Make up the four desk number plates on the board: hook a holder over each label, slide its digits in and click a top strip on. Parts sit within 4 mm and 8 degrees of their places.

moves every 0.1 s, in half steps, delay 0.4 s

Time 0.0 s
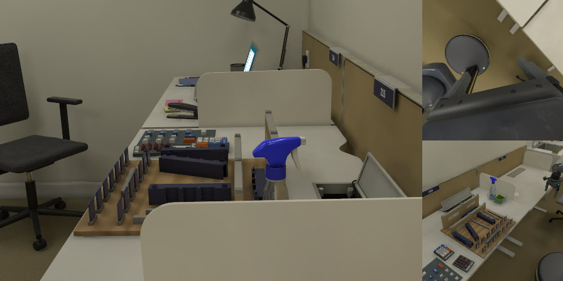C515 R383560449499600500580501441110e311469479

hold
B502501498
B508503491
B515506483
B523509474
B531512466
B538514458
B544516452
B550517445
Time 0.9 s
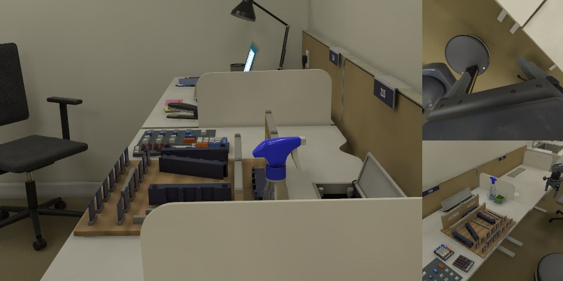C515 R384560450499600500578501438110e312469482

B554519440
R502500501 B558520435
B562521432
B566522428
B566522427
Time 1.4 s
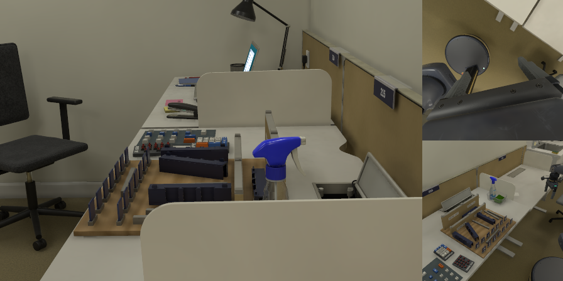C515 R385560455499600501566501425110e320469498

B566522427
B567522426
B567522427
B563521431
B560521434
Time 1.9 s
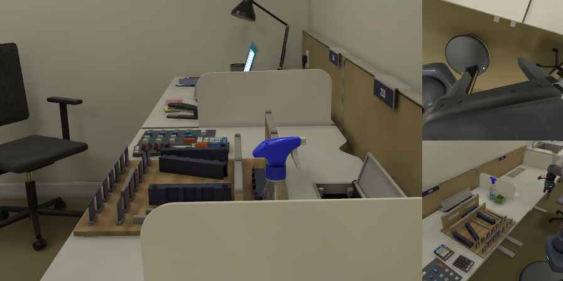C515 R390560463500600501544501410110e338469521

B554519439
B550518444
B545516450
B540514456
B532512464
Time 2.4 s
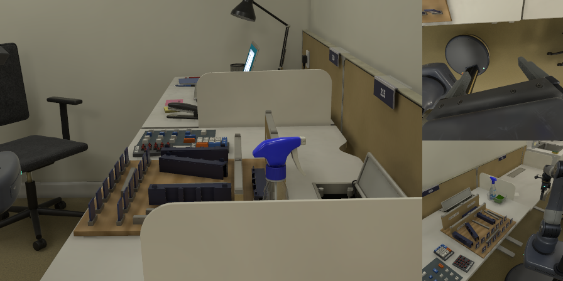C515 R396560468500600501519501402110e361469538

B524509473
B517507481
B509504490
hold
hold
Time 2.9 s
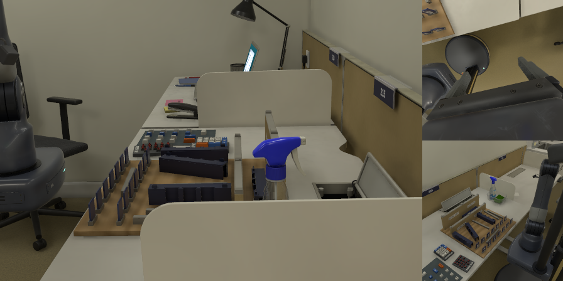C515 R401560471500600501502501400110e379469546

hold
hold
R516502512500500500460
R537504524500500497460
R562506538500500494460
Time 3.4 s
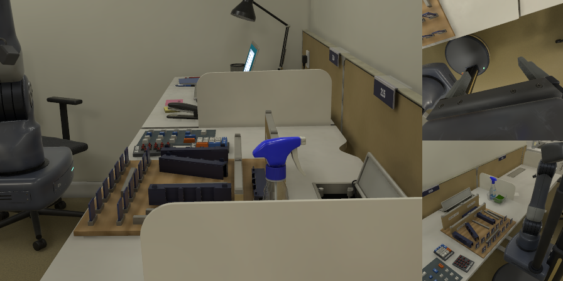C515 R401560471500600501499501400110e383469547

R579510550501500493460
R587510555499500492460
R593512560499502492460
R592512559501502493460
R593510560499500492466
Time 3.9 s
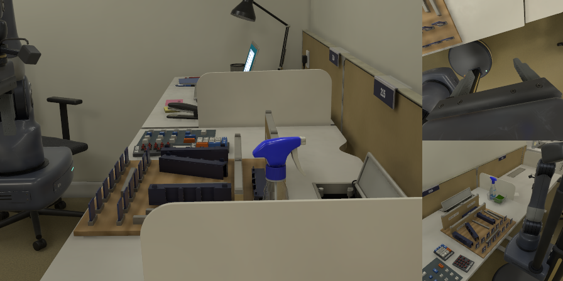C515 R411561477502600501499501400087e384468550

R593510560499500492500
R590510558499500492500
R593512557501500490500
R592512559502500491500
R590510558501502493500
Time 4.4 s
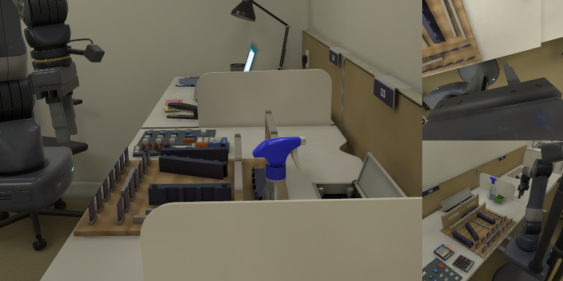C515 R436564494509600500498500400042e387468556

R593510557499502492500
R590510558501500490500
R592510559501500490500
R592510556499500492500
R592510556499500492500
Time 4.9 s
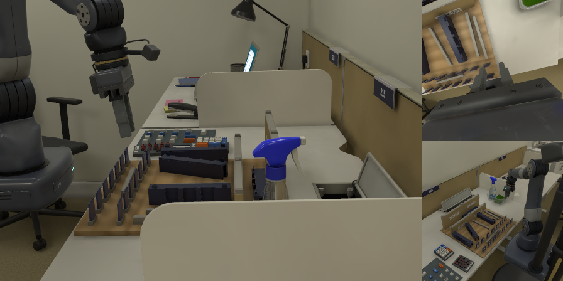C515 R460567510515599500497500400031e393468557

R593510557501500493500
R590510558502500491500
R592510559501500490500
R593510557499502492500
R592510556499502492500
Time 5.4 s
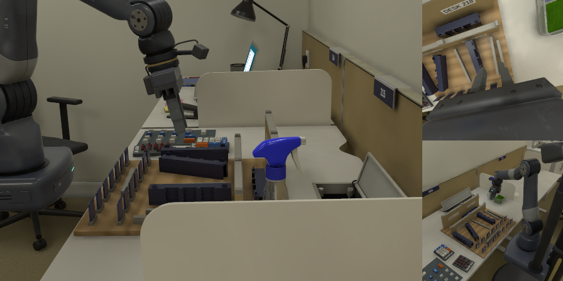C515 R485571526522597499497500400031e404471557

R590510558501500490500
R587514555501500490500
R586520554499500492500
R564532540500500494500
R537546524
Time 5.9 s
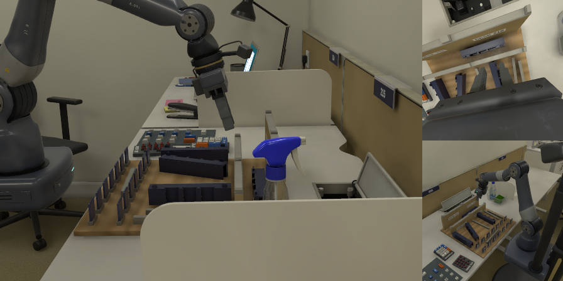C515 R510574543529596499496500400031e419476560

R515562510
R504574501
R498564499
R497544497
R496520499
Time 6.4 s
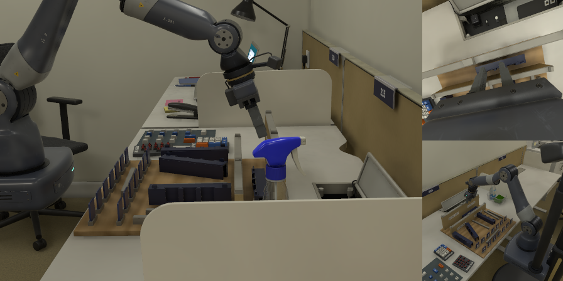C515 R527583554533594499496500400031e433485563

hold
hold
hold
R498498499
hold
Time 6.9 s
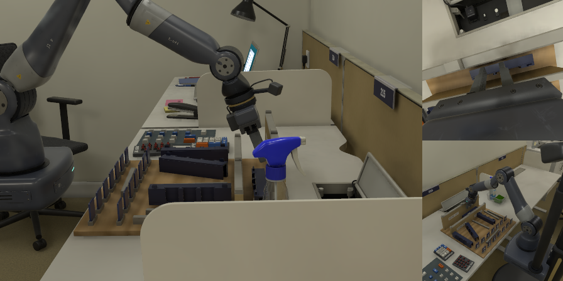C515 R527596554534594499496500400031e439490563

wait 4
R496496499
hold
hold
hold
R500516500
R499534502
R497548500
R497548500
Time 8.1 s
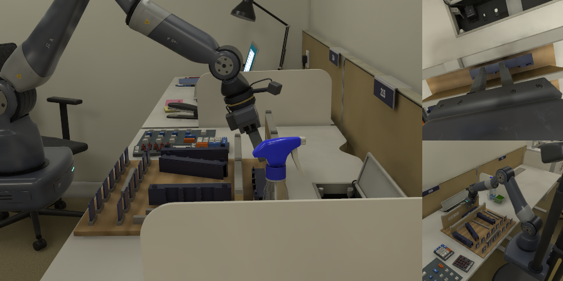C515 R527596554534594499496500400031e439490563

R497538500
R497520500
R496508486
R495502472
R494502452
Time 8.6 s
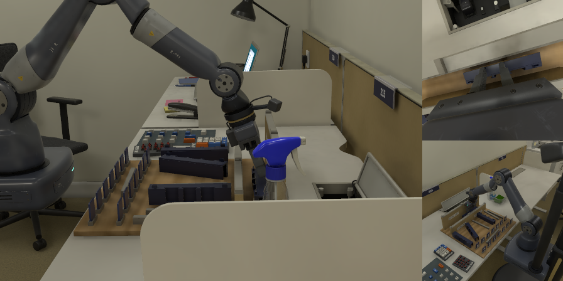C515 R527606554533594499496500400031e443494562

R492502440
R493502432
R493502432
R491502431
R491502431
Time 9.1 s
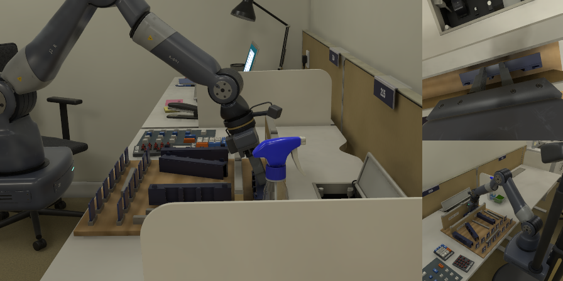C515 R526608545534594499496500400030e444495557

R491502431
R491502431
R491502434
R493502438
R495502454
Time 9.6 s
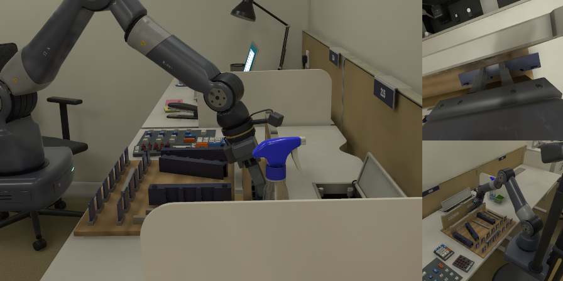C515 R525608529534594499496501400030e443497550

R495502469
R496502483
hold
hold
hold
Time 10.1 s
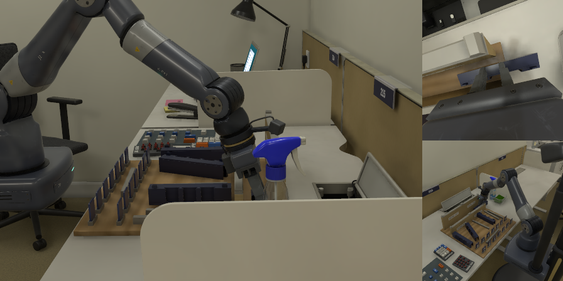C515 R524608514534594499496501400030e443499542

R499486502499500502518
R495468503
R485446514
R471438528
R460446537500500506500
R450466542502500513500
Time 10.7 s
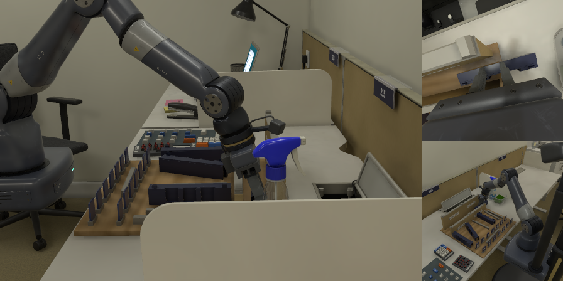C515 R523606513533594499496500400038e442499541

R437482554501500520500
R425490565502500525500
R420494571502500525500
R417498571502500525500
R425504565502500525500
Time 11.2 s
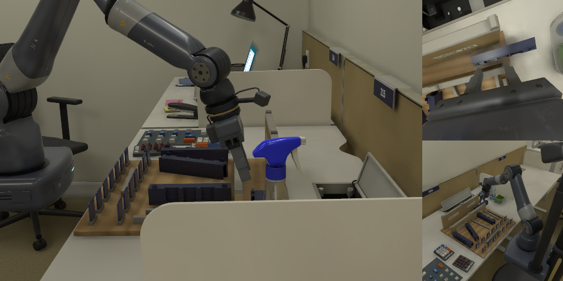C515 R511593523525597499496500400048e432487549

R437508554502500523500
R448512545502500515500
R457516537502500507500
R473524525500500503500
R485528514
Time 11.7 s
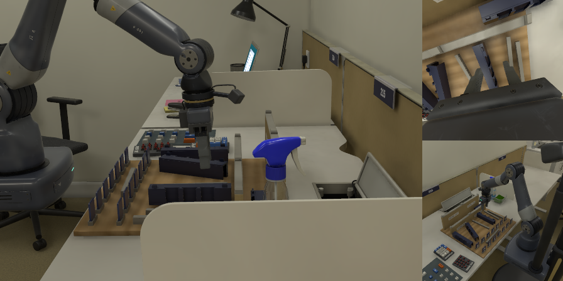C515 R493593539505600500496500400048e426481556

R493518505
hold
hold
hold
hold
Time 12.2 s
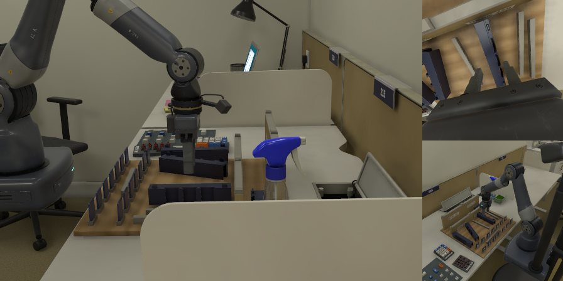C515 R484599547499600500496500400048e426480559

R500518500
R500536500
R500548500
R500550500
R499542502
R499528502
R498514499
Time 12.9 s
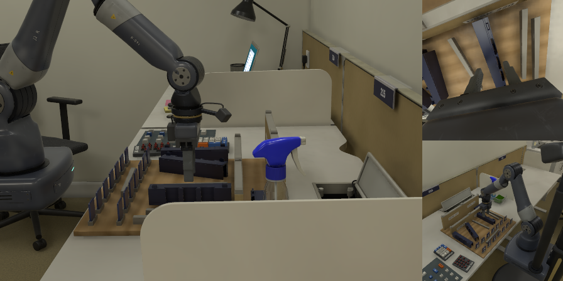C515 R485604547499600500496500400048e428482559

R498504499501502498500
hold
R498498499500500500500
hold
R500498500500500500460
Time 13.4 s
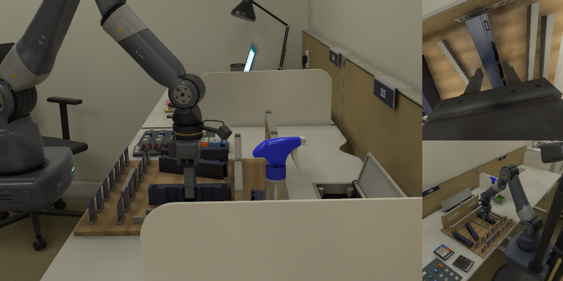C515 R485613547499600500496500400048e434487558

R499498502500500500460
R499500502500500500460
R498500499500500500462
hold
hold
R499496502
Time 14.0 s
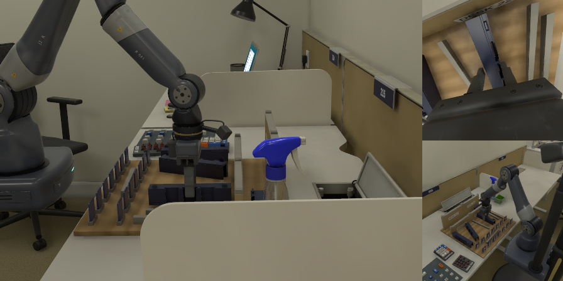C515 R485613547499600501495500400030e434487558

R499482502
R498464499
R498438499
R499416502
R502410507
R507418514
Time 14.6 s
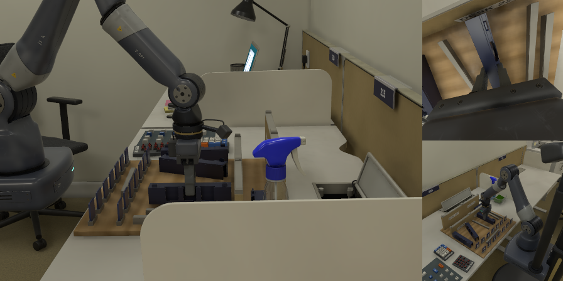C515 R485611547499600501495500400024e433486558

R513440525500504500500
R518466531500510500500
R521480534500526500500
R522486535500544500500
R527488542500556500500
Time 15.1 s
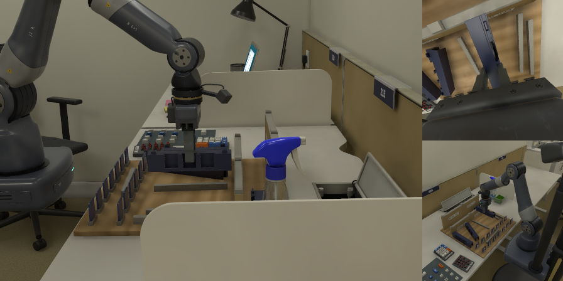C515 R486591548499600500495500400024e422478561

R530490550501562498500
R534494556501564498500
R537496558500564500500
R538498563500564500500
R541500565501566498500
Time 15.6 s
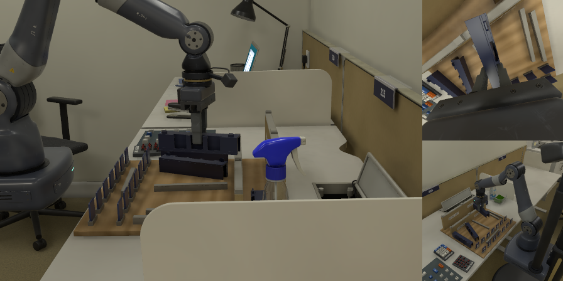C515 R492585558499600500465500406024e423478565

R541500565501566498500
R537500561503564500500
R530502550501564498500
R525502541500562500500
R518504531500550500500
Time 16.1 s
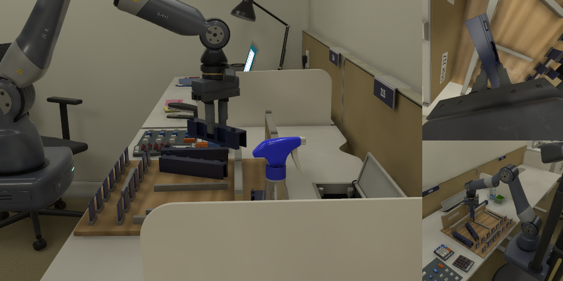C515 R502584575499600500418499443024e429482572

R515504526500536500500
R516512527501518498500
R521520534501506498500
R514524523
R505522507
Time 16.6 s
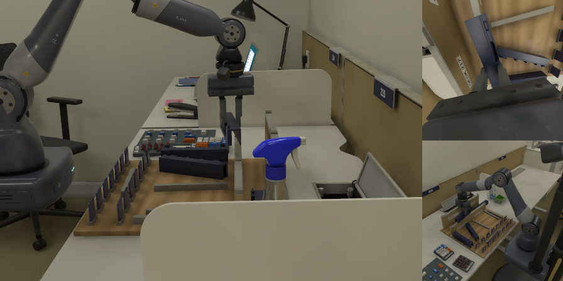C515 R510586588499600500400499496024e436487578

R498512499
hold
hold
hold
hold
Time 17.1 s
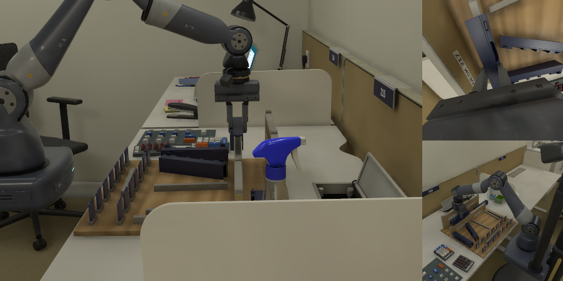C515 R514591594500600500400500504024e440492581

hold
R498500499
R497504497497500500500
R497508497
R498508499
R498508499
R498508499
R498508499
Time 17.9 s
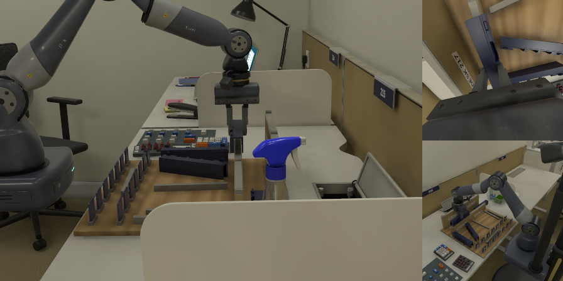C515 R514592594500600499400500504024e441492581

R498508499
R498508499
R498508499
R498508499
R498508499
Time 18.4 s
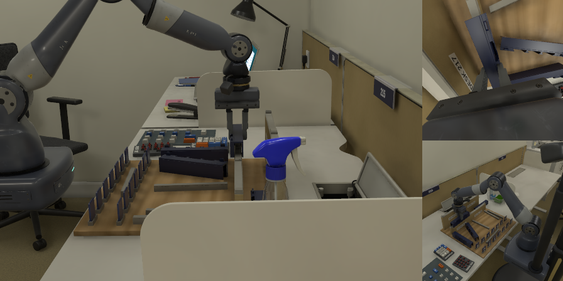C515 R514595594499600499400499504024e442493582

R497508500
R497510500
R498510499
R498508499
R498506499
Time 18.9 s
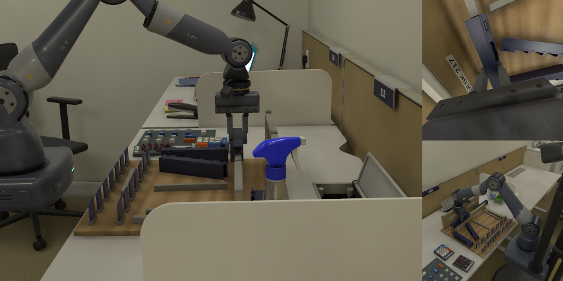C515 R514598594500600499400500504024e443494582

R498508499
R497508497
R498508499
R498508499
R498508499
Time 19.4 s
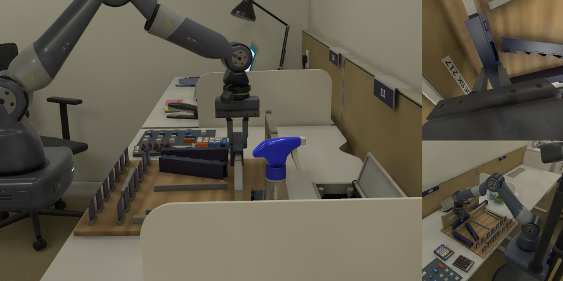C515 R514601594499600499400500504024e444496582

R498506499
R498498499
hold
hold
hold
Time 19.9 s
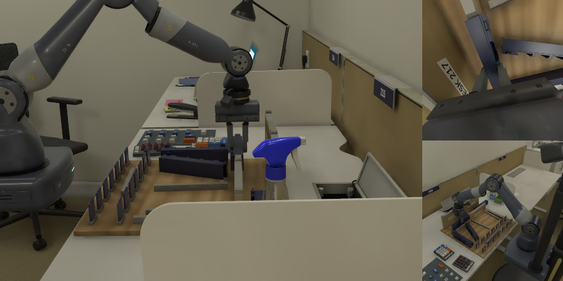C515 R514604594499600500400500504024e445497582

hold
hold
R498498499500500500524
hold
hold
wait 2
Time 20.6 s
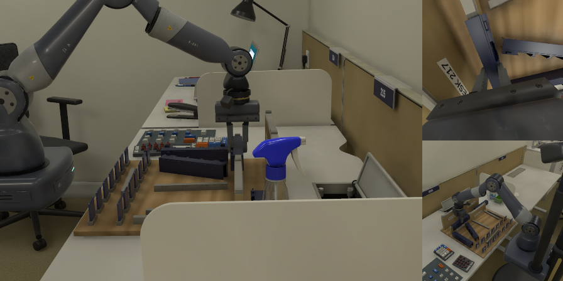C515 R514604594499600499400499504030e445497582

R497488500
R497472500
R492460503
R484456512
R479464518500492500500
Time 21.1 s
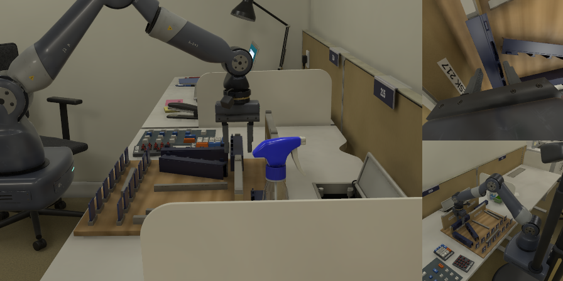C515 R514603594499600499400499504048e445497582

R478482516500482500500
R477492517500466500500
R476494521500448500500
R471496528500438500500
R467498529502436501500
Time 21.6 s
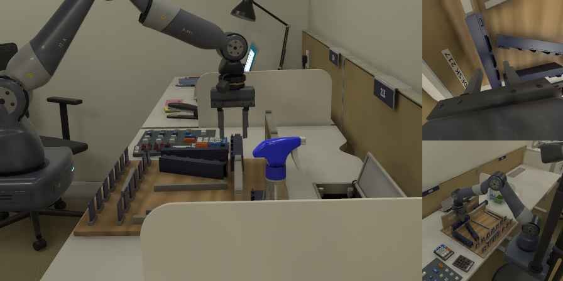C515 R511594597500600499400500500048e440492583

R463498534502434501500
R460502534500434500500
R459502538500434500500
R460502537502436501500
R465502531502436501500
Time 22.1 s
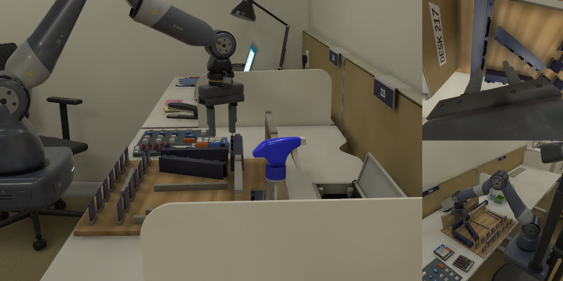C515 R503594604499600499413499450048e436488585

R468502528501434498500
R473504522500438500500
R479504518500444500500
R479508518502460501500
R472512523502478501500
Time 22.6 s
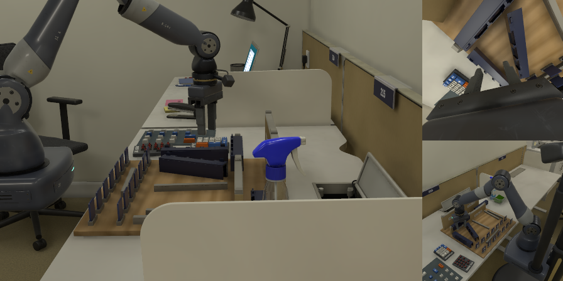C515 R493595614499600500459500409048e430485589

R473520522500490500500
R483526514
R489522506
hold
R498500499
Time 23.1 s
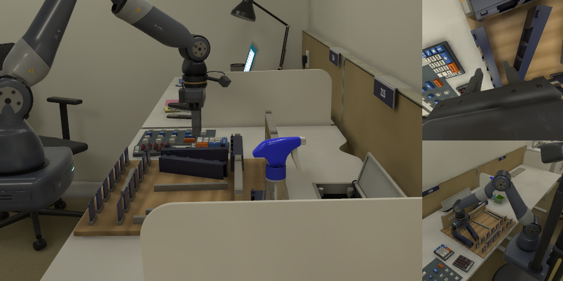C515 R486597620499600500496500400048e428484592

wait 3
R500502497
R500514497500502500500
R500530497
R498540499
R498542499
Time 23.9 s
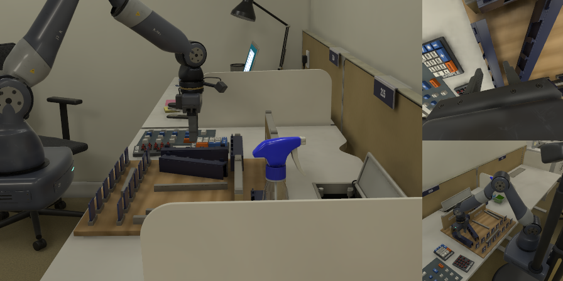C515 R485601621499600500496500400048e428485594

R498534499
R498526499
hold
R498502499
hold
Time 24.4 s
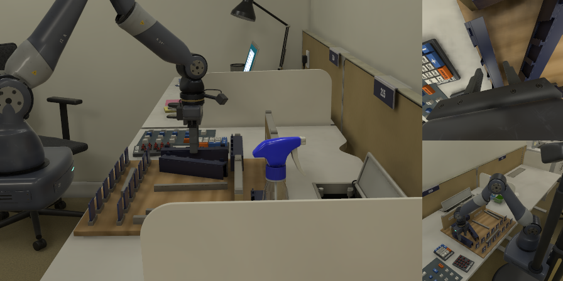C515 R485610621499600500495500400048e432489596

hold
R498498499500500500460
R498498499500500500460
R500498497500500500460
R500498497500500500464
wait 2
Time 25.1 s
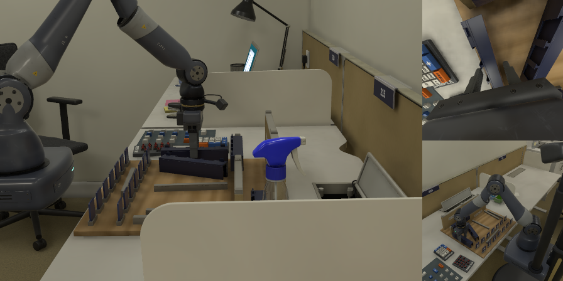C515 R485613621499600500495500400045e434490597

R498490499
R498474499
R498448499
R498422499
R497406497
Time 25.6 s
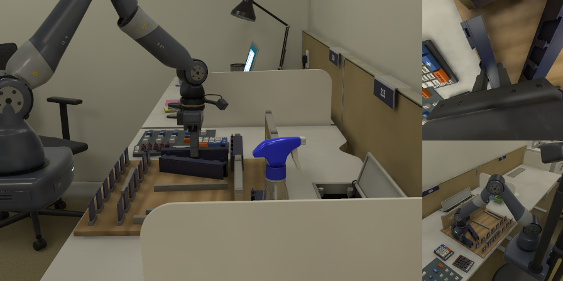C515 R485613621499600500495500400024e434491597

R500402497
R511412491
R527430481500498500500
R535454478500486500500
R534470479500470500500
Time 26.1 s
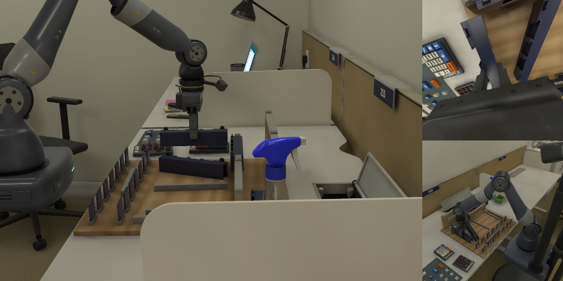C515 R485597621499600500495500400024e426484593

R535478478500454500500
R546476471500442500500
R554476465500436500500
R560478462500434500500
R565480461498434499500
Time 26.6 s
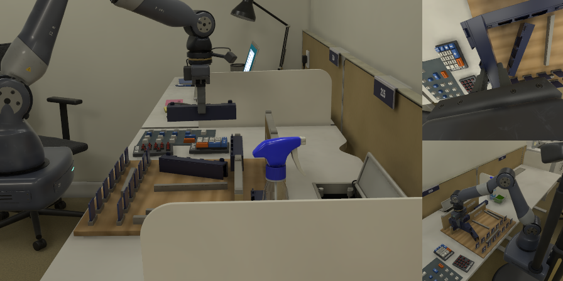C515 R492581617499600500506500400024e424481589

R567482460498436499500
R570482460501434498500
R569482457501434498500
R564484460500434500500
R552488468500434500500
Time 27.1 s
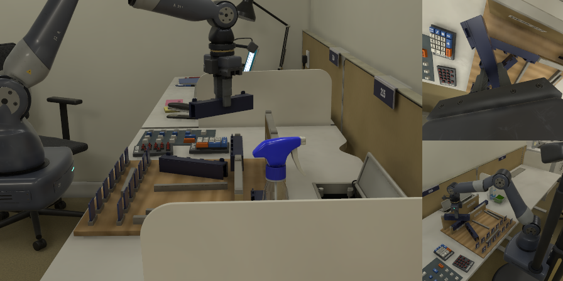C515 R507575609499600500561500420024e432486586

R539492476500440500500
R529494482500452497500
R527500481500468497500
R534508476500486500500
R531516479
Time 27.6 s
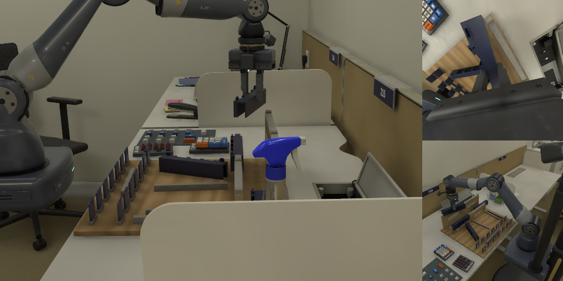C515 R526571599498600500596502471024e444496583

R518520489
R503514497
R498506499
hold
hold
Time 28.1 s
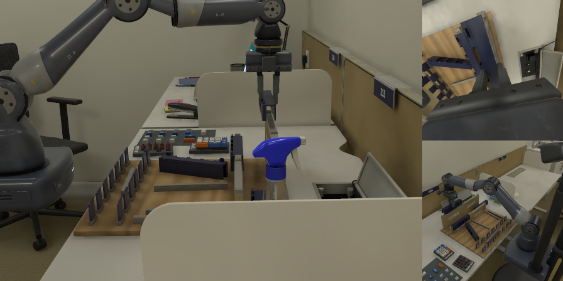C515 R535573594498600500600502496024e452505581

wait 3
R500500500
R500504500
R499508502
R499508502
R498508499
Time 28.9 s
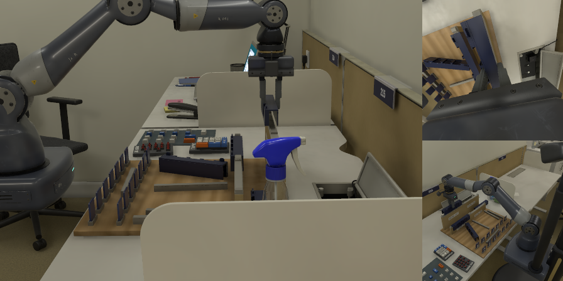C515 R535575593499600500600501495024e452506581

R498508499
R498508499
R498508499
R497508497
R497508497
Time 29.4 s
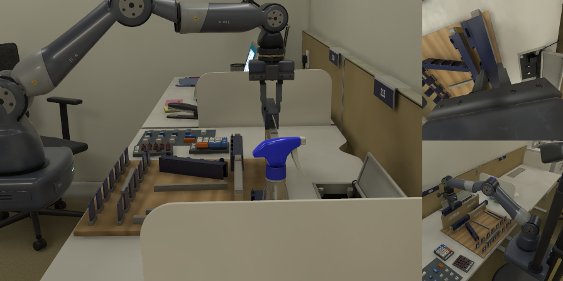C515 R536578594499600500600501496024e453507581

R498508499
R498508499
R497508500
R497508500
R498510499
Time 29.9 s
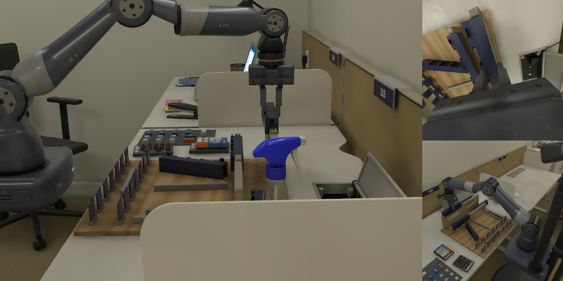C515 R536581594499600500600501496024e453507581

R498510499
R498508499
R498506499
R498508499
R498508499
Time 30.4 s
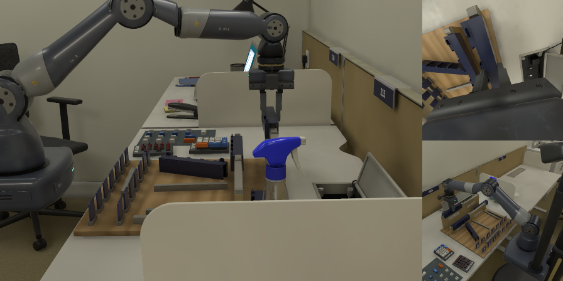C515 R536584594499600500600501496024e454508581

R498508499
R498508499
R498506499
hold
hold
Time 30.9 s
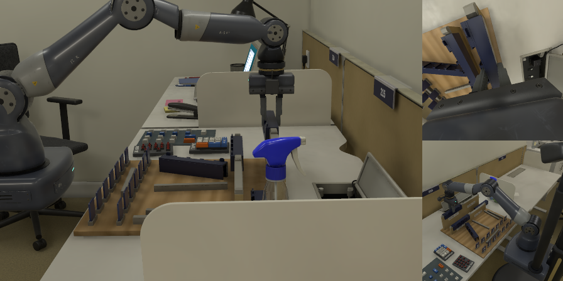C515 R536587594499600500600501495024e454509581

hold
R498498499
hold
hold
hold
R498498499500500500524
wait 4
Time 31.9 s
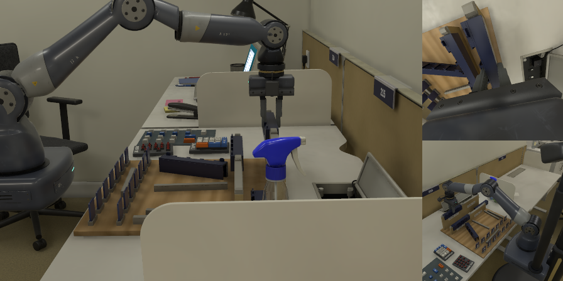C515 R536588594499600500600501495024e454509581

hold
R498492499
R498478499501500498500
R493466499
R479460500
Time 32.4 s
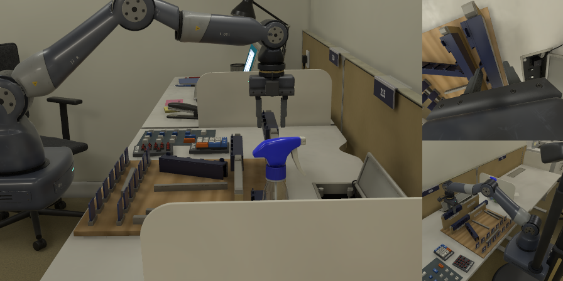C515 R536588594499600500600501495048e455509581

R470468501500504500500
R469482499500514500500
R469494499500530500500
R467500501500548500500
R462504501500560500500
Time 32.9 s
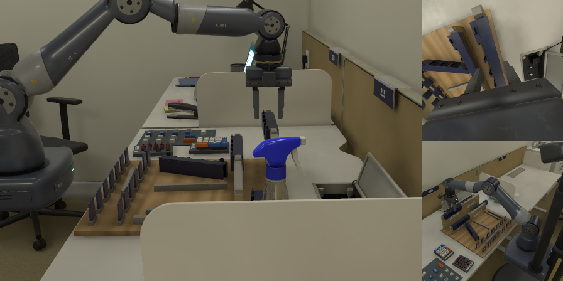C515 R532580594499600500600501494048e450503581

R455506500500564500500
R448508499500566500500
R442510500500566500500
R439512500500566500500
R438512501500568500500
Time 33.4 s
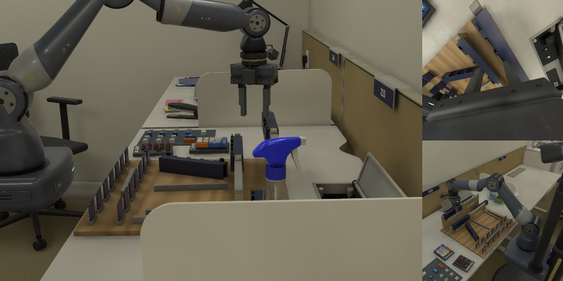C515 R524580594500600500590500457048e445497581

R442514503502566501500
R445514502502566501500
R450512499500566500500
R453512499500568500500
R459514499500568500500
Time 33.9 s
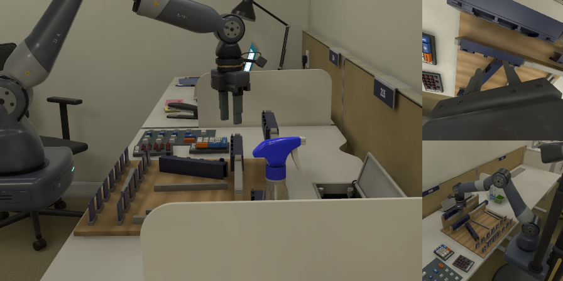C515 R508584594500600500547500412048e435487580

R465514501500566500500
R470512501500558500500
R470512501502546501500
R466520499502530501500
R455540500500514500500
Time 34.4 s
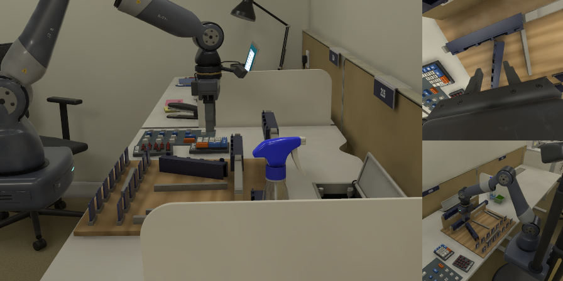C515 R496588594500600499486499401048e428482580

R453550502
R469546499
R489534498
hold
R498502499
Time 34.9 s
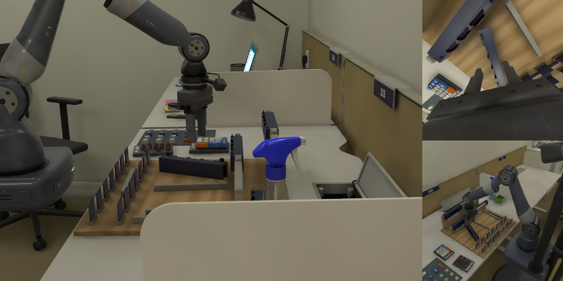C515 R485597595499600500457499410048e425480581

hold
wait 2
R498514499
R500530497
R501542498
R500544500
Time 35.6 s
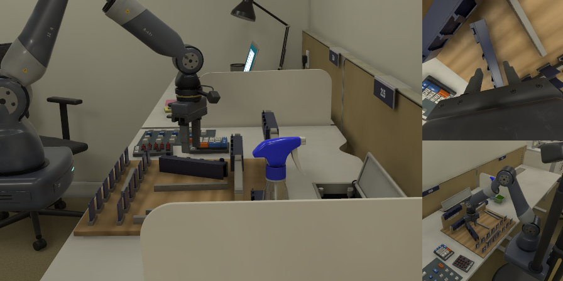C515 R484601595499600500457499410048e427481581

R498534499
R498522499
R498510499
hold
hold
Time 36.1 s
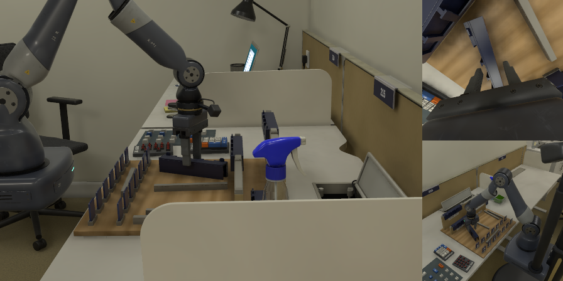C515 R484611595499600500457499410048e432485582

R498500499500500500460
R498500499500500500460
R498498499500500500460
R498498499500500500463
hold
hold
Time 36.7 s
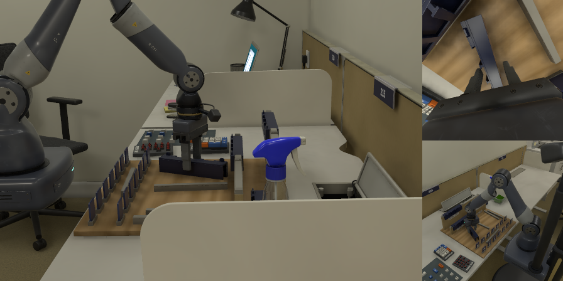C515 R484613594499600500457499410046e434486583

R500490500
R500474500
R498448499
R498422499
R498406496
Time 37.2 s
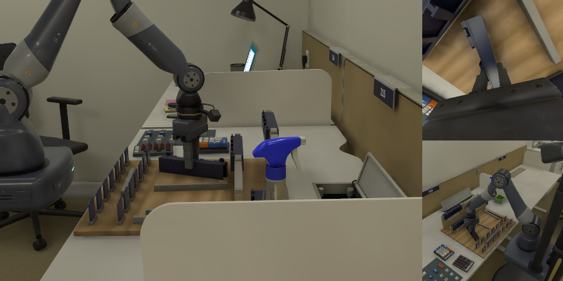C515 R484613594499600499457499410024e434486583

R501404490
R505420486500496500500
R510444479500490500500
R512464471500476500500
R517474462500456500500
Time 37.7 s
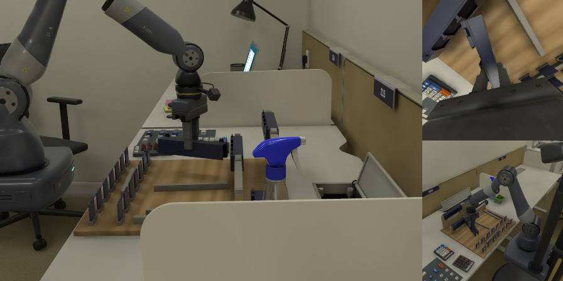C515 R484597594499600499457499410024e424479581

R521478452500442500500
R525482444500436500500
R528486440500436500500
R530490436498432499500
R530494436498434499500
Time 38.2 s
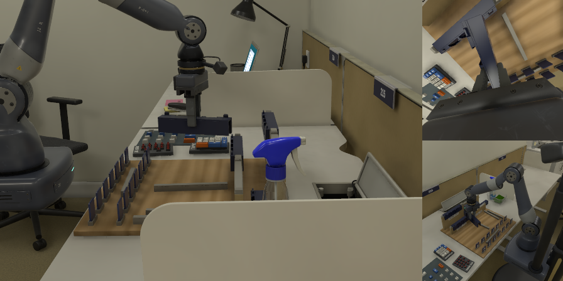C515 R487583588500600500475500403024e418476577

R531496434498432499500
R530502436500434500500
R530504436500434500500
R530508436500434500500
R530512436498434499500
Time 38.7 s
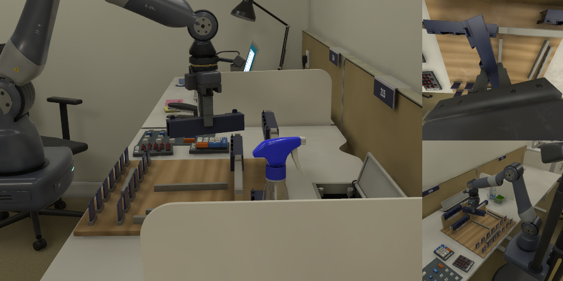C515 R496579572500600500536500407024e422478571

R528514440498434499500
R526514446500434500500
R520514456500438500500
R513512469498448499500
R511516472498464499500
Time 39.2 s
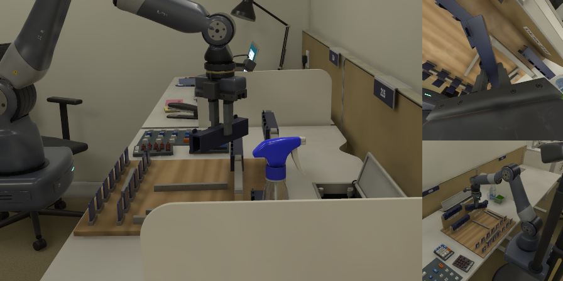C515 R504581554499600500584501445024e430483563

R513524469500484500500
R514528472
R506528484
R498518496498500499500
R497506500
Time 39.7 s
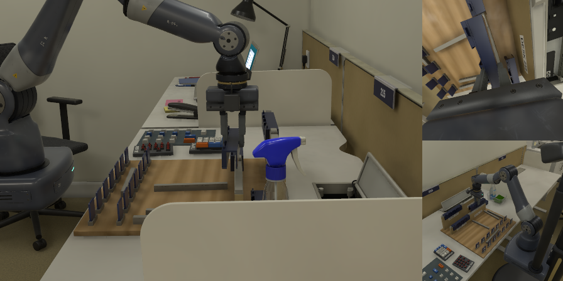C515 R510587542499600500600501494024e437489557

hold
hold
hold
hold
hold
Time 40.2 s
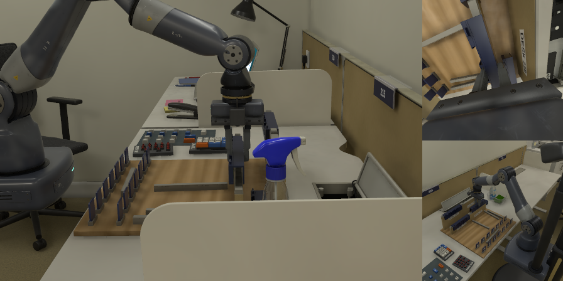C515 R512592540499600500600501495024e440492556

hold
R498502499
R498506499500498500500
R497508500
R497510500
R499510502
R500510500
R498510499
R498510499
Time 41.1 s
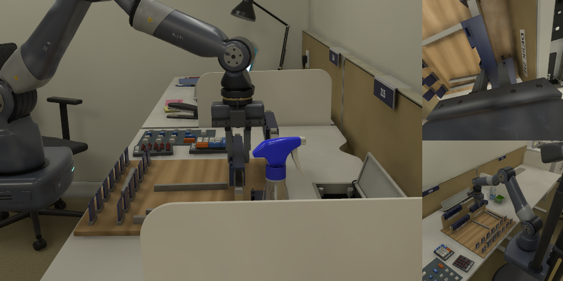C515 R512593539499600500600501496024e440492556

R497508500
R497508500
R497508500
R498510499
R500510500
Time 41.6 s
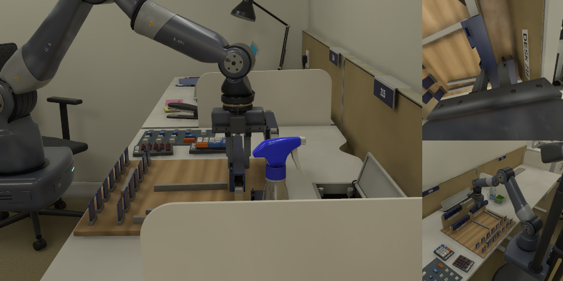C515 R512597539499600500600501496024e441494556

R500510500
R497508500
R497508500
R498510499
R500510500
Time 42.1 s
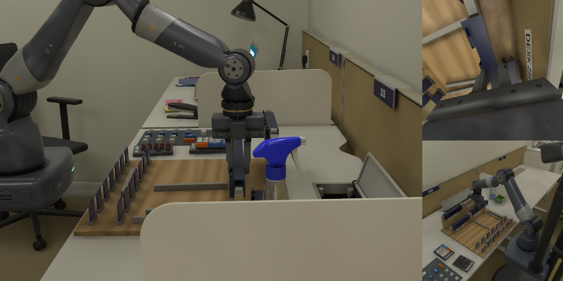C515 R512600539499600500600501496024e443495555

R500508500
R497508500
R498506499
hold
hold
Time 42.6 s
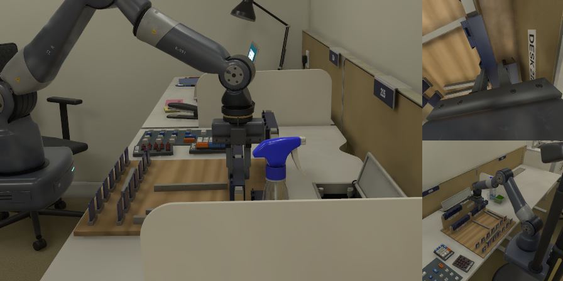C515 R512603539499600500600501496024e444496555

hold
R498498499
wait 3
R499498502500500500524
hold
hold
R498500499
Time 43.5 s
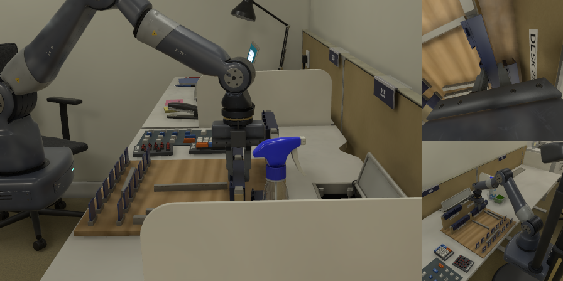C515 R512604539499600500600501496024e444496555

hold
hold
R497492500
R497480500
R498460499
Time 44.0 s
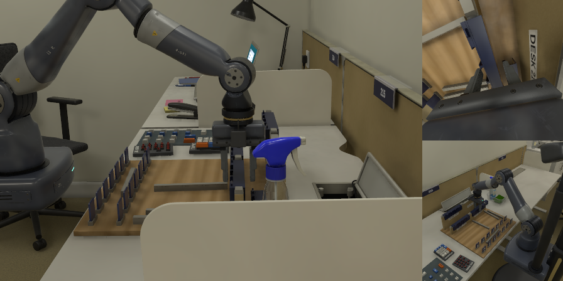C515 R512604539499600500600501496048e444497555

R498436496498500499500
R500418484
R505416464
R512426441
R517446419
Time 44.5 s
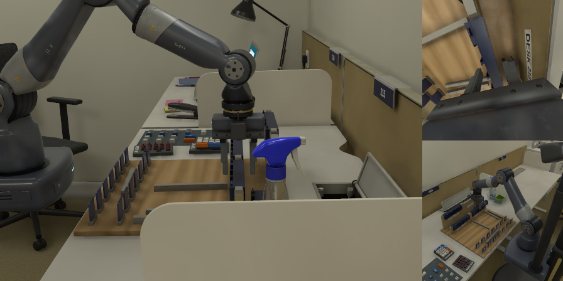C515 R512598539499600500600501496048e443495555

R522472408502502501500
R523494403
R521516406
R517544419
R514566441
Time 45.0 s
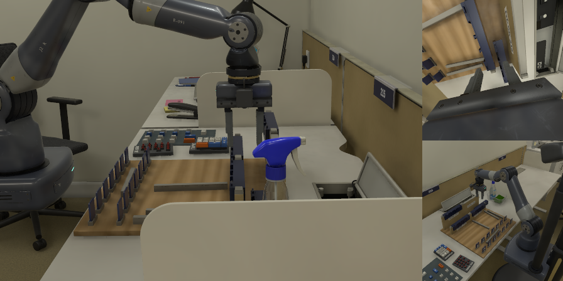C515 R516579525500600500600500496048e439492551

R509582463
R504576483
R501558493498502499500
R498534499
hold
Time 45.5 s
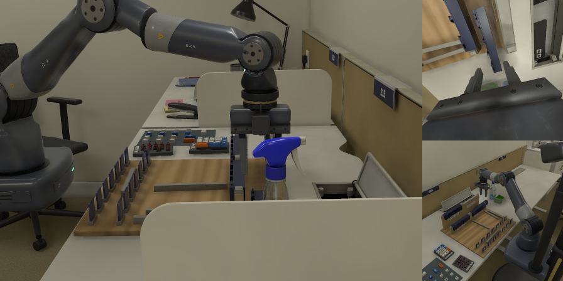C515 R521590504499600501600501495048e447507538

hold
R497498500
hold
hold
hold
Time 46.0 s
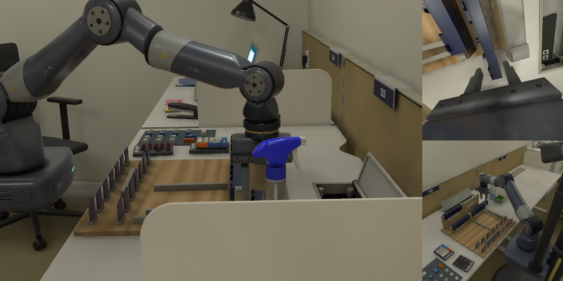C515 R522601502499600500600501494048e450513536

hold
R499498502
hold
R499498502
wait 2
R500514503500498500500
R500530503
R502542501
R500540500
R497534500
R497522500
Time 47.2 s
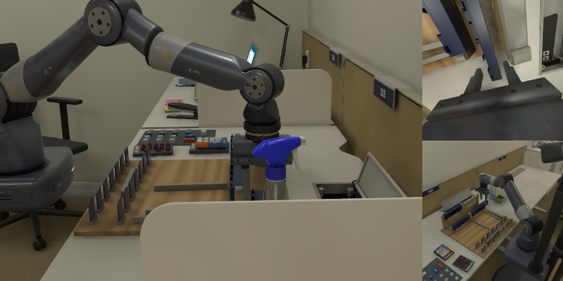C515 R522604503499600500600501495048e450513536

hold
R500502500
hold
hold
R497498500500500500460
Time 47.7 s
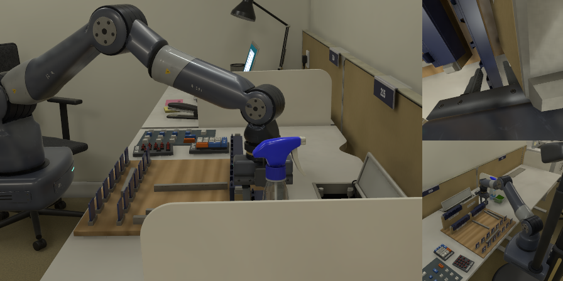C515 R522613503499600500600501495048e452518535

R497498500500500500460
R497498500500500500460
R499498502500500500464
hold
hold
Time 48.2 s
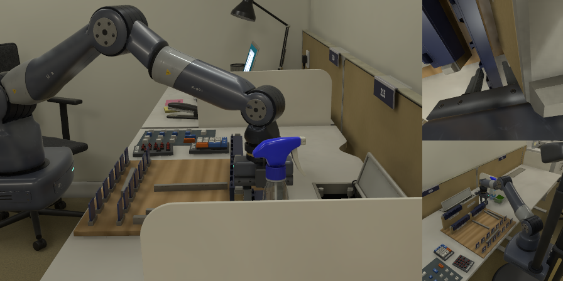C515 R522613503499600500600501495040e453518535

R498496499
R497482500
R499460502
R499432502
R500412503
R499400507
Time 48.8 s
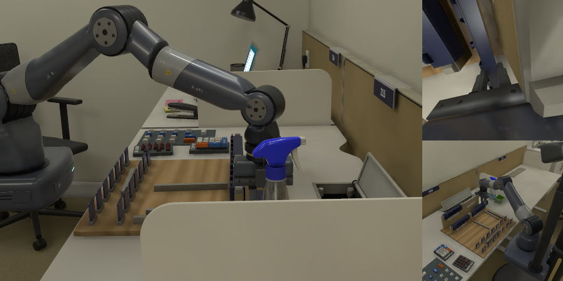C515 R522613503499600500600501495024e453518535

R501396511
R504396517
R509400526
R516416543
R522434559
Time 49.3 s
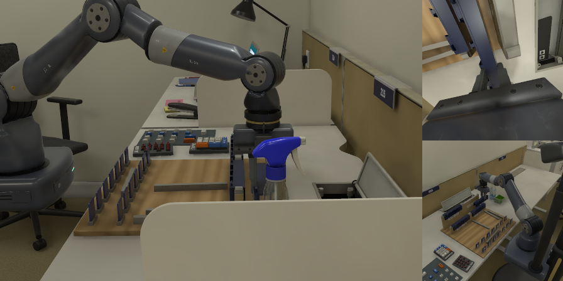C515 R522594503499600500600501495024e449510537

R529462576
R533486584
R529510573
R520528550
R509532524
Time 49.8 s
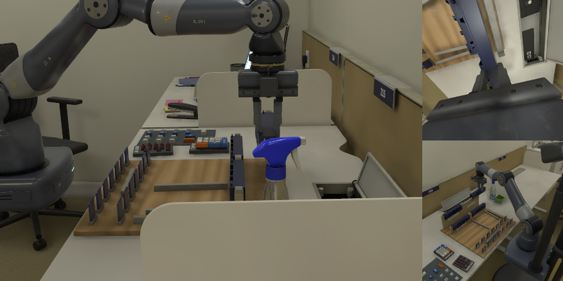C515 R526570513499600500600501495024e448505543

R501524508
R499512502
R500502500
hold
R497498500
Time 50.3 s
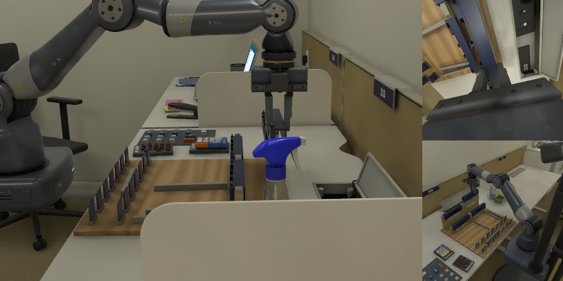C515 R533574529499600500600501495024e452507550

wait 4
R497500500
R497506500
R498508499
R498510499
R497510500498500499500
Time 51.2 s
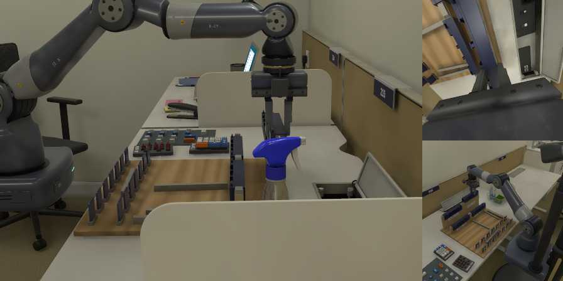C515 R533576529499600500600501495024e452507550

R497510500
R499508502
R498510499
R497510500499500502500
R497508500
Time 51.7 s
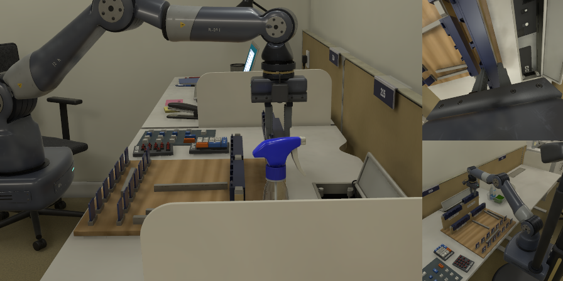C515 R533579529499600499600501495024e452508550

R497508500
R497510500
R497510500
R497508500
R497508500
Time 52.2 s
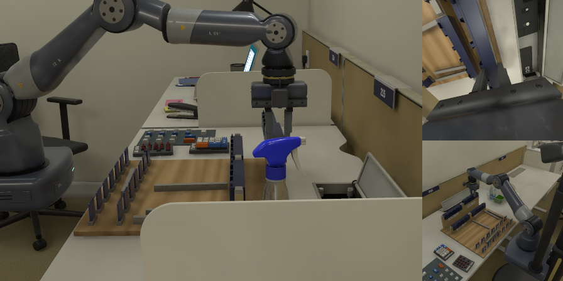C515 R533581529499600499600501495024e452508551

R498510499
R498510499
R497508500
R497508500
R497508500
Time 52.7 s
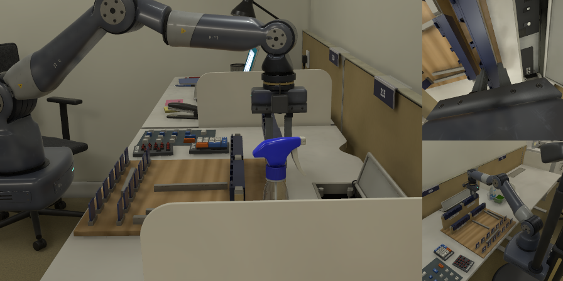C515 R533584529499600499600501495024e452509551

R497506500
hold
hold
hold
R497500500500500500512
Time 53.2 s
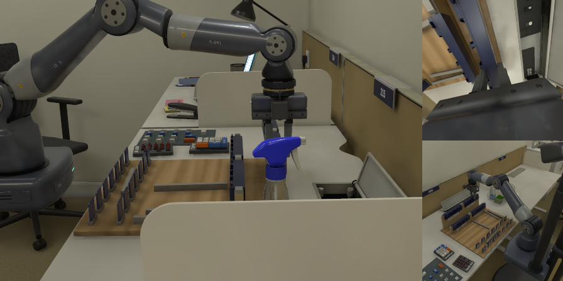C515 R533587529499600499600501495024e453509550

hold
R498498499
hold
R498490499
R497474500
R492462501
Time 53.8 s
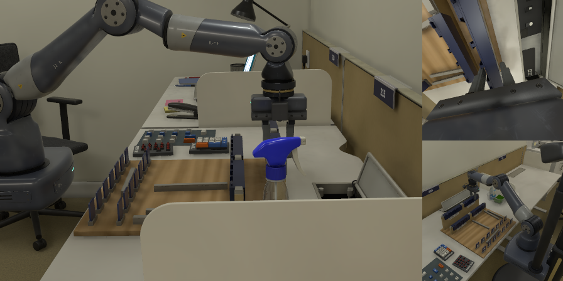C515 R533588529499600500600501495036e453510550

R479458503
R456472504
R428492509
R406510511
R397518511
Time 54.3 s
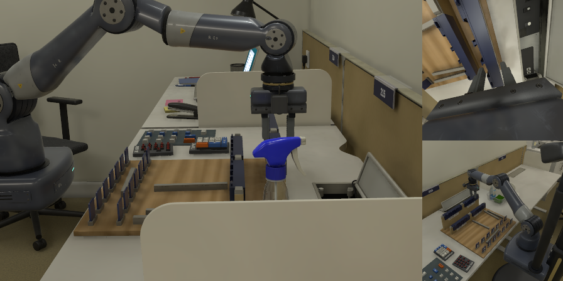C515 R532583529499600499600501495036e452508550

R394522511
R394526511
R396526513
R396526513
R396524513
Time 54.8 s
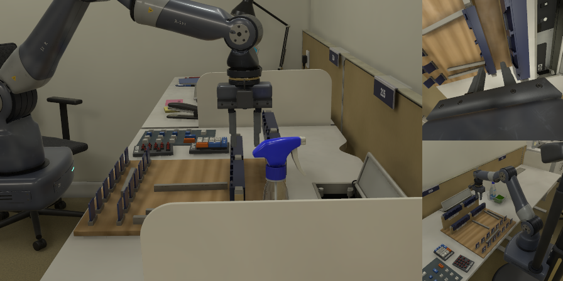C515 R513582531500600499600500495036e437490553

R394526511
R397526511
R397528511
R399532510
R404538509
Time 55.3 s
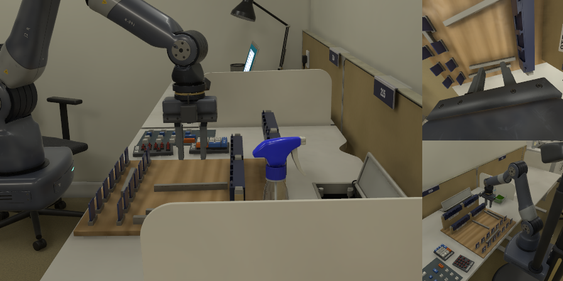C515 R484589534500600499600500495036e421478556

R420546510
R445552508
R470548503502500501500
R489536501
R497522500
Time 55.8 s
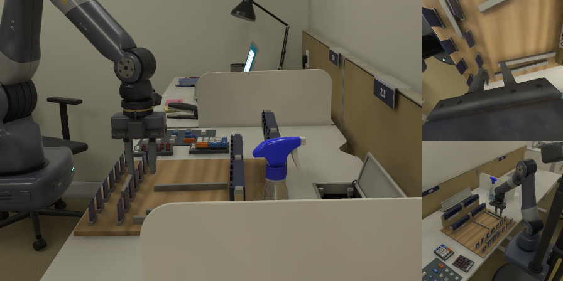C515 R457597536500600499600500495036e408472557

hold
hold
hold
hold
hold
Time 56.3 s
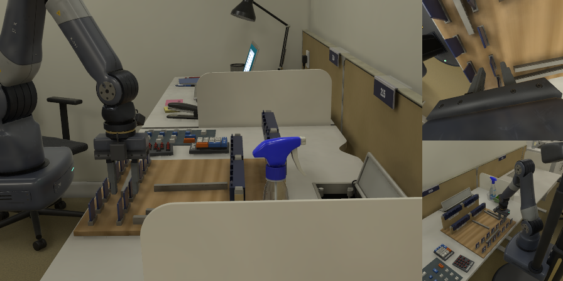C515 R449608537499600500600501495036e413475554

hold
R498500499
R501500498
R501500498
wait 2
R498500499500500500464
hold
R500500500
hold
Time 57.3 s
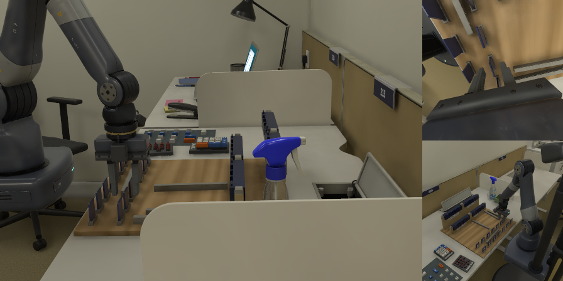C515 R449608537499600500600501495036e413475554

hold
hold
hold
hold
R500490500
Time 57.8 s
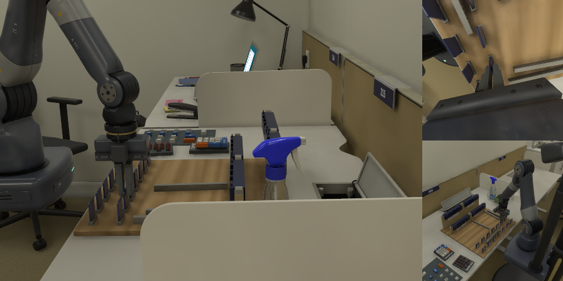C515 R449609537499600500600501495004e413475554

R499474502
R513456503
R539442507
R568440514
R588452518
R599464520
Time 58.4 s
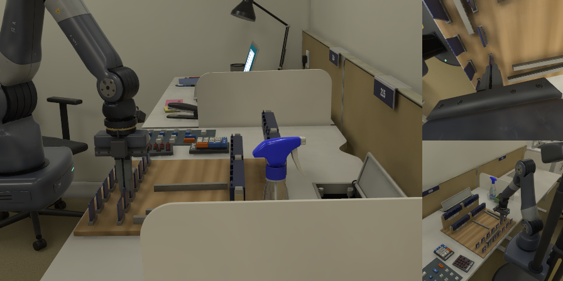C515 R449605537499600500600501495003e411474555

R603470518
R605472520
R606474521
R605474520
R603476518
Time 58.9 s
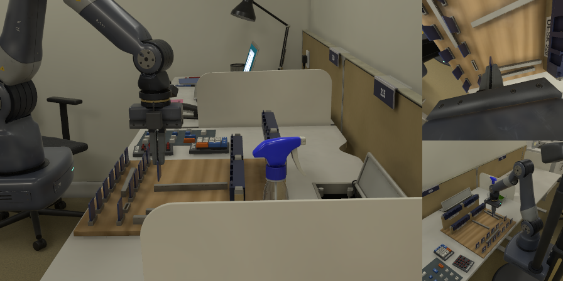C515 R471592542499600500600501495003e412473559

R591484518
R575494515
R550506509500500497500
R520518504
R503518500
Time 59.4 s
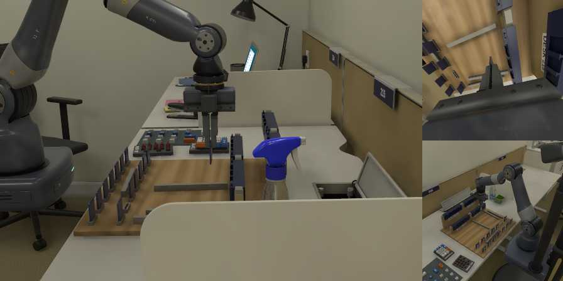C515 R500585547499600500600501495003e427481560

hold
hold
R497498500
hold
hold
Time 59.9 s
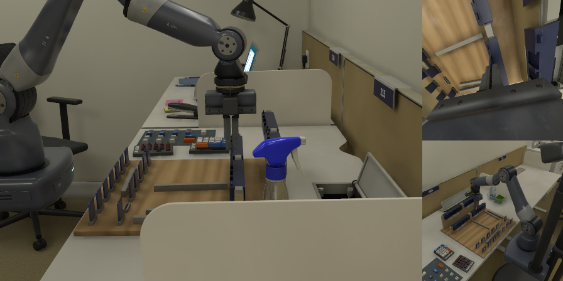C515 R509589549499600500600501495003e436487561

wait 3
R498502499
R498506499
R500510500
R500510500
R500510500
R497510500
R497510500
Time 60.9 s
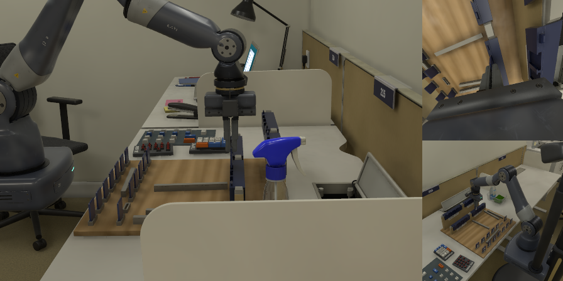C515 R509590549499600500600501495003e436488561

R498508499
R498508499
R498510499
R498510499
R498510499
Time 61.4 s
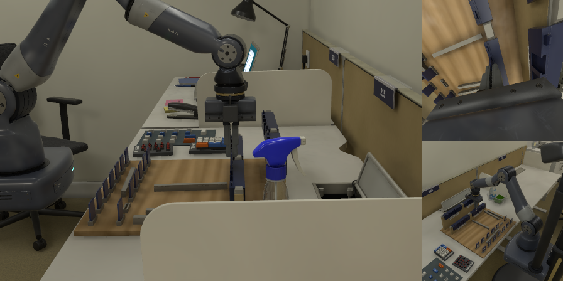C515 R509593549499600500600501495003e437489561

R497508500
R499508502
R499510502
R498510499
R498510499
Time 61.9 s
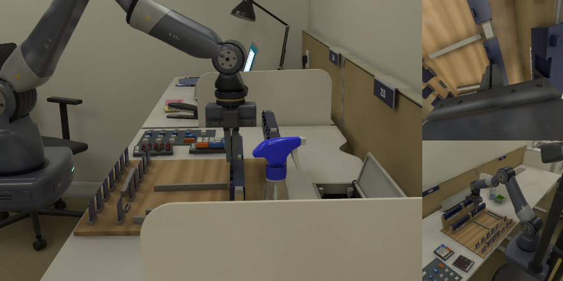C515 R509596549499600500600501495003e439490560

R498510499
R497506500
hold
hold
hold
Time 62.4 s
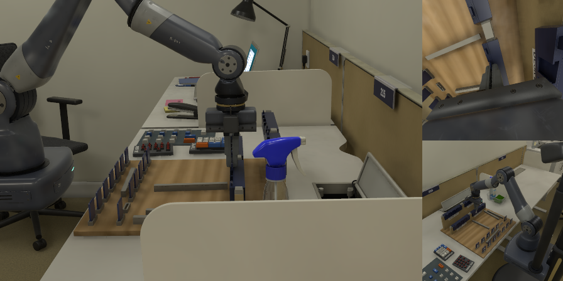C515 R509599549499600500600501495003e440491560

R500500500500498500515
hold
hold
hold
R497492500
R497476500
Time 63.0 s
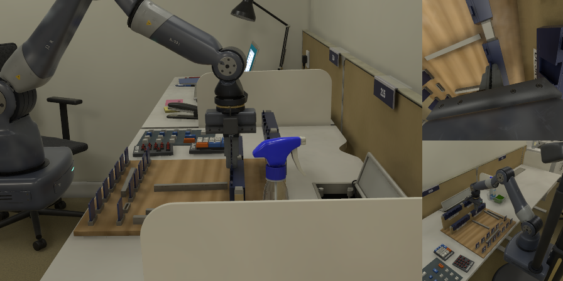C515 R509599549499600500600501496005e440491560

R480466501
R452470503
R422480504
R401496507
R390506508
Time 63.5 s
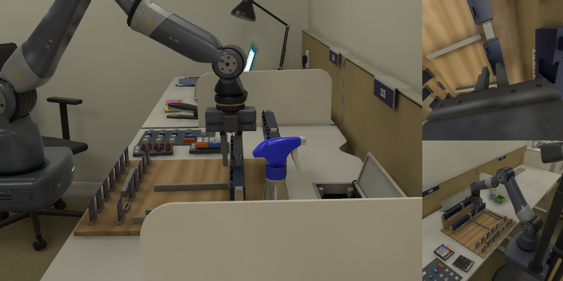C515 R509597549499600500600501496018e439490560

R387512508
R387514508
R387514508
R388512506
R391512506
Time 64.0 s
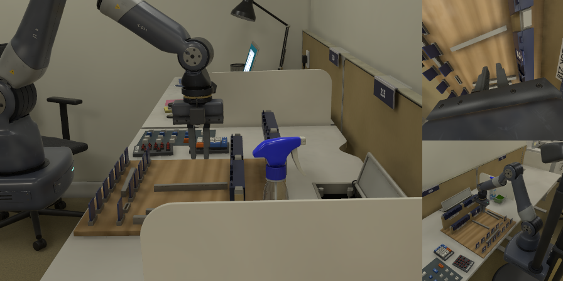C515 R488594551500600500600500496018e424479562

R390516508
R390520508
R407526506
R428538506
R458540503
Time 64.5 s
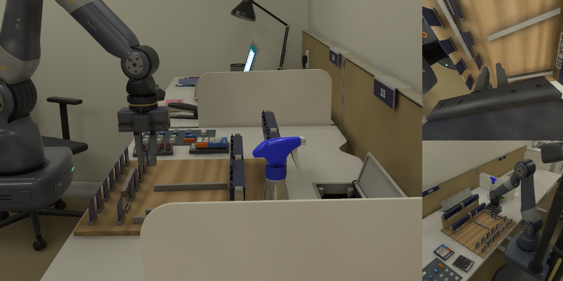C515 R457597552500600500600500496018e407471564

R482534500
R496522499
hold
hold
hold
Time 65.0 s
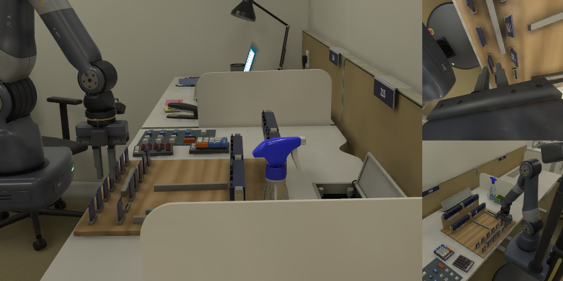C515 R435605554500600500600500496018e402469563

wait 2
R500500500500502500482
hold
R500500500500500500500
hold
R500490500
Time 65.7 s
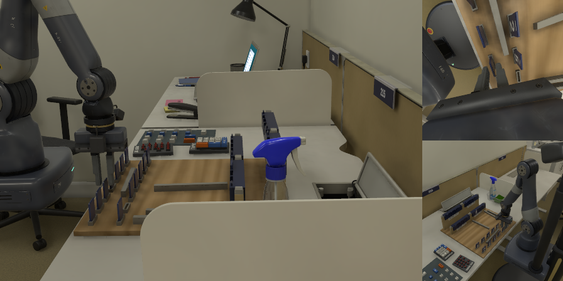C515 R435608554500600500600500496018e405471562

R500476500
R510458498
R528442492
R550438488
R573448484
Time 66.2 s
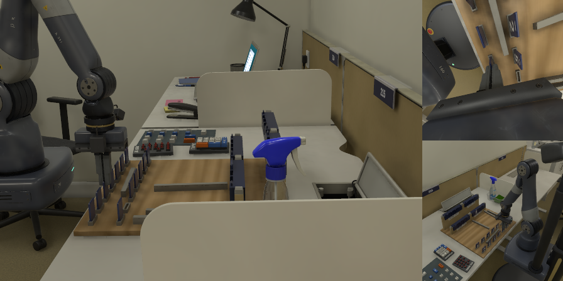C515 R435608554499600500600501496003e404470563

R591458481
R598468479
R598476479
R596480478
R598480479
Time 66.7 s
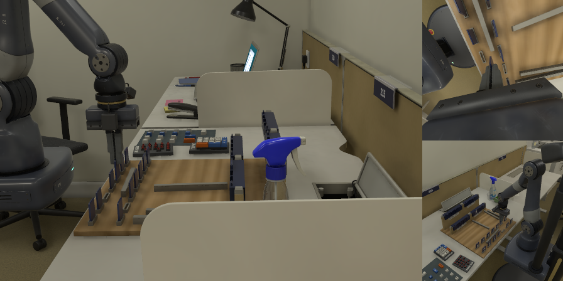C515 R445594552500600500600500496003e396468565

R598482479
R598482479
R598482479
R595484479
R596488478
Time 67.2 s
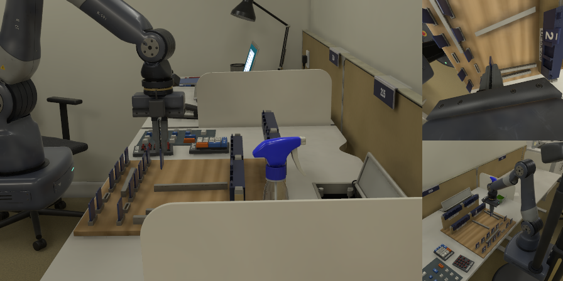C515 R472587546499600500600501496003e410472562

R582498482
R560512486
R536522492
R514524496
R501516498
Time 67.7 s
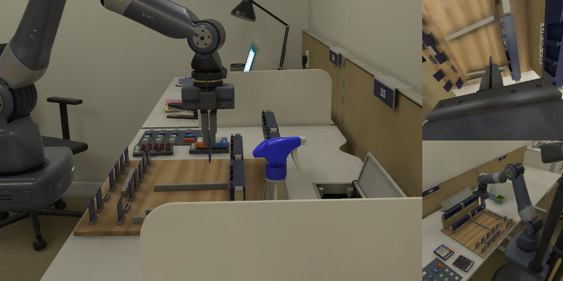C515 R499583541499600500600501496003e428482558

R497506500
hold
hold
hold
hold
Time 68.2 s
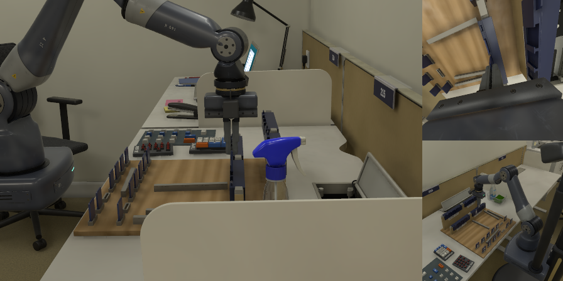C515 R509588539499600500600501496003e436488556

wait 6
R497502500
R497506500
R497508500
R497510500
R497510500
R498510499
R500510500
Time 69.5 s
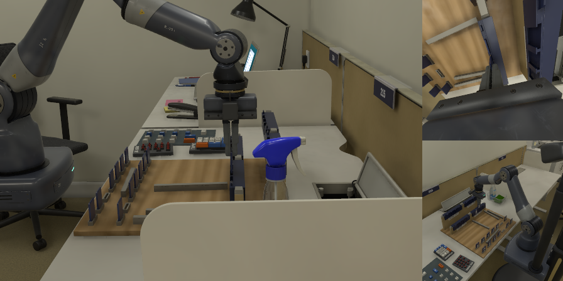C515 R508589539500600500600500496003e436489556

R500510500
R497508500
R497508500
R498510499
R498510499
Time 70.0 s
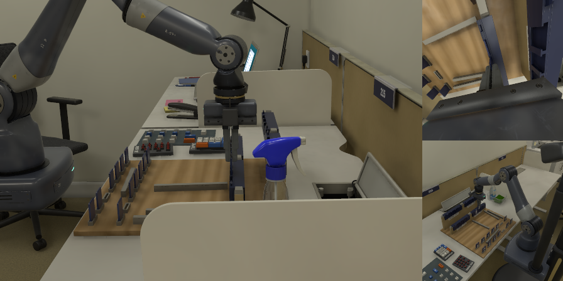C515 R508592539499600500600501496003e437490556

R497510500
R497510500
R499510502
R500510500
R498508499
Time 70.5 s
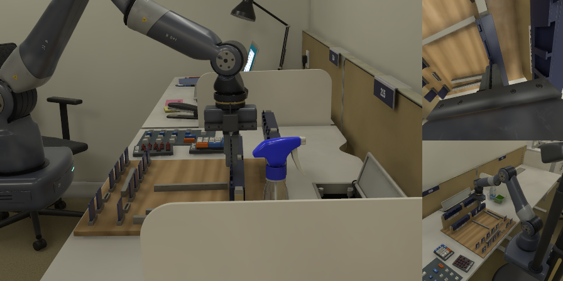C515 R508595539499600500600501496003e438491556

R498508499
R497506500
hold
hold
hold
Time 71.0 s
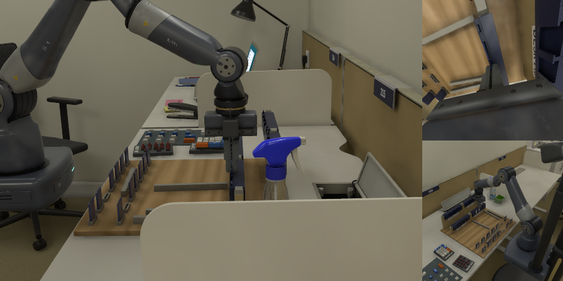C515 R508598539499600500600501496003e440492555

hold
R500500500500500500515
hold
hold
hold
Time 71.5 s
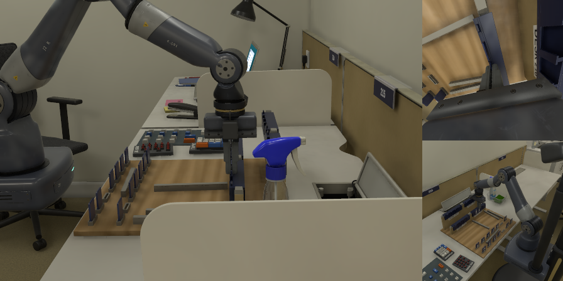C515 R508599539500600500600500496003e440492555

hold
R497488500
R496474499
R478466494
R455470490
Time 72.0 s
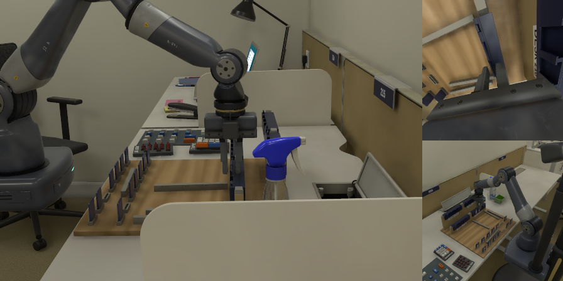C515 R508599539500600500600500496018e440492555

R429482484
R409496479
R398506477
R398510477
R401510477
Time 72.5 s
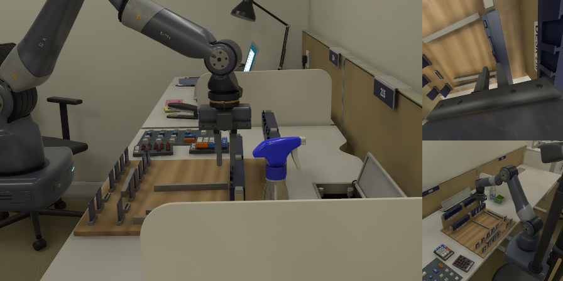C515 R504593538500600500600500496018e435488556

R398512477
R401512477
R401512477
R398512477
R402512478
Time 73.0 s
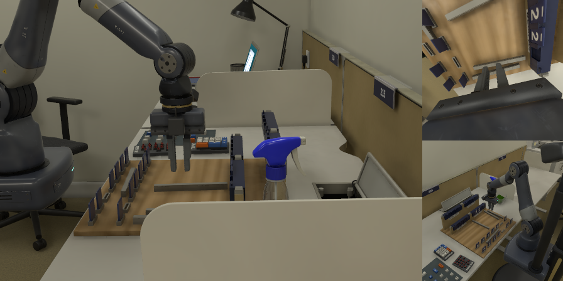C515 R478595532500600500600500496018e419478554

R401516477
R405522478
R427530484
R451536489
R476536495
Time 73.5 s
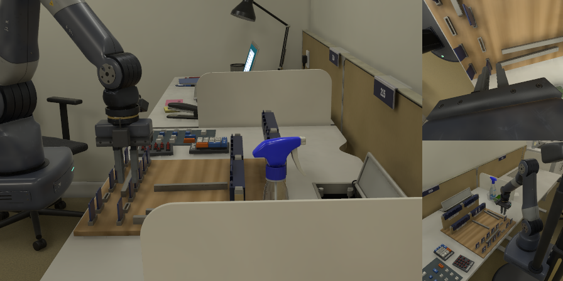C515 R451598525500600500600500496018e406472553

R491528498
R498516499
hold
hold
hold
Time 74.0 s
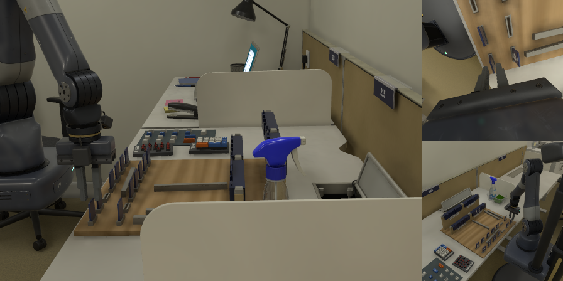C515 R434606522500600500600500496018e403472548

hold
hold
hold
R502500501
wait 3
R500500500500500500482
hold
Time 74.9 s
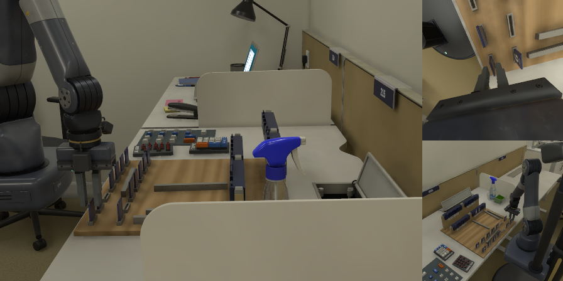C515 R434608522500600500600500496018e405473546

hold
hold
R500494500
R500480500
R506462500
R524444503
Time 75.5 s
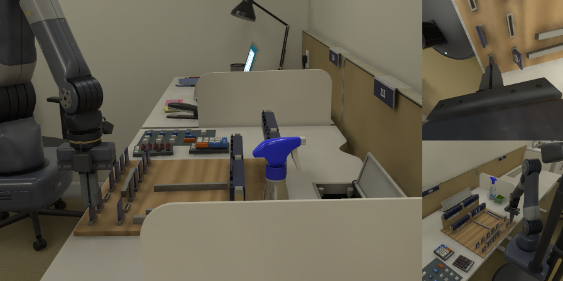C515 R434608522500600500600500496003e405474546

R546436505
R570444508
R588458508
R596470509
R598476509
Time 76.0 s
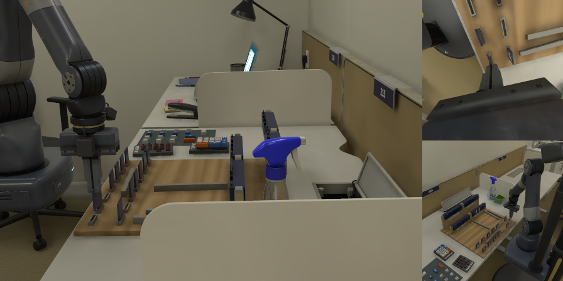C515 R439597522500600500600500495003e399470553

R598478509
R598480509
R598480509
R598482509
R600482510
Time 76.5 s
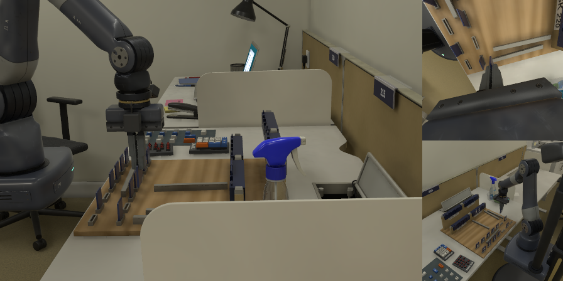C515 R462589524499600500600501496003e406472554

R598484509
R596486509
R588496508
R567510505
R543522503
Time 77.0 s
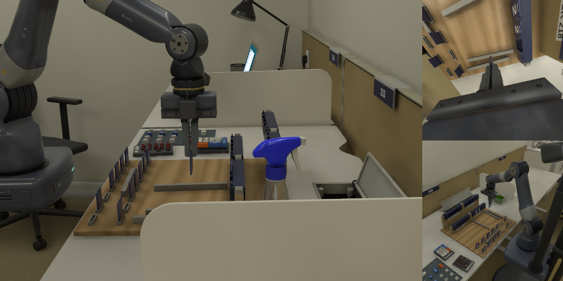C515 R490584527499600500600501496003e421479553

R517524502
R502518501
R497508500
hold
hold
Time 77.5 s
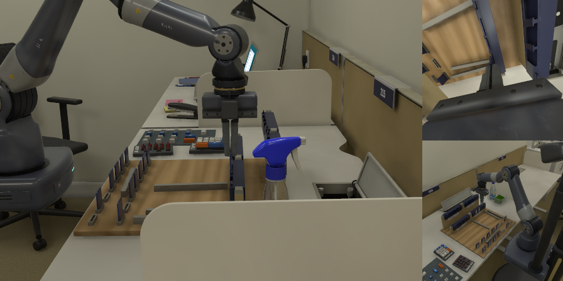C515 R508586529499600500600501496003e435489552

hold
hold
hold
R497498500
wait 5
R498500499
R498506499
R498510499
R498510499
R498510499
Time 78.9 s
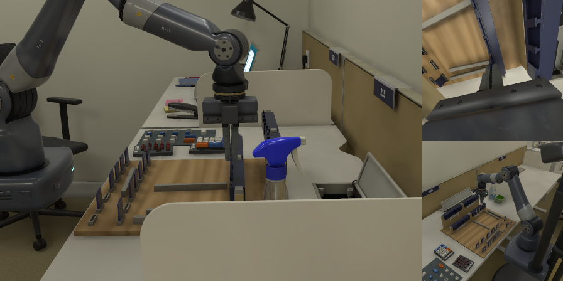C515 R508588529500600500600500496003e436490552

R497510500
R497510500
R497508500
R500510500
R500510500
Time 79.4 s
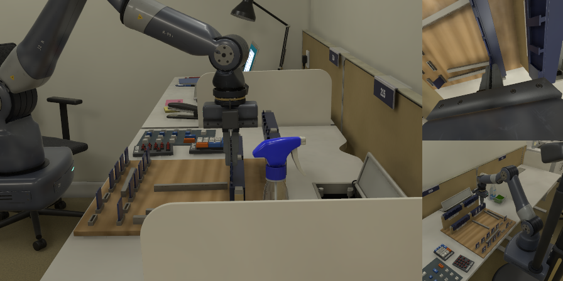C515 R508591529500600500600500496003e437491551

R500510500
R497508500
R497510500
R497510500
R498510499
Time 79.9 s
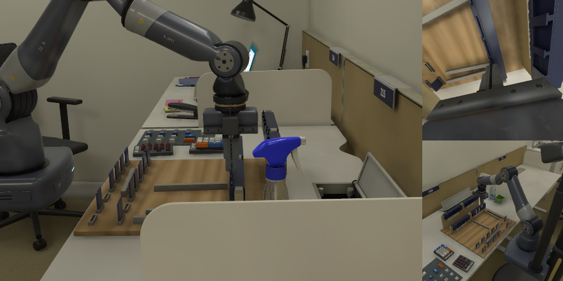C515 R508594529499600500600501496003e438492551

R498510499
R500510500
R497508500
R497506500
hold
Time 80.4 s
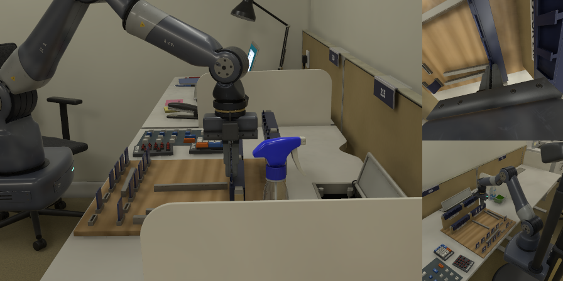C515 R508597529499600500600501496003e439493551

hold
hold
hold
hold
R499502502500500500515
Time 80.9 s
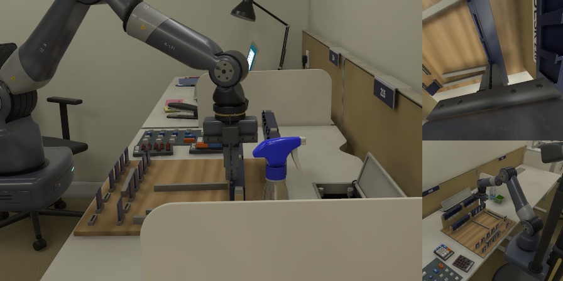C515 R508599529500600500600500496003e440493550

hold
hold
R498500499
R498496499
R498484499
R495470503
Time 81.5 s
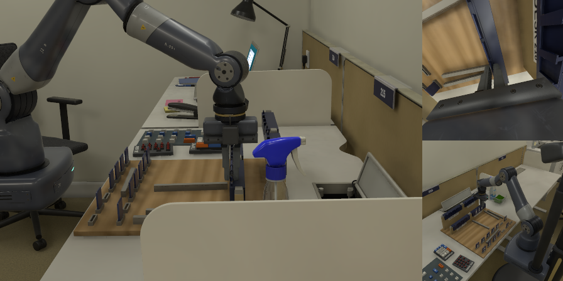C515 R508599529500600500600500496013e440494550

R474466517
R453474533
R431488549
R419502559
R411508563
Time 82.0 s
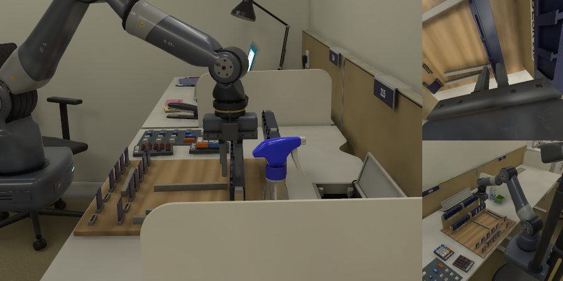C515 R508596529500600500600500496018e439492551

R411512563
R411514563
R412514564
R415514561
R412514564
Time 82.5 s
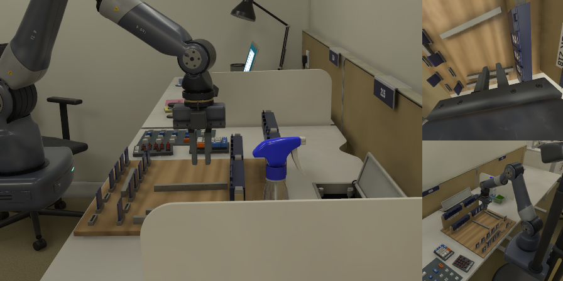C515 R489594542500600500600500496018e426481558

R415518561
R419524557
R438532544
R458538530
R480536514
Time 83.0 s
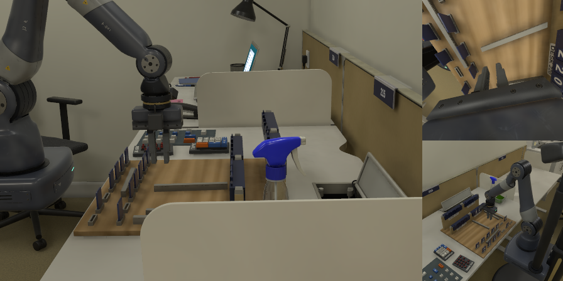C515 R465598559500600499600500496018e412473566

R495526503
R500516500
hold
hold
R498498499
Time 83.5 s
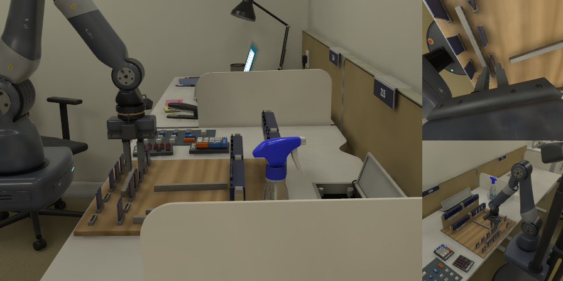C515 R450606569500600499600500496018e411472570

hold
hold
hold
hold
hold
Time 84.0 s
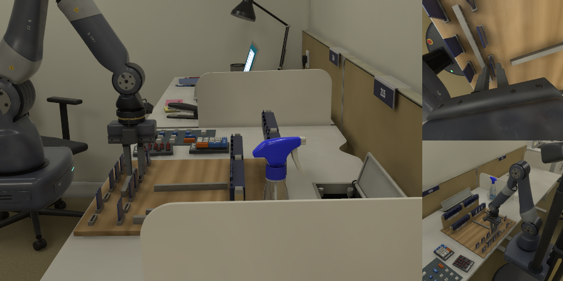C515 R450608569500600500600500496018e413473570

R501500498
hold
R500500500
hold
hold
R498500499500500500482
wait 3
R500496500
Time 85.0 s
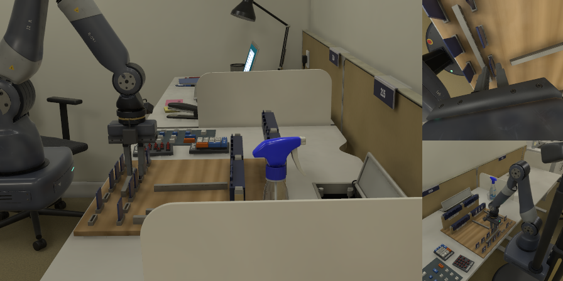C515 R450608569500600500600500496018e413473570

R500482500
R503466503
R522450511
R546442524
R566446537
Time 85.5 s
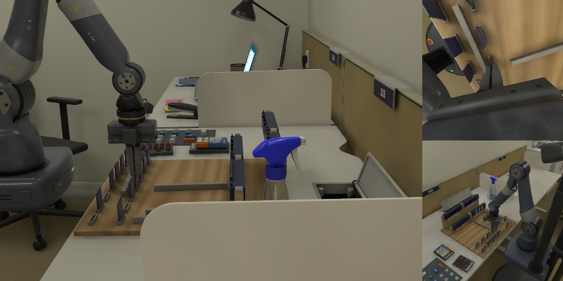C515 R450608569499600500600501496003e413473570

R580458546
R589468551
R590472552
R590474549
R590476549
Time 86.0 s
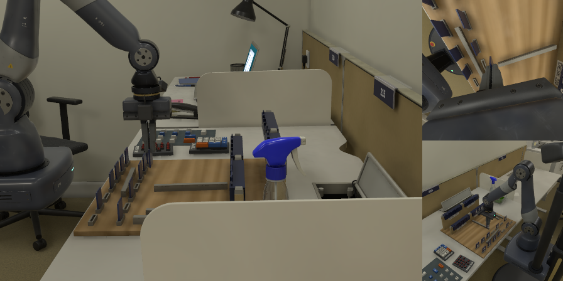C515 R462594576499600499600501496003e407471572

R591474550
R591474550
R590478549
R586484548
R571498541
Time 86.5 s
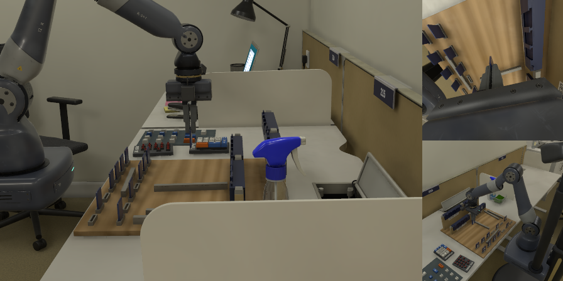C515 R487587590499600499600501496003e419476577

R550514528
R525522514501500498500
R506522502
R498512499
hold
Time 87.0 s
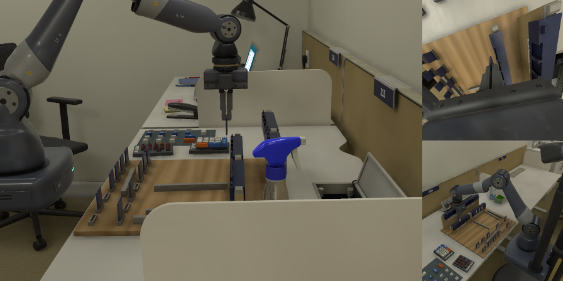C515 R509585603499600499600501496003e434487584

hold
hold
hold
R497498497
hold
R497498497
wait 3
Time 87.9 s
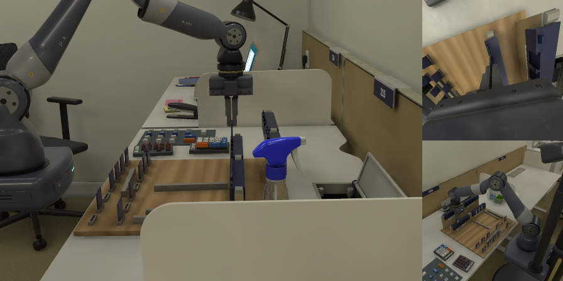C515 R511588604499600500600501496003e438490585

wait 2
R498500499
R498504499
R498508499
R498510499
R498510499
R498510499
R498508499
R498508499
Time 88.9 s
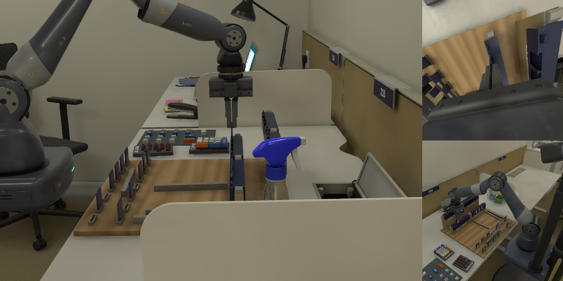C515 R511590604499600499600501496003e438491585

R498510499
R498510499
R497510500
R497508500
R498508499
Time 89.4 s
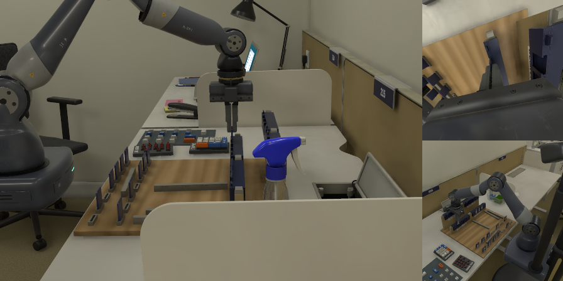C515 R511593604499600500600501496003e439492586

R498510499
R498510499
R498510499
R498508499
R498508499
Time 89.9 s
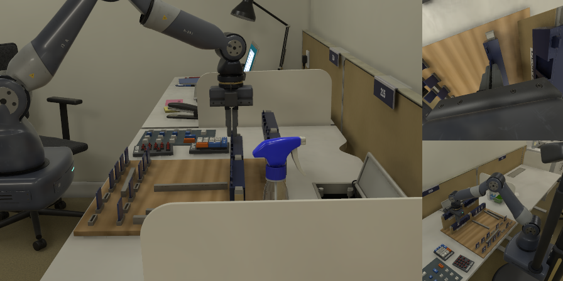C515 R511596604499600499600501496003e440493586

R498506499
hold
hold
hold
R498500499500500500515
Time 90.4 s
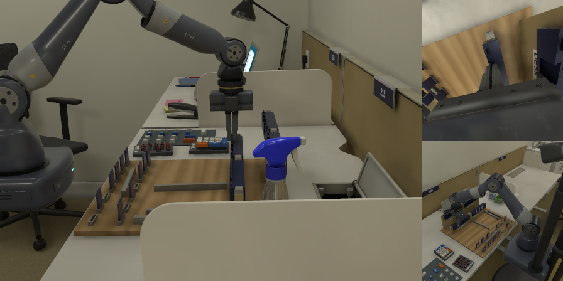C515 R511599604499600499600501496003e441494586

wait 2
R498498499
R497488497
R497472497
R480466493
R452470485
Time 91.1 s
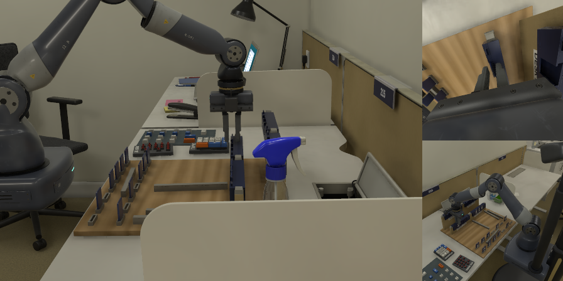C515 R511599604499600499600500496018e442494586

R423484475
R405500473
R394510469
R391512466
R391514466
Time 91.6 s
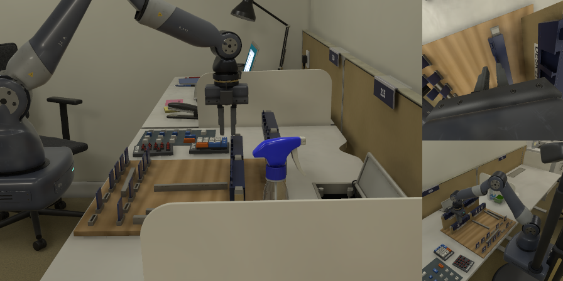C515 R506593603500600499600500496018e436489585

R393516468
R391518466
R393522468
R407528472
R429538478
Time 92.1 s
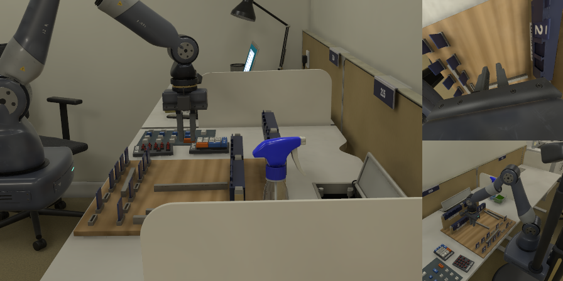C515 R479595594500600500600500496018e420477580

R457542486
R484534494
R496522499
R500508500
hold
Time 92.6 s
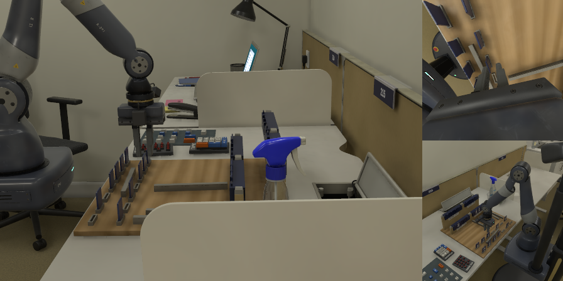C515 R453603586500600500600500495018e409472577

hold
hold
R498500499
hold
hold
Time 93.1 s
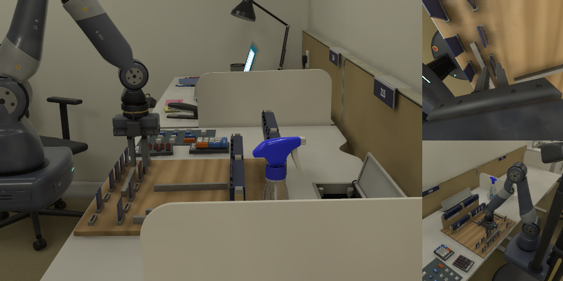C515 R451608585500600499600500496018e413473578

hold
hold
hold
R503500500
hold
hold
hold
R498500499500500500482
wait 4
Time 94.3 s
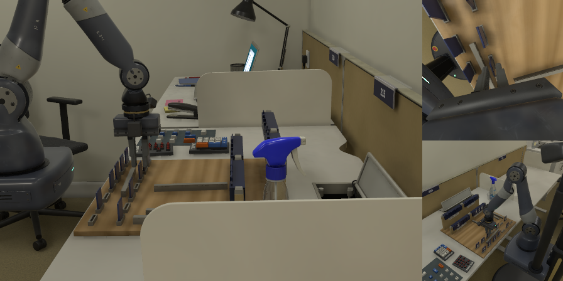C515 R451608585499600499600500496018e414474578

hold
R498490499
R498472499
R514456502
R540442506
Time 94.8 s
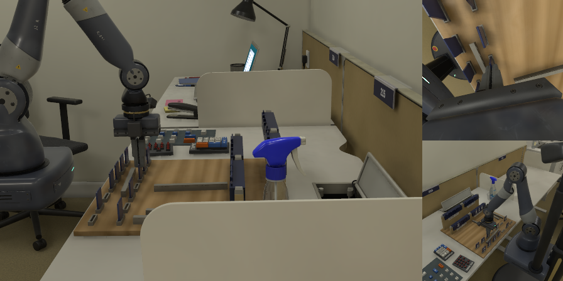C515 R451608585499600499600501496003e414474578

R567442508
R589450511
R599464512
R603470513
R606472513
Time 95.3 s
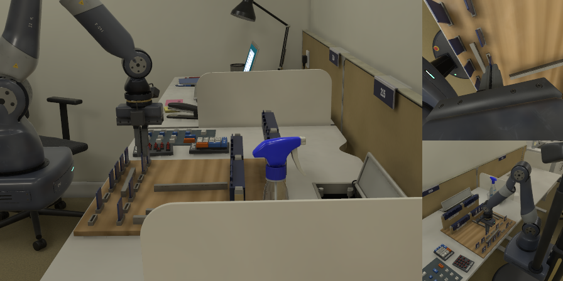C515 R455600586500600499600500496003e408471576

R606474513
R604476511
R604476511
R593482512
R576494510
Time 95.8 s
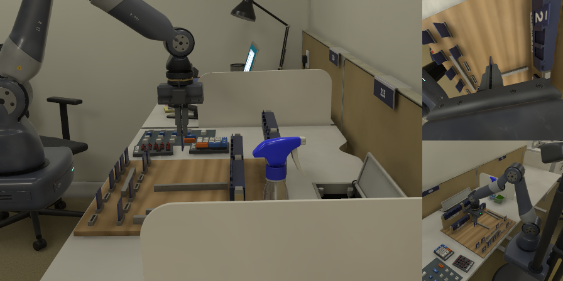C515 R482589590499600499600501496003e418476578

R549508505
R520518501
R503516500
hold
hold
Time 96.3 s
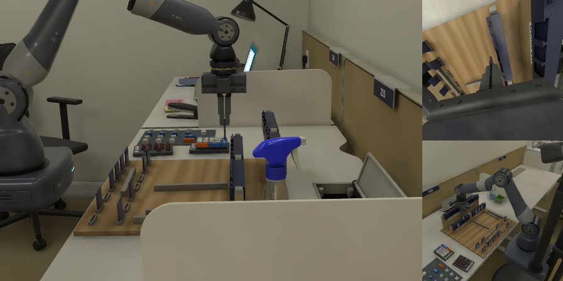C515 R508585594499600499600501495003e434486580

hold
R498500499
hold
hold
hold
hold
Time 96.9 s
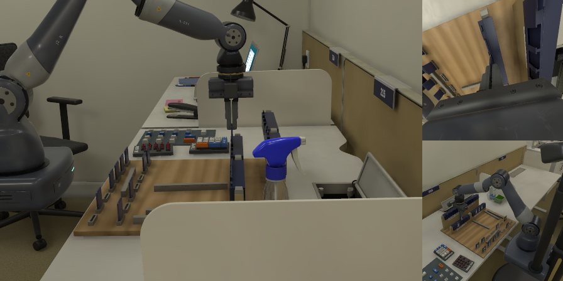C515 R511588594499600499600501496003e437489581

hold
hold
R496496499
hold
hold
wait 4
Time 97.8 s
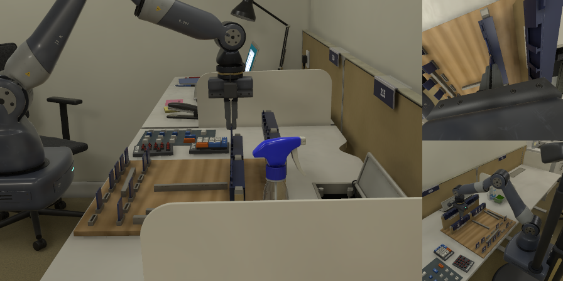C515 R510588594499600499600501496003e437489581

R498502499
R498506499
R498510499
R498510499
R498508499
R498508499
R497510500
R497510500
R498508499
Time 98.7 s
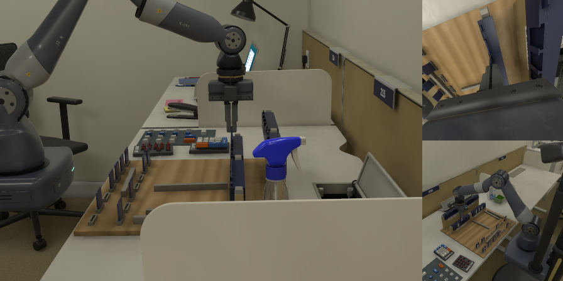C515 R510590594499600499600501496003e438489581

R498510499
R498510499
R498510499
R498510499
R498510499
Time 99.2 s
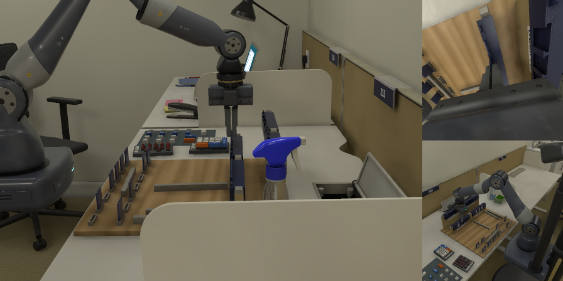C515 R510593594499600499600501496003e439490581

R498508499
R498508499
R498508499
R498510499
hold
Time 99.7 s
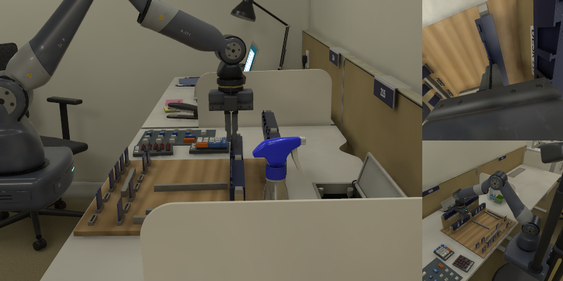C515 R510596594499600499600501496003e440492581

R498502499
hold
hold
hold
R497500500500500500515
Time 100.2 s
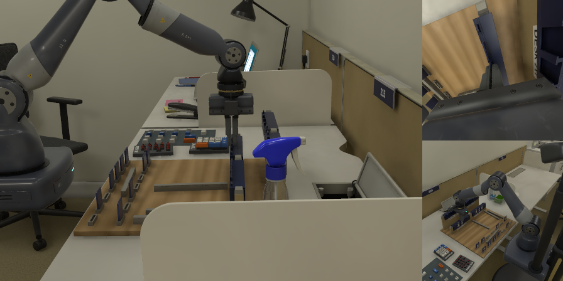C515 R510599594499600499600501496003e441493582

hold
hold
hold
R498490499
R497474497
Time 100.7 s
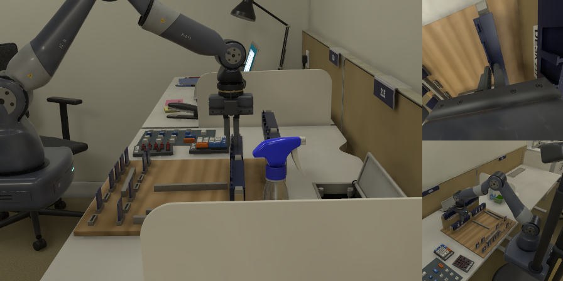C515 R510599594499600499600501496014e441493582

R486464485
R469468465
R451478444
R435492425
R429504417
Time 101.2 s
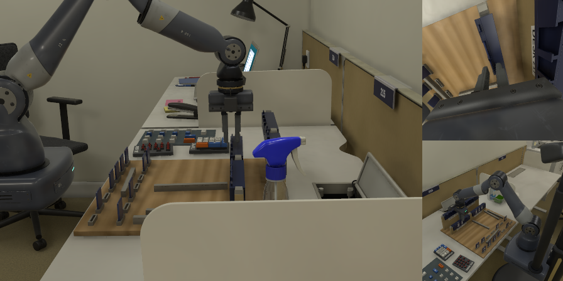C515 R510596594499600499600501496018e440492581

R428508418
R426510417
R428510416500500500500
R429510417
R428510418
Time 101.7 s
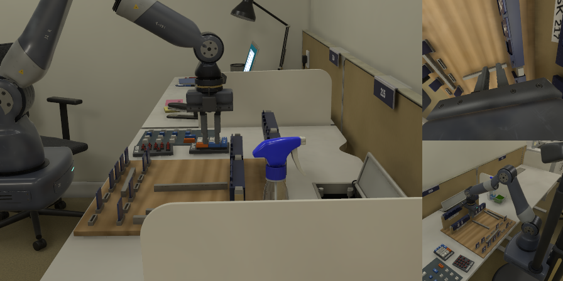C515 R495593576500600500600500496018e430482574

R426510417
R428510418
R429510417
R429510417
R429512420
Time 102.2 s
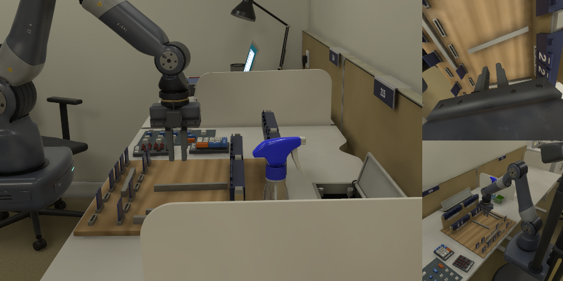C515 R476596553500600500600500496018e419476564

R429516417
R440524429
R455536448
R474538469
R489532488
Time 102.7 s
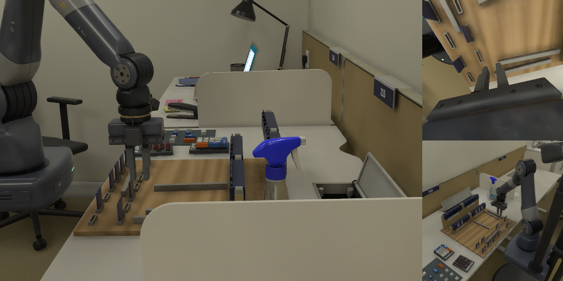C515 R457599531500600501600500496018e410473555

R497520497
R500510500
hold
hold
hold
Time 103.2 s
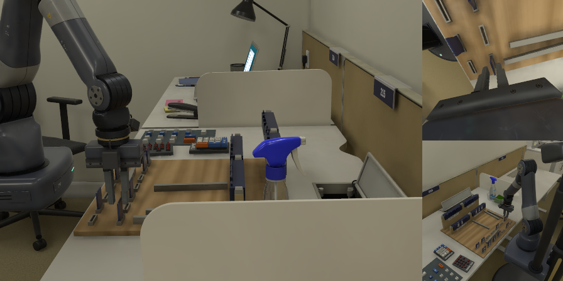C515 R448608521500600501600500496018e412476546

hold
hold
hold
R502500501
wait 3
R500498500500500500482
hold
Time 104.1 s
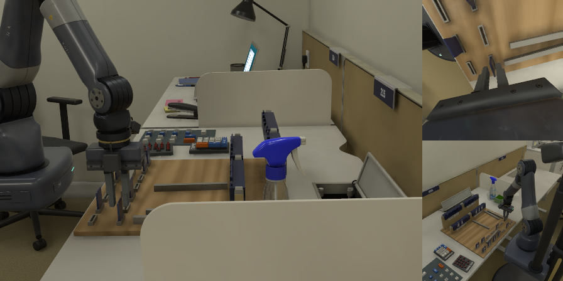C515 R449609521500600500600500496018e413477546

hold
hold
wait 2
R499492502
R499476502
R508460509
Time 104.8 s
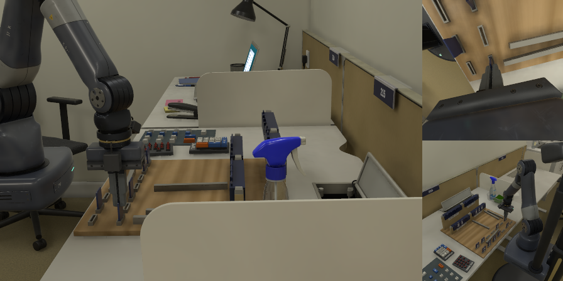C515 R449608521500600500600500496003e413477546

R524448524
R541446541
R555458559
R566468568
R572474573
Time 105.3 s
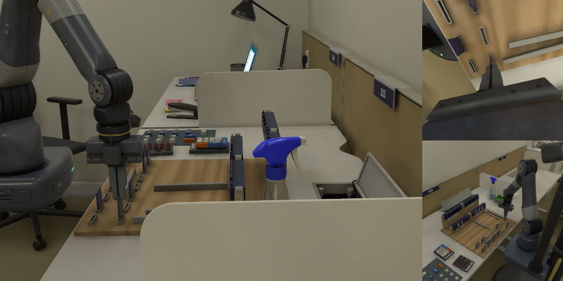C515 R449604522500600500600500496003e410475548

R572480573
R570482572
R570480572
R572480573
R571482570
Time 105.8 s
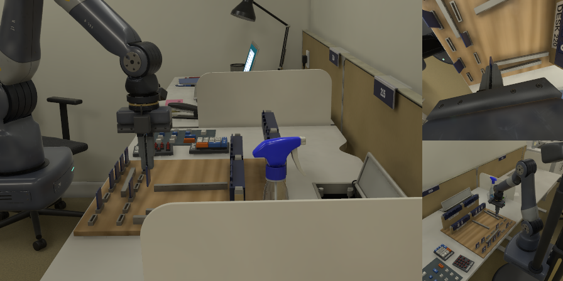C515 R465593538499600499600501496003e410473558

R571482570
R570480572
R570478572
R569482570
R570486572
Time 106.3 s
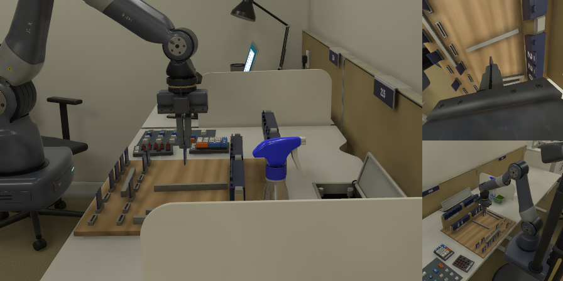C515 R486587559499600499600501496003e421477567

R559498560
R546512545
R527522526
R511524512
R500518500
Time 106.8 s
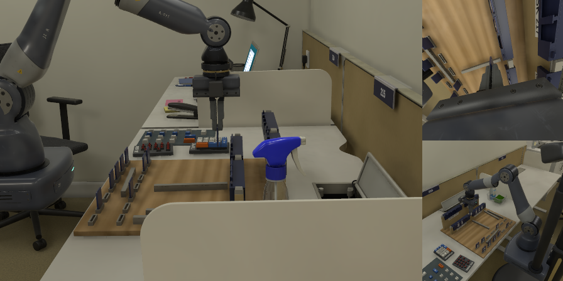C515 R503583577499600499600501495003e430482573

hold
hold
hold
hold
hold
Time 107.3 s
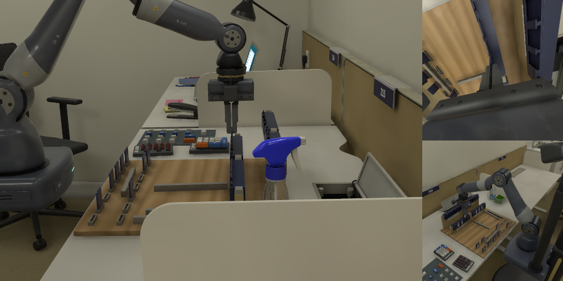C515 R510588584499600500600501496003e437488576

hold
R496498499
hold
R498498499
hold
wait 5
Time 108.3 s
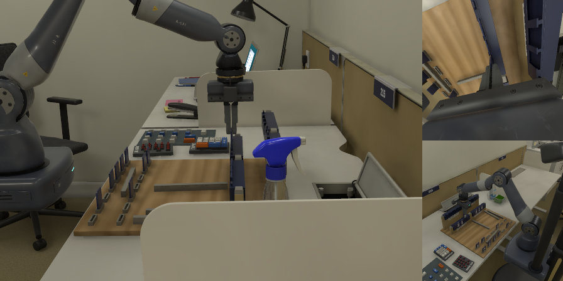C515 R510588584499600500600500496003e436488576

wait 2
R498500499
R497506497
R497510497
R498510499
R498508499
R498510499
R498510499
R498510499
R497508500
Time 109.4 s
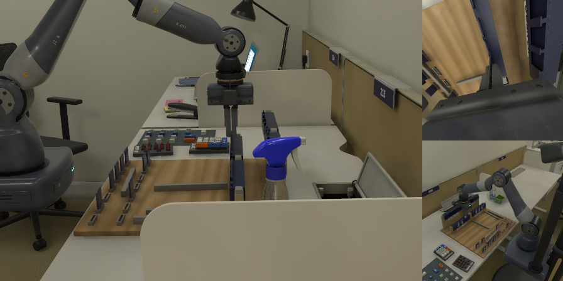C515 R510591584499600500600501496003e437488576

R497508500
R498510499
R498510499
R498508499
R498508499
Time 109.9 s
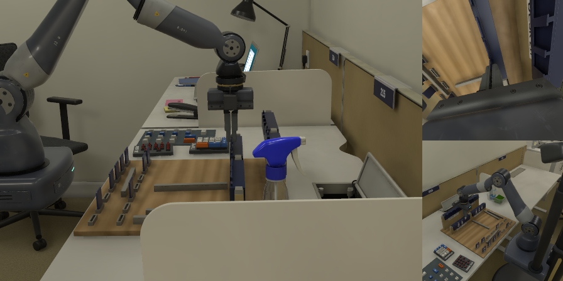C515 R510594584500600500600500496003e438489576

R498510499
R497510500
R497510500
R498508499
R498506499
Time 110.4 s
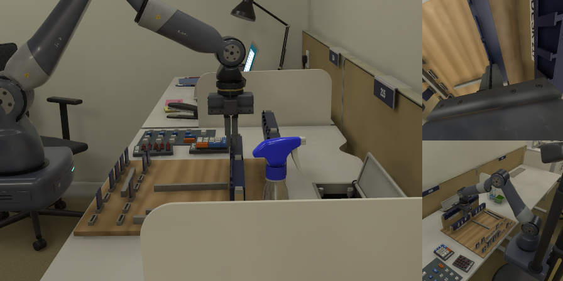C515 R510597584499600500600501496003e439490577

hold
hold
hold
R498500499502500501515
hold
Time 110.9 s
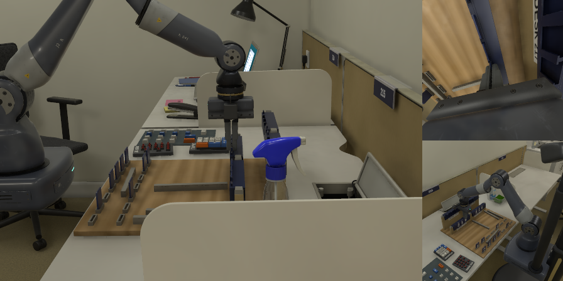C515 R510599584500600500600500496003e440491577

hold
hold
R498490499
R497474500
R480466501
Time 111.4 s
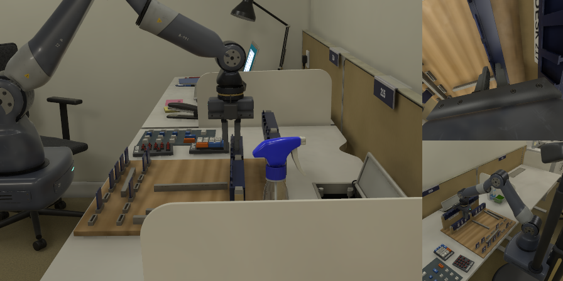C515 R510599584499600500600501496018e441492576

R452470500
R422482501
R401496504
R391506506
R390510505
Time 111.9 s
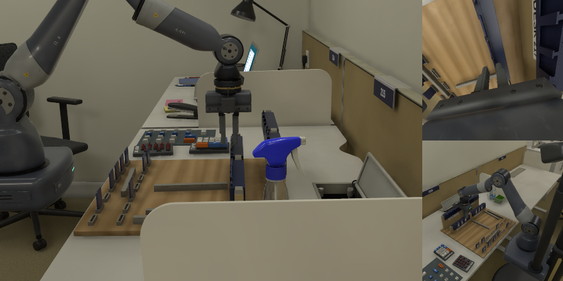C515 R507594584499600500600501496018e438489576

R391512503
R391512503
R387514505
R387514505
R393514505
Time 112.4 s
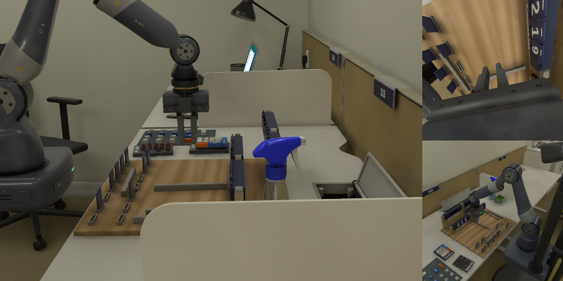C515 R480594585500600500600500496018e421477576

R393518505
R407526504
R429536502
R457540500
R482534500
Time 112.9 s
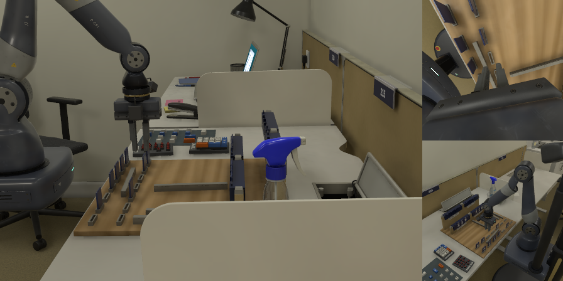C515 R449598586500600500600500496018e404470575

R497522500
hold
hold
hold
hold
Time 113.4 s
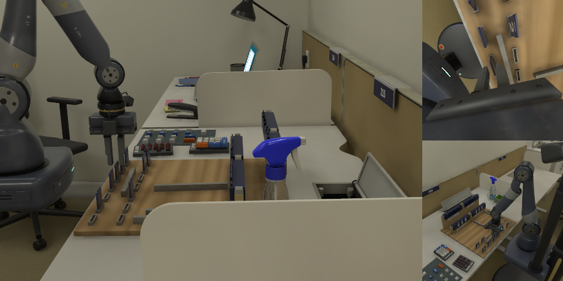C515 R436607586499600500600501496018e404470577

hold
R498500499
R498500499500500500482
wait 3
R501496498
R501482498
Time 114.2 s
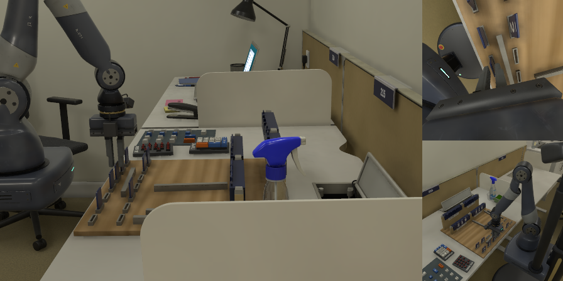C515 R436608586499600500600501496009e405471578

R506464500
R528446501
R554434502
R580440503
R597450505
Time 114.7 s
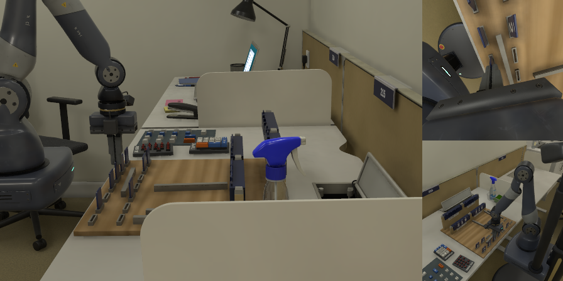C515 R436605586499600500600501496003e403470577

R605460507
R607464505
R607466505
R607464505
R605464507
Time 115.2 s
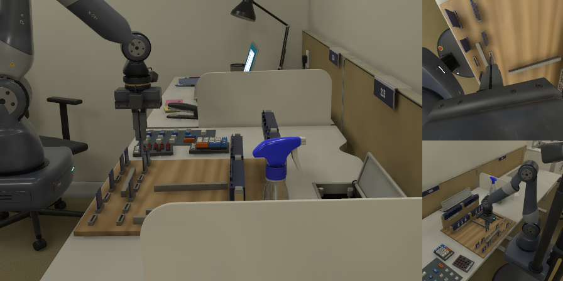C515 R456590588499600500600501496003e399469575

R604466506
R605466504
R607464505500500497500
R604464506
R604464506
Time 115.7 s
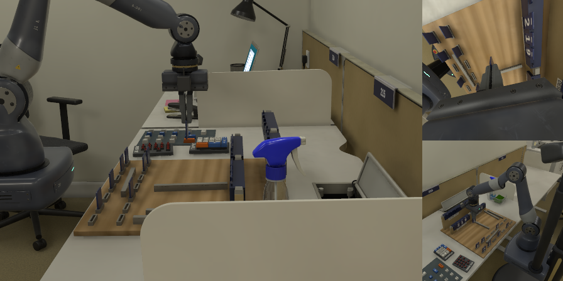C515 R488580590499600500600501496003e418476577

R605466507
R604468506
R587480504
R564494503
R536508502
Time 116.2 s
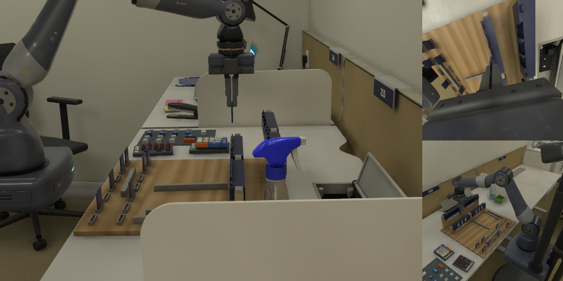C515 R517571593499600500600501496003e437488580

R511518499
R500512500
R497504500
hold
R498498499
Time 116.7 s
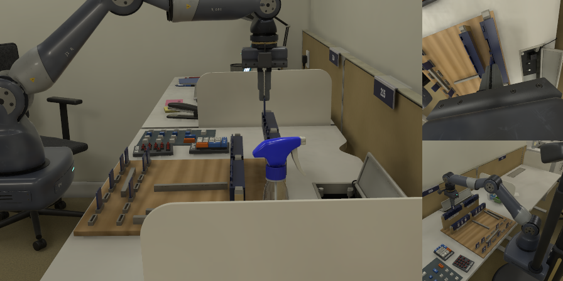C515 R532570594499600500600501496003e448501581

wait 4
R498502499
R498506499
R498508499
R498508499
R498510499
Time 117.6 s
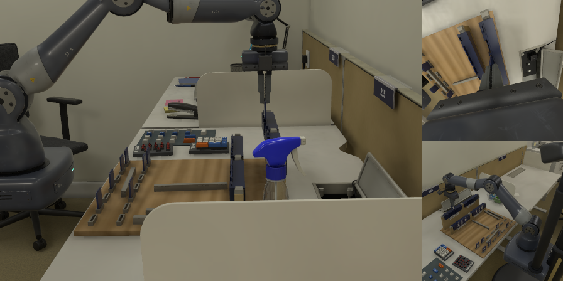C515 R532572594500600500600500496003e449501581

R498510499
R497510500
R497510500
R498508499
R498508499
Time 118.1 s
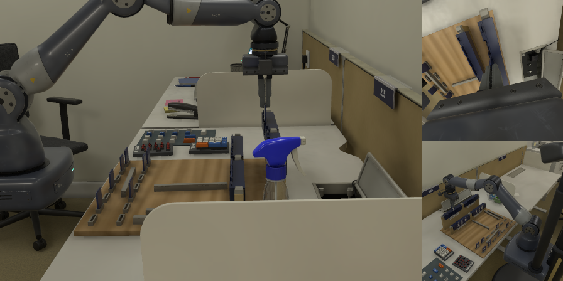C515 R532575594500600500600500496003e449502581

R498508499
R498510499
R498510499
R497510497
R497508497
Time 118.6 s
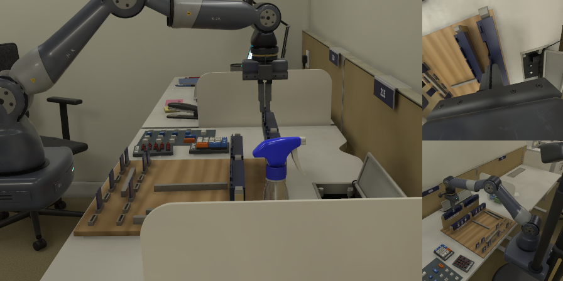C515 R532578594500600500600500496003e450502581

R498508499
R498508499
R498510499
R498506499
hold
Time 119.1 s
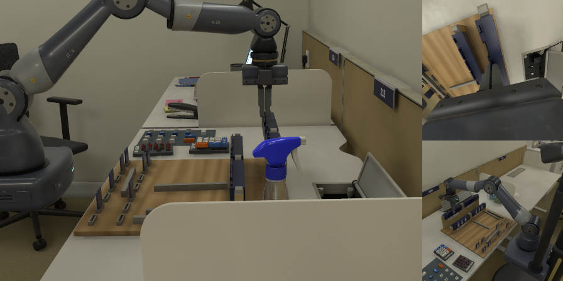C515 R532581594500600500600500496003e450503581

hold
hold
R497500500499500502515
hold
hold
hold
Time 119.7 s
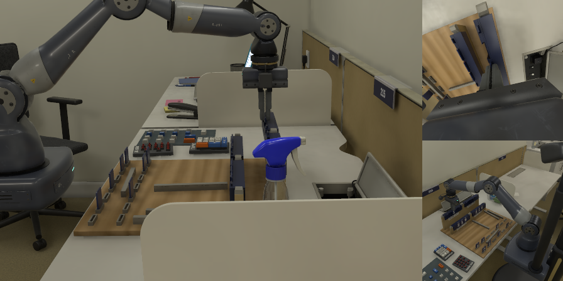C515 R532582594500600500600500496003e450503581

hold
hold
R498490499
R498476499
R486468501
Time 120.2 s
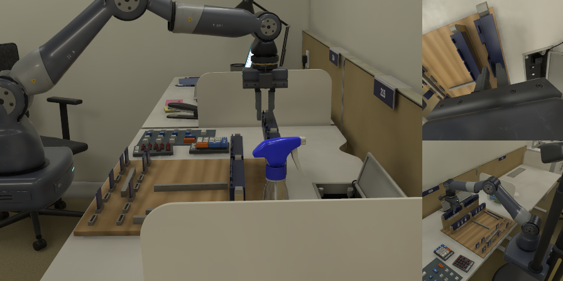C515 R532583594499600499600501496018e451504581

R464474508
R436486516
R415502521
R403514527
R403520527
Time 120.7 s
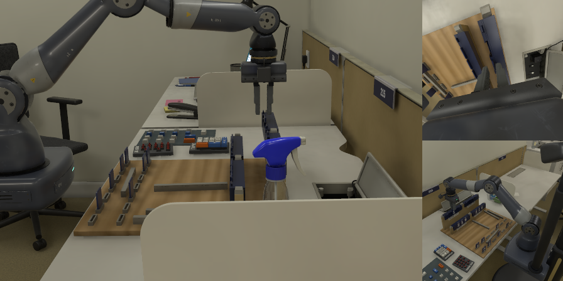C515 R530578594499600499600501496018e449502581

R401522525
R400524527
R400522527
R401522525
R401524525
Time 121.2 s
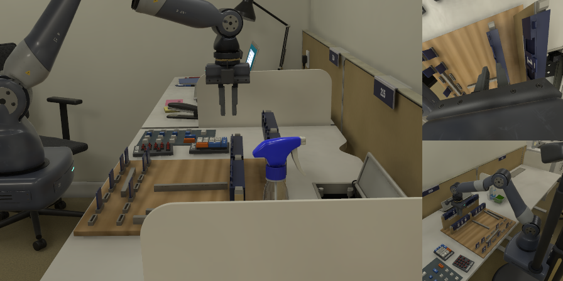C515 R506581601499600499600501496018e434486583

R403524527
R403522527
R401522525
R404524525
R403526527
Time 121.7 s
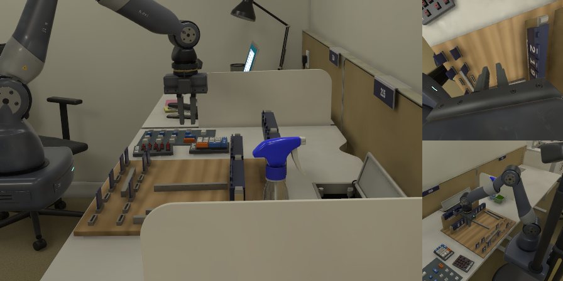C515 R476588608499600499600500495018e415475585

R403530527
R407538525
R423546521
R450550512
R473546506
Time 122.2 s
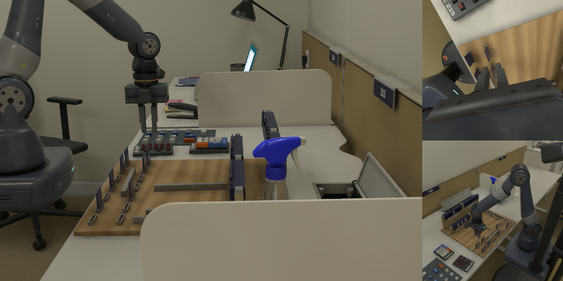C515 R452594615500600499600500496018e406472586

R490534502503500500500
R498520499
hold
R500500500500500500500
hold
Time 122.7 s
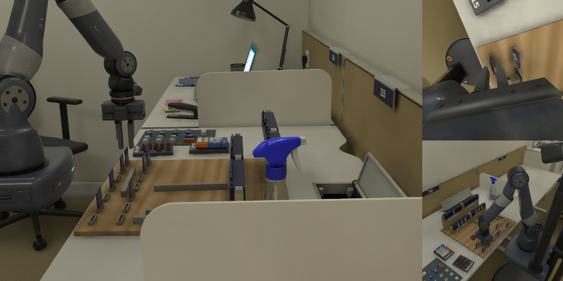C515 R438606618499600499600500496018e405473592

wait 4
R501500498
hold
hold
hold
R500500497500500500482
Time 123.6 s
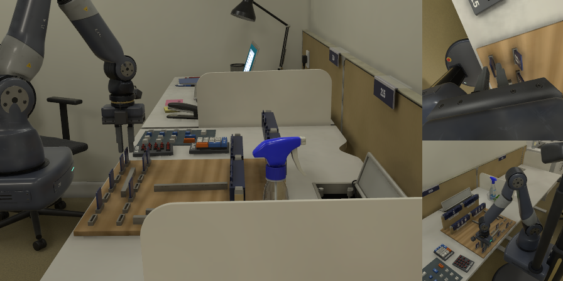C515 R437608619500600499600500496018e407474594

hold
hold
hold
hold
hold
R500490500
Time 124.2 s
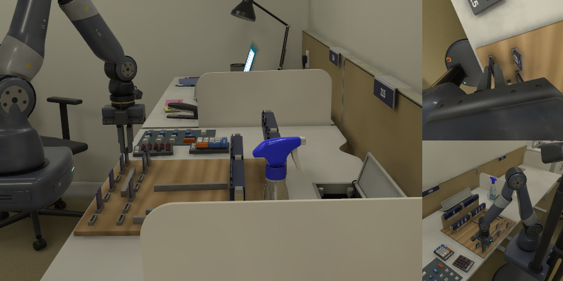C515 R438608618500600499600500496006e407474594

R500474500
R511456494
R533442484
R556440475
R576446468
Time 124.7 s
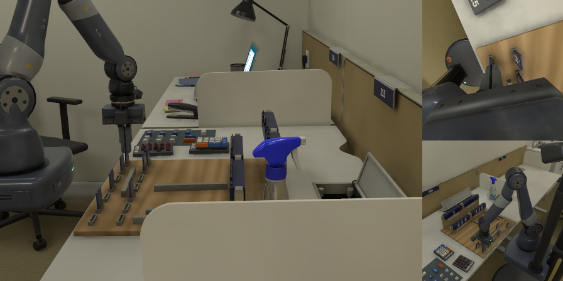C515 R438608618499600499600501496003e407474594

R590456464
R595462461
R595466461
R595468461
R594470462
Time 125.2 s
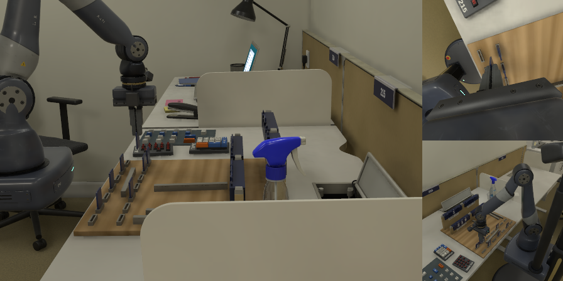C515 R449594614499600500600501496003e402471585

R594470462
R592468461
R592468461
R591468463
R593468464
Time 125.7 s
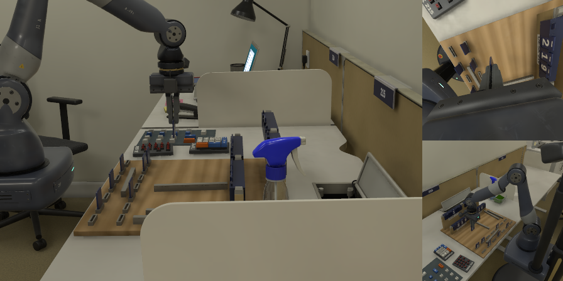C515 R475585605499600500600501496003e413474582

R594468462
R594468462
R591468463
R591470463
R580480469
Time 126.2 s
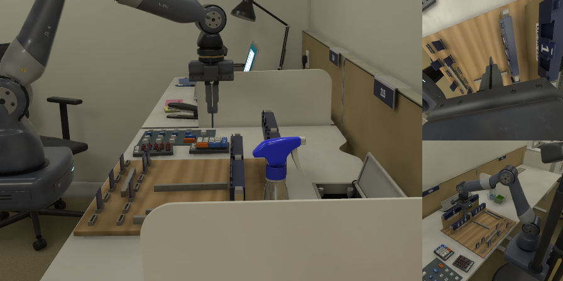C515 R501576595499600500600501496003e427481580

R562492474
R539504483
R518516492
R503516500
R497508500
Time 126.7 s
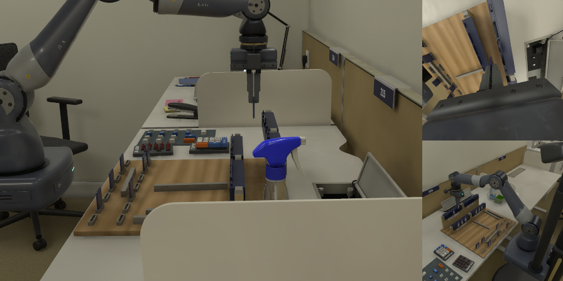C515 R526569586499600500600501496003e444495577

hold
hold
hold
hold
hold
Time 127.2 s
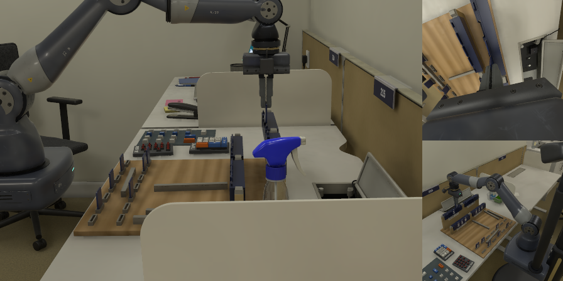C515 R532572584499600500600501496003e448500576

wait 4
R497500500
R496504499
R496508499
R498510499
R498510499
R498508499
R498508499
R498510499
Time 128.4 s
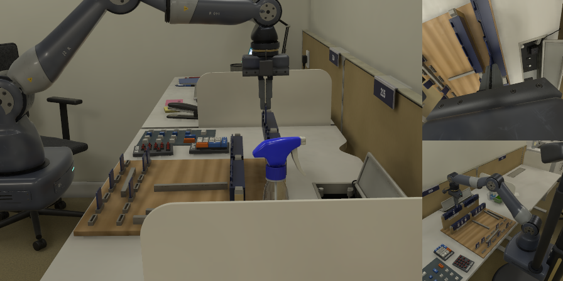C515 R531574584499600500600501496003e448500576

R498510499
R497508500
R497510500
R498510499
R498510499
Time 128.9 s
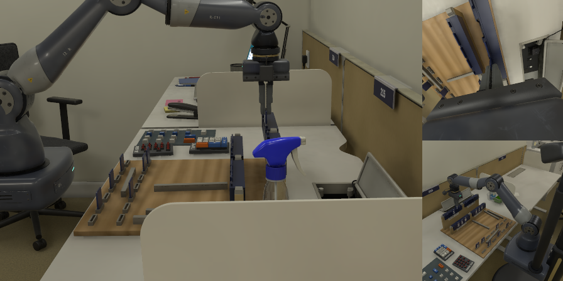C515 R532577584499600500600501496003e449500576

R498508499
R498508499
R498510499
R498510499
R498508499
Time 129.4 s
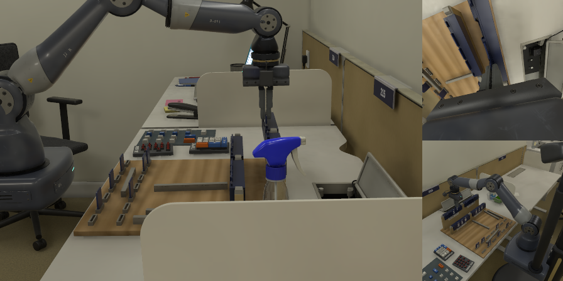C515 R531580584499600500600501496003e449501576

R497506500
hold
hold
hold
R498498499500500500515
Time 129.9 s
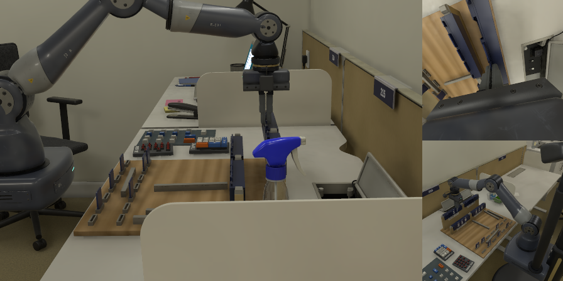C515 R532583584499600500600501496003e450502576

hold
hold
hold
R497490497
R496474499
R479466503
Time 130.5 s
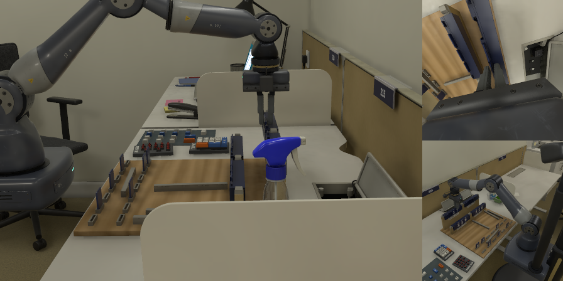C515 R531583584499600500600501496015e450502577

R452474509
R426490515
R405508518
R394518521
R391522522
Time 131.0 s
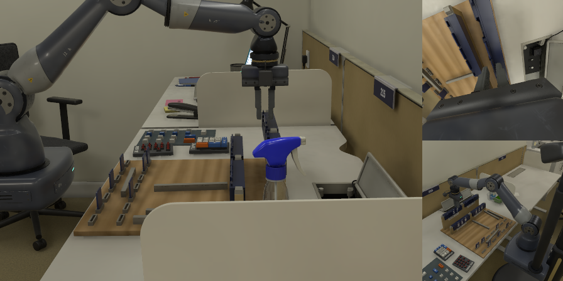C515 R530579584499600500600501496018e448499576

R391526522
R390526523
R391524522
R391524522
R392526520
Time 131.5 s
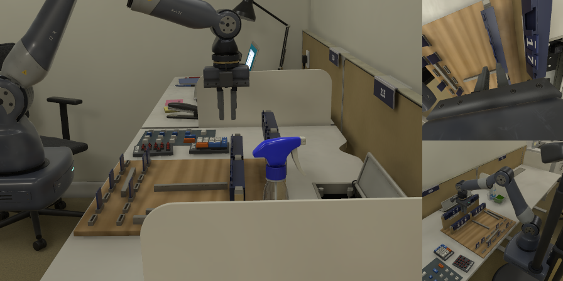C515 R505581589500600500600500495018e430483578

R392526520
R392526520
R394526521
R394530521
R397536521
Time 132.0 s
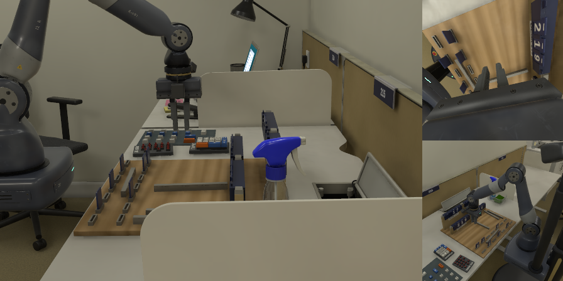C515 R475588595500600500600500495018e413474579

R410546517
R436554513
R464552508
R485540502
R497522500
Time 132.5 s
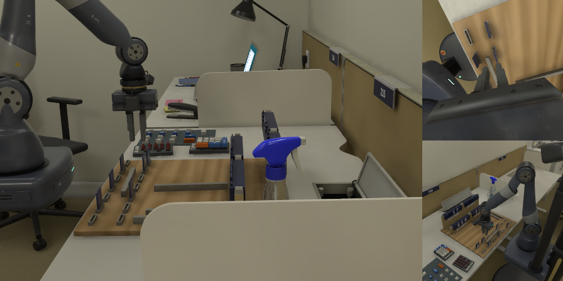C515 R446596600500600499600500496018e400469580

R500508497
hold
hold
R500500500
hold
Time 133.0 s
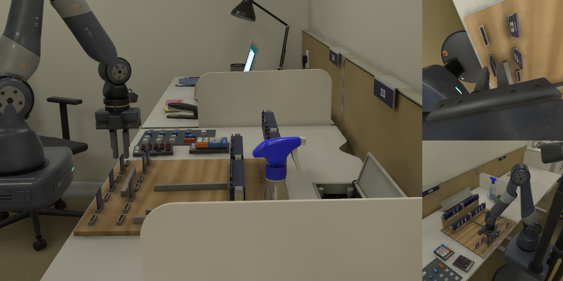C515 R437608602500600499600500496018e406472585

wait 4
R501500498
hold
hold
hold
R498500499500500500482
hold
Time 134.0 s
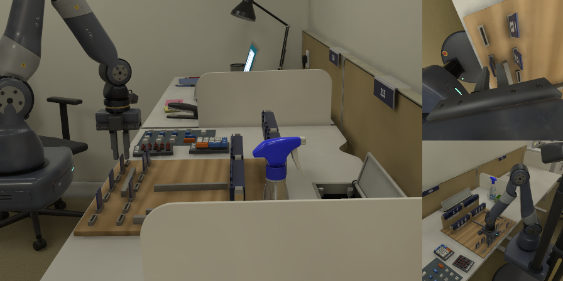C515 R437608602499600499600501496018e406472586

hold
hold
hold
hold
R501490498
R501472498
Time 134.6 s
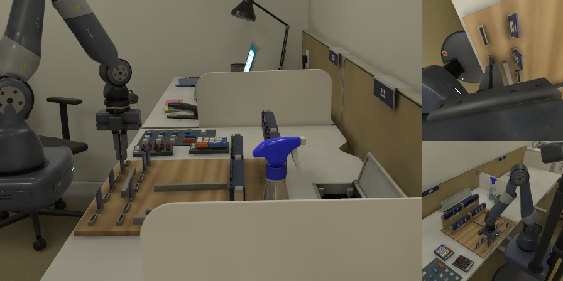C515 R437608602499600499600501496004e407472586

R514452499
R541438499
R571436498
R588446497
R600454497
R605462498
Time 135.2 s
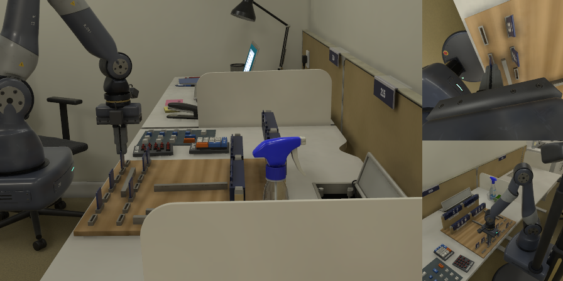C515 R438603602500600500600500496003e401470583

R606464500
R606466500
R608466498
R608464498
R606464497
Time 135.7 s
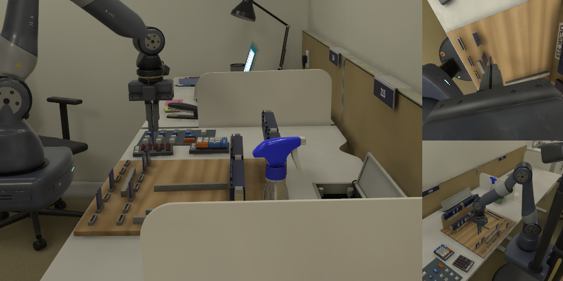C515 R462589602499600500600501495003e406471581

R602466499
R606464500
R606464500
R606464497
R605466498
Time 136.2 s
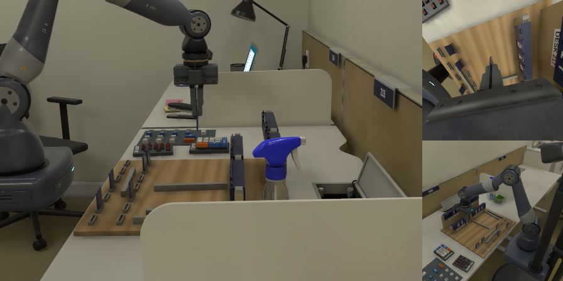C515 R491580603499600500600501496003e421478583

R595472501
R575488499
R549502498
R520514499
R503514500
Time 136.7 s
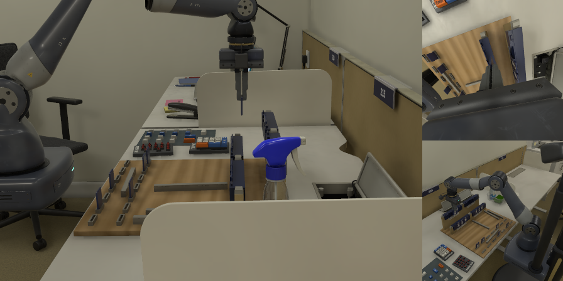C515 R521570603499600500600501496003e441493585

R498508499
hold
hold
hold
hold
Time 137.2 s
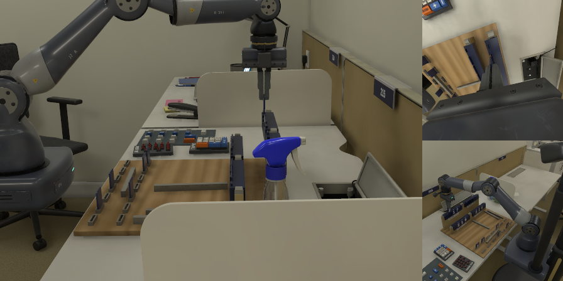C515 R532572603499600500600501495003e450504586

hold
R497496500
hold
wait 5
R497502497
R496506499
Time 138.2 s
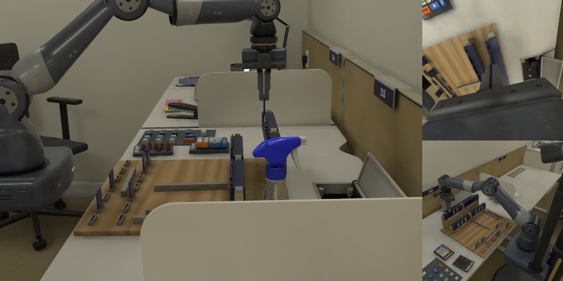C515 R532572604499600500600501496003e450504586

R497508500
R500508500
R498510499
R498510499
R498508499
R497508497
R497508497
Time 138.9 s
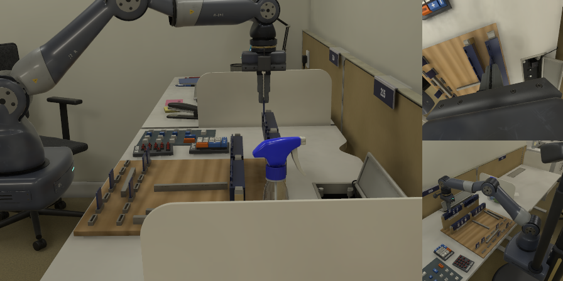C515 R532574604499600500600501496003e450504586

R498510499
R498510499
R498510499
R498508499
R498510499
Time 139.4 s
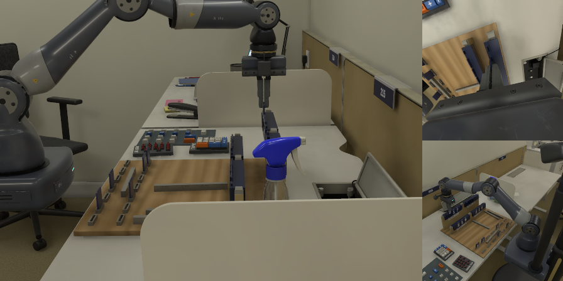C515 R532577604499600500600501496003e450504586

R498510499
R498510499
R498508499
R498508499
R496506499
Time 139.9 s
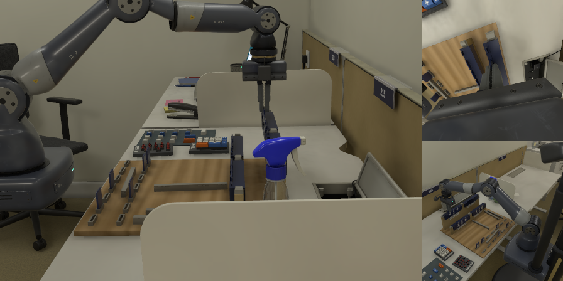C515 R532580604499600500600501496003e451505586

hold
R498498499
hold
hold
hold
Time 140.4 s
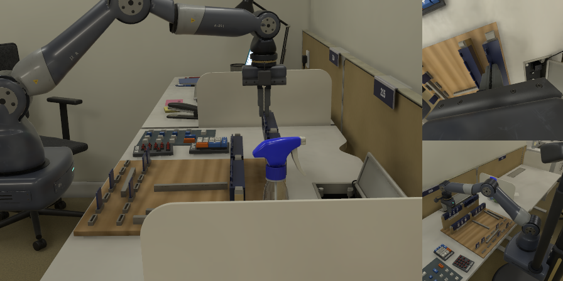C515 R532583604499600500600501496003e451506586

hold
R498498499500500500515
hold
hold
hold
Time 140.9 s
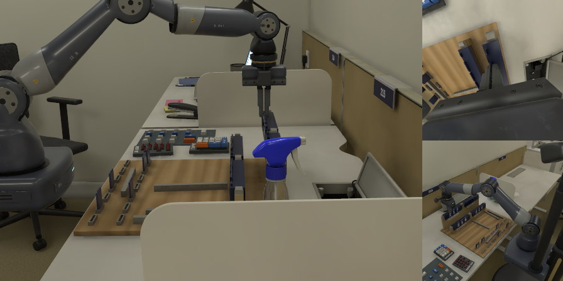C515 R532583604499600500600501496003e451506586

hold
hold
hold
R496488499
R496474499
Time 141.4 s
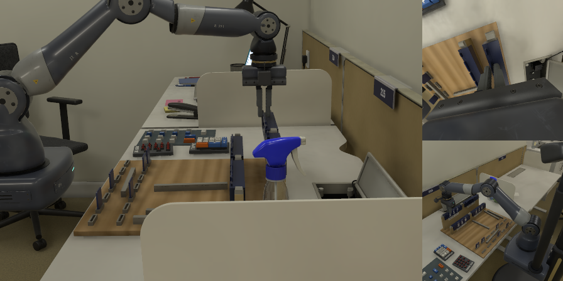C515 R532583604499600500600501496018e451506586

R480468499
R454478497
R425494498
R403512498
R396522497
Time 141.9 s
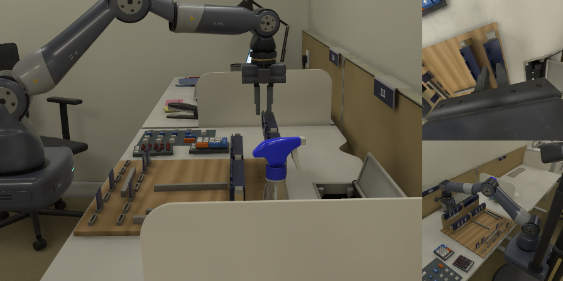C515 R532580604499600500600501496018e451505586

R392528496
R394528497
R392530499
R392530499
R391530498
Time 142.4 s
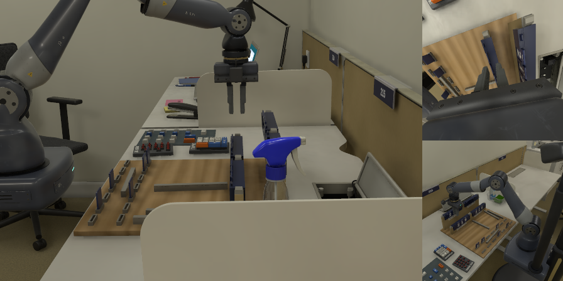C515 R512581603500600500600500495018e436488584

R392530496
R394532497
R395536499
R398542498
R416550499
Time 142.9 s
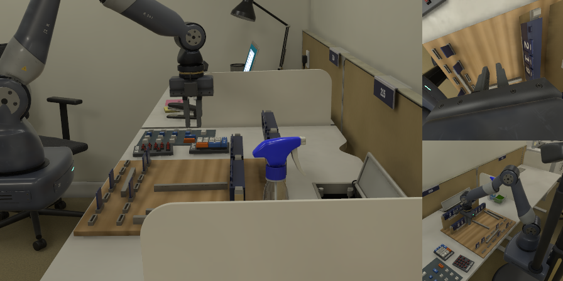C515 R483589602500600500600500495018e419477583

R443556498
R470550498
R489536498
R498520499
hold
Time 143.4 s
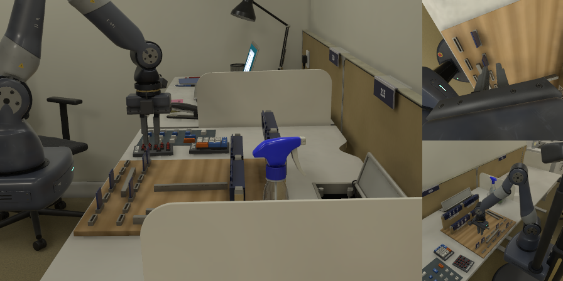C515 R456600602500600499600500496018e409473583

hold
hold
hold
hold
hold
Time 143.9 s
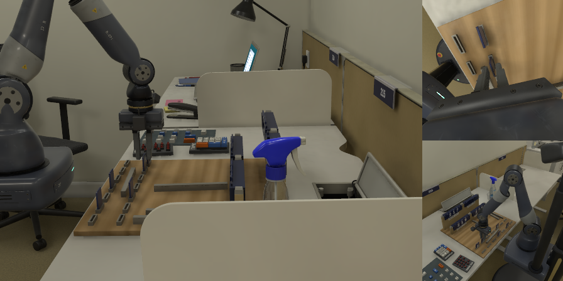C515 R452608601499600499600501496018e414475586

R500500500
hold
R501500498
hold
hold
R498500499500500500482
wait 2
R500498500
hold
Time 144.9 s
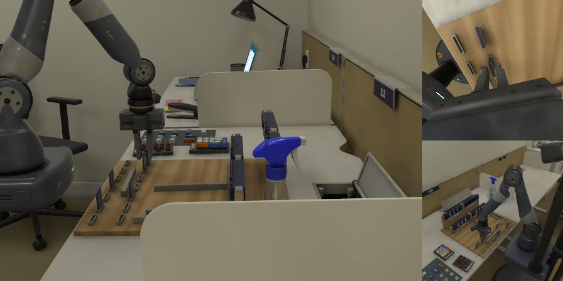C515 R452608602499600499600501496018e415475586

R500488500
R501470498
R513452488
R535438472
R555436458
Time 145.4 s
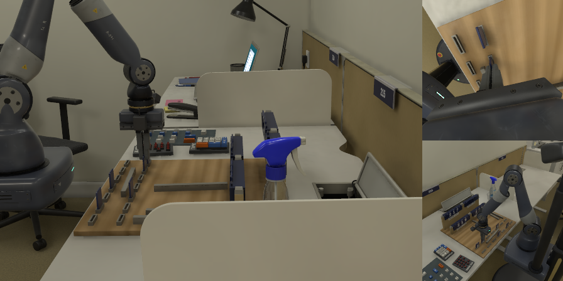C515 R452608602499600499600501496003e415475586

R572446448
R581458441
R586462437
R585464439
R585464439
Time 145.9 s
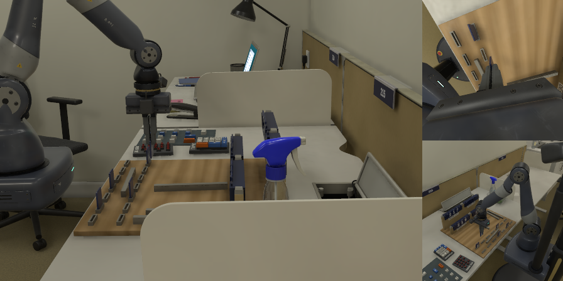C515 R459595597499600500600501496003e408472580

R582466439
R585466439
R585466439
R584464440
R585464439
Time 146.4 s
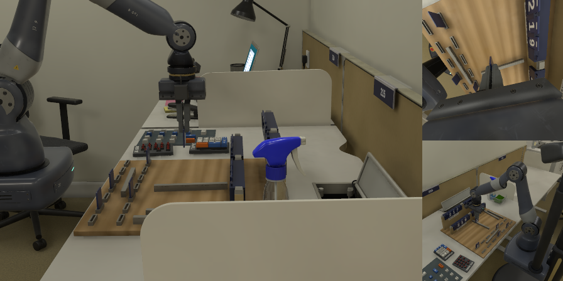C515 R483585581499600500600501496003e416475574

R582464439
R584466438
R584466440
R574476448
R561488458
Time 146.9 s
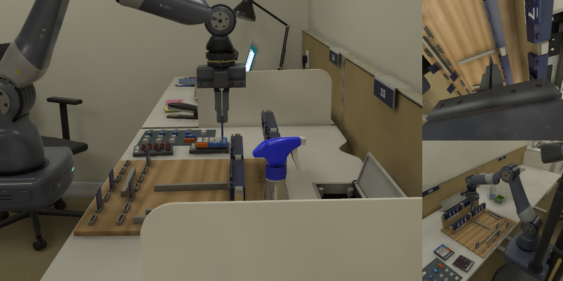C515 R507576565499600500600501496003e430482568

R536504473
R515516486
R501516498
hold
hold
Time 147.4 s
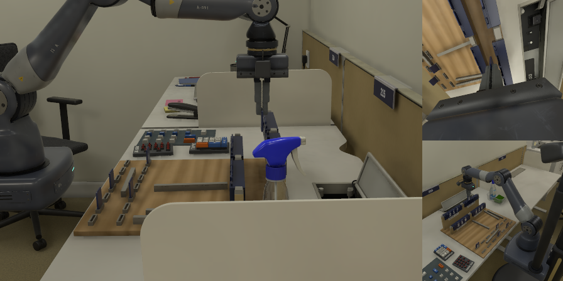C515 R528569551499600500600501496003e445496561

hold
hold
hold
R497498500
hold
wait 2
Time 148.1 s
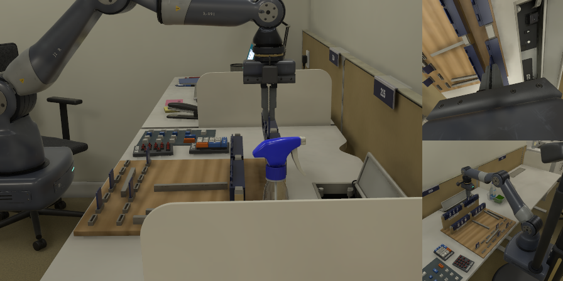C515 R530572549499600500600501496003e447499560

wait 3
R497500500
R498506499
R498508499
R497510497
R497510500
R498510499
R497510500
R497510500
R497510500
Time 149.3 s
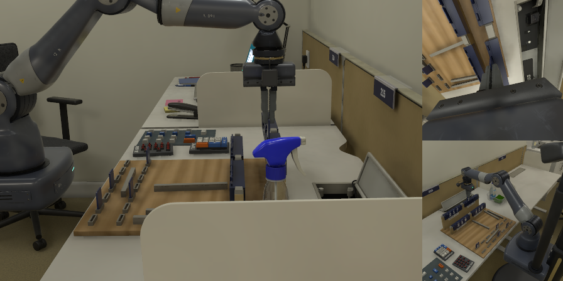C515 R530574549499600500600501496003e447499560

R497510500
R497510500
R497510500
R498510499
R498510499
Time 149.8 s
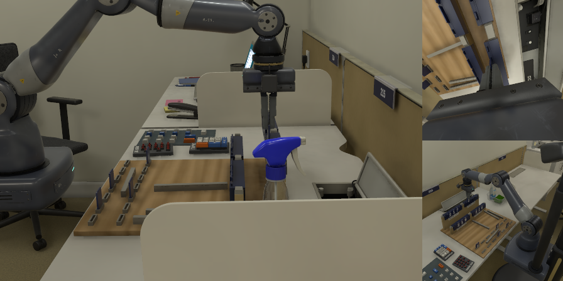C515 R530577549499600500600501496003e448500560

R497508500
R497508500
R497510500
R498510499
R498506499
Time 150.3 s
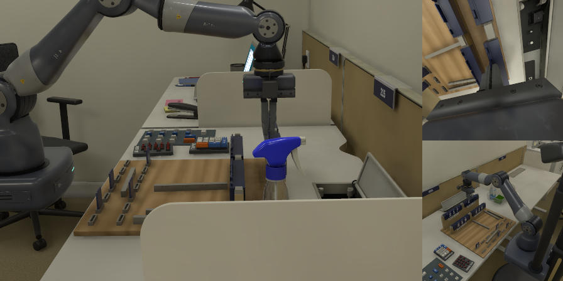C515 R530580549499600500600501496003e449500560

R497502500
hold
hold
R497498500501500498515
hold
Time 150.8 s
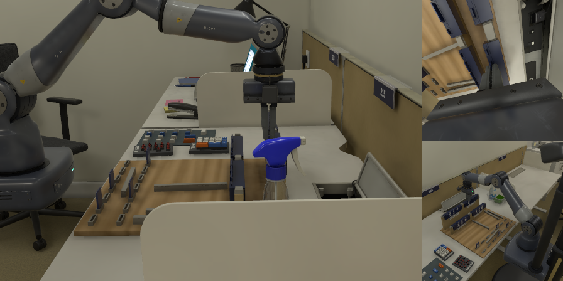C515 R530583549499600500600501496003e449501560

R498498499500500500500
hold
R498490499
R496474499
R480468499
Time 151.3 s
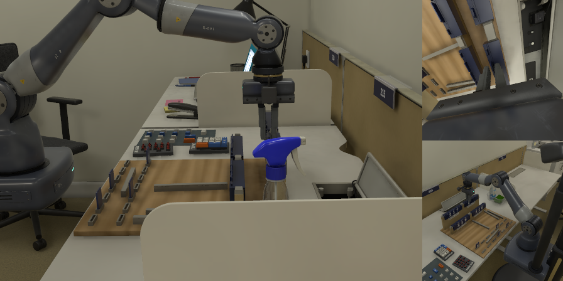C515 R530583549500600500600500496017e449501560

R451474495
R423490491
R403506490
R391518488
R390524489
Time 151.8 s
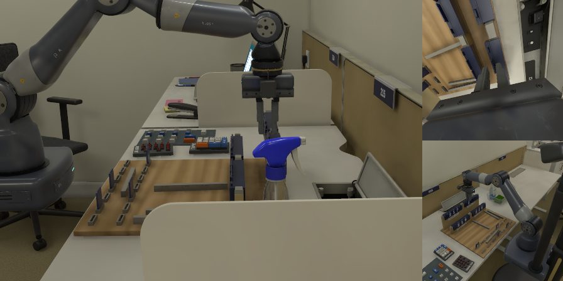C515 R528579549500600500600500496018e447498560

R390526489
R387526489
R387524489
R391524488
R391526488
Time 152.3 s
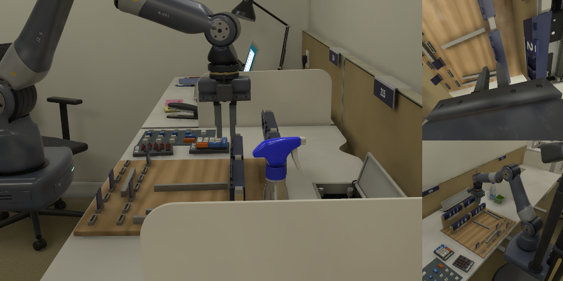C515 R503581546500600500600500496018e429482560

R390526489
R390526489
R390526489
R393530489
R396536489
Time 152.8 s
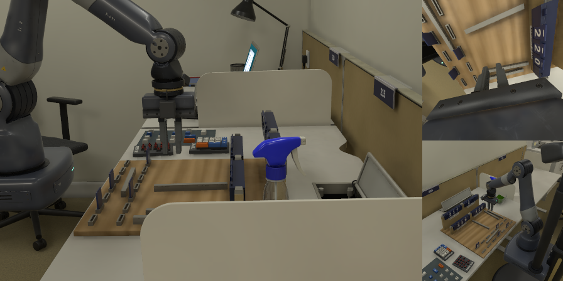C515 R473588542500600500600500496018e411473560

R410546491
R436554492
R464552495
R484540497
R498522499
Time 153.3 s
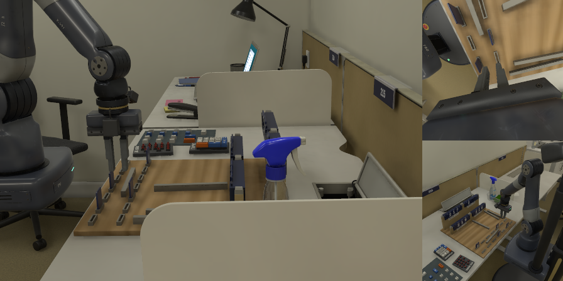C515 R443596539500600500600500496018e398469560

R500510500
hold
hold
hold
hold
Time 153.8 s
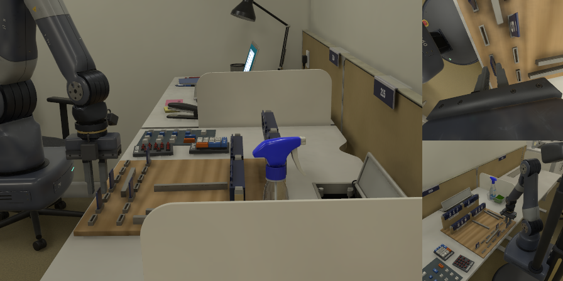C515 R434608538500600500600500496018e404471555

hold
hold
R501500498
hold
hold
R500500500
hold
R500500500500500500482
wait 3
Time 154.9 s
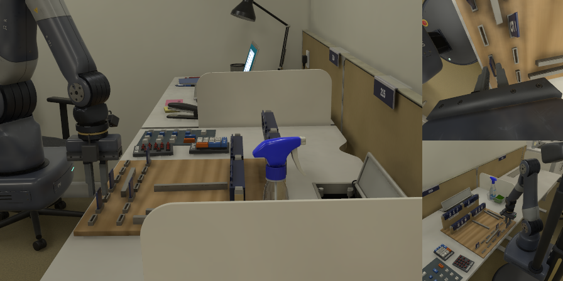C515 R434608538500600500600500496018e405472554

R500496500
R500482500
R504464501
R527446500
R555434500
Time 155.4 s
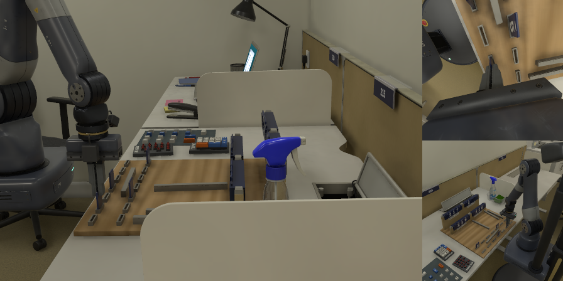C515 R434608538500600500600500496003e405472554

R579440500
R596450499
R603460500
R606464500
R606466500
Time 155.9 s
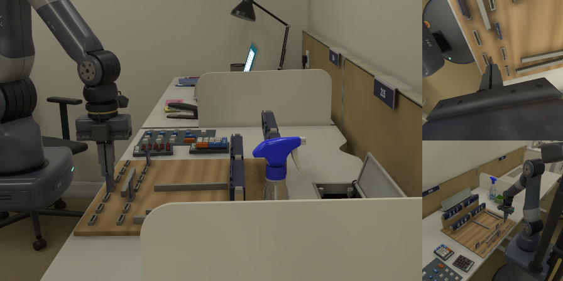C515 R443595538500600500600500496003e398469560

R606466500
R606464500
R606464500
R608464498
R605466498
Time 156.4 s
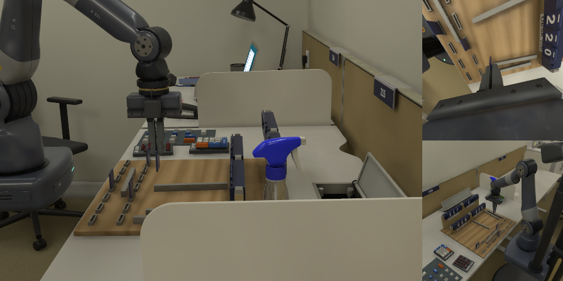C515 R471585538499600500600501496003e408472559

R603466500
R606464500
R605464498
R602468499
R585482500
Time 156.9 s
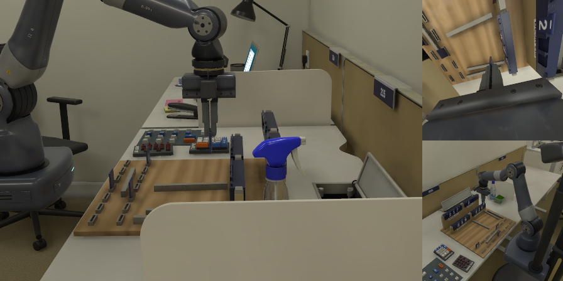C515 R500576539499600500600501496003e424480558

R564496500
R535508499
R511518499
hold
R498504499
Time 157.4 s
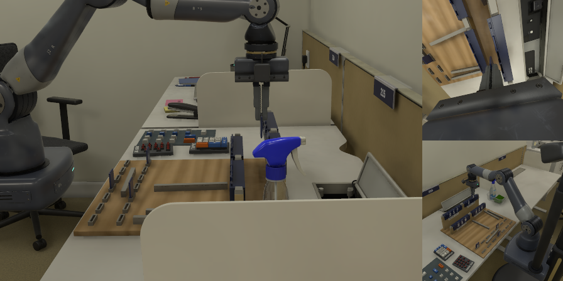C515 R527569539499600500600501496003e443496556

hold
hold
R497498500
hold
hold
hold
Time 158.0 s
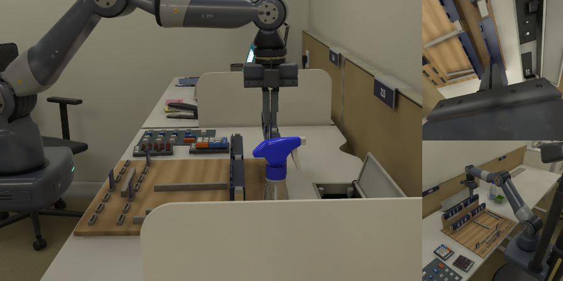C515 R530572539499600500600501496003e448500556

hold
hold
hold
hold
R496498499
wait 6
R499500502
R499504502
R497508500
R497510500
R497510500
R497510500
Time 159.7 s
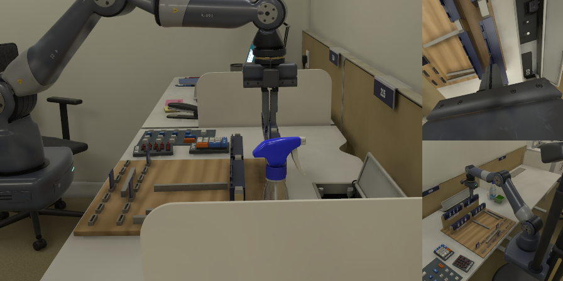C515 R529572539500600500600500496003e447500556

R497510500
R497510500
R497510500
R497510500
R497510500
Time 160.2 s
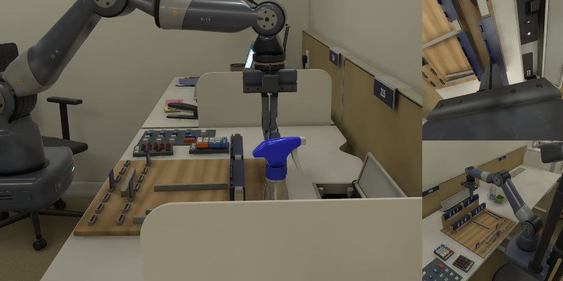C515 R529575539500600500600500496003e448500556

R497510500
R497510500
R497510500
R497508500
R497508500
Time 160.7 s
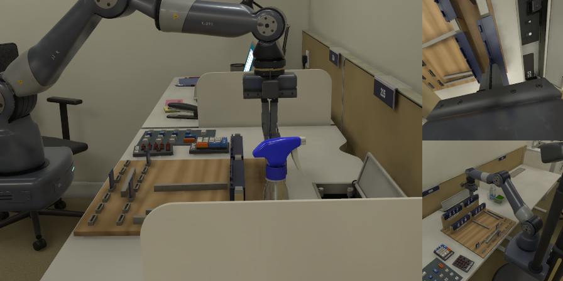C515 R529578539500600500600500496003e448501556

R497510500
R497510500
R498506499
hold
hold
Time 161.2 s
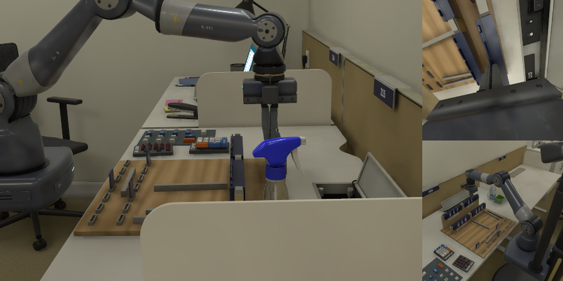C515 R529581539500600500600500496003e448501556

R497498500
hold
hold
R497498500500500500515
hold
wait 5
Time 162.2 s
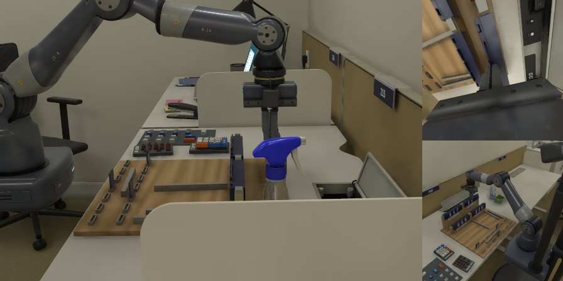C515 R529583539500600500600500496003e449502555

hold
R497490500
R497476500
R489468509
R474472527
R454486547
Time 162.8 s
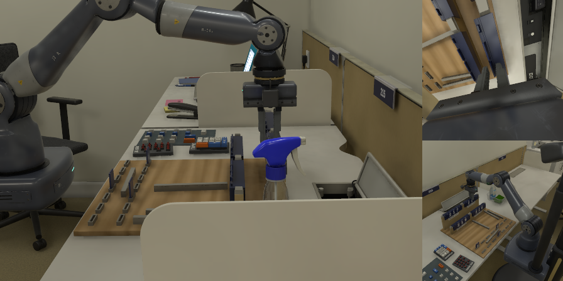C515 R529583539500600500600500496018e449502555

R439502564
R430512571
R427518574
R428520573
R430520574
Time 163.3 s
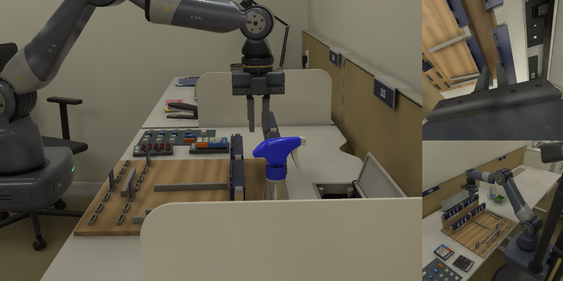C515 R522577546500600500600500496018e443495559

R428520573
R427520574
R427520574
R428520573
R428520573
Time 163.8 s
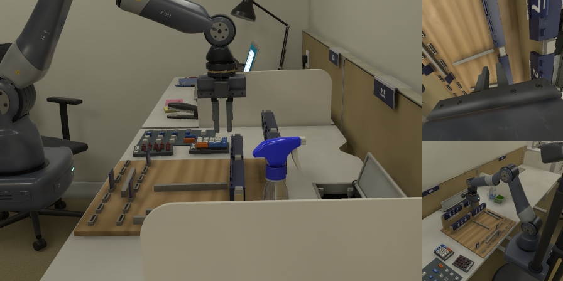C515 R503583566500600500600500496018e430482568

R430520574
R430520574
R428522573
R427522574
R428522573
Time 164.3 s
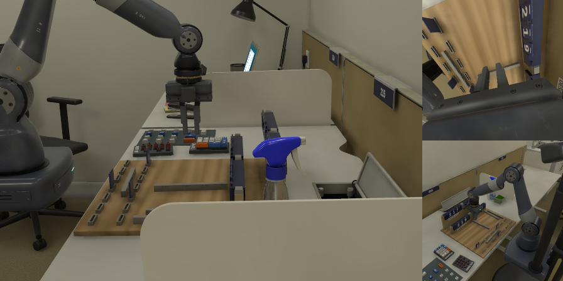C515 R483588586500600499600500496018e419476576

R430526571
R434534570
R444544558
R464550538
R481546518
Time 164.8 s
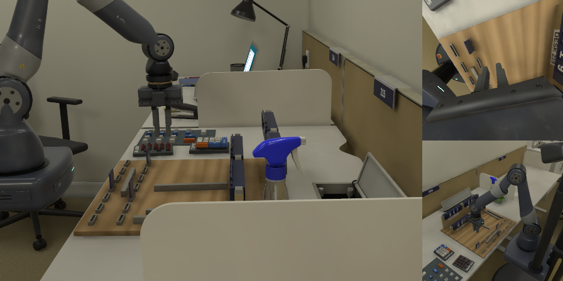C515 R463595607500600499600500496018e411473583

R492534506
R498520499
hold
hold
hold
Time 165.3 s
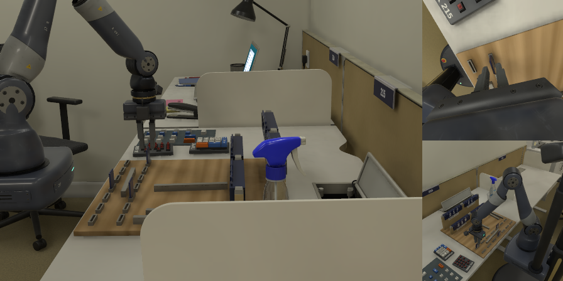C515 R452607618500600499600500496018e414477593

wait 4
R501500498
hold
hold
hold
R498498499500500500482
hold
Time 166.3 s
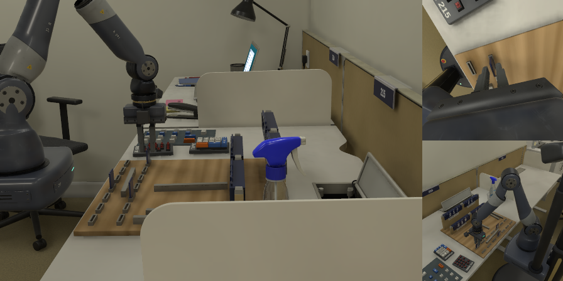C515 R453608618500600499600500496018e415477594

hold
hold
hold
hold
R498490499
R500474497
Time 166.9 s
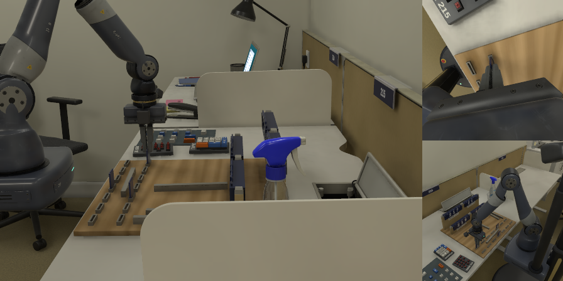C515 R453608618500600499600500496003e415477594

R509456487
R526440467
R542438446
R555450431
R564460420
R567466417
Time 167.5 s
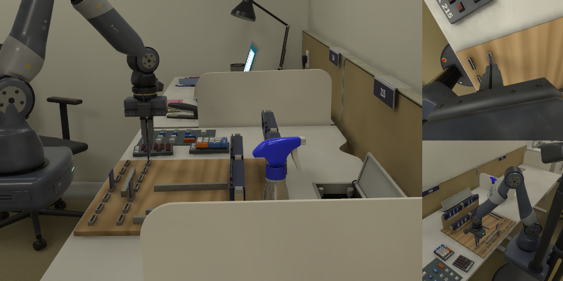C515 R454601616500600499600500496003e412475591

R567468417
R567470417
R567470417
R567470417
R567470417
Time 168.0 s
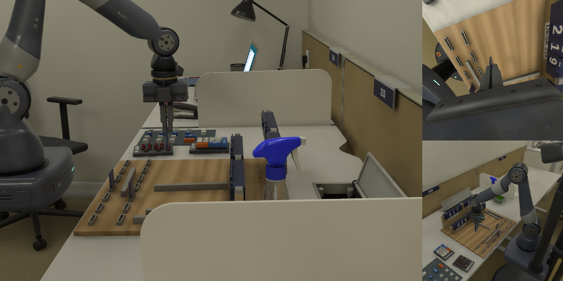C515 R471589597499600500600501496003e410473580

R567470417
R567470417
R567470417
R567468417
R565470419
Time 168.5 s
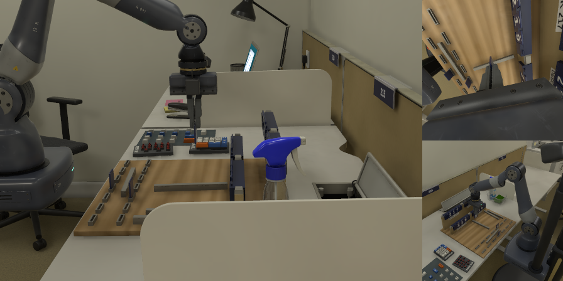C515 R490581575499600500600501496003e418475572

R565470419
R565470419
R565470419
R567474417
R559486427
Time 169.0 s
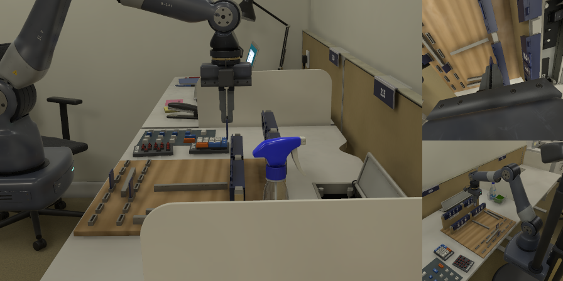C515 R509573552499600500600501496003e429482564

R546502444
R529514467
R512522484
R500518497
hold
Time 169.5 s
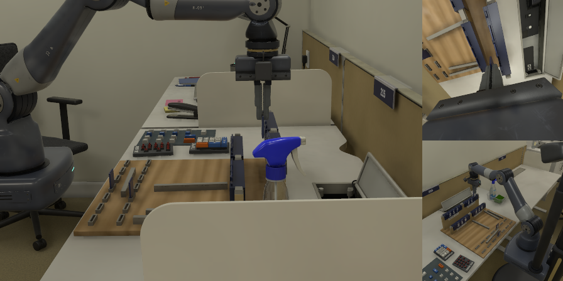C515 R526568532499600500600501496003e444497553

R499500502
hold
hold
hold
hold
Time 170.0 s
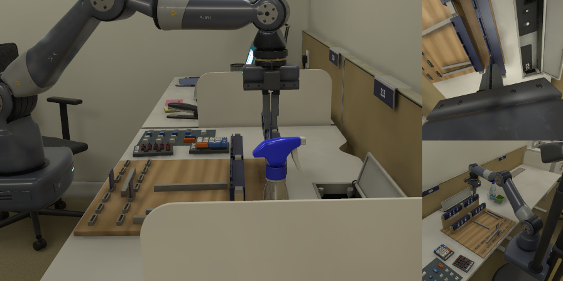C515 R529572529500600500600500496003e448502551

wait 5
R499500502
R497504503
R497508503
R497508500
R497510500
R497510500
R497510500
R497510500
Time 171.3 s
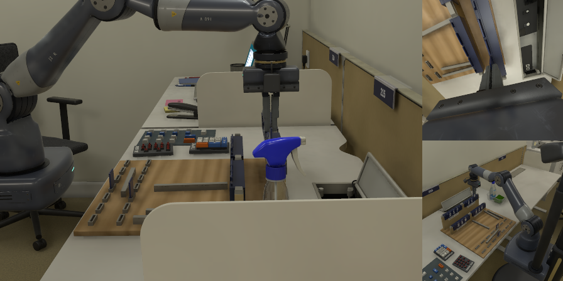C515 R529573529500600500600500496003e448502551

R497510500
R497510500
R497510500
R497510500
R497510500
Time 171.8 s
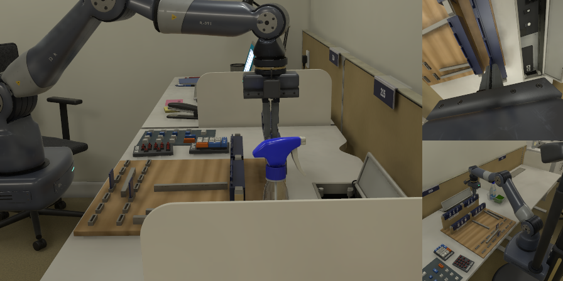C515 R529576529500600500600500496003e448502551

R497510500
R497510500
R497510500
R497510500
R497510500
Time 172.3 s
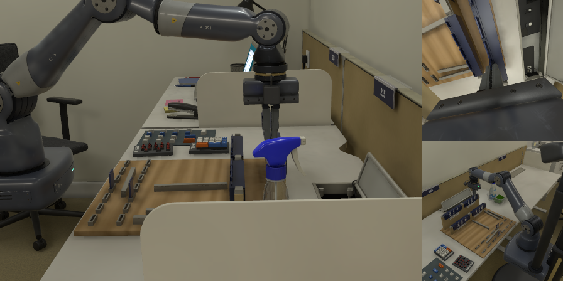C515 R529579529500600500600500496003e448503551

R497506500
R497502500
hold
hold
R497498500500500500537
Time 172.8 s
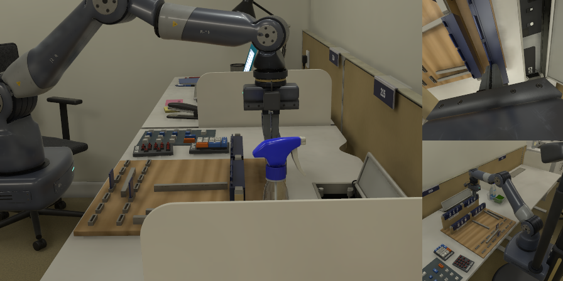C515 R529582529500600500600500496003e449504551

hold
hold
hold
hold
hold
R498496499
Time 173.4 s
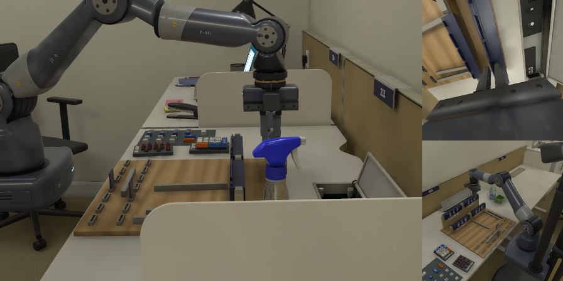C515 R529583529500600500600500496016e449504551

R498484499
R494470500
R477470499
R462480498500504500500
R463490497500520500500
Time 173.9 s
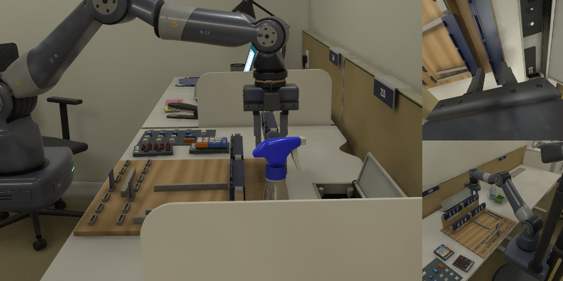C515 R529582529500600500600500496040e449504551

R470498498500538500500
R469504496500552500500
R457506497502562501500
R450510496502564501500
R443514495500566500500
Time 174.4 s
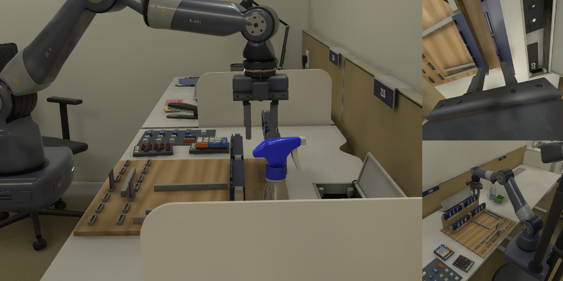C515 R523577529500600500599500489040e444497551

R440516496500566500500
R437516496500566500500
R440518496500566500500
R447520497500564500500
R454520497502566501500
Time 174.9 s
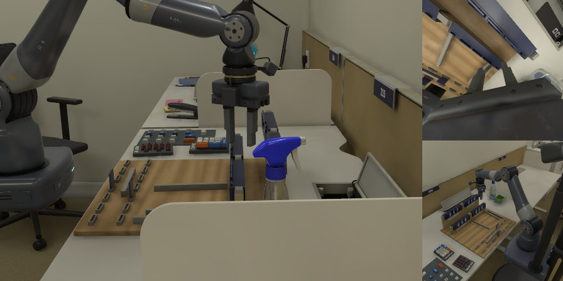C515 R512580528499600500578501438040e436490551

R460520497502566501500
R466520497500562500500
R470520498500554500500
R469526496500534500500
R464538498500516500500
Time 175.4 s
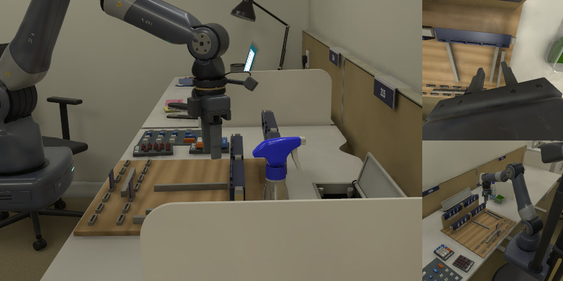C515 R497585527499600501527501404040e428483551

R464560498
R469574496
R479566497
R492544501
R497522500
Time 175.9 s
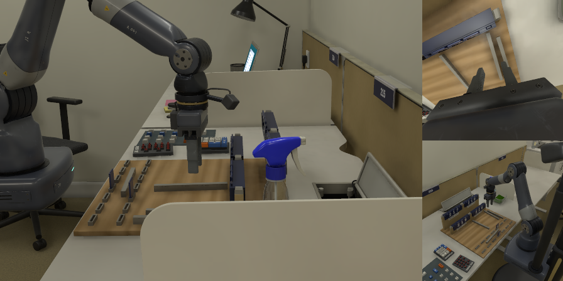C515 R488593526499600501487501401040e426482551

hold
hold
hold
hold
R498512499500500500478
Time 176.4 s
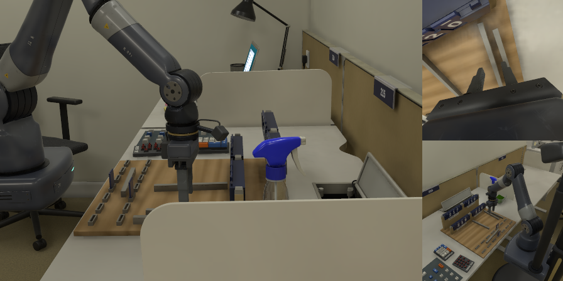C515 R483607525499600501487501401040e430486548

R498526499
R498536499
R500536500
R499530502
R499520502
R497510500
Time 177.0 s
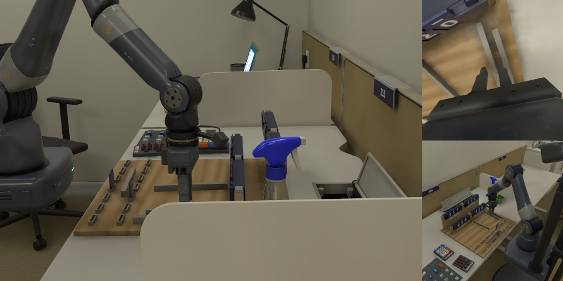C515 R483611525499600501487501401021e432487547

hold
hold
R500498500500500500482
hold
hold
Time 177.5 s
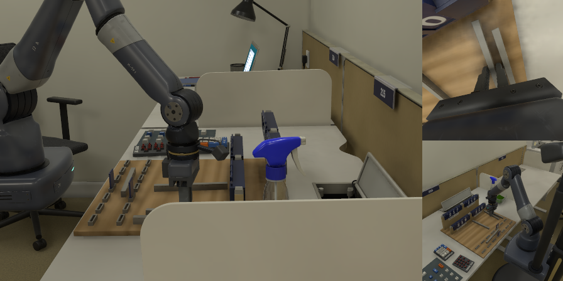C515 R483617525499600501487501401018e435491545

hold
R498496499
R495484496
R492466493
R494438495
R497414497
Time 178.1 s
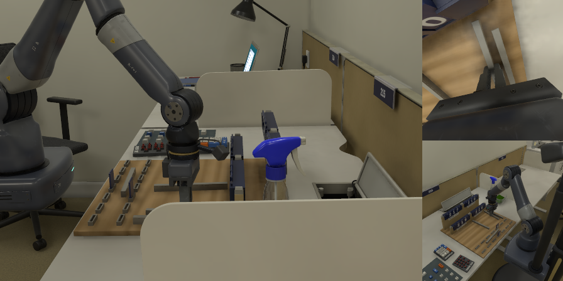C515 R483617525499600501487501401011e435491545

R503408503
R509418505
R520438507500496500500
R529456509500488500500
R533468510500470500500
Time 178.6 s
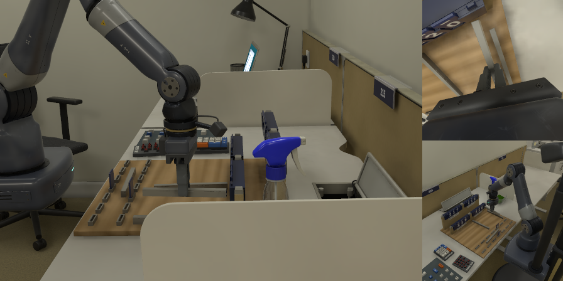C515 R482602524499600501487501401011e428485548

R536474510500452500500
R542474513500442500500
R548474515500436500500
R554472518500434500500
R559472517500436497500
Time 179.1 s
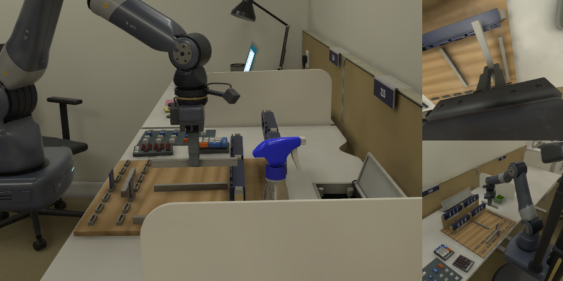C515 R490588526499600500504501400011e424481551

R561472519500436497500
R562472520500434500500
R561474519500434500500
R559476517500436500500
R549480516498436499500
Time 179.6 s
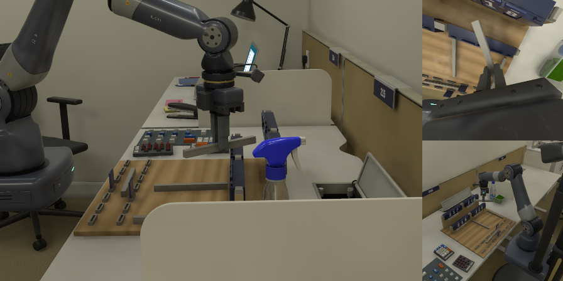C515 R504581531499600500559501419011e430485553

R539486513500436497500
R527488508501444498500
R523492507500456500500
R530498511500474500500
R538504512
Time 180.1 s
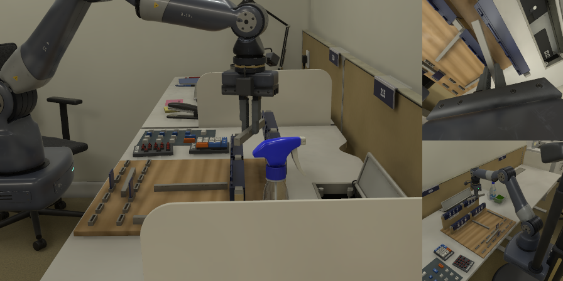C515 R520575536499600500595501469011e440492555

R527512508
R510516504
R502510501
R498504499
hold
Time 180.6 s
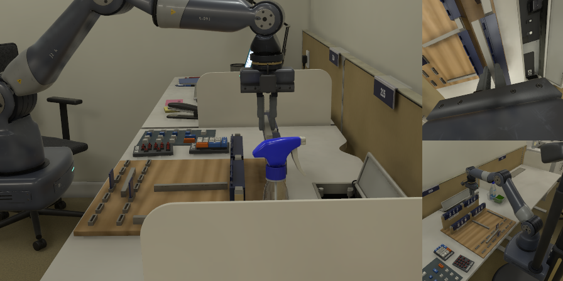C515 R529575539499600500600501496011e447499555

hold
hold
hold
hold
R499500502
R499504502
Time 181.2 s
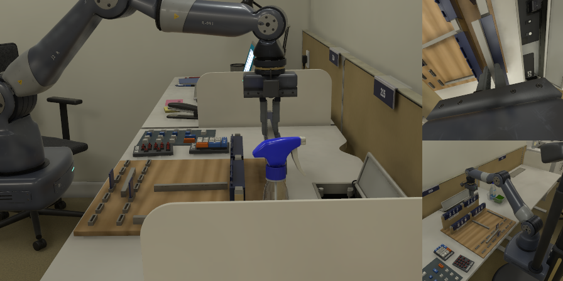C515 R529578539499600500600501495011e448501555

R499508502501500498500
R498508499
R498508499
R497508500
R497508500
R497506500
R498504499
hold
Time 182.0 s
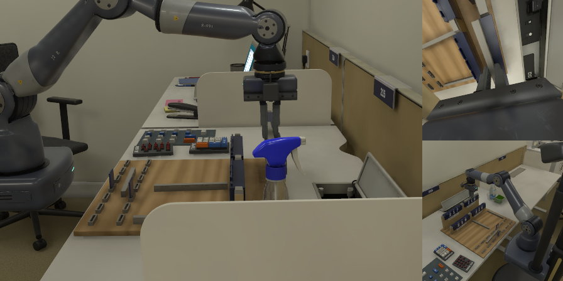C515 R530580539500600501600500495011e448501555

hold
hold
R499500502
R499506502
R497508500
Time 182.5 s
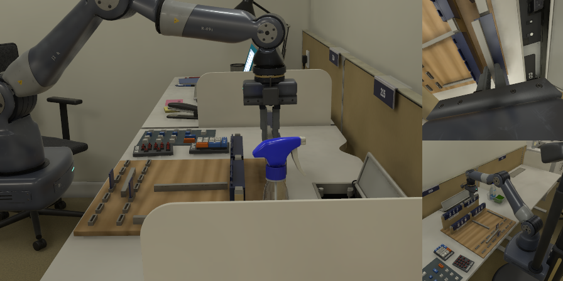C515 R529582539500600501600500495011e449502555

R497512500
R497516500
R497520500
R497524500
R497530500
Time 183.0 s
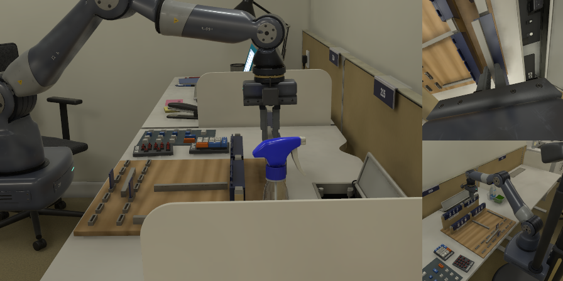C515 R530582539501600500600499495011e449502555

R497532500
R497536500
hold
R500500500500500503500
hold
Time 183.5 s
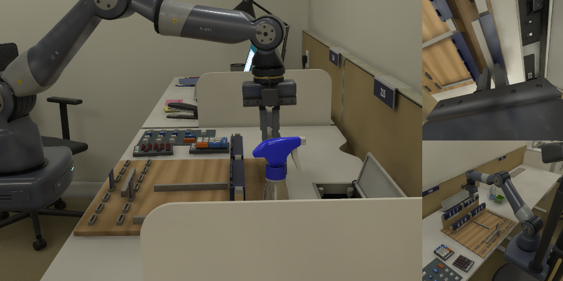C515 R529582539501600500600499495011e449502555

R500502500
hold
hold
hold
R498498499
hold
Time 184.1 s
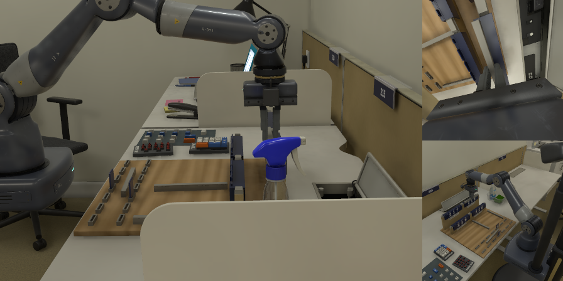C515 R530582539500600500600500495011e449502555

hold
hold
R499498502500500500529
hold
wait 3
R498500499
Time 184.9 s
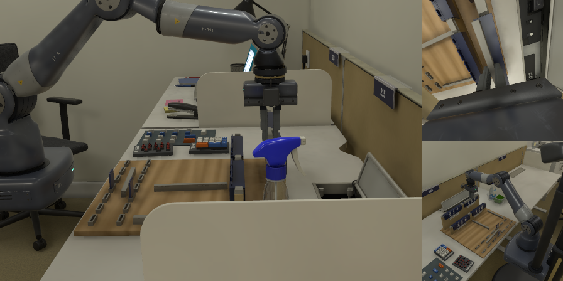C515 R530582539500600500600500495017e449502555

R498494499
R496480499
R489468498
R475468492
R465474488502502501500
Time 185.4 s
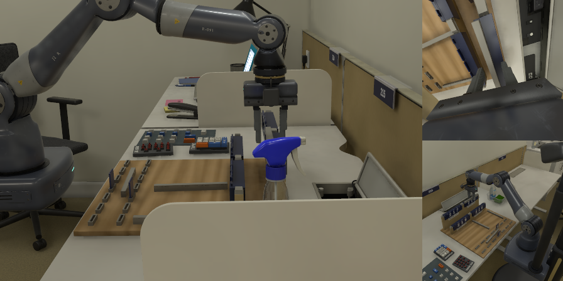C515 R530582539500600500600500495040e449502555

R464488487502510501500
R466500487500524500500
R465508485500542500500
R456512483500556500500
R449516479500560500500
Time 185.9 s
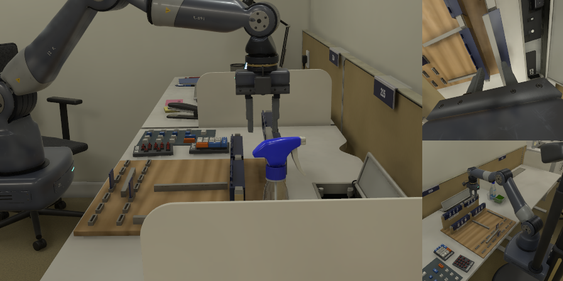C515 R524575537500600501600500494040e445497555

R440522477500562500500
R433528473500562500500
R427532471500564503500
R430532474502564501500
R434532475500564500500
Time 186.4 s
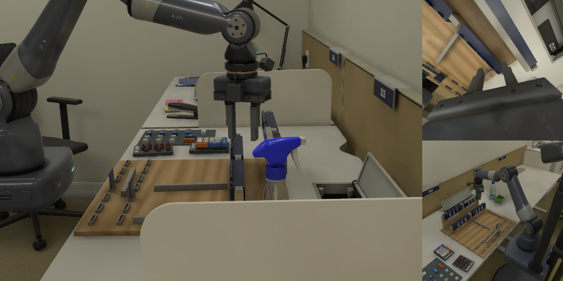C515 R513579532500600501587500451040e437490554

R440530477500564500500
R449526479499562502500
R456524483500562503500
R462524486500554500500
R465526485500538500500
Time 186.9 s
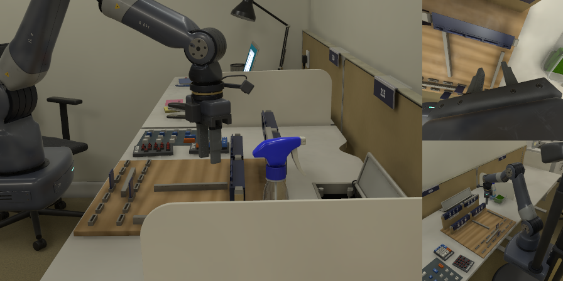C515 R495588525500600501543501410040e428484551

R462532486500522500500
R458550484
R461558484
R477550490
R490532496
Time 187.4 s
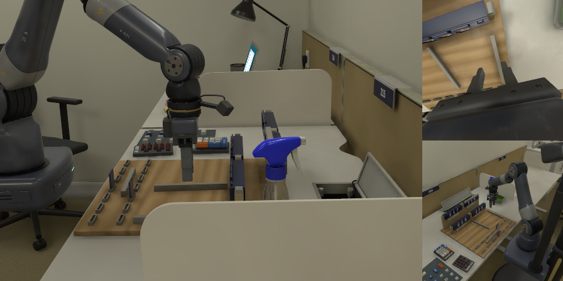C515 R484595520499600501498501400040e425482548

R497514500
hold
hold
hold
hold
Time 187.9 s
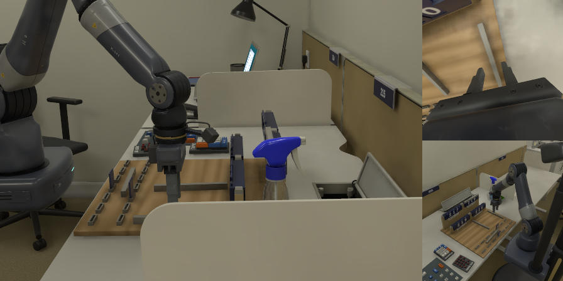C515 R477607518500600501496501400040e427485544

R500514500500500500484
R500528500
R500538500500502500500
R500536500
R500532500
R500522500
hold
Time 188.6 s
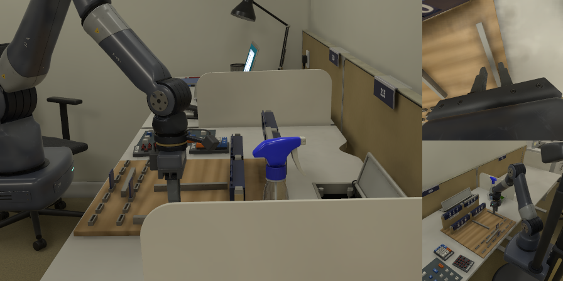C515 R478611518499600501496501400025e429487543

hold
hold
R497500500500500500476
hold
hold
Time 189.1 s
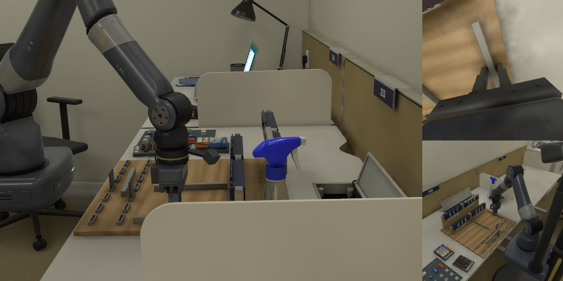C515 R478617518500600501495501400024e433490541

hold
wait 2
R500488500
R500470500
R502446504
R508420507
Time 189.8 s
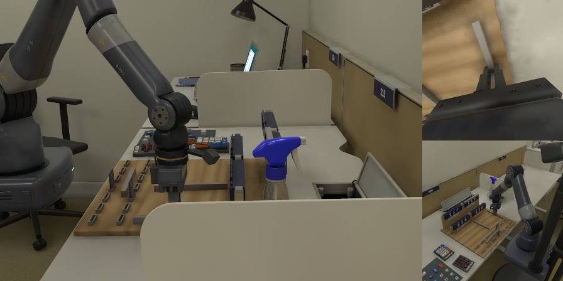C515 R478617518499600501495501400011e433490541

R514408512
R521414516
R524436518500492500500
R521462516500476500500
R518478513500460500500
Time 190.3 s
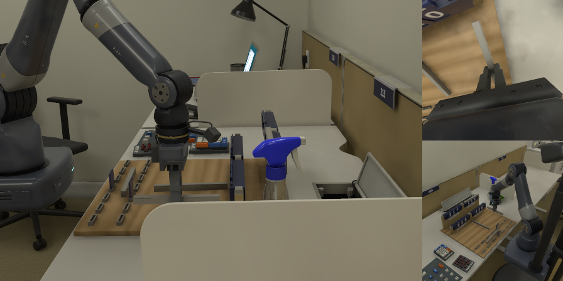C515 R479604519500600500495500400011e427485544

R519480514500446500500
R524482518500438500500
R528484522500434500500
R533488523500434500500
R537492527500434500500
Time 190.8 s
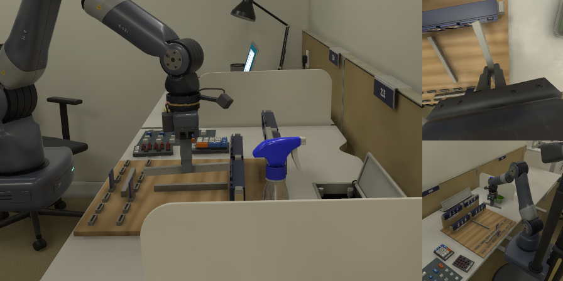C515 R485591523499600500517500401011e423481550

R540498527500434500500
R539500529501434498500
R534500525501434498500
R530500521498434499500
R524500518498438499500
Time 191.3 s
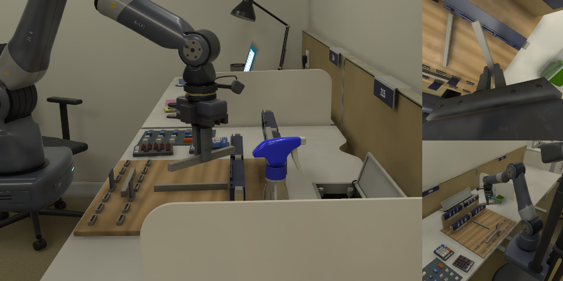C515 R494588529499600500571501430011e427482552

R517502514500446500500
R519506514500462500500
R530514521
R528520519500496500500
R515522510
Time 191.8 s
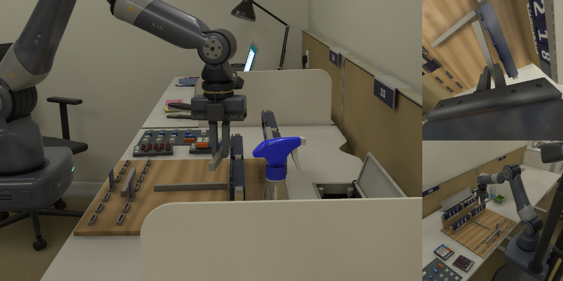C515 R503588536499600500599500483011e432486555

R505518504
R499508502
hold
hold
hold
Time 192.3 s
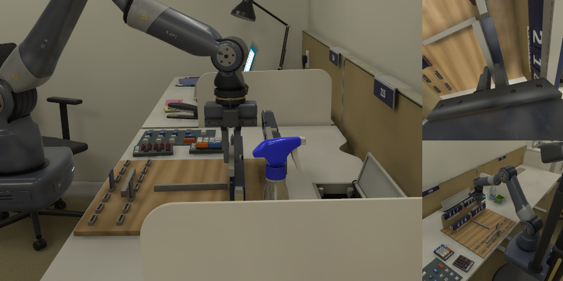C515 R508593539499600500600501495011e438490556

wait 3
R498500499
R498504499501500498500
R498508499
R498508499
R498508499
R497508500
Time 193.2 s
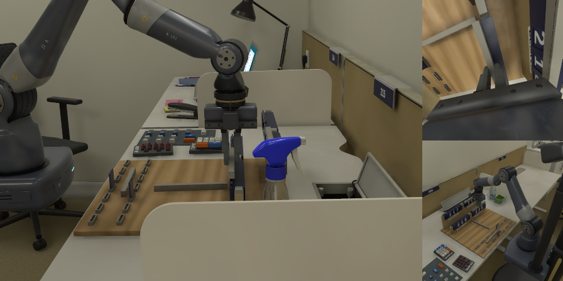C515 R508594539500600500600500495011e438490556

R497508500
R499506502
R500504500
hold
hold
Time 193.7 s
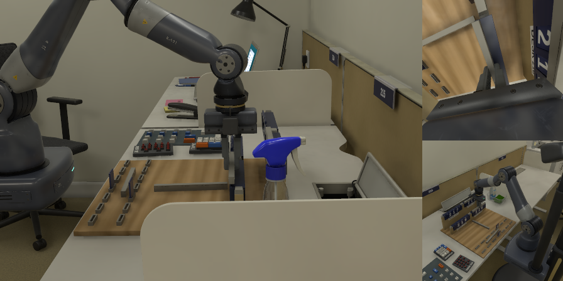C515 R508597539500600500600500495011e439491555

hold
R497502500
R497506500
R498508499
R500512500
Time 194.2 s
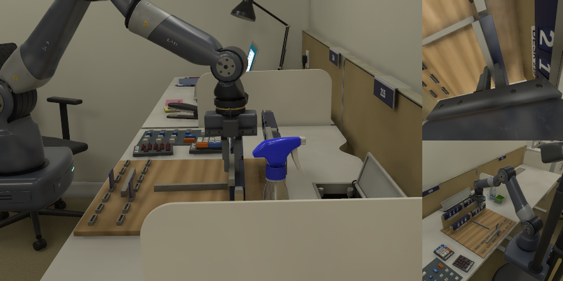C515 R508598539500600500600500495011e440492555

R500516500
R500520500
R500524500
R500528500
R500532500
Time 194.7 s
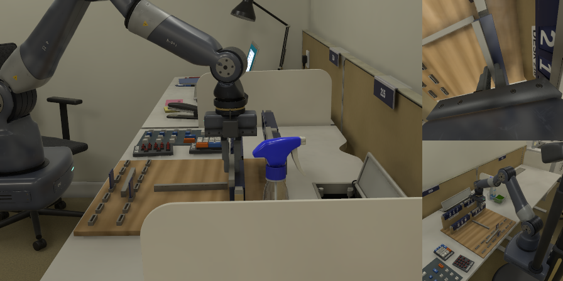C515 R508598539500600500600500495011e440492555

R501500498
R500500500
R500502500
hold
hold
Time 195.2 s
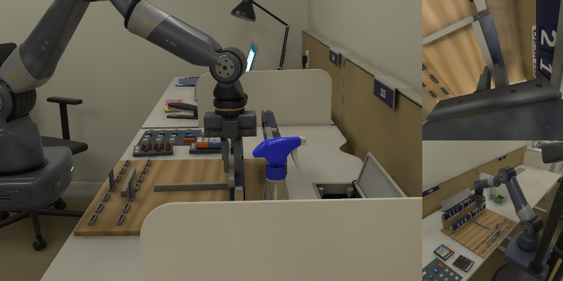C515 R508598539500600500600500495011e440492555

hold
R500498500
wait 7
R498498499500500500529
hold
hold
R497500500
hold
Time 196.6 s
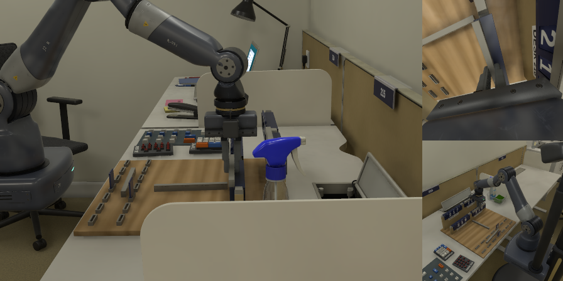C515 R508598539499600500600501495011e440492555

hold
R499498502
R499486502
R497472500
R482466508
R462470522
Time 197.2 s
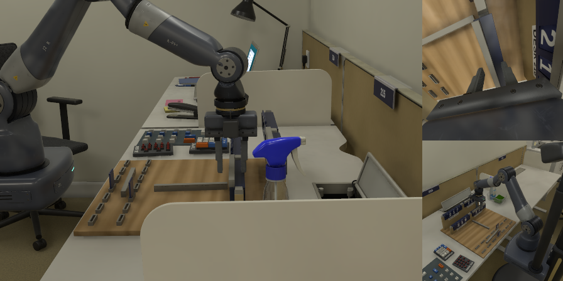C515 R508598539499600500600501495040e440492555

R440484538
R420498549500498500500
R409508556
R408512557500498500500
R410514557500498500500
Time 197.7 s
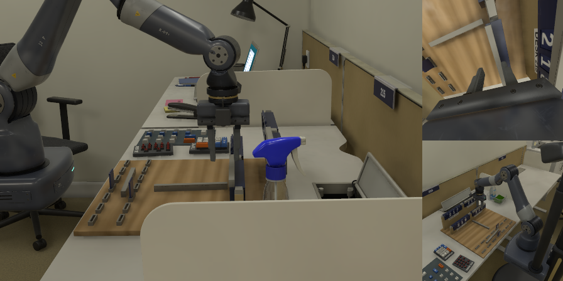C515 R503592543500600500600500495040e435487557

R409516559
R412516556502498501500
R410516554
R410516554500498500500
R410516557500496500500
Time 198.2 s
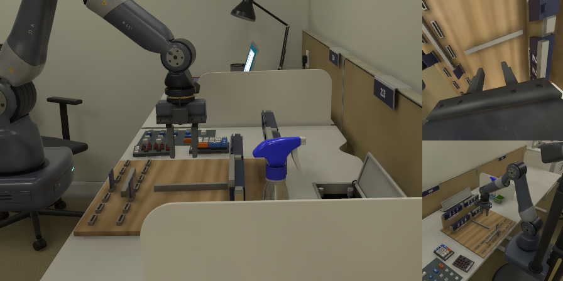C515 R479595558500600500600500497040e420477564

R416522554
R424530548
R445534532
R473532516
R490522505
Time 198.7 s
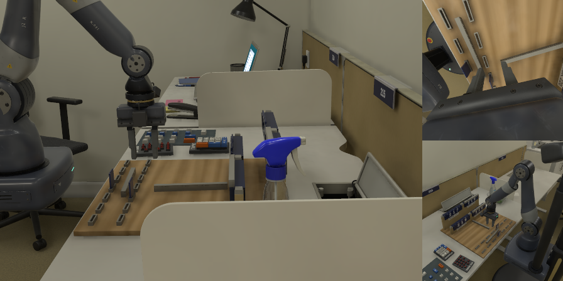C515 R454599573500600500600500500040e407471570

R497508500
hold
hold
hold
hold
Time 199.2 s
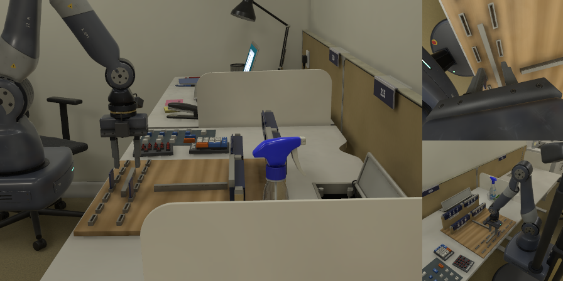C515 R444606579500600500600500500040e408471574

hold
R501500498
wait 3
R501514496500500500478
R501528493
R500536494
R498538499
R500532500
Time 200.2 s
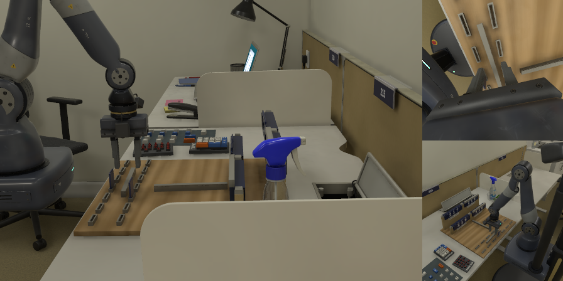C515 R444607579500600500600500500040e408471574

R500522500
R498510499
R498502499
hold
hold
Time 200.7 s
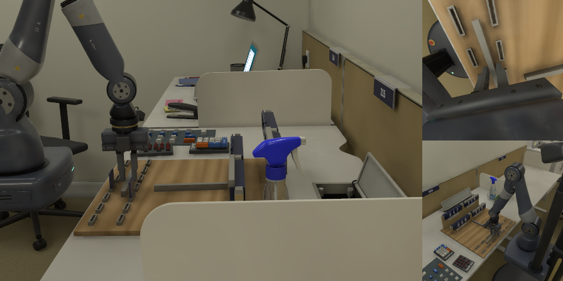C515 R445615578500600500600500500018e419476575

R500500500500500500482
hold
hold
hold
R498490499
R498476499
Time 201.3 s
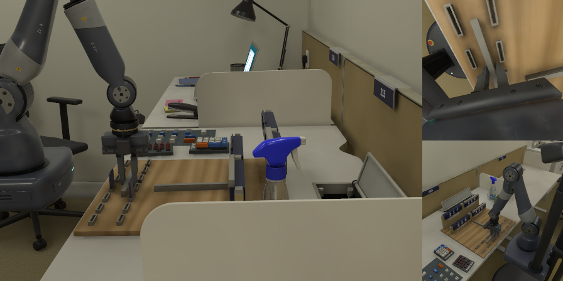C515 R445617578500600500600500500017e421477575

R498456499
R498438499
R510434501
R527442505
R550456512
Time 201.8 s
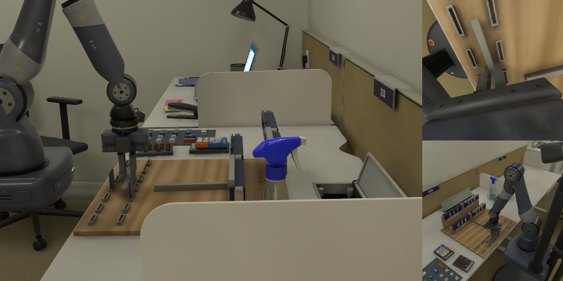C515 R445615578500600500600500500011e418475575

R576464516500502500500
R594472521
R601478521500502500500
R599482520500502500500
R598482522500502500500
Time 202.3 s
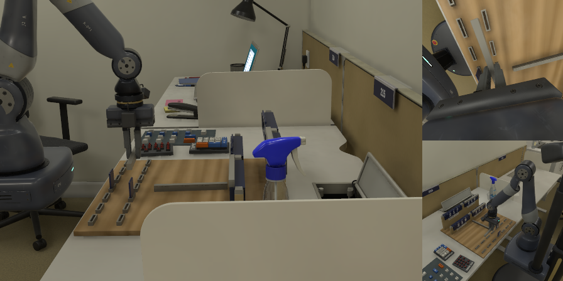C515 R451599579500600500600500500011e404470573

R598482522
R598482522501502498500
R599482520
R599484520501504498500
R588492518
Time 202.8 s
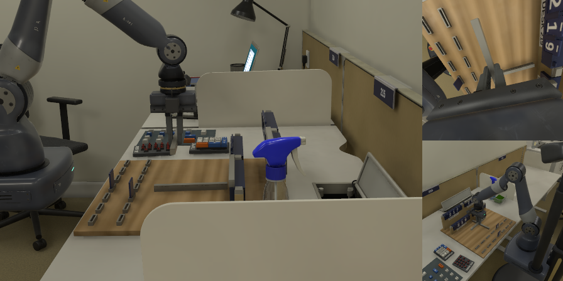C515 R477594585499600499600501498011e418475576

R573504516
R549514511
R520520504
R504516501
hold
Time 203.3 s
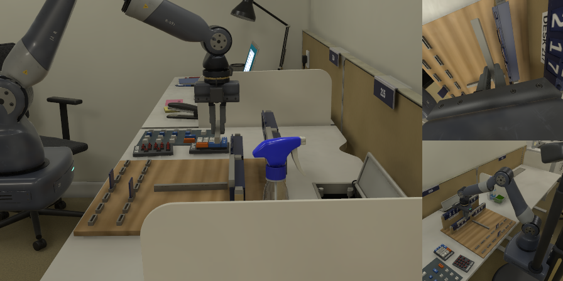C515 R504590592499600500600501495011e433486579

R498500499
hold
hold
hold
hold
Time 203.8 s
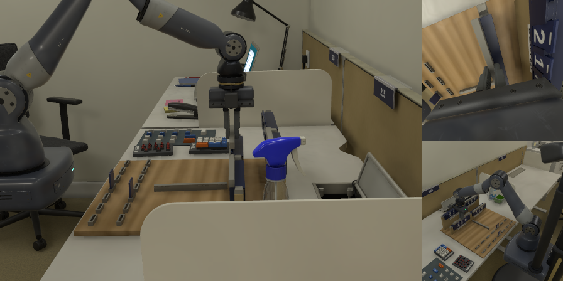C515 R511594593499600500600501495011e439491581

R496498499
hold
hold
R498498499
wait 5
R498500499
R498504499
R498506499
R498508499
R498508499
R498508499
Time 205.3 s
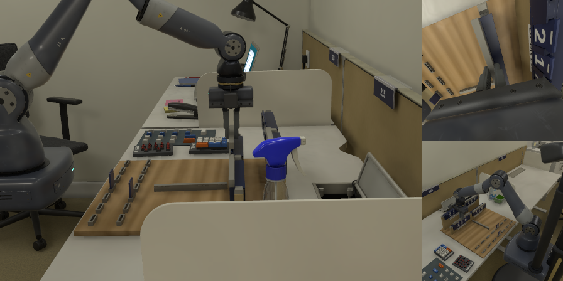C515 R510594593499600500600501495011e439491581

R498506499
R498506499
R498506499
hold
hold
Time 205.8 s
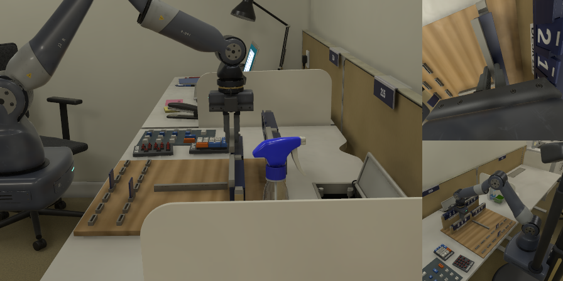C515 R510597593499600500600501495011e440492581

hold
R497500500
R497504500
R498508499
R498512499
R498516499
R498522499
R498526499
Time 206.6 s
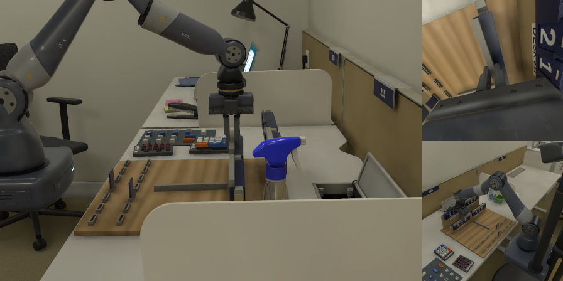C515 R510598593500600500600500495011e441492581

R498530499
R498532499
R501500498
R498500499
hold
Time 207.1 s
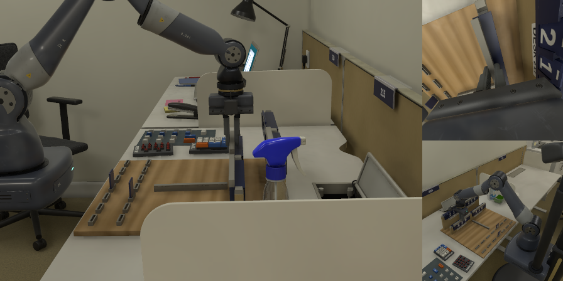C515 R510598593500600500600500495011e441492581

hold
hold
hold
R498502499500500500529
hold
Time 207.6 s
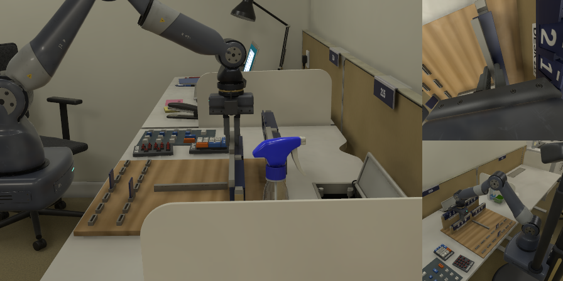C515 R510598593499600500600501495011e441492581

hold
R498498499
hold
hold
R498494499
R498480499
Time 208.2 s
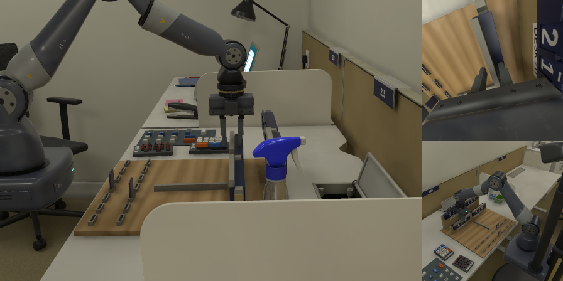C515 R510599593499600500600501495034e441493581

R495468496
R483466486
R474472475500504500500
R476482476500518500500
R480492480500534500500
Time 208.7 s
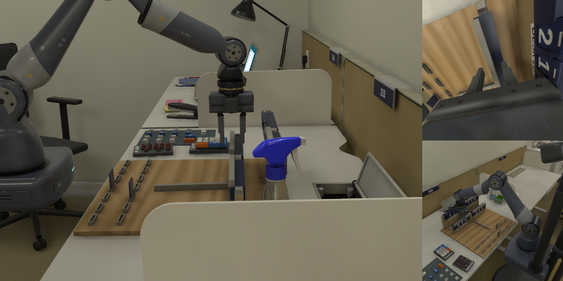C515 R510596593499600500600501495040e440492581

R479498479500550500500
R473502474500560500500
R468502470500566500500
R465504464500566500500
R463506463500564500500
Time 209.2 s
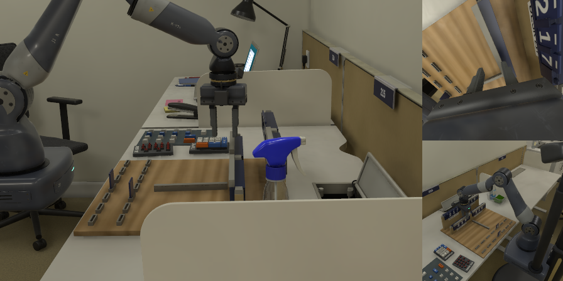C515 R505591588500600500597500477040e435487578

R463508463500564500500
R462510464500566500500
R467510468500566500500
R472510471500566500500
R477510477502560501500
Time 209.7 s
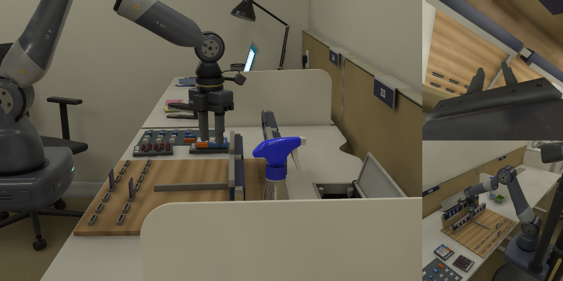C515 R497593579500600500567500425040e430483574

R482510481502550501500
R482514481500536500500
R476530476
R473546474500504500500
R482546481
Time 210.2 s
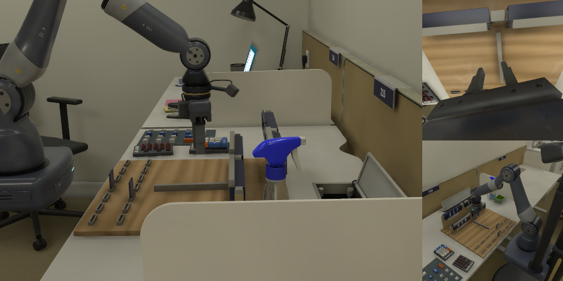C515 R489596571499600501513501401040e426480571

R492534491
R497518497
hold
hold
hold
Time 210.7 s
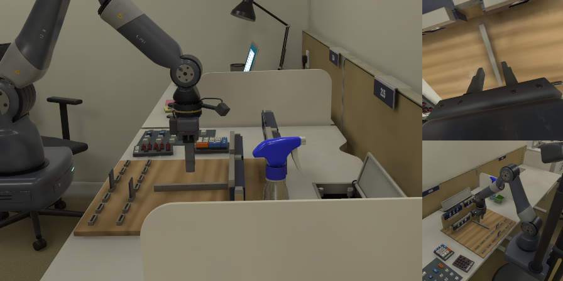C515 R484605566499600501501501400040e429482568

hold
R494512500500500500484
R492528501
R494538500
R497538500
R498532499
R498520499
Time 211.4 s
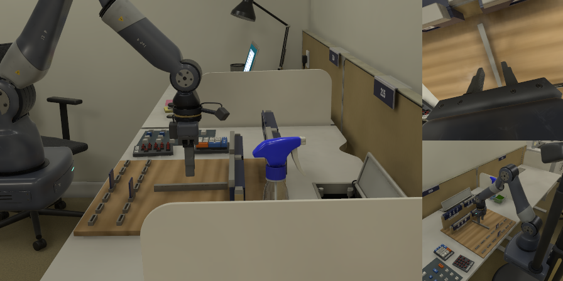C515 R484608566499600500501500400040e430483568

R498510499
hold
hold
hold
R500498500500500500476
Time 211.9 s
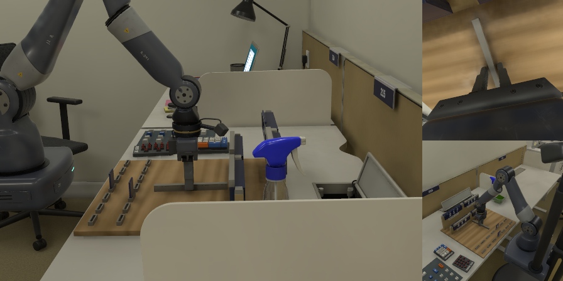C515 R483617566499600500501500400024e436487568

hold
hold
hold
hold
hold
R497488500
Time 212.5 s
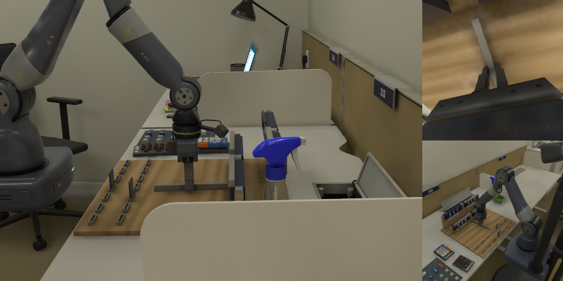C515 R483617566499600500501500400012e436487568

R497470500
R500444500
R506418502
R510402506
R518402510
R527412515500488500500
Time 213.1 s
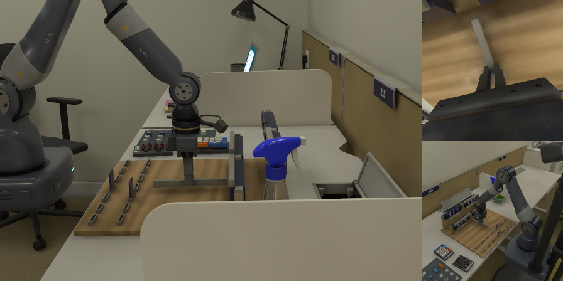C515 R483613566499600500501500400011e434486568

R532430518500464500500
R541442523500446500500
R553450530500436500500
R565458535500434500500
R572464539500434500500
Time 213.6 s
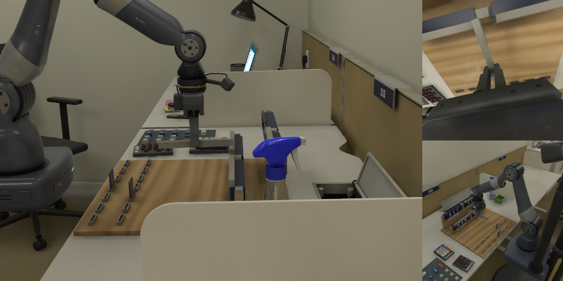C515 R488589569499600500508500400011e422478569

R574472540500434500500
R575478542500432497500
R574484540500432497500
R574488540500432500500
R566494537500434500500
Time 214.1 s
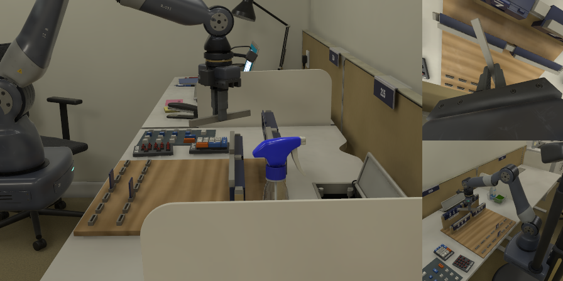C515 R505577578499600500564501423011e428481573

R554500529501438498500
R541502523501452498500
R534504519500470500500
R525510514498486499500
R515518507
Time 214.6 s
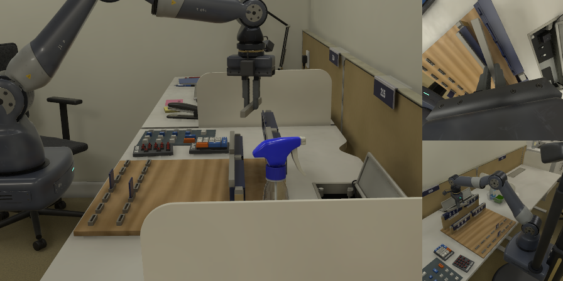C515 R524574590499600499597501476011e442493578

R506514502501498498500
R501506498
hold
hold
hold
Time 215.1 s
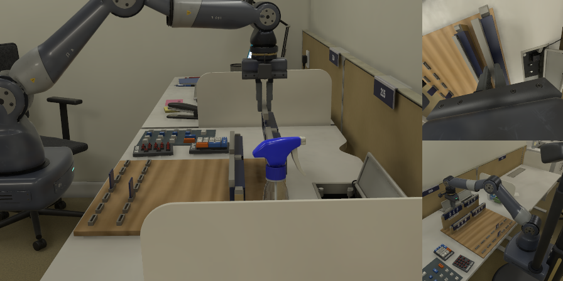C515 R532577594499600499600501495011e449502581

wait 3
R497500500
R497504500
R498508499
R498510499
R498508499
R498498499
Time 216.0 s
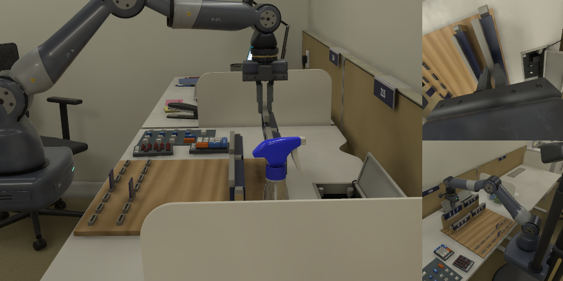C515 R532578594500600500600500496011e450502581

hold
hold
hold
hold
hold
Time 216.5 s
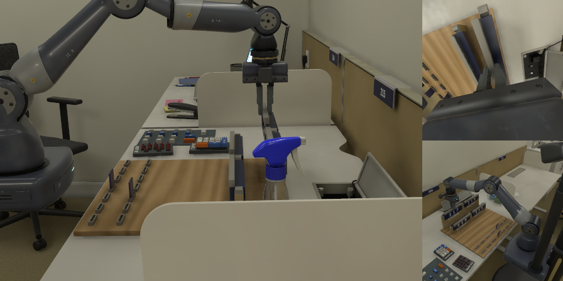C515 R532579594500600500600500496011e450502581

hold
R498494499
R498490499
R497490500
hold
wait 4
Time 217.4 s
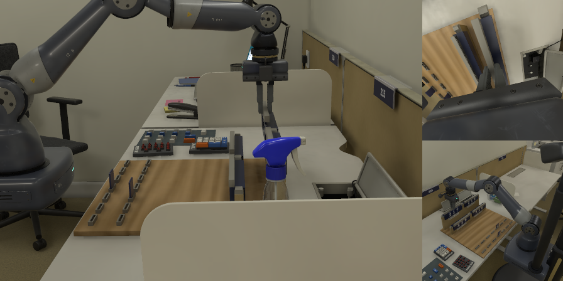C515 R532578594500600500600500496011e450502581

hold
R497500497
R498504496
R500508497
R498510499
R497508500
R498498499
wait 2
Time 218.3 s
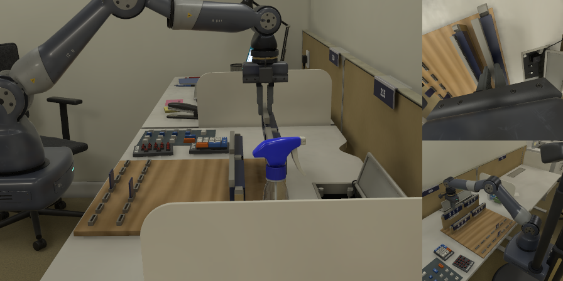C515 R532579593500600500600500496011e450502581

hold
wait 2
R497494500
R497490500
R497490500
hold
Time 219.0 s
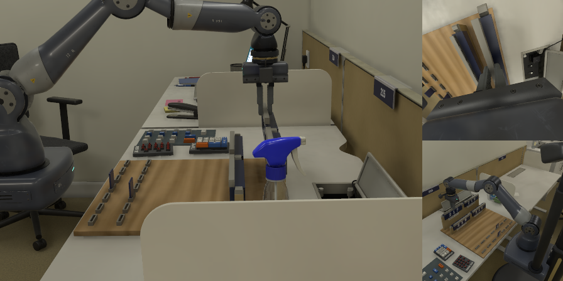C515 R532579593500600500600500496011e450503581

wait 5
R497500497
R497504497
R497506497
R498508499
R498508499
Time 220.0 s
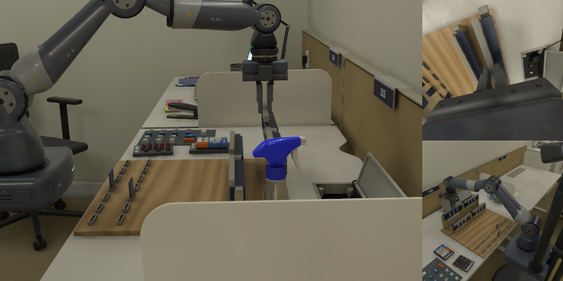C515 R532578594500600500600500496011e450502581

R498508499
R498508499
R497508500
R497506500
hold
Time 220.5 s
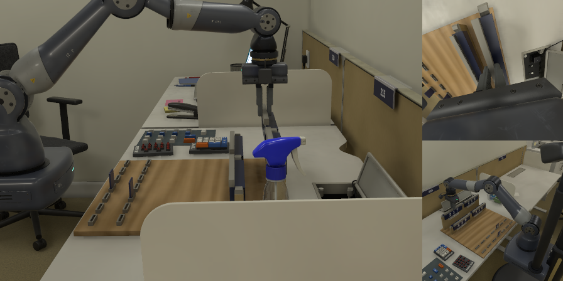C515 R532580593499600500600501496011e450502581

hold
hold
R498504499
R498508499
R498512499
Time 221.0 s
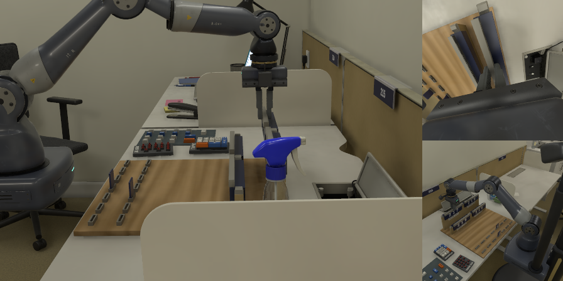C515 R532582593500600500600500496011e450503581

R498516499
R498520499502500501500
R498524499
R498528499
R498532499
R498534499
R498538499
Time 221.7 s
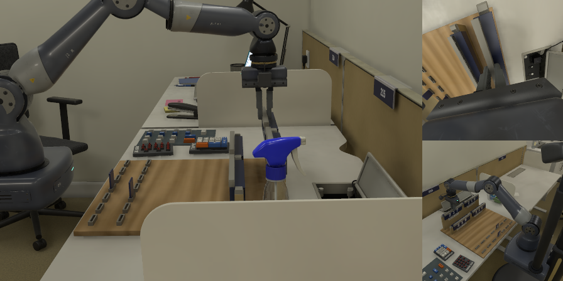C515 R532582593501600500600499496011e450503581

R501502498500500500500
R500502500500500503500
R498502499
hold
R498502499
hold
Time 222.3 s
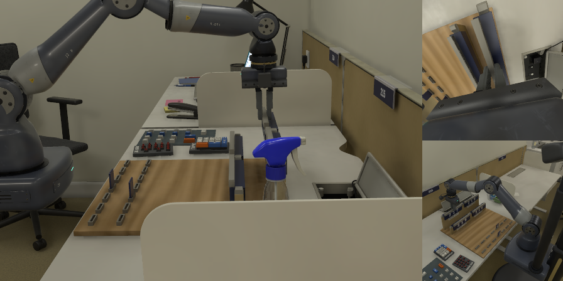C515 R532582593501600500600499496011e450503581

R498498499
hold
hold
hold
R498498499500500500529
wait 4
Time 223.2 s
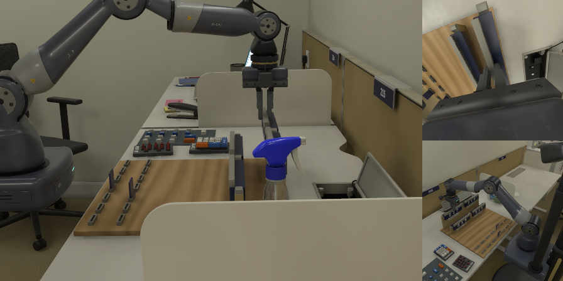C515 R532582593500600500600500496011e450503581

hold
hold
R496490499
R496478499
R486468498
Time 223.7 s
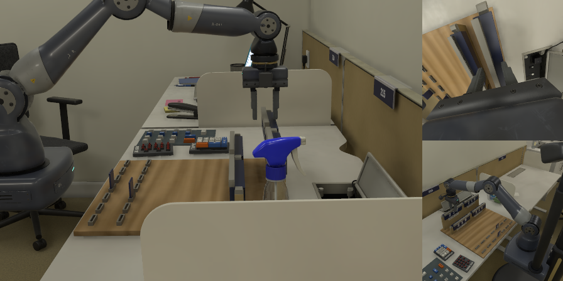C515 R532582593500600500600500496040e450503581

R470462495
R446464492
R421474490
R406484489
R403490490
R400492490
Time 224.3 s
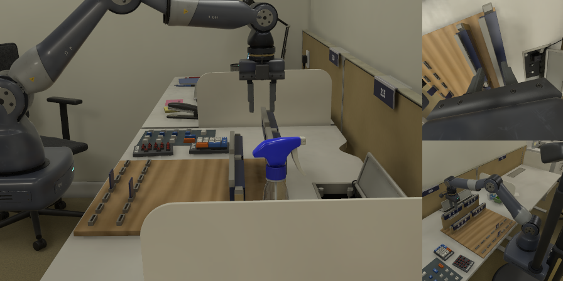C515 R529576593500600500600500496040e447498580

R401492488
R401492488
R409494489
R427496492
R450496494500500500500
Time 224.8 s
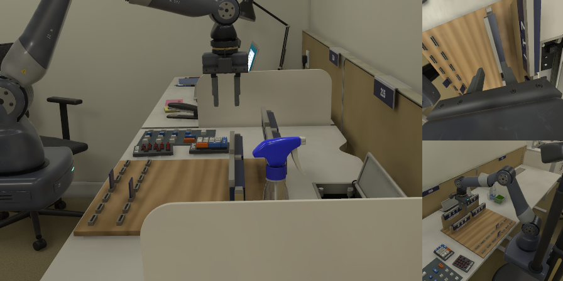C515 R505572590500600500600500496040e427481578

R474498496
hold
hold
hold
R498498499
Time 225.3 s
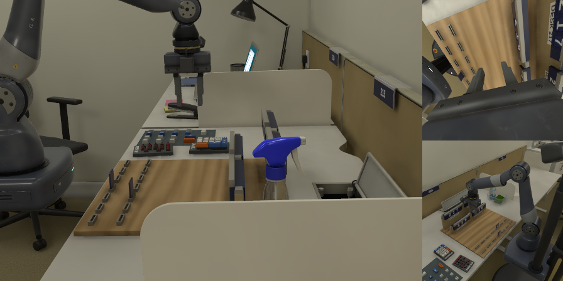C515 R483570588500600500600500496040e408471575

hold
hold
hold
hold
hold
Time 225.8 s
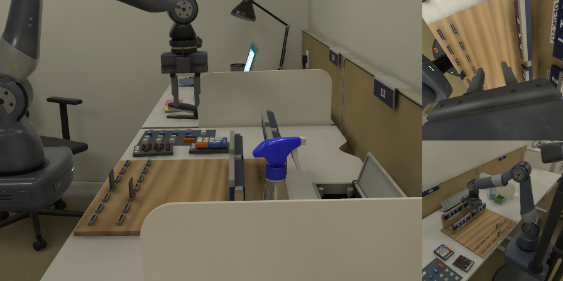C515 R483570588500600500600500496040e409472575

hold
hold
hold
hold
hold
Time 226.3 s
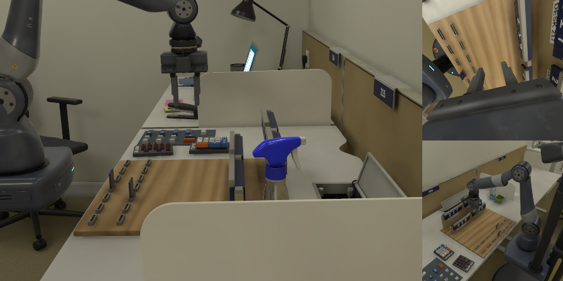C515 R483570588500600500600500496040e409471575

done
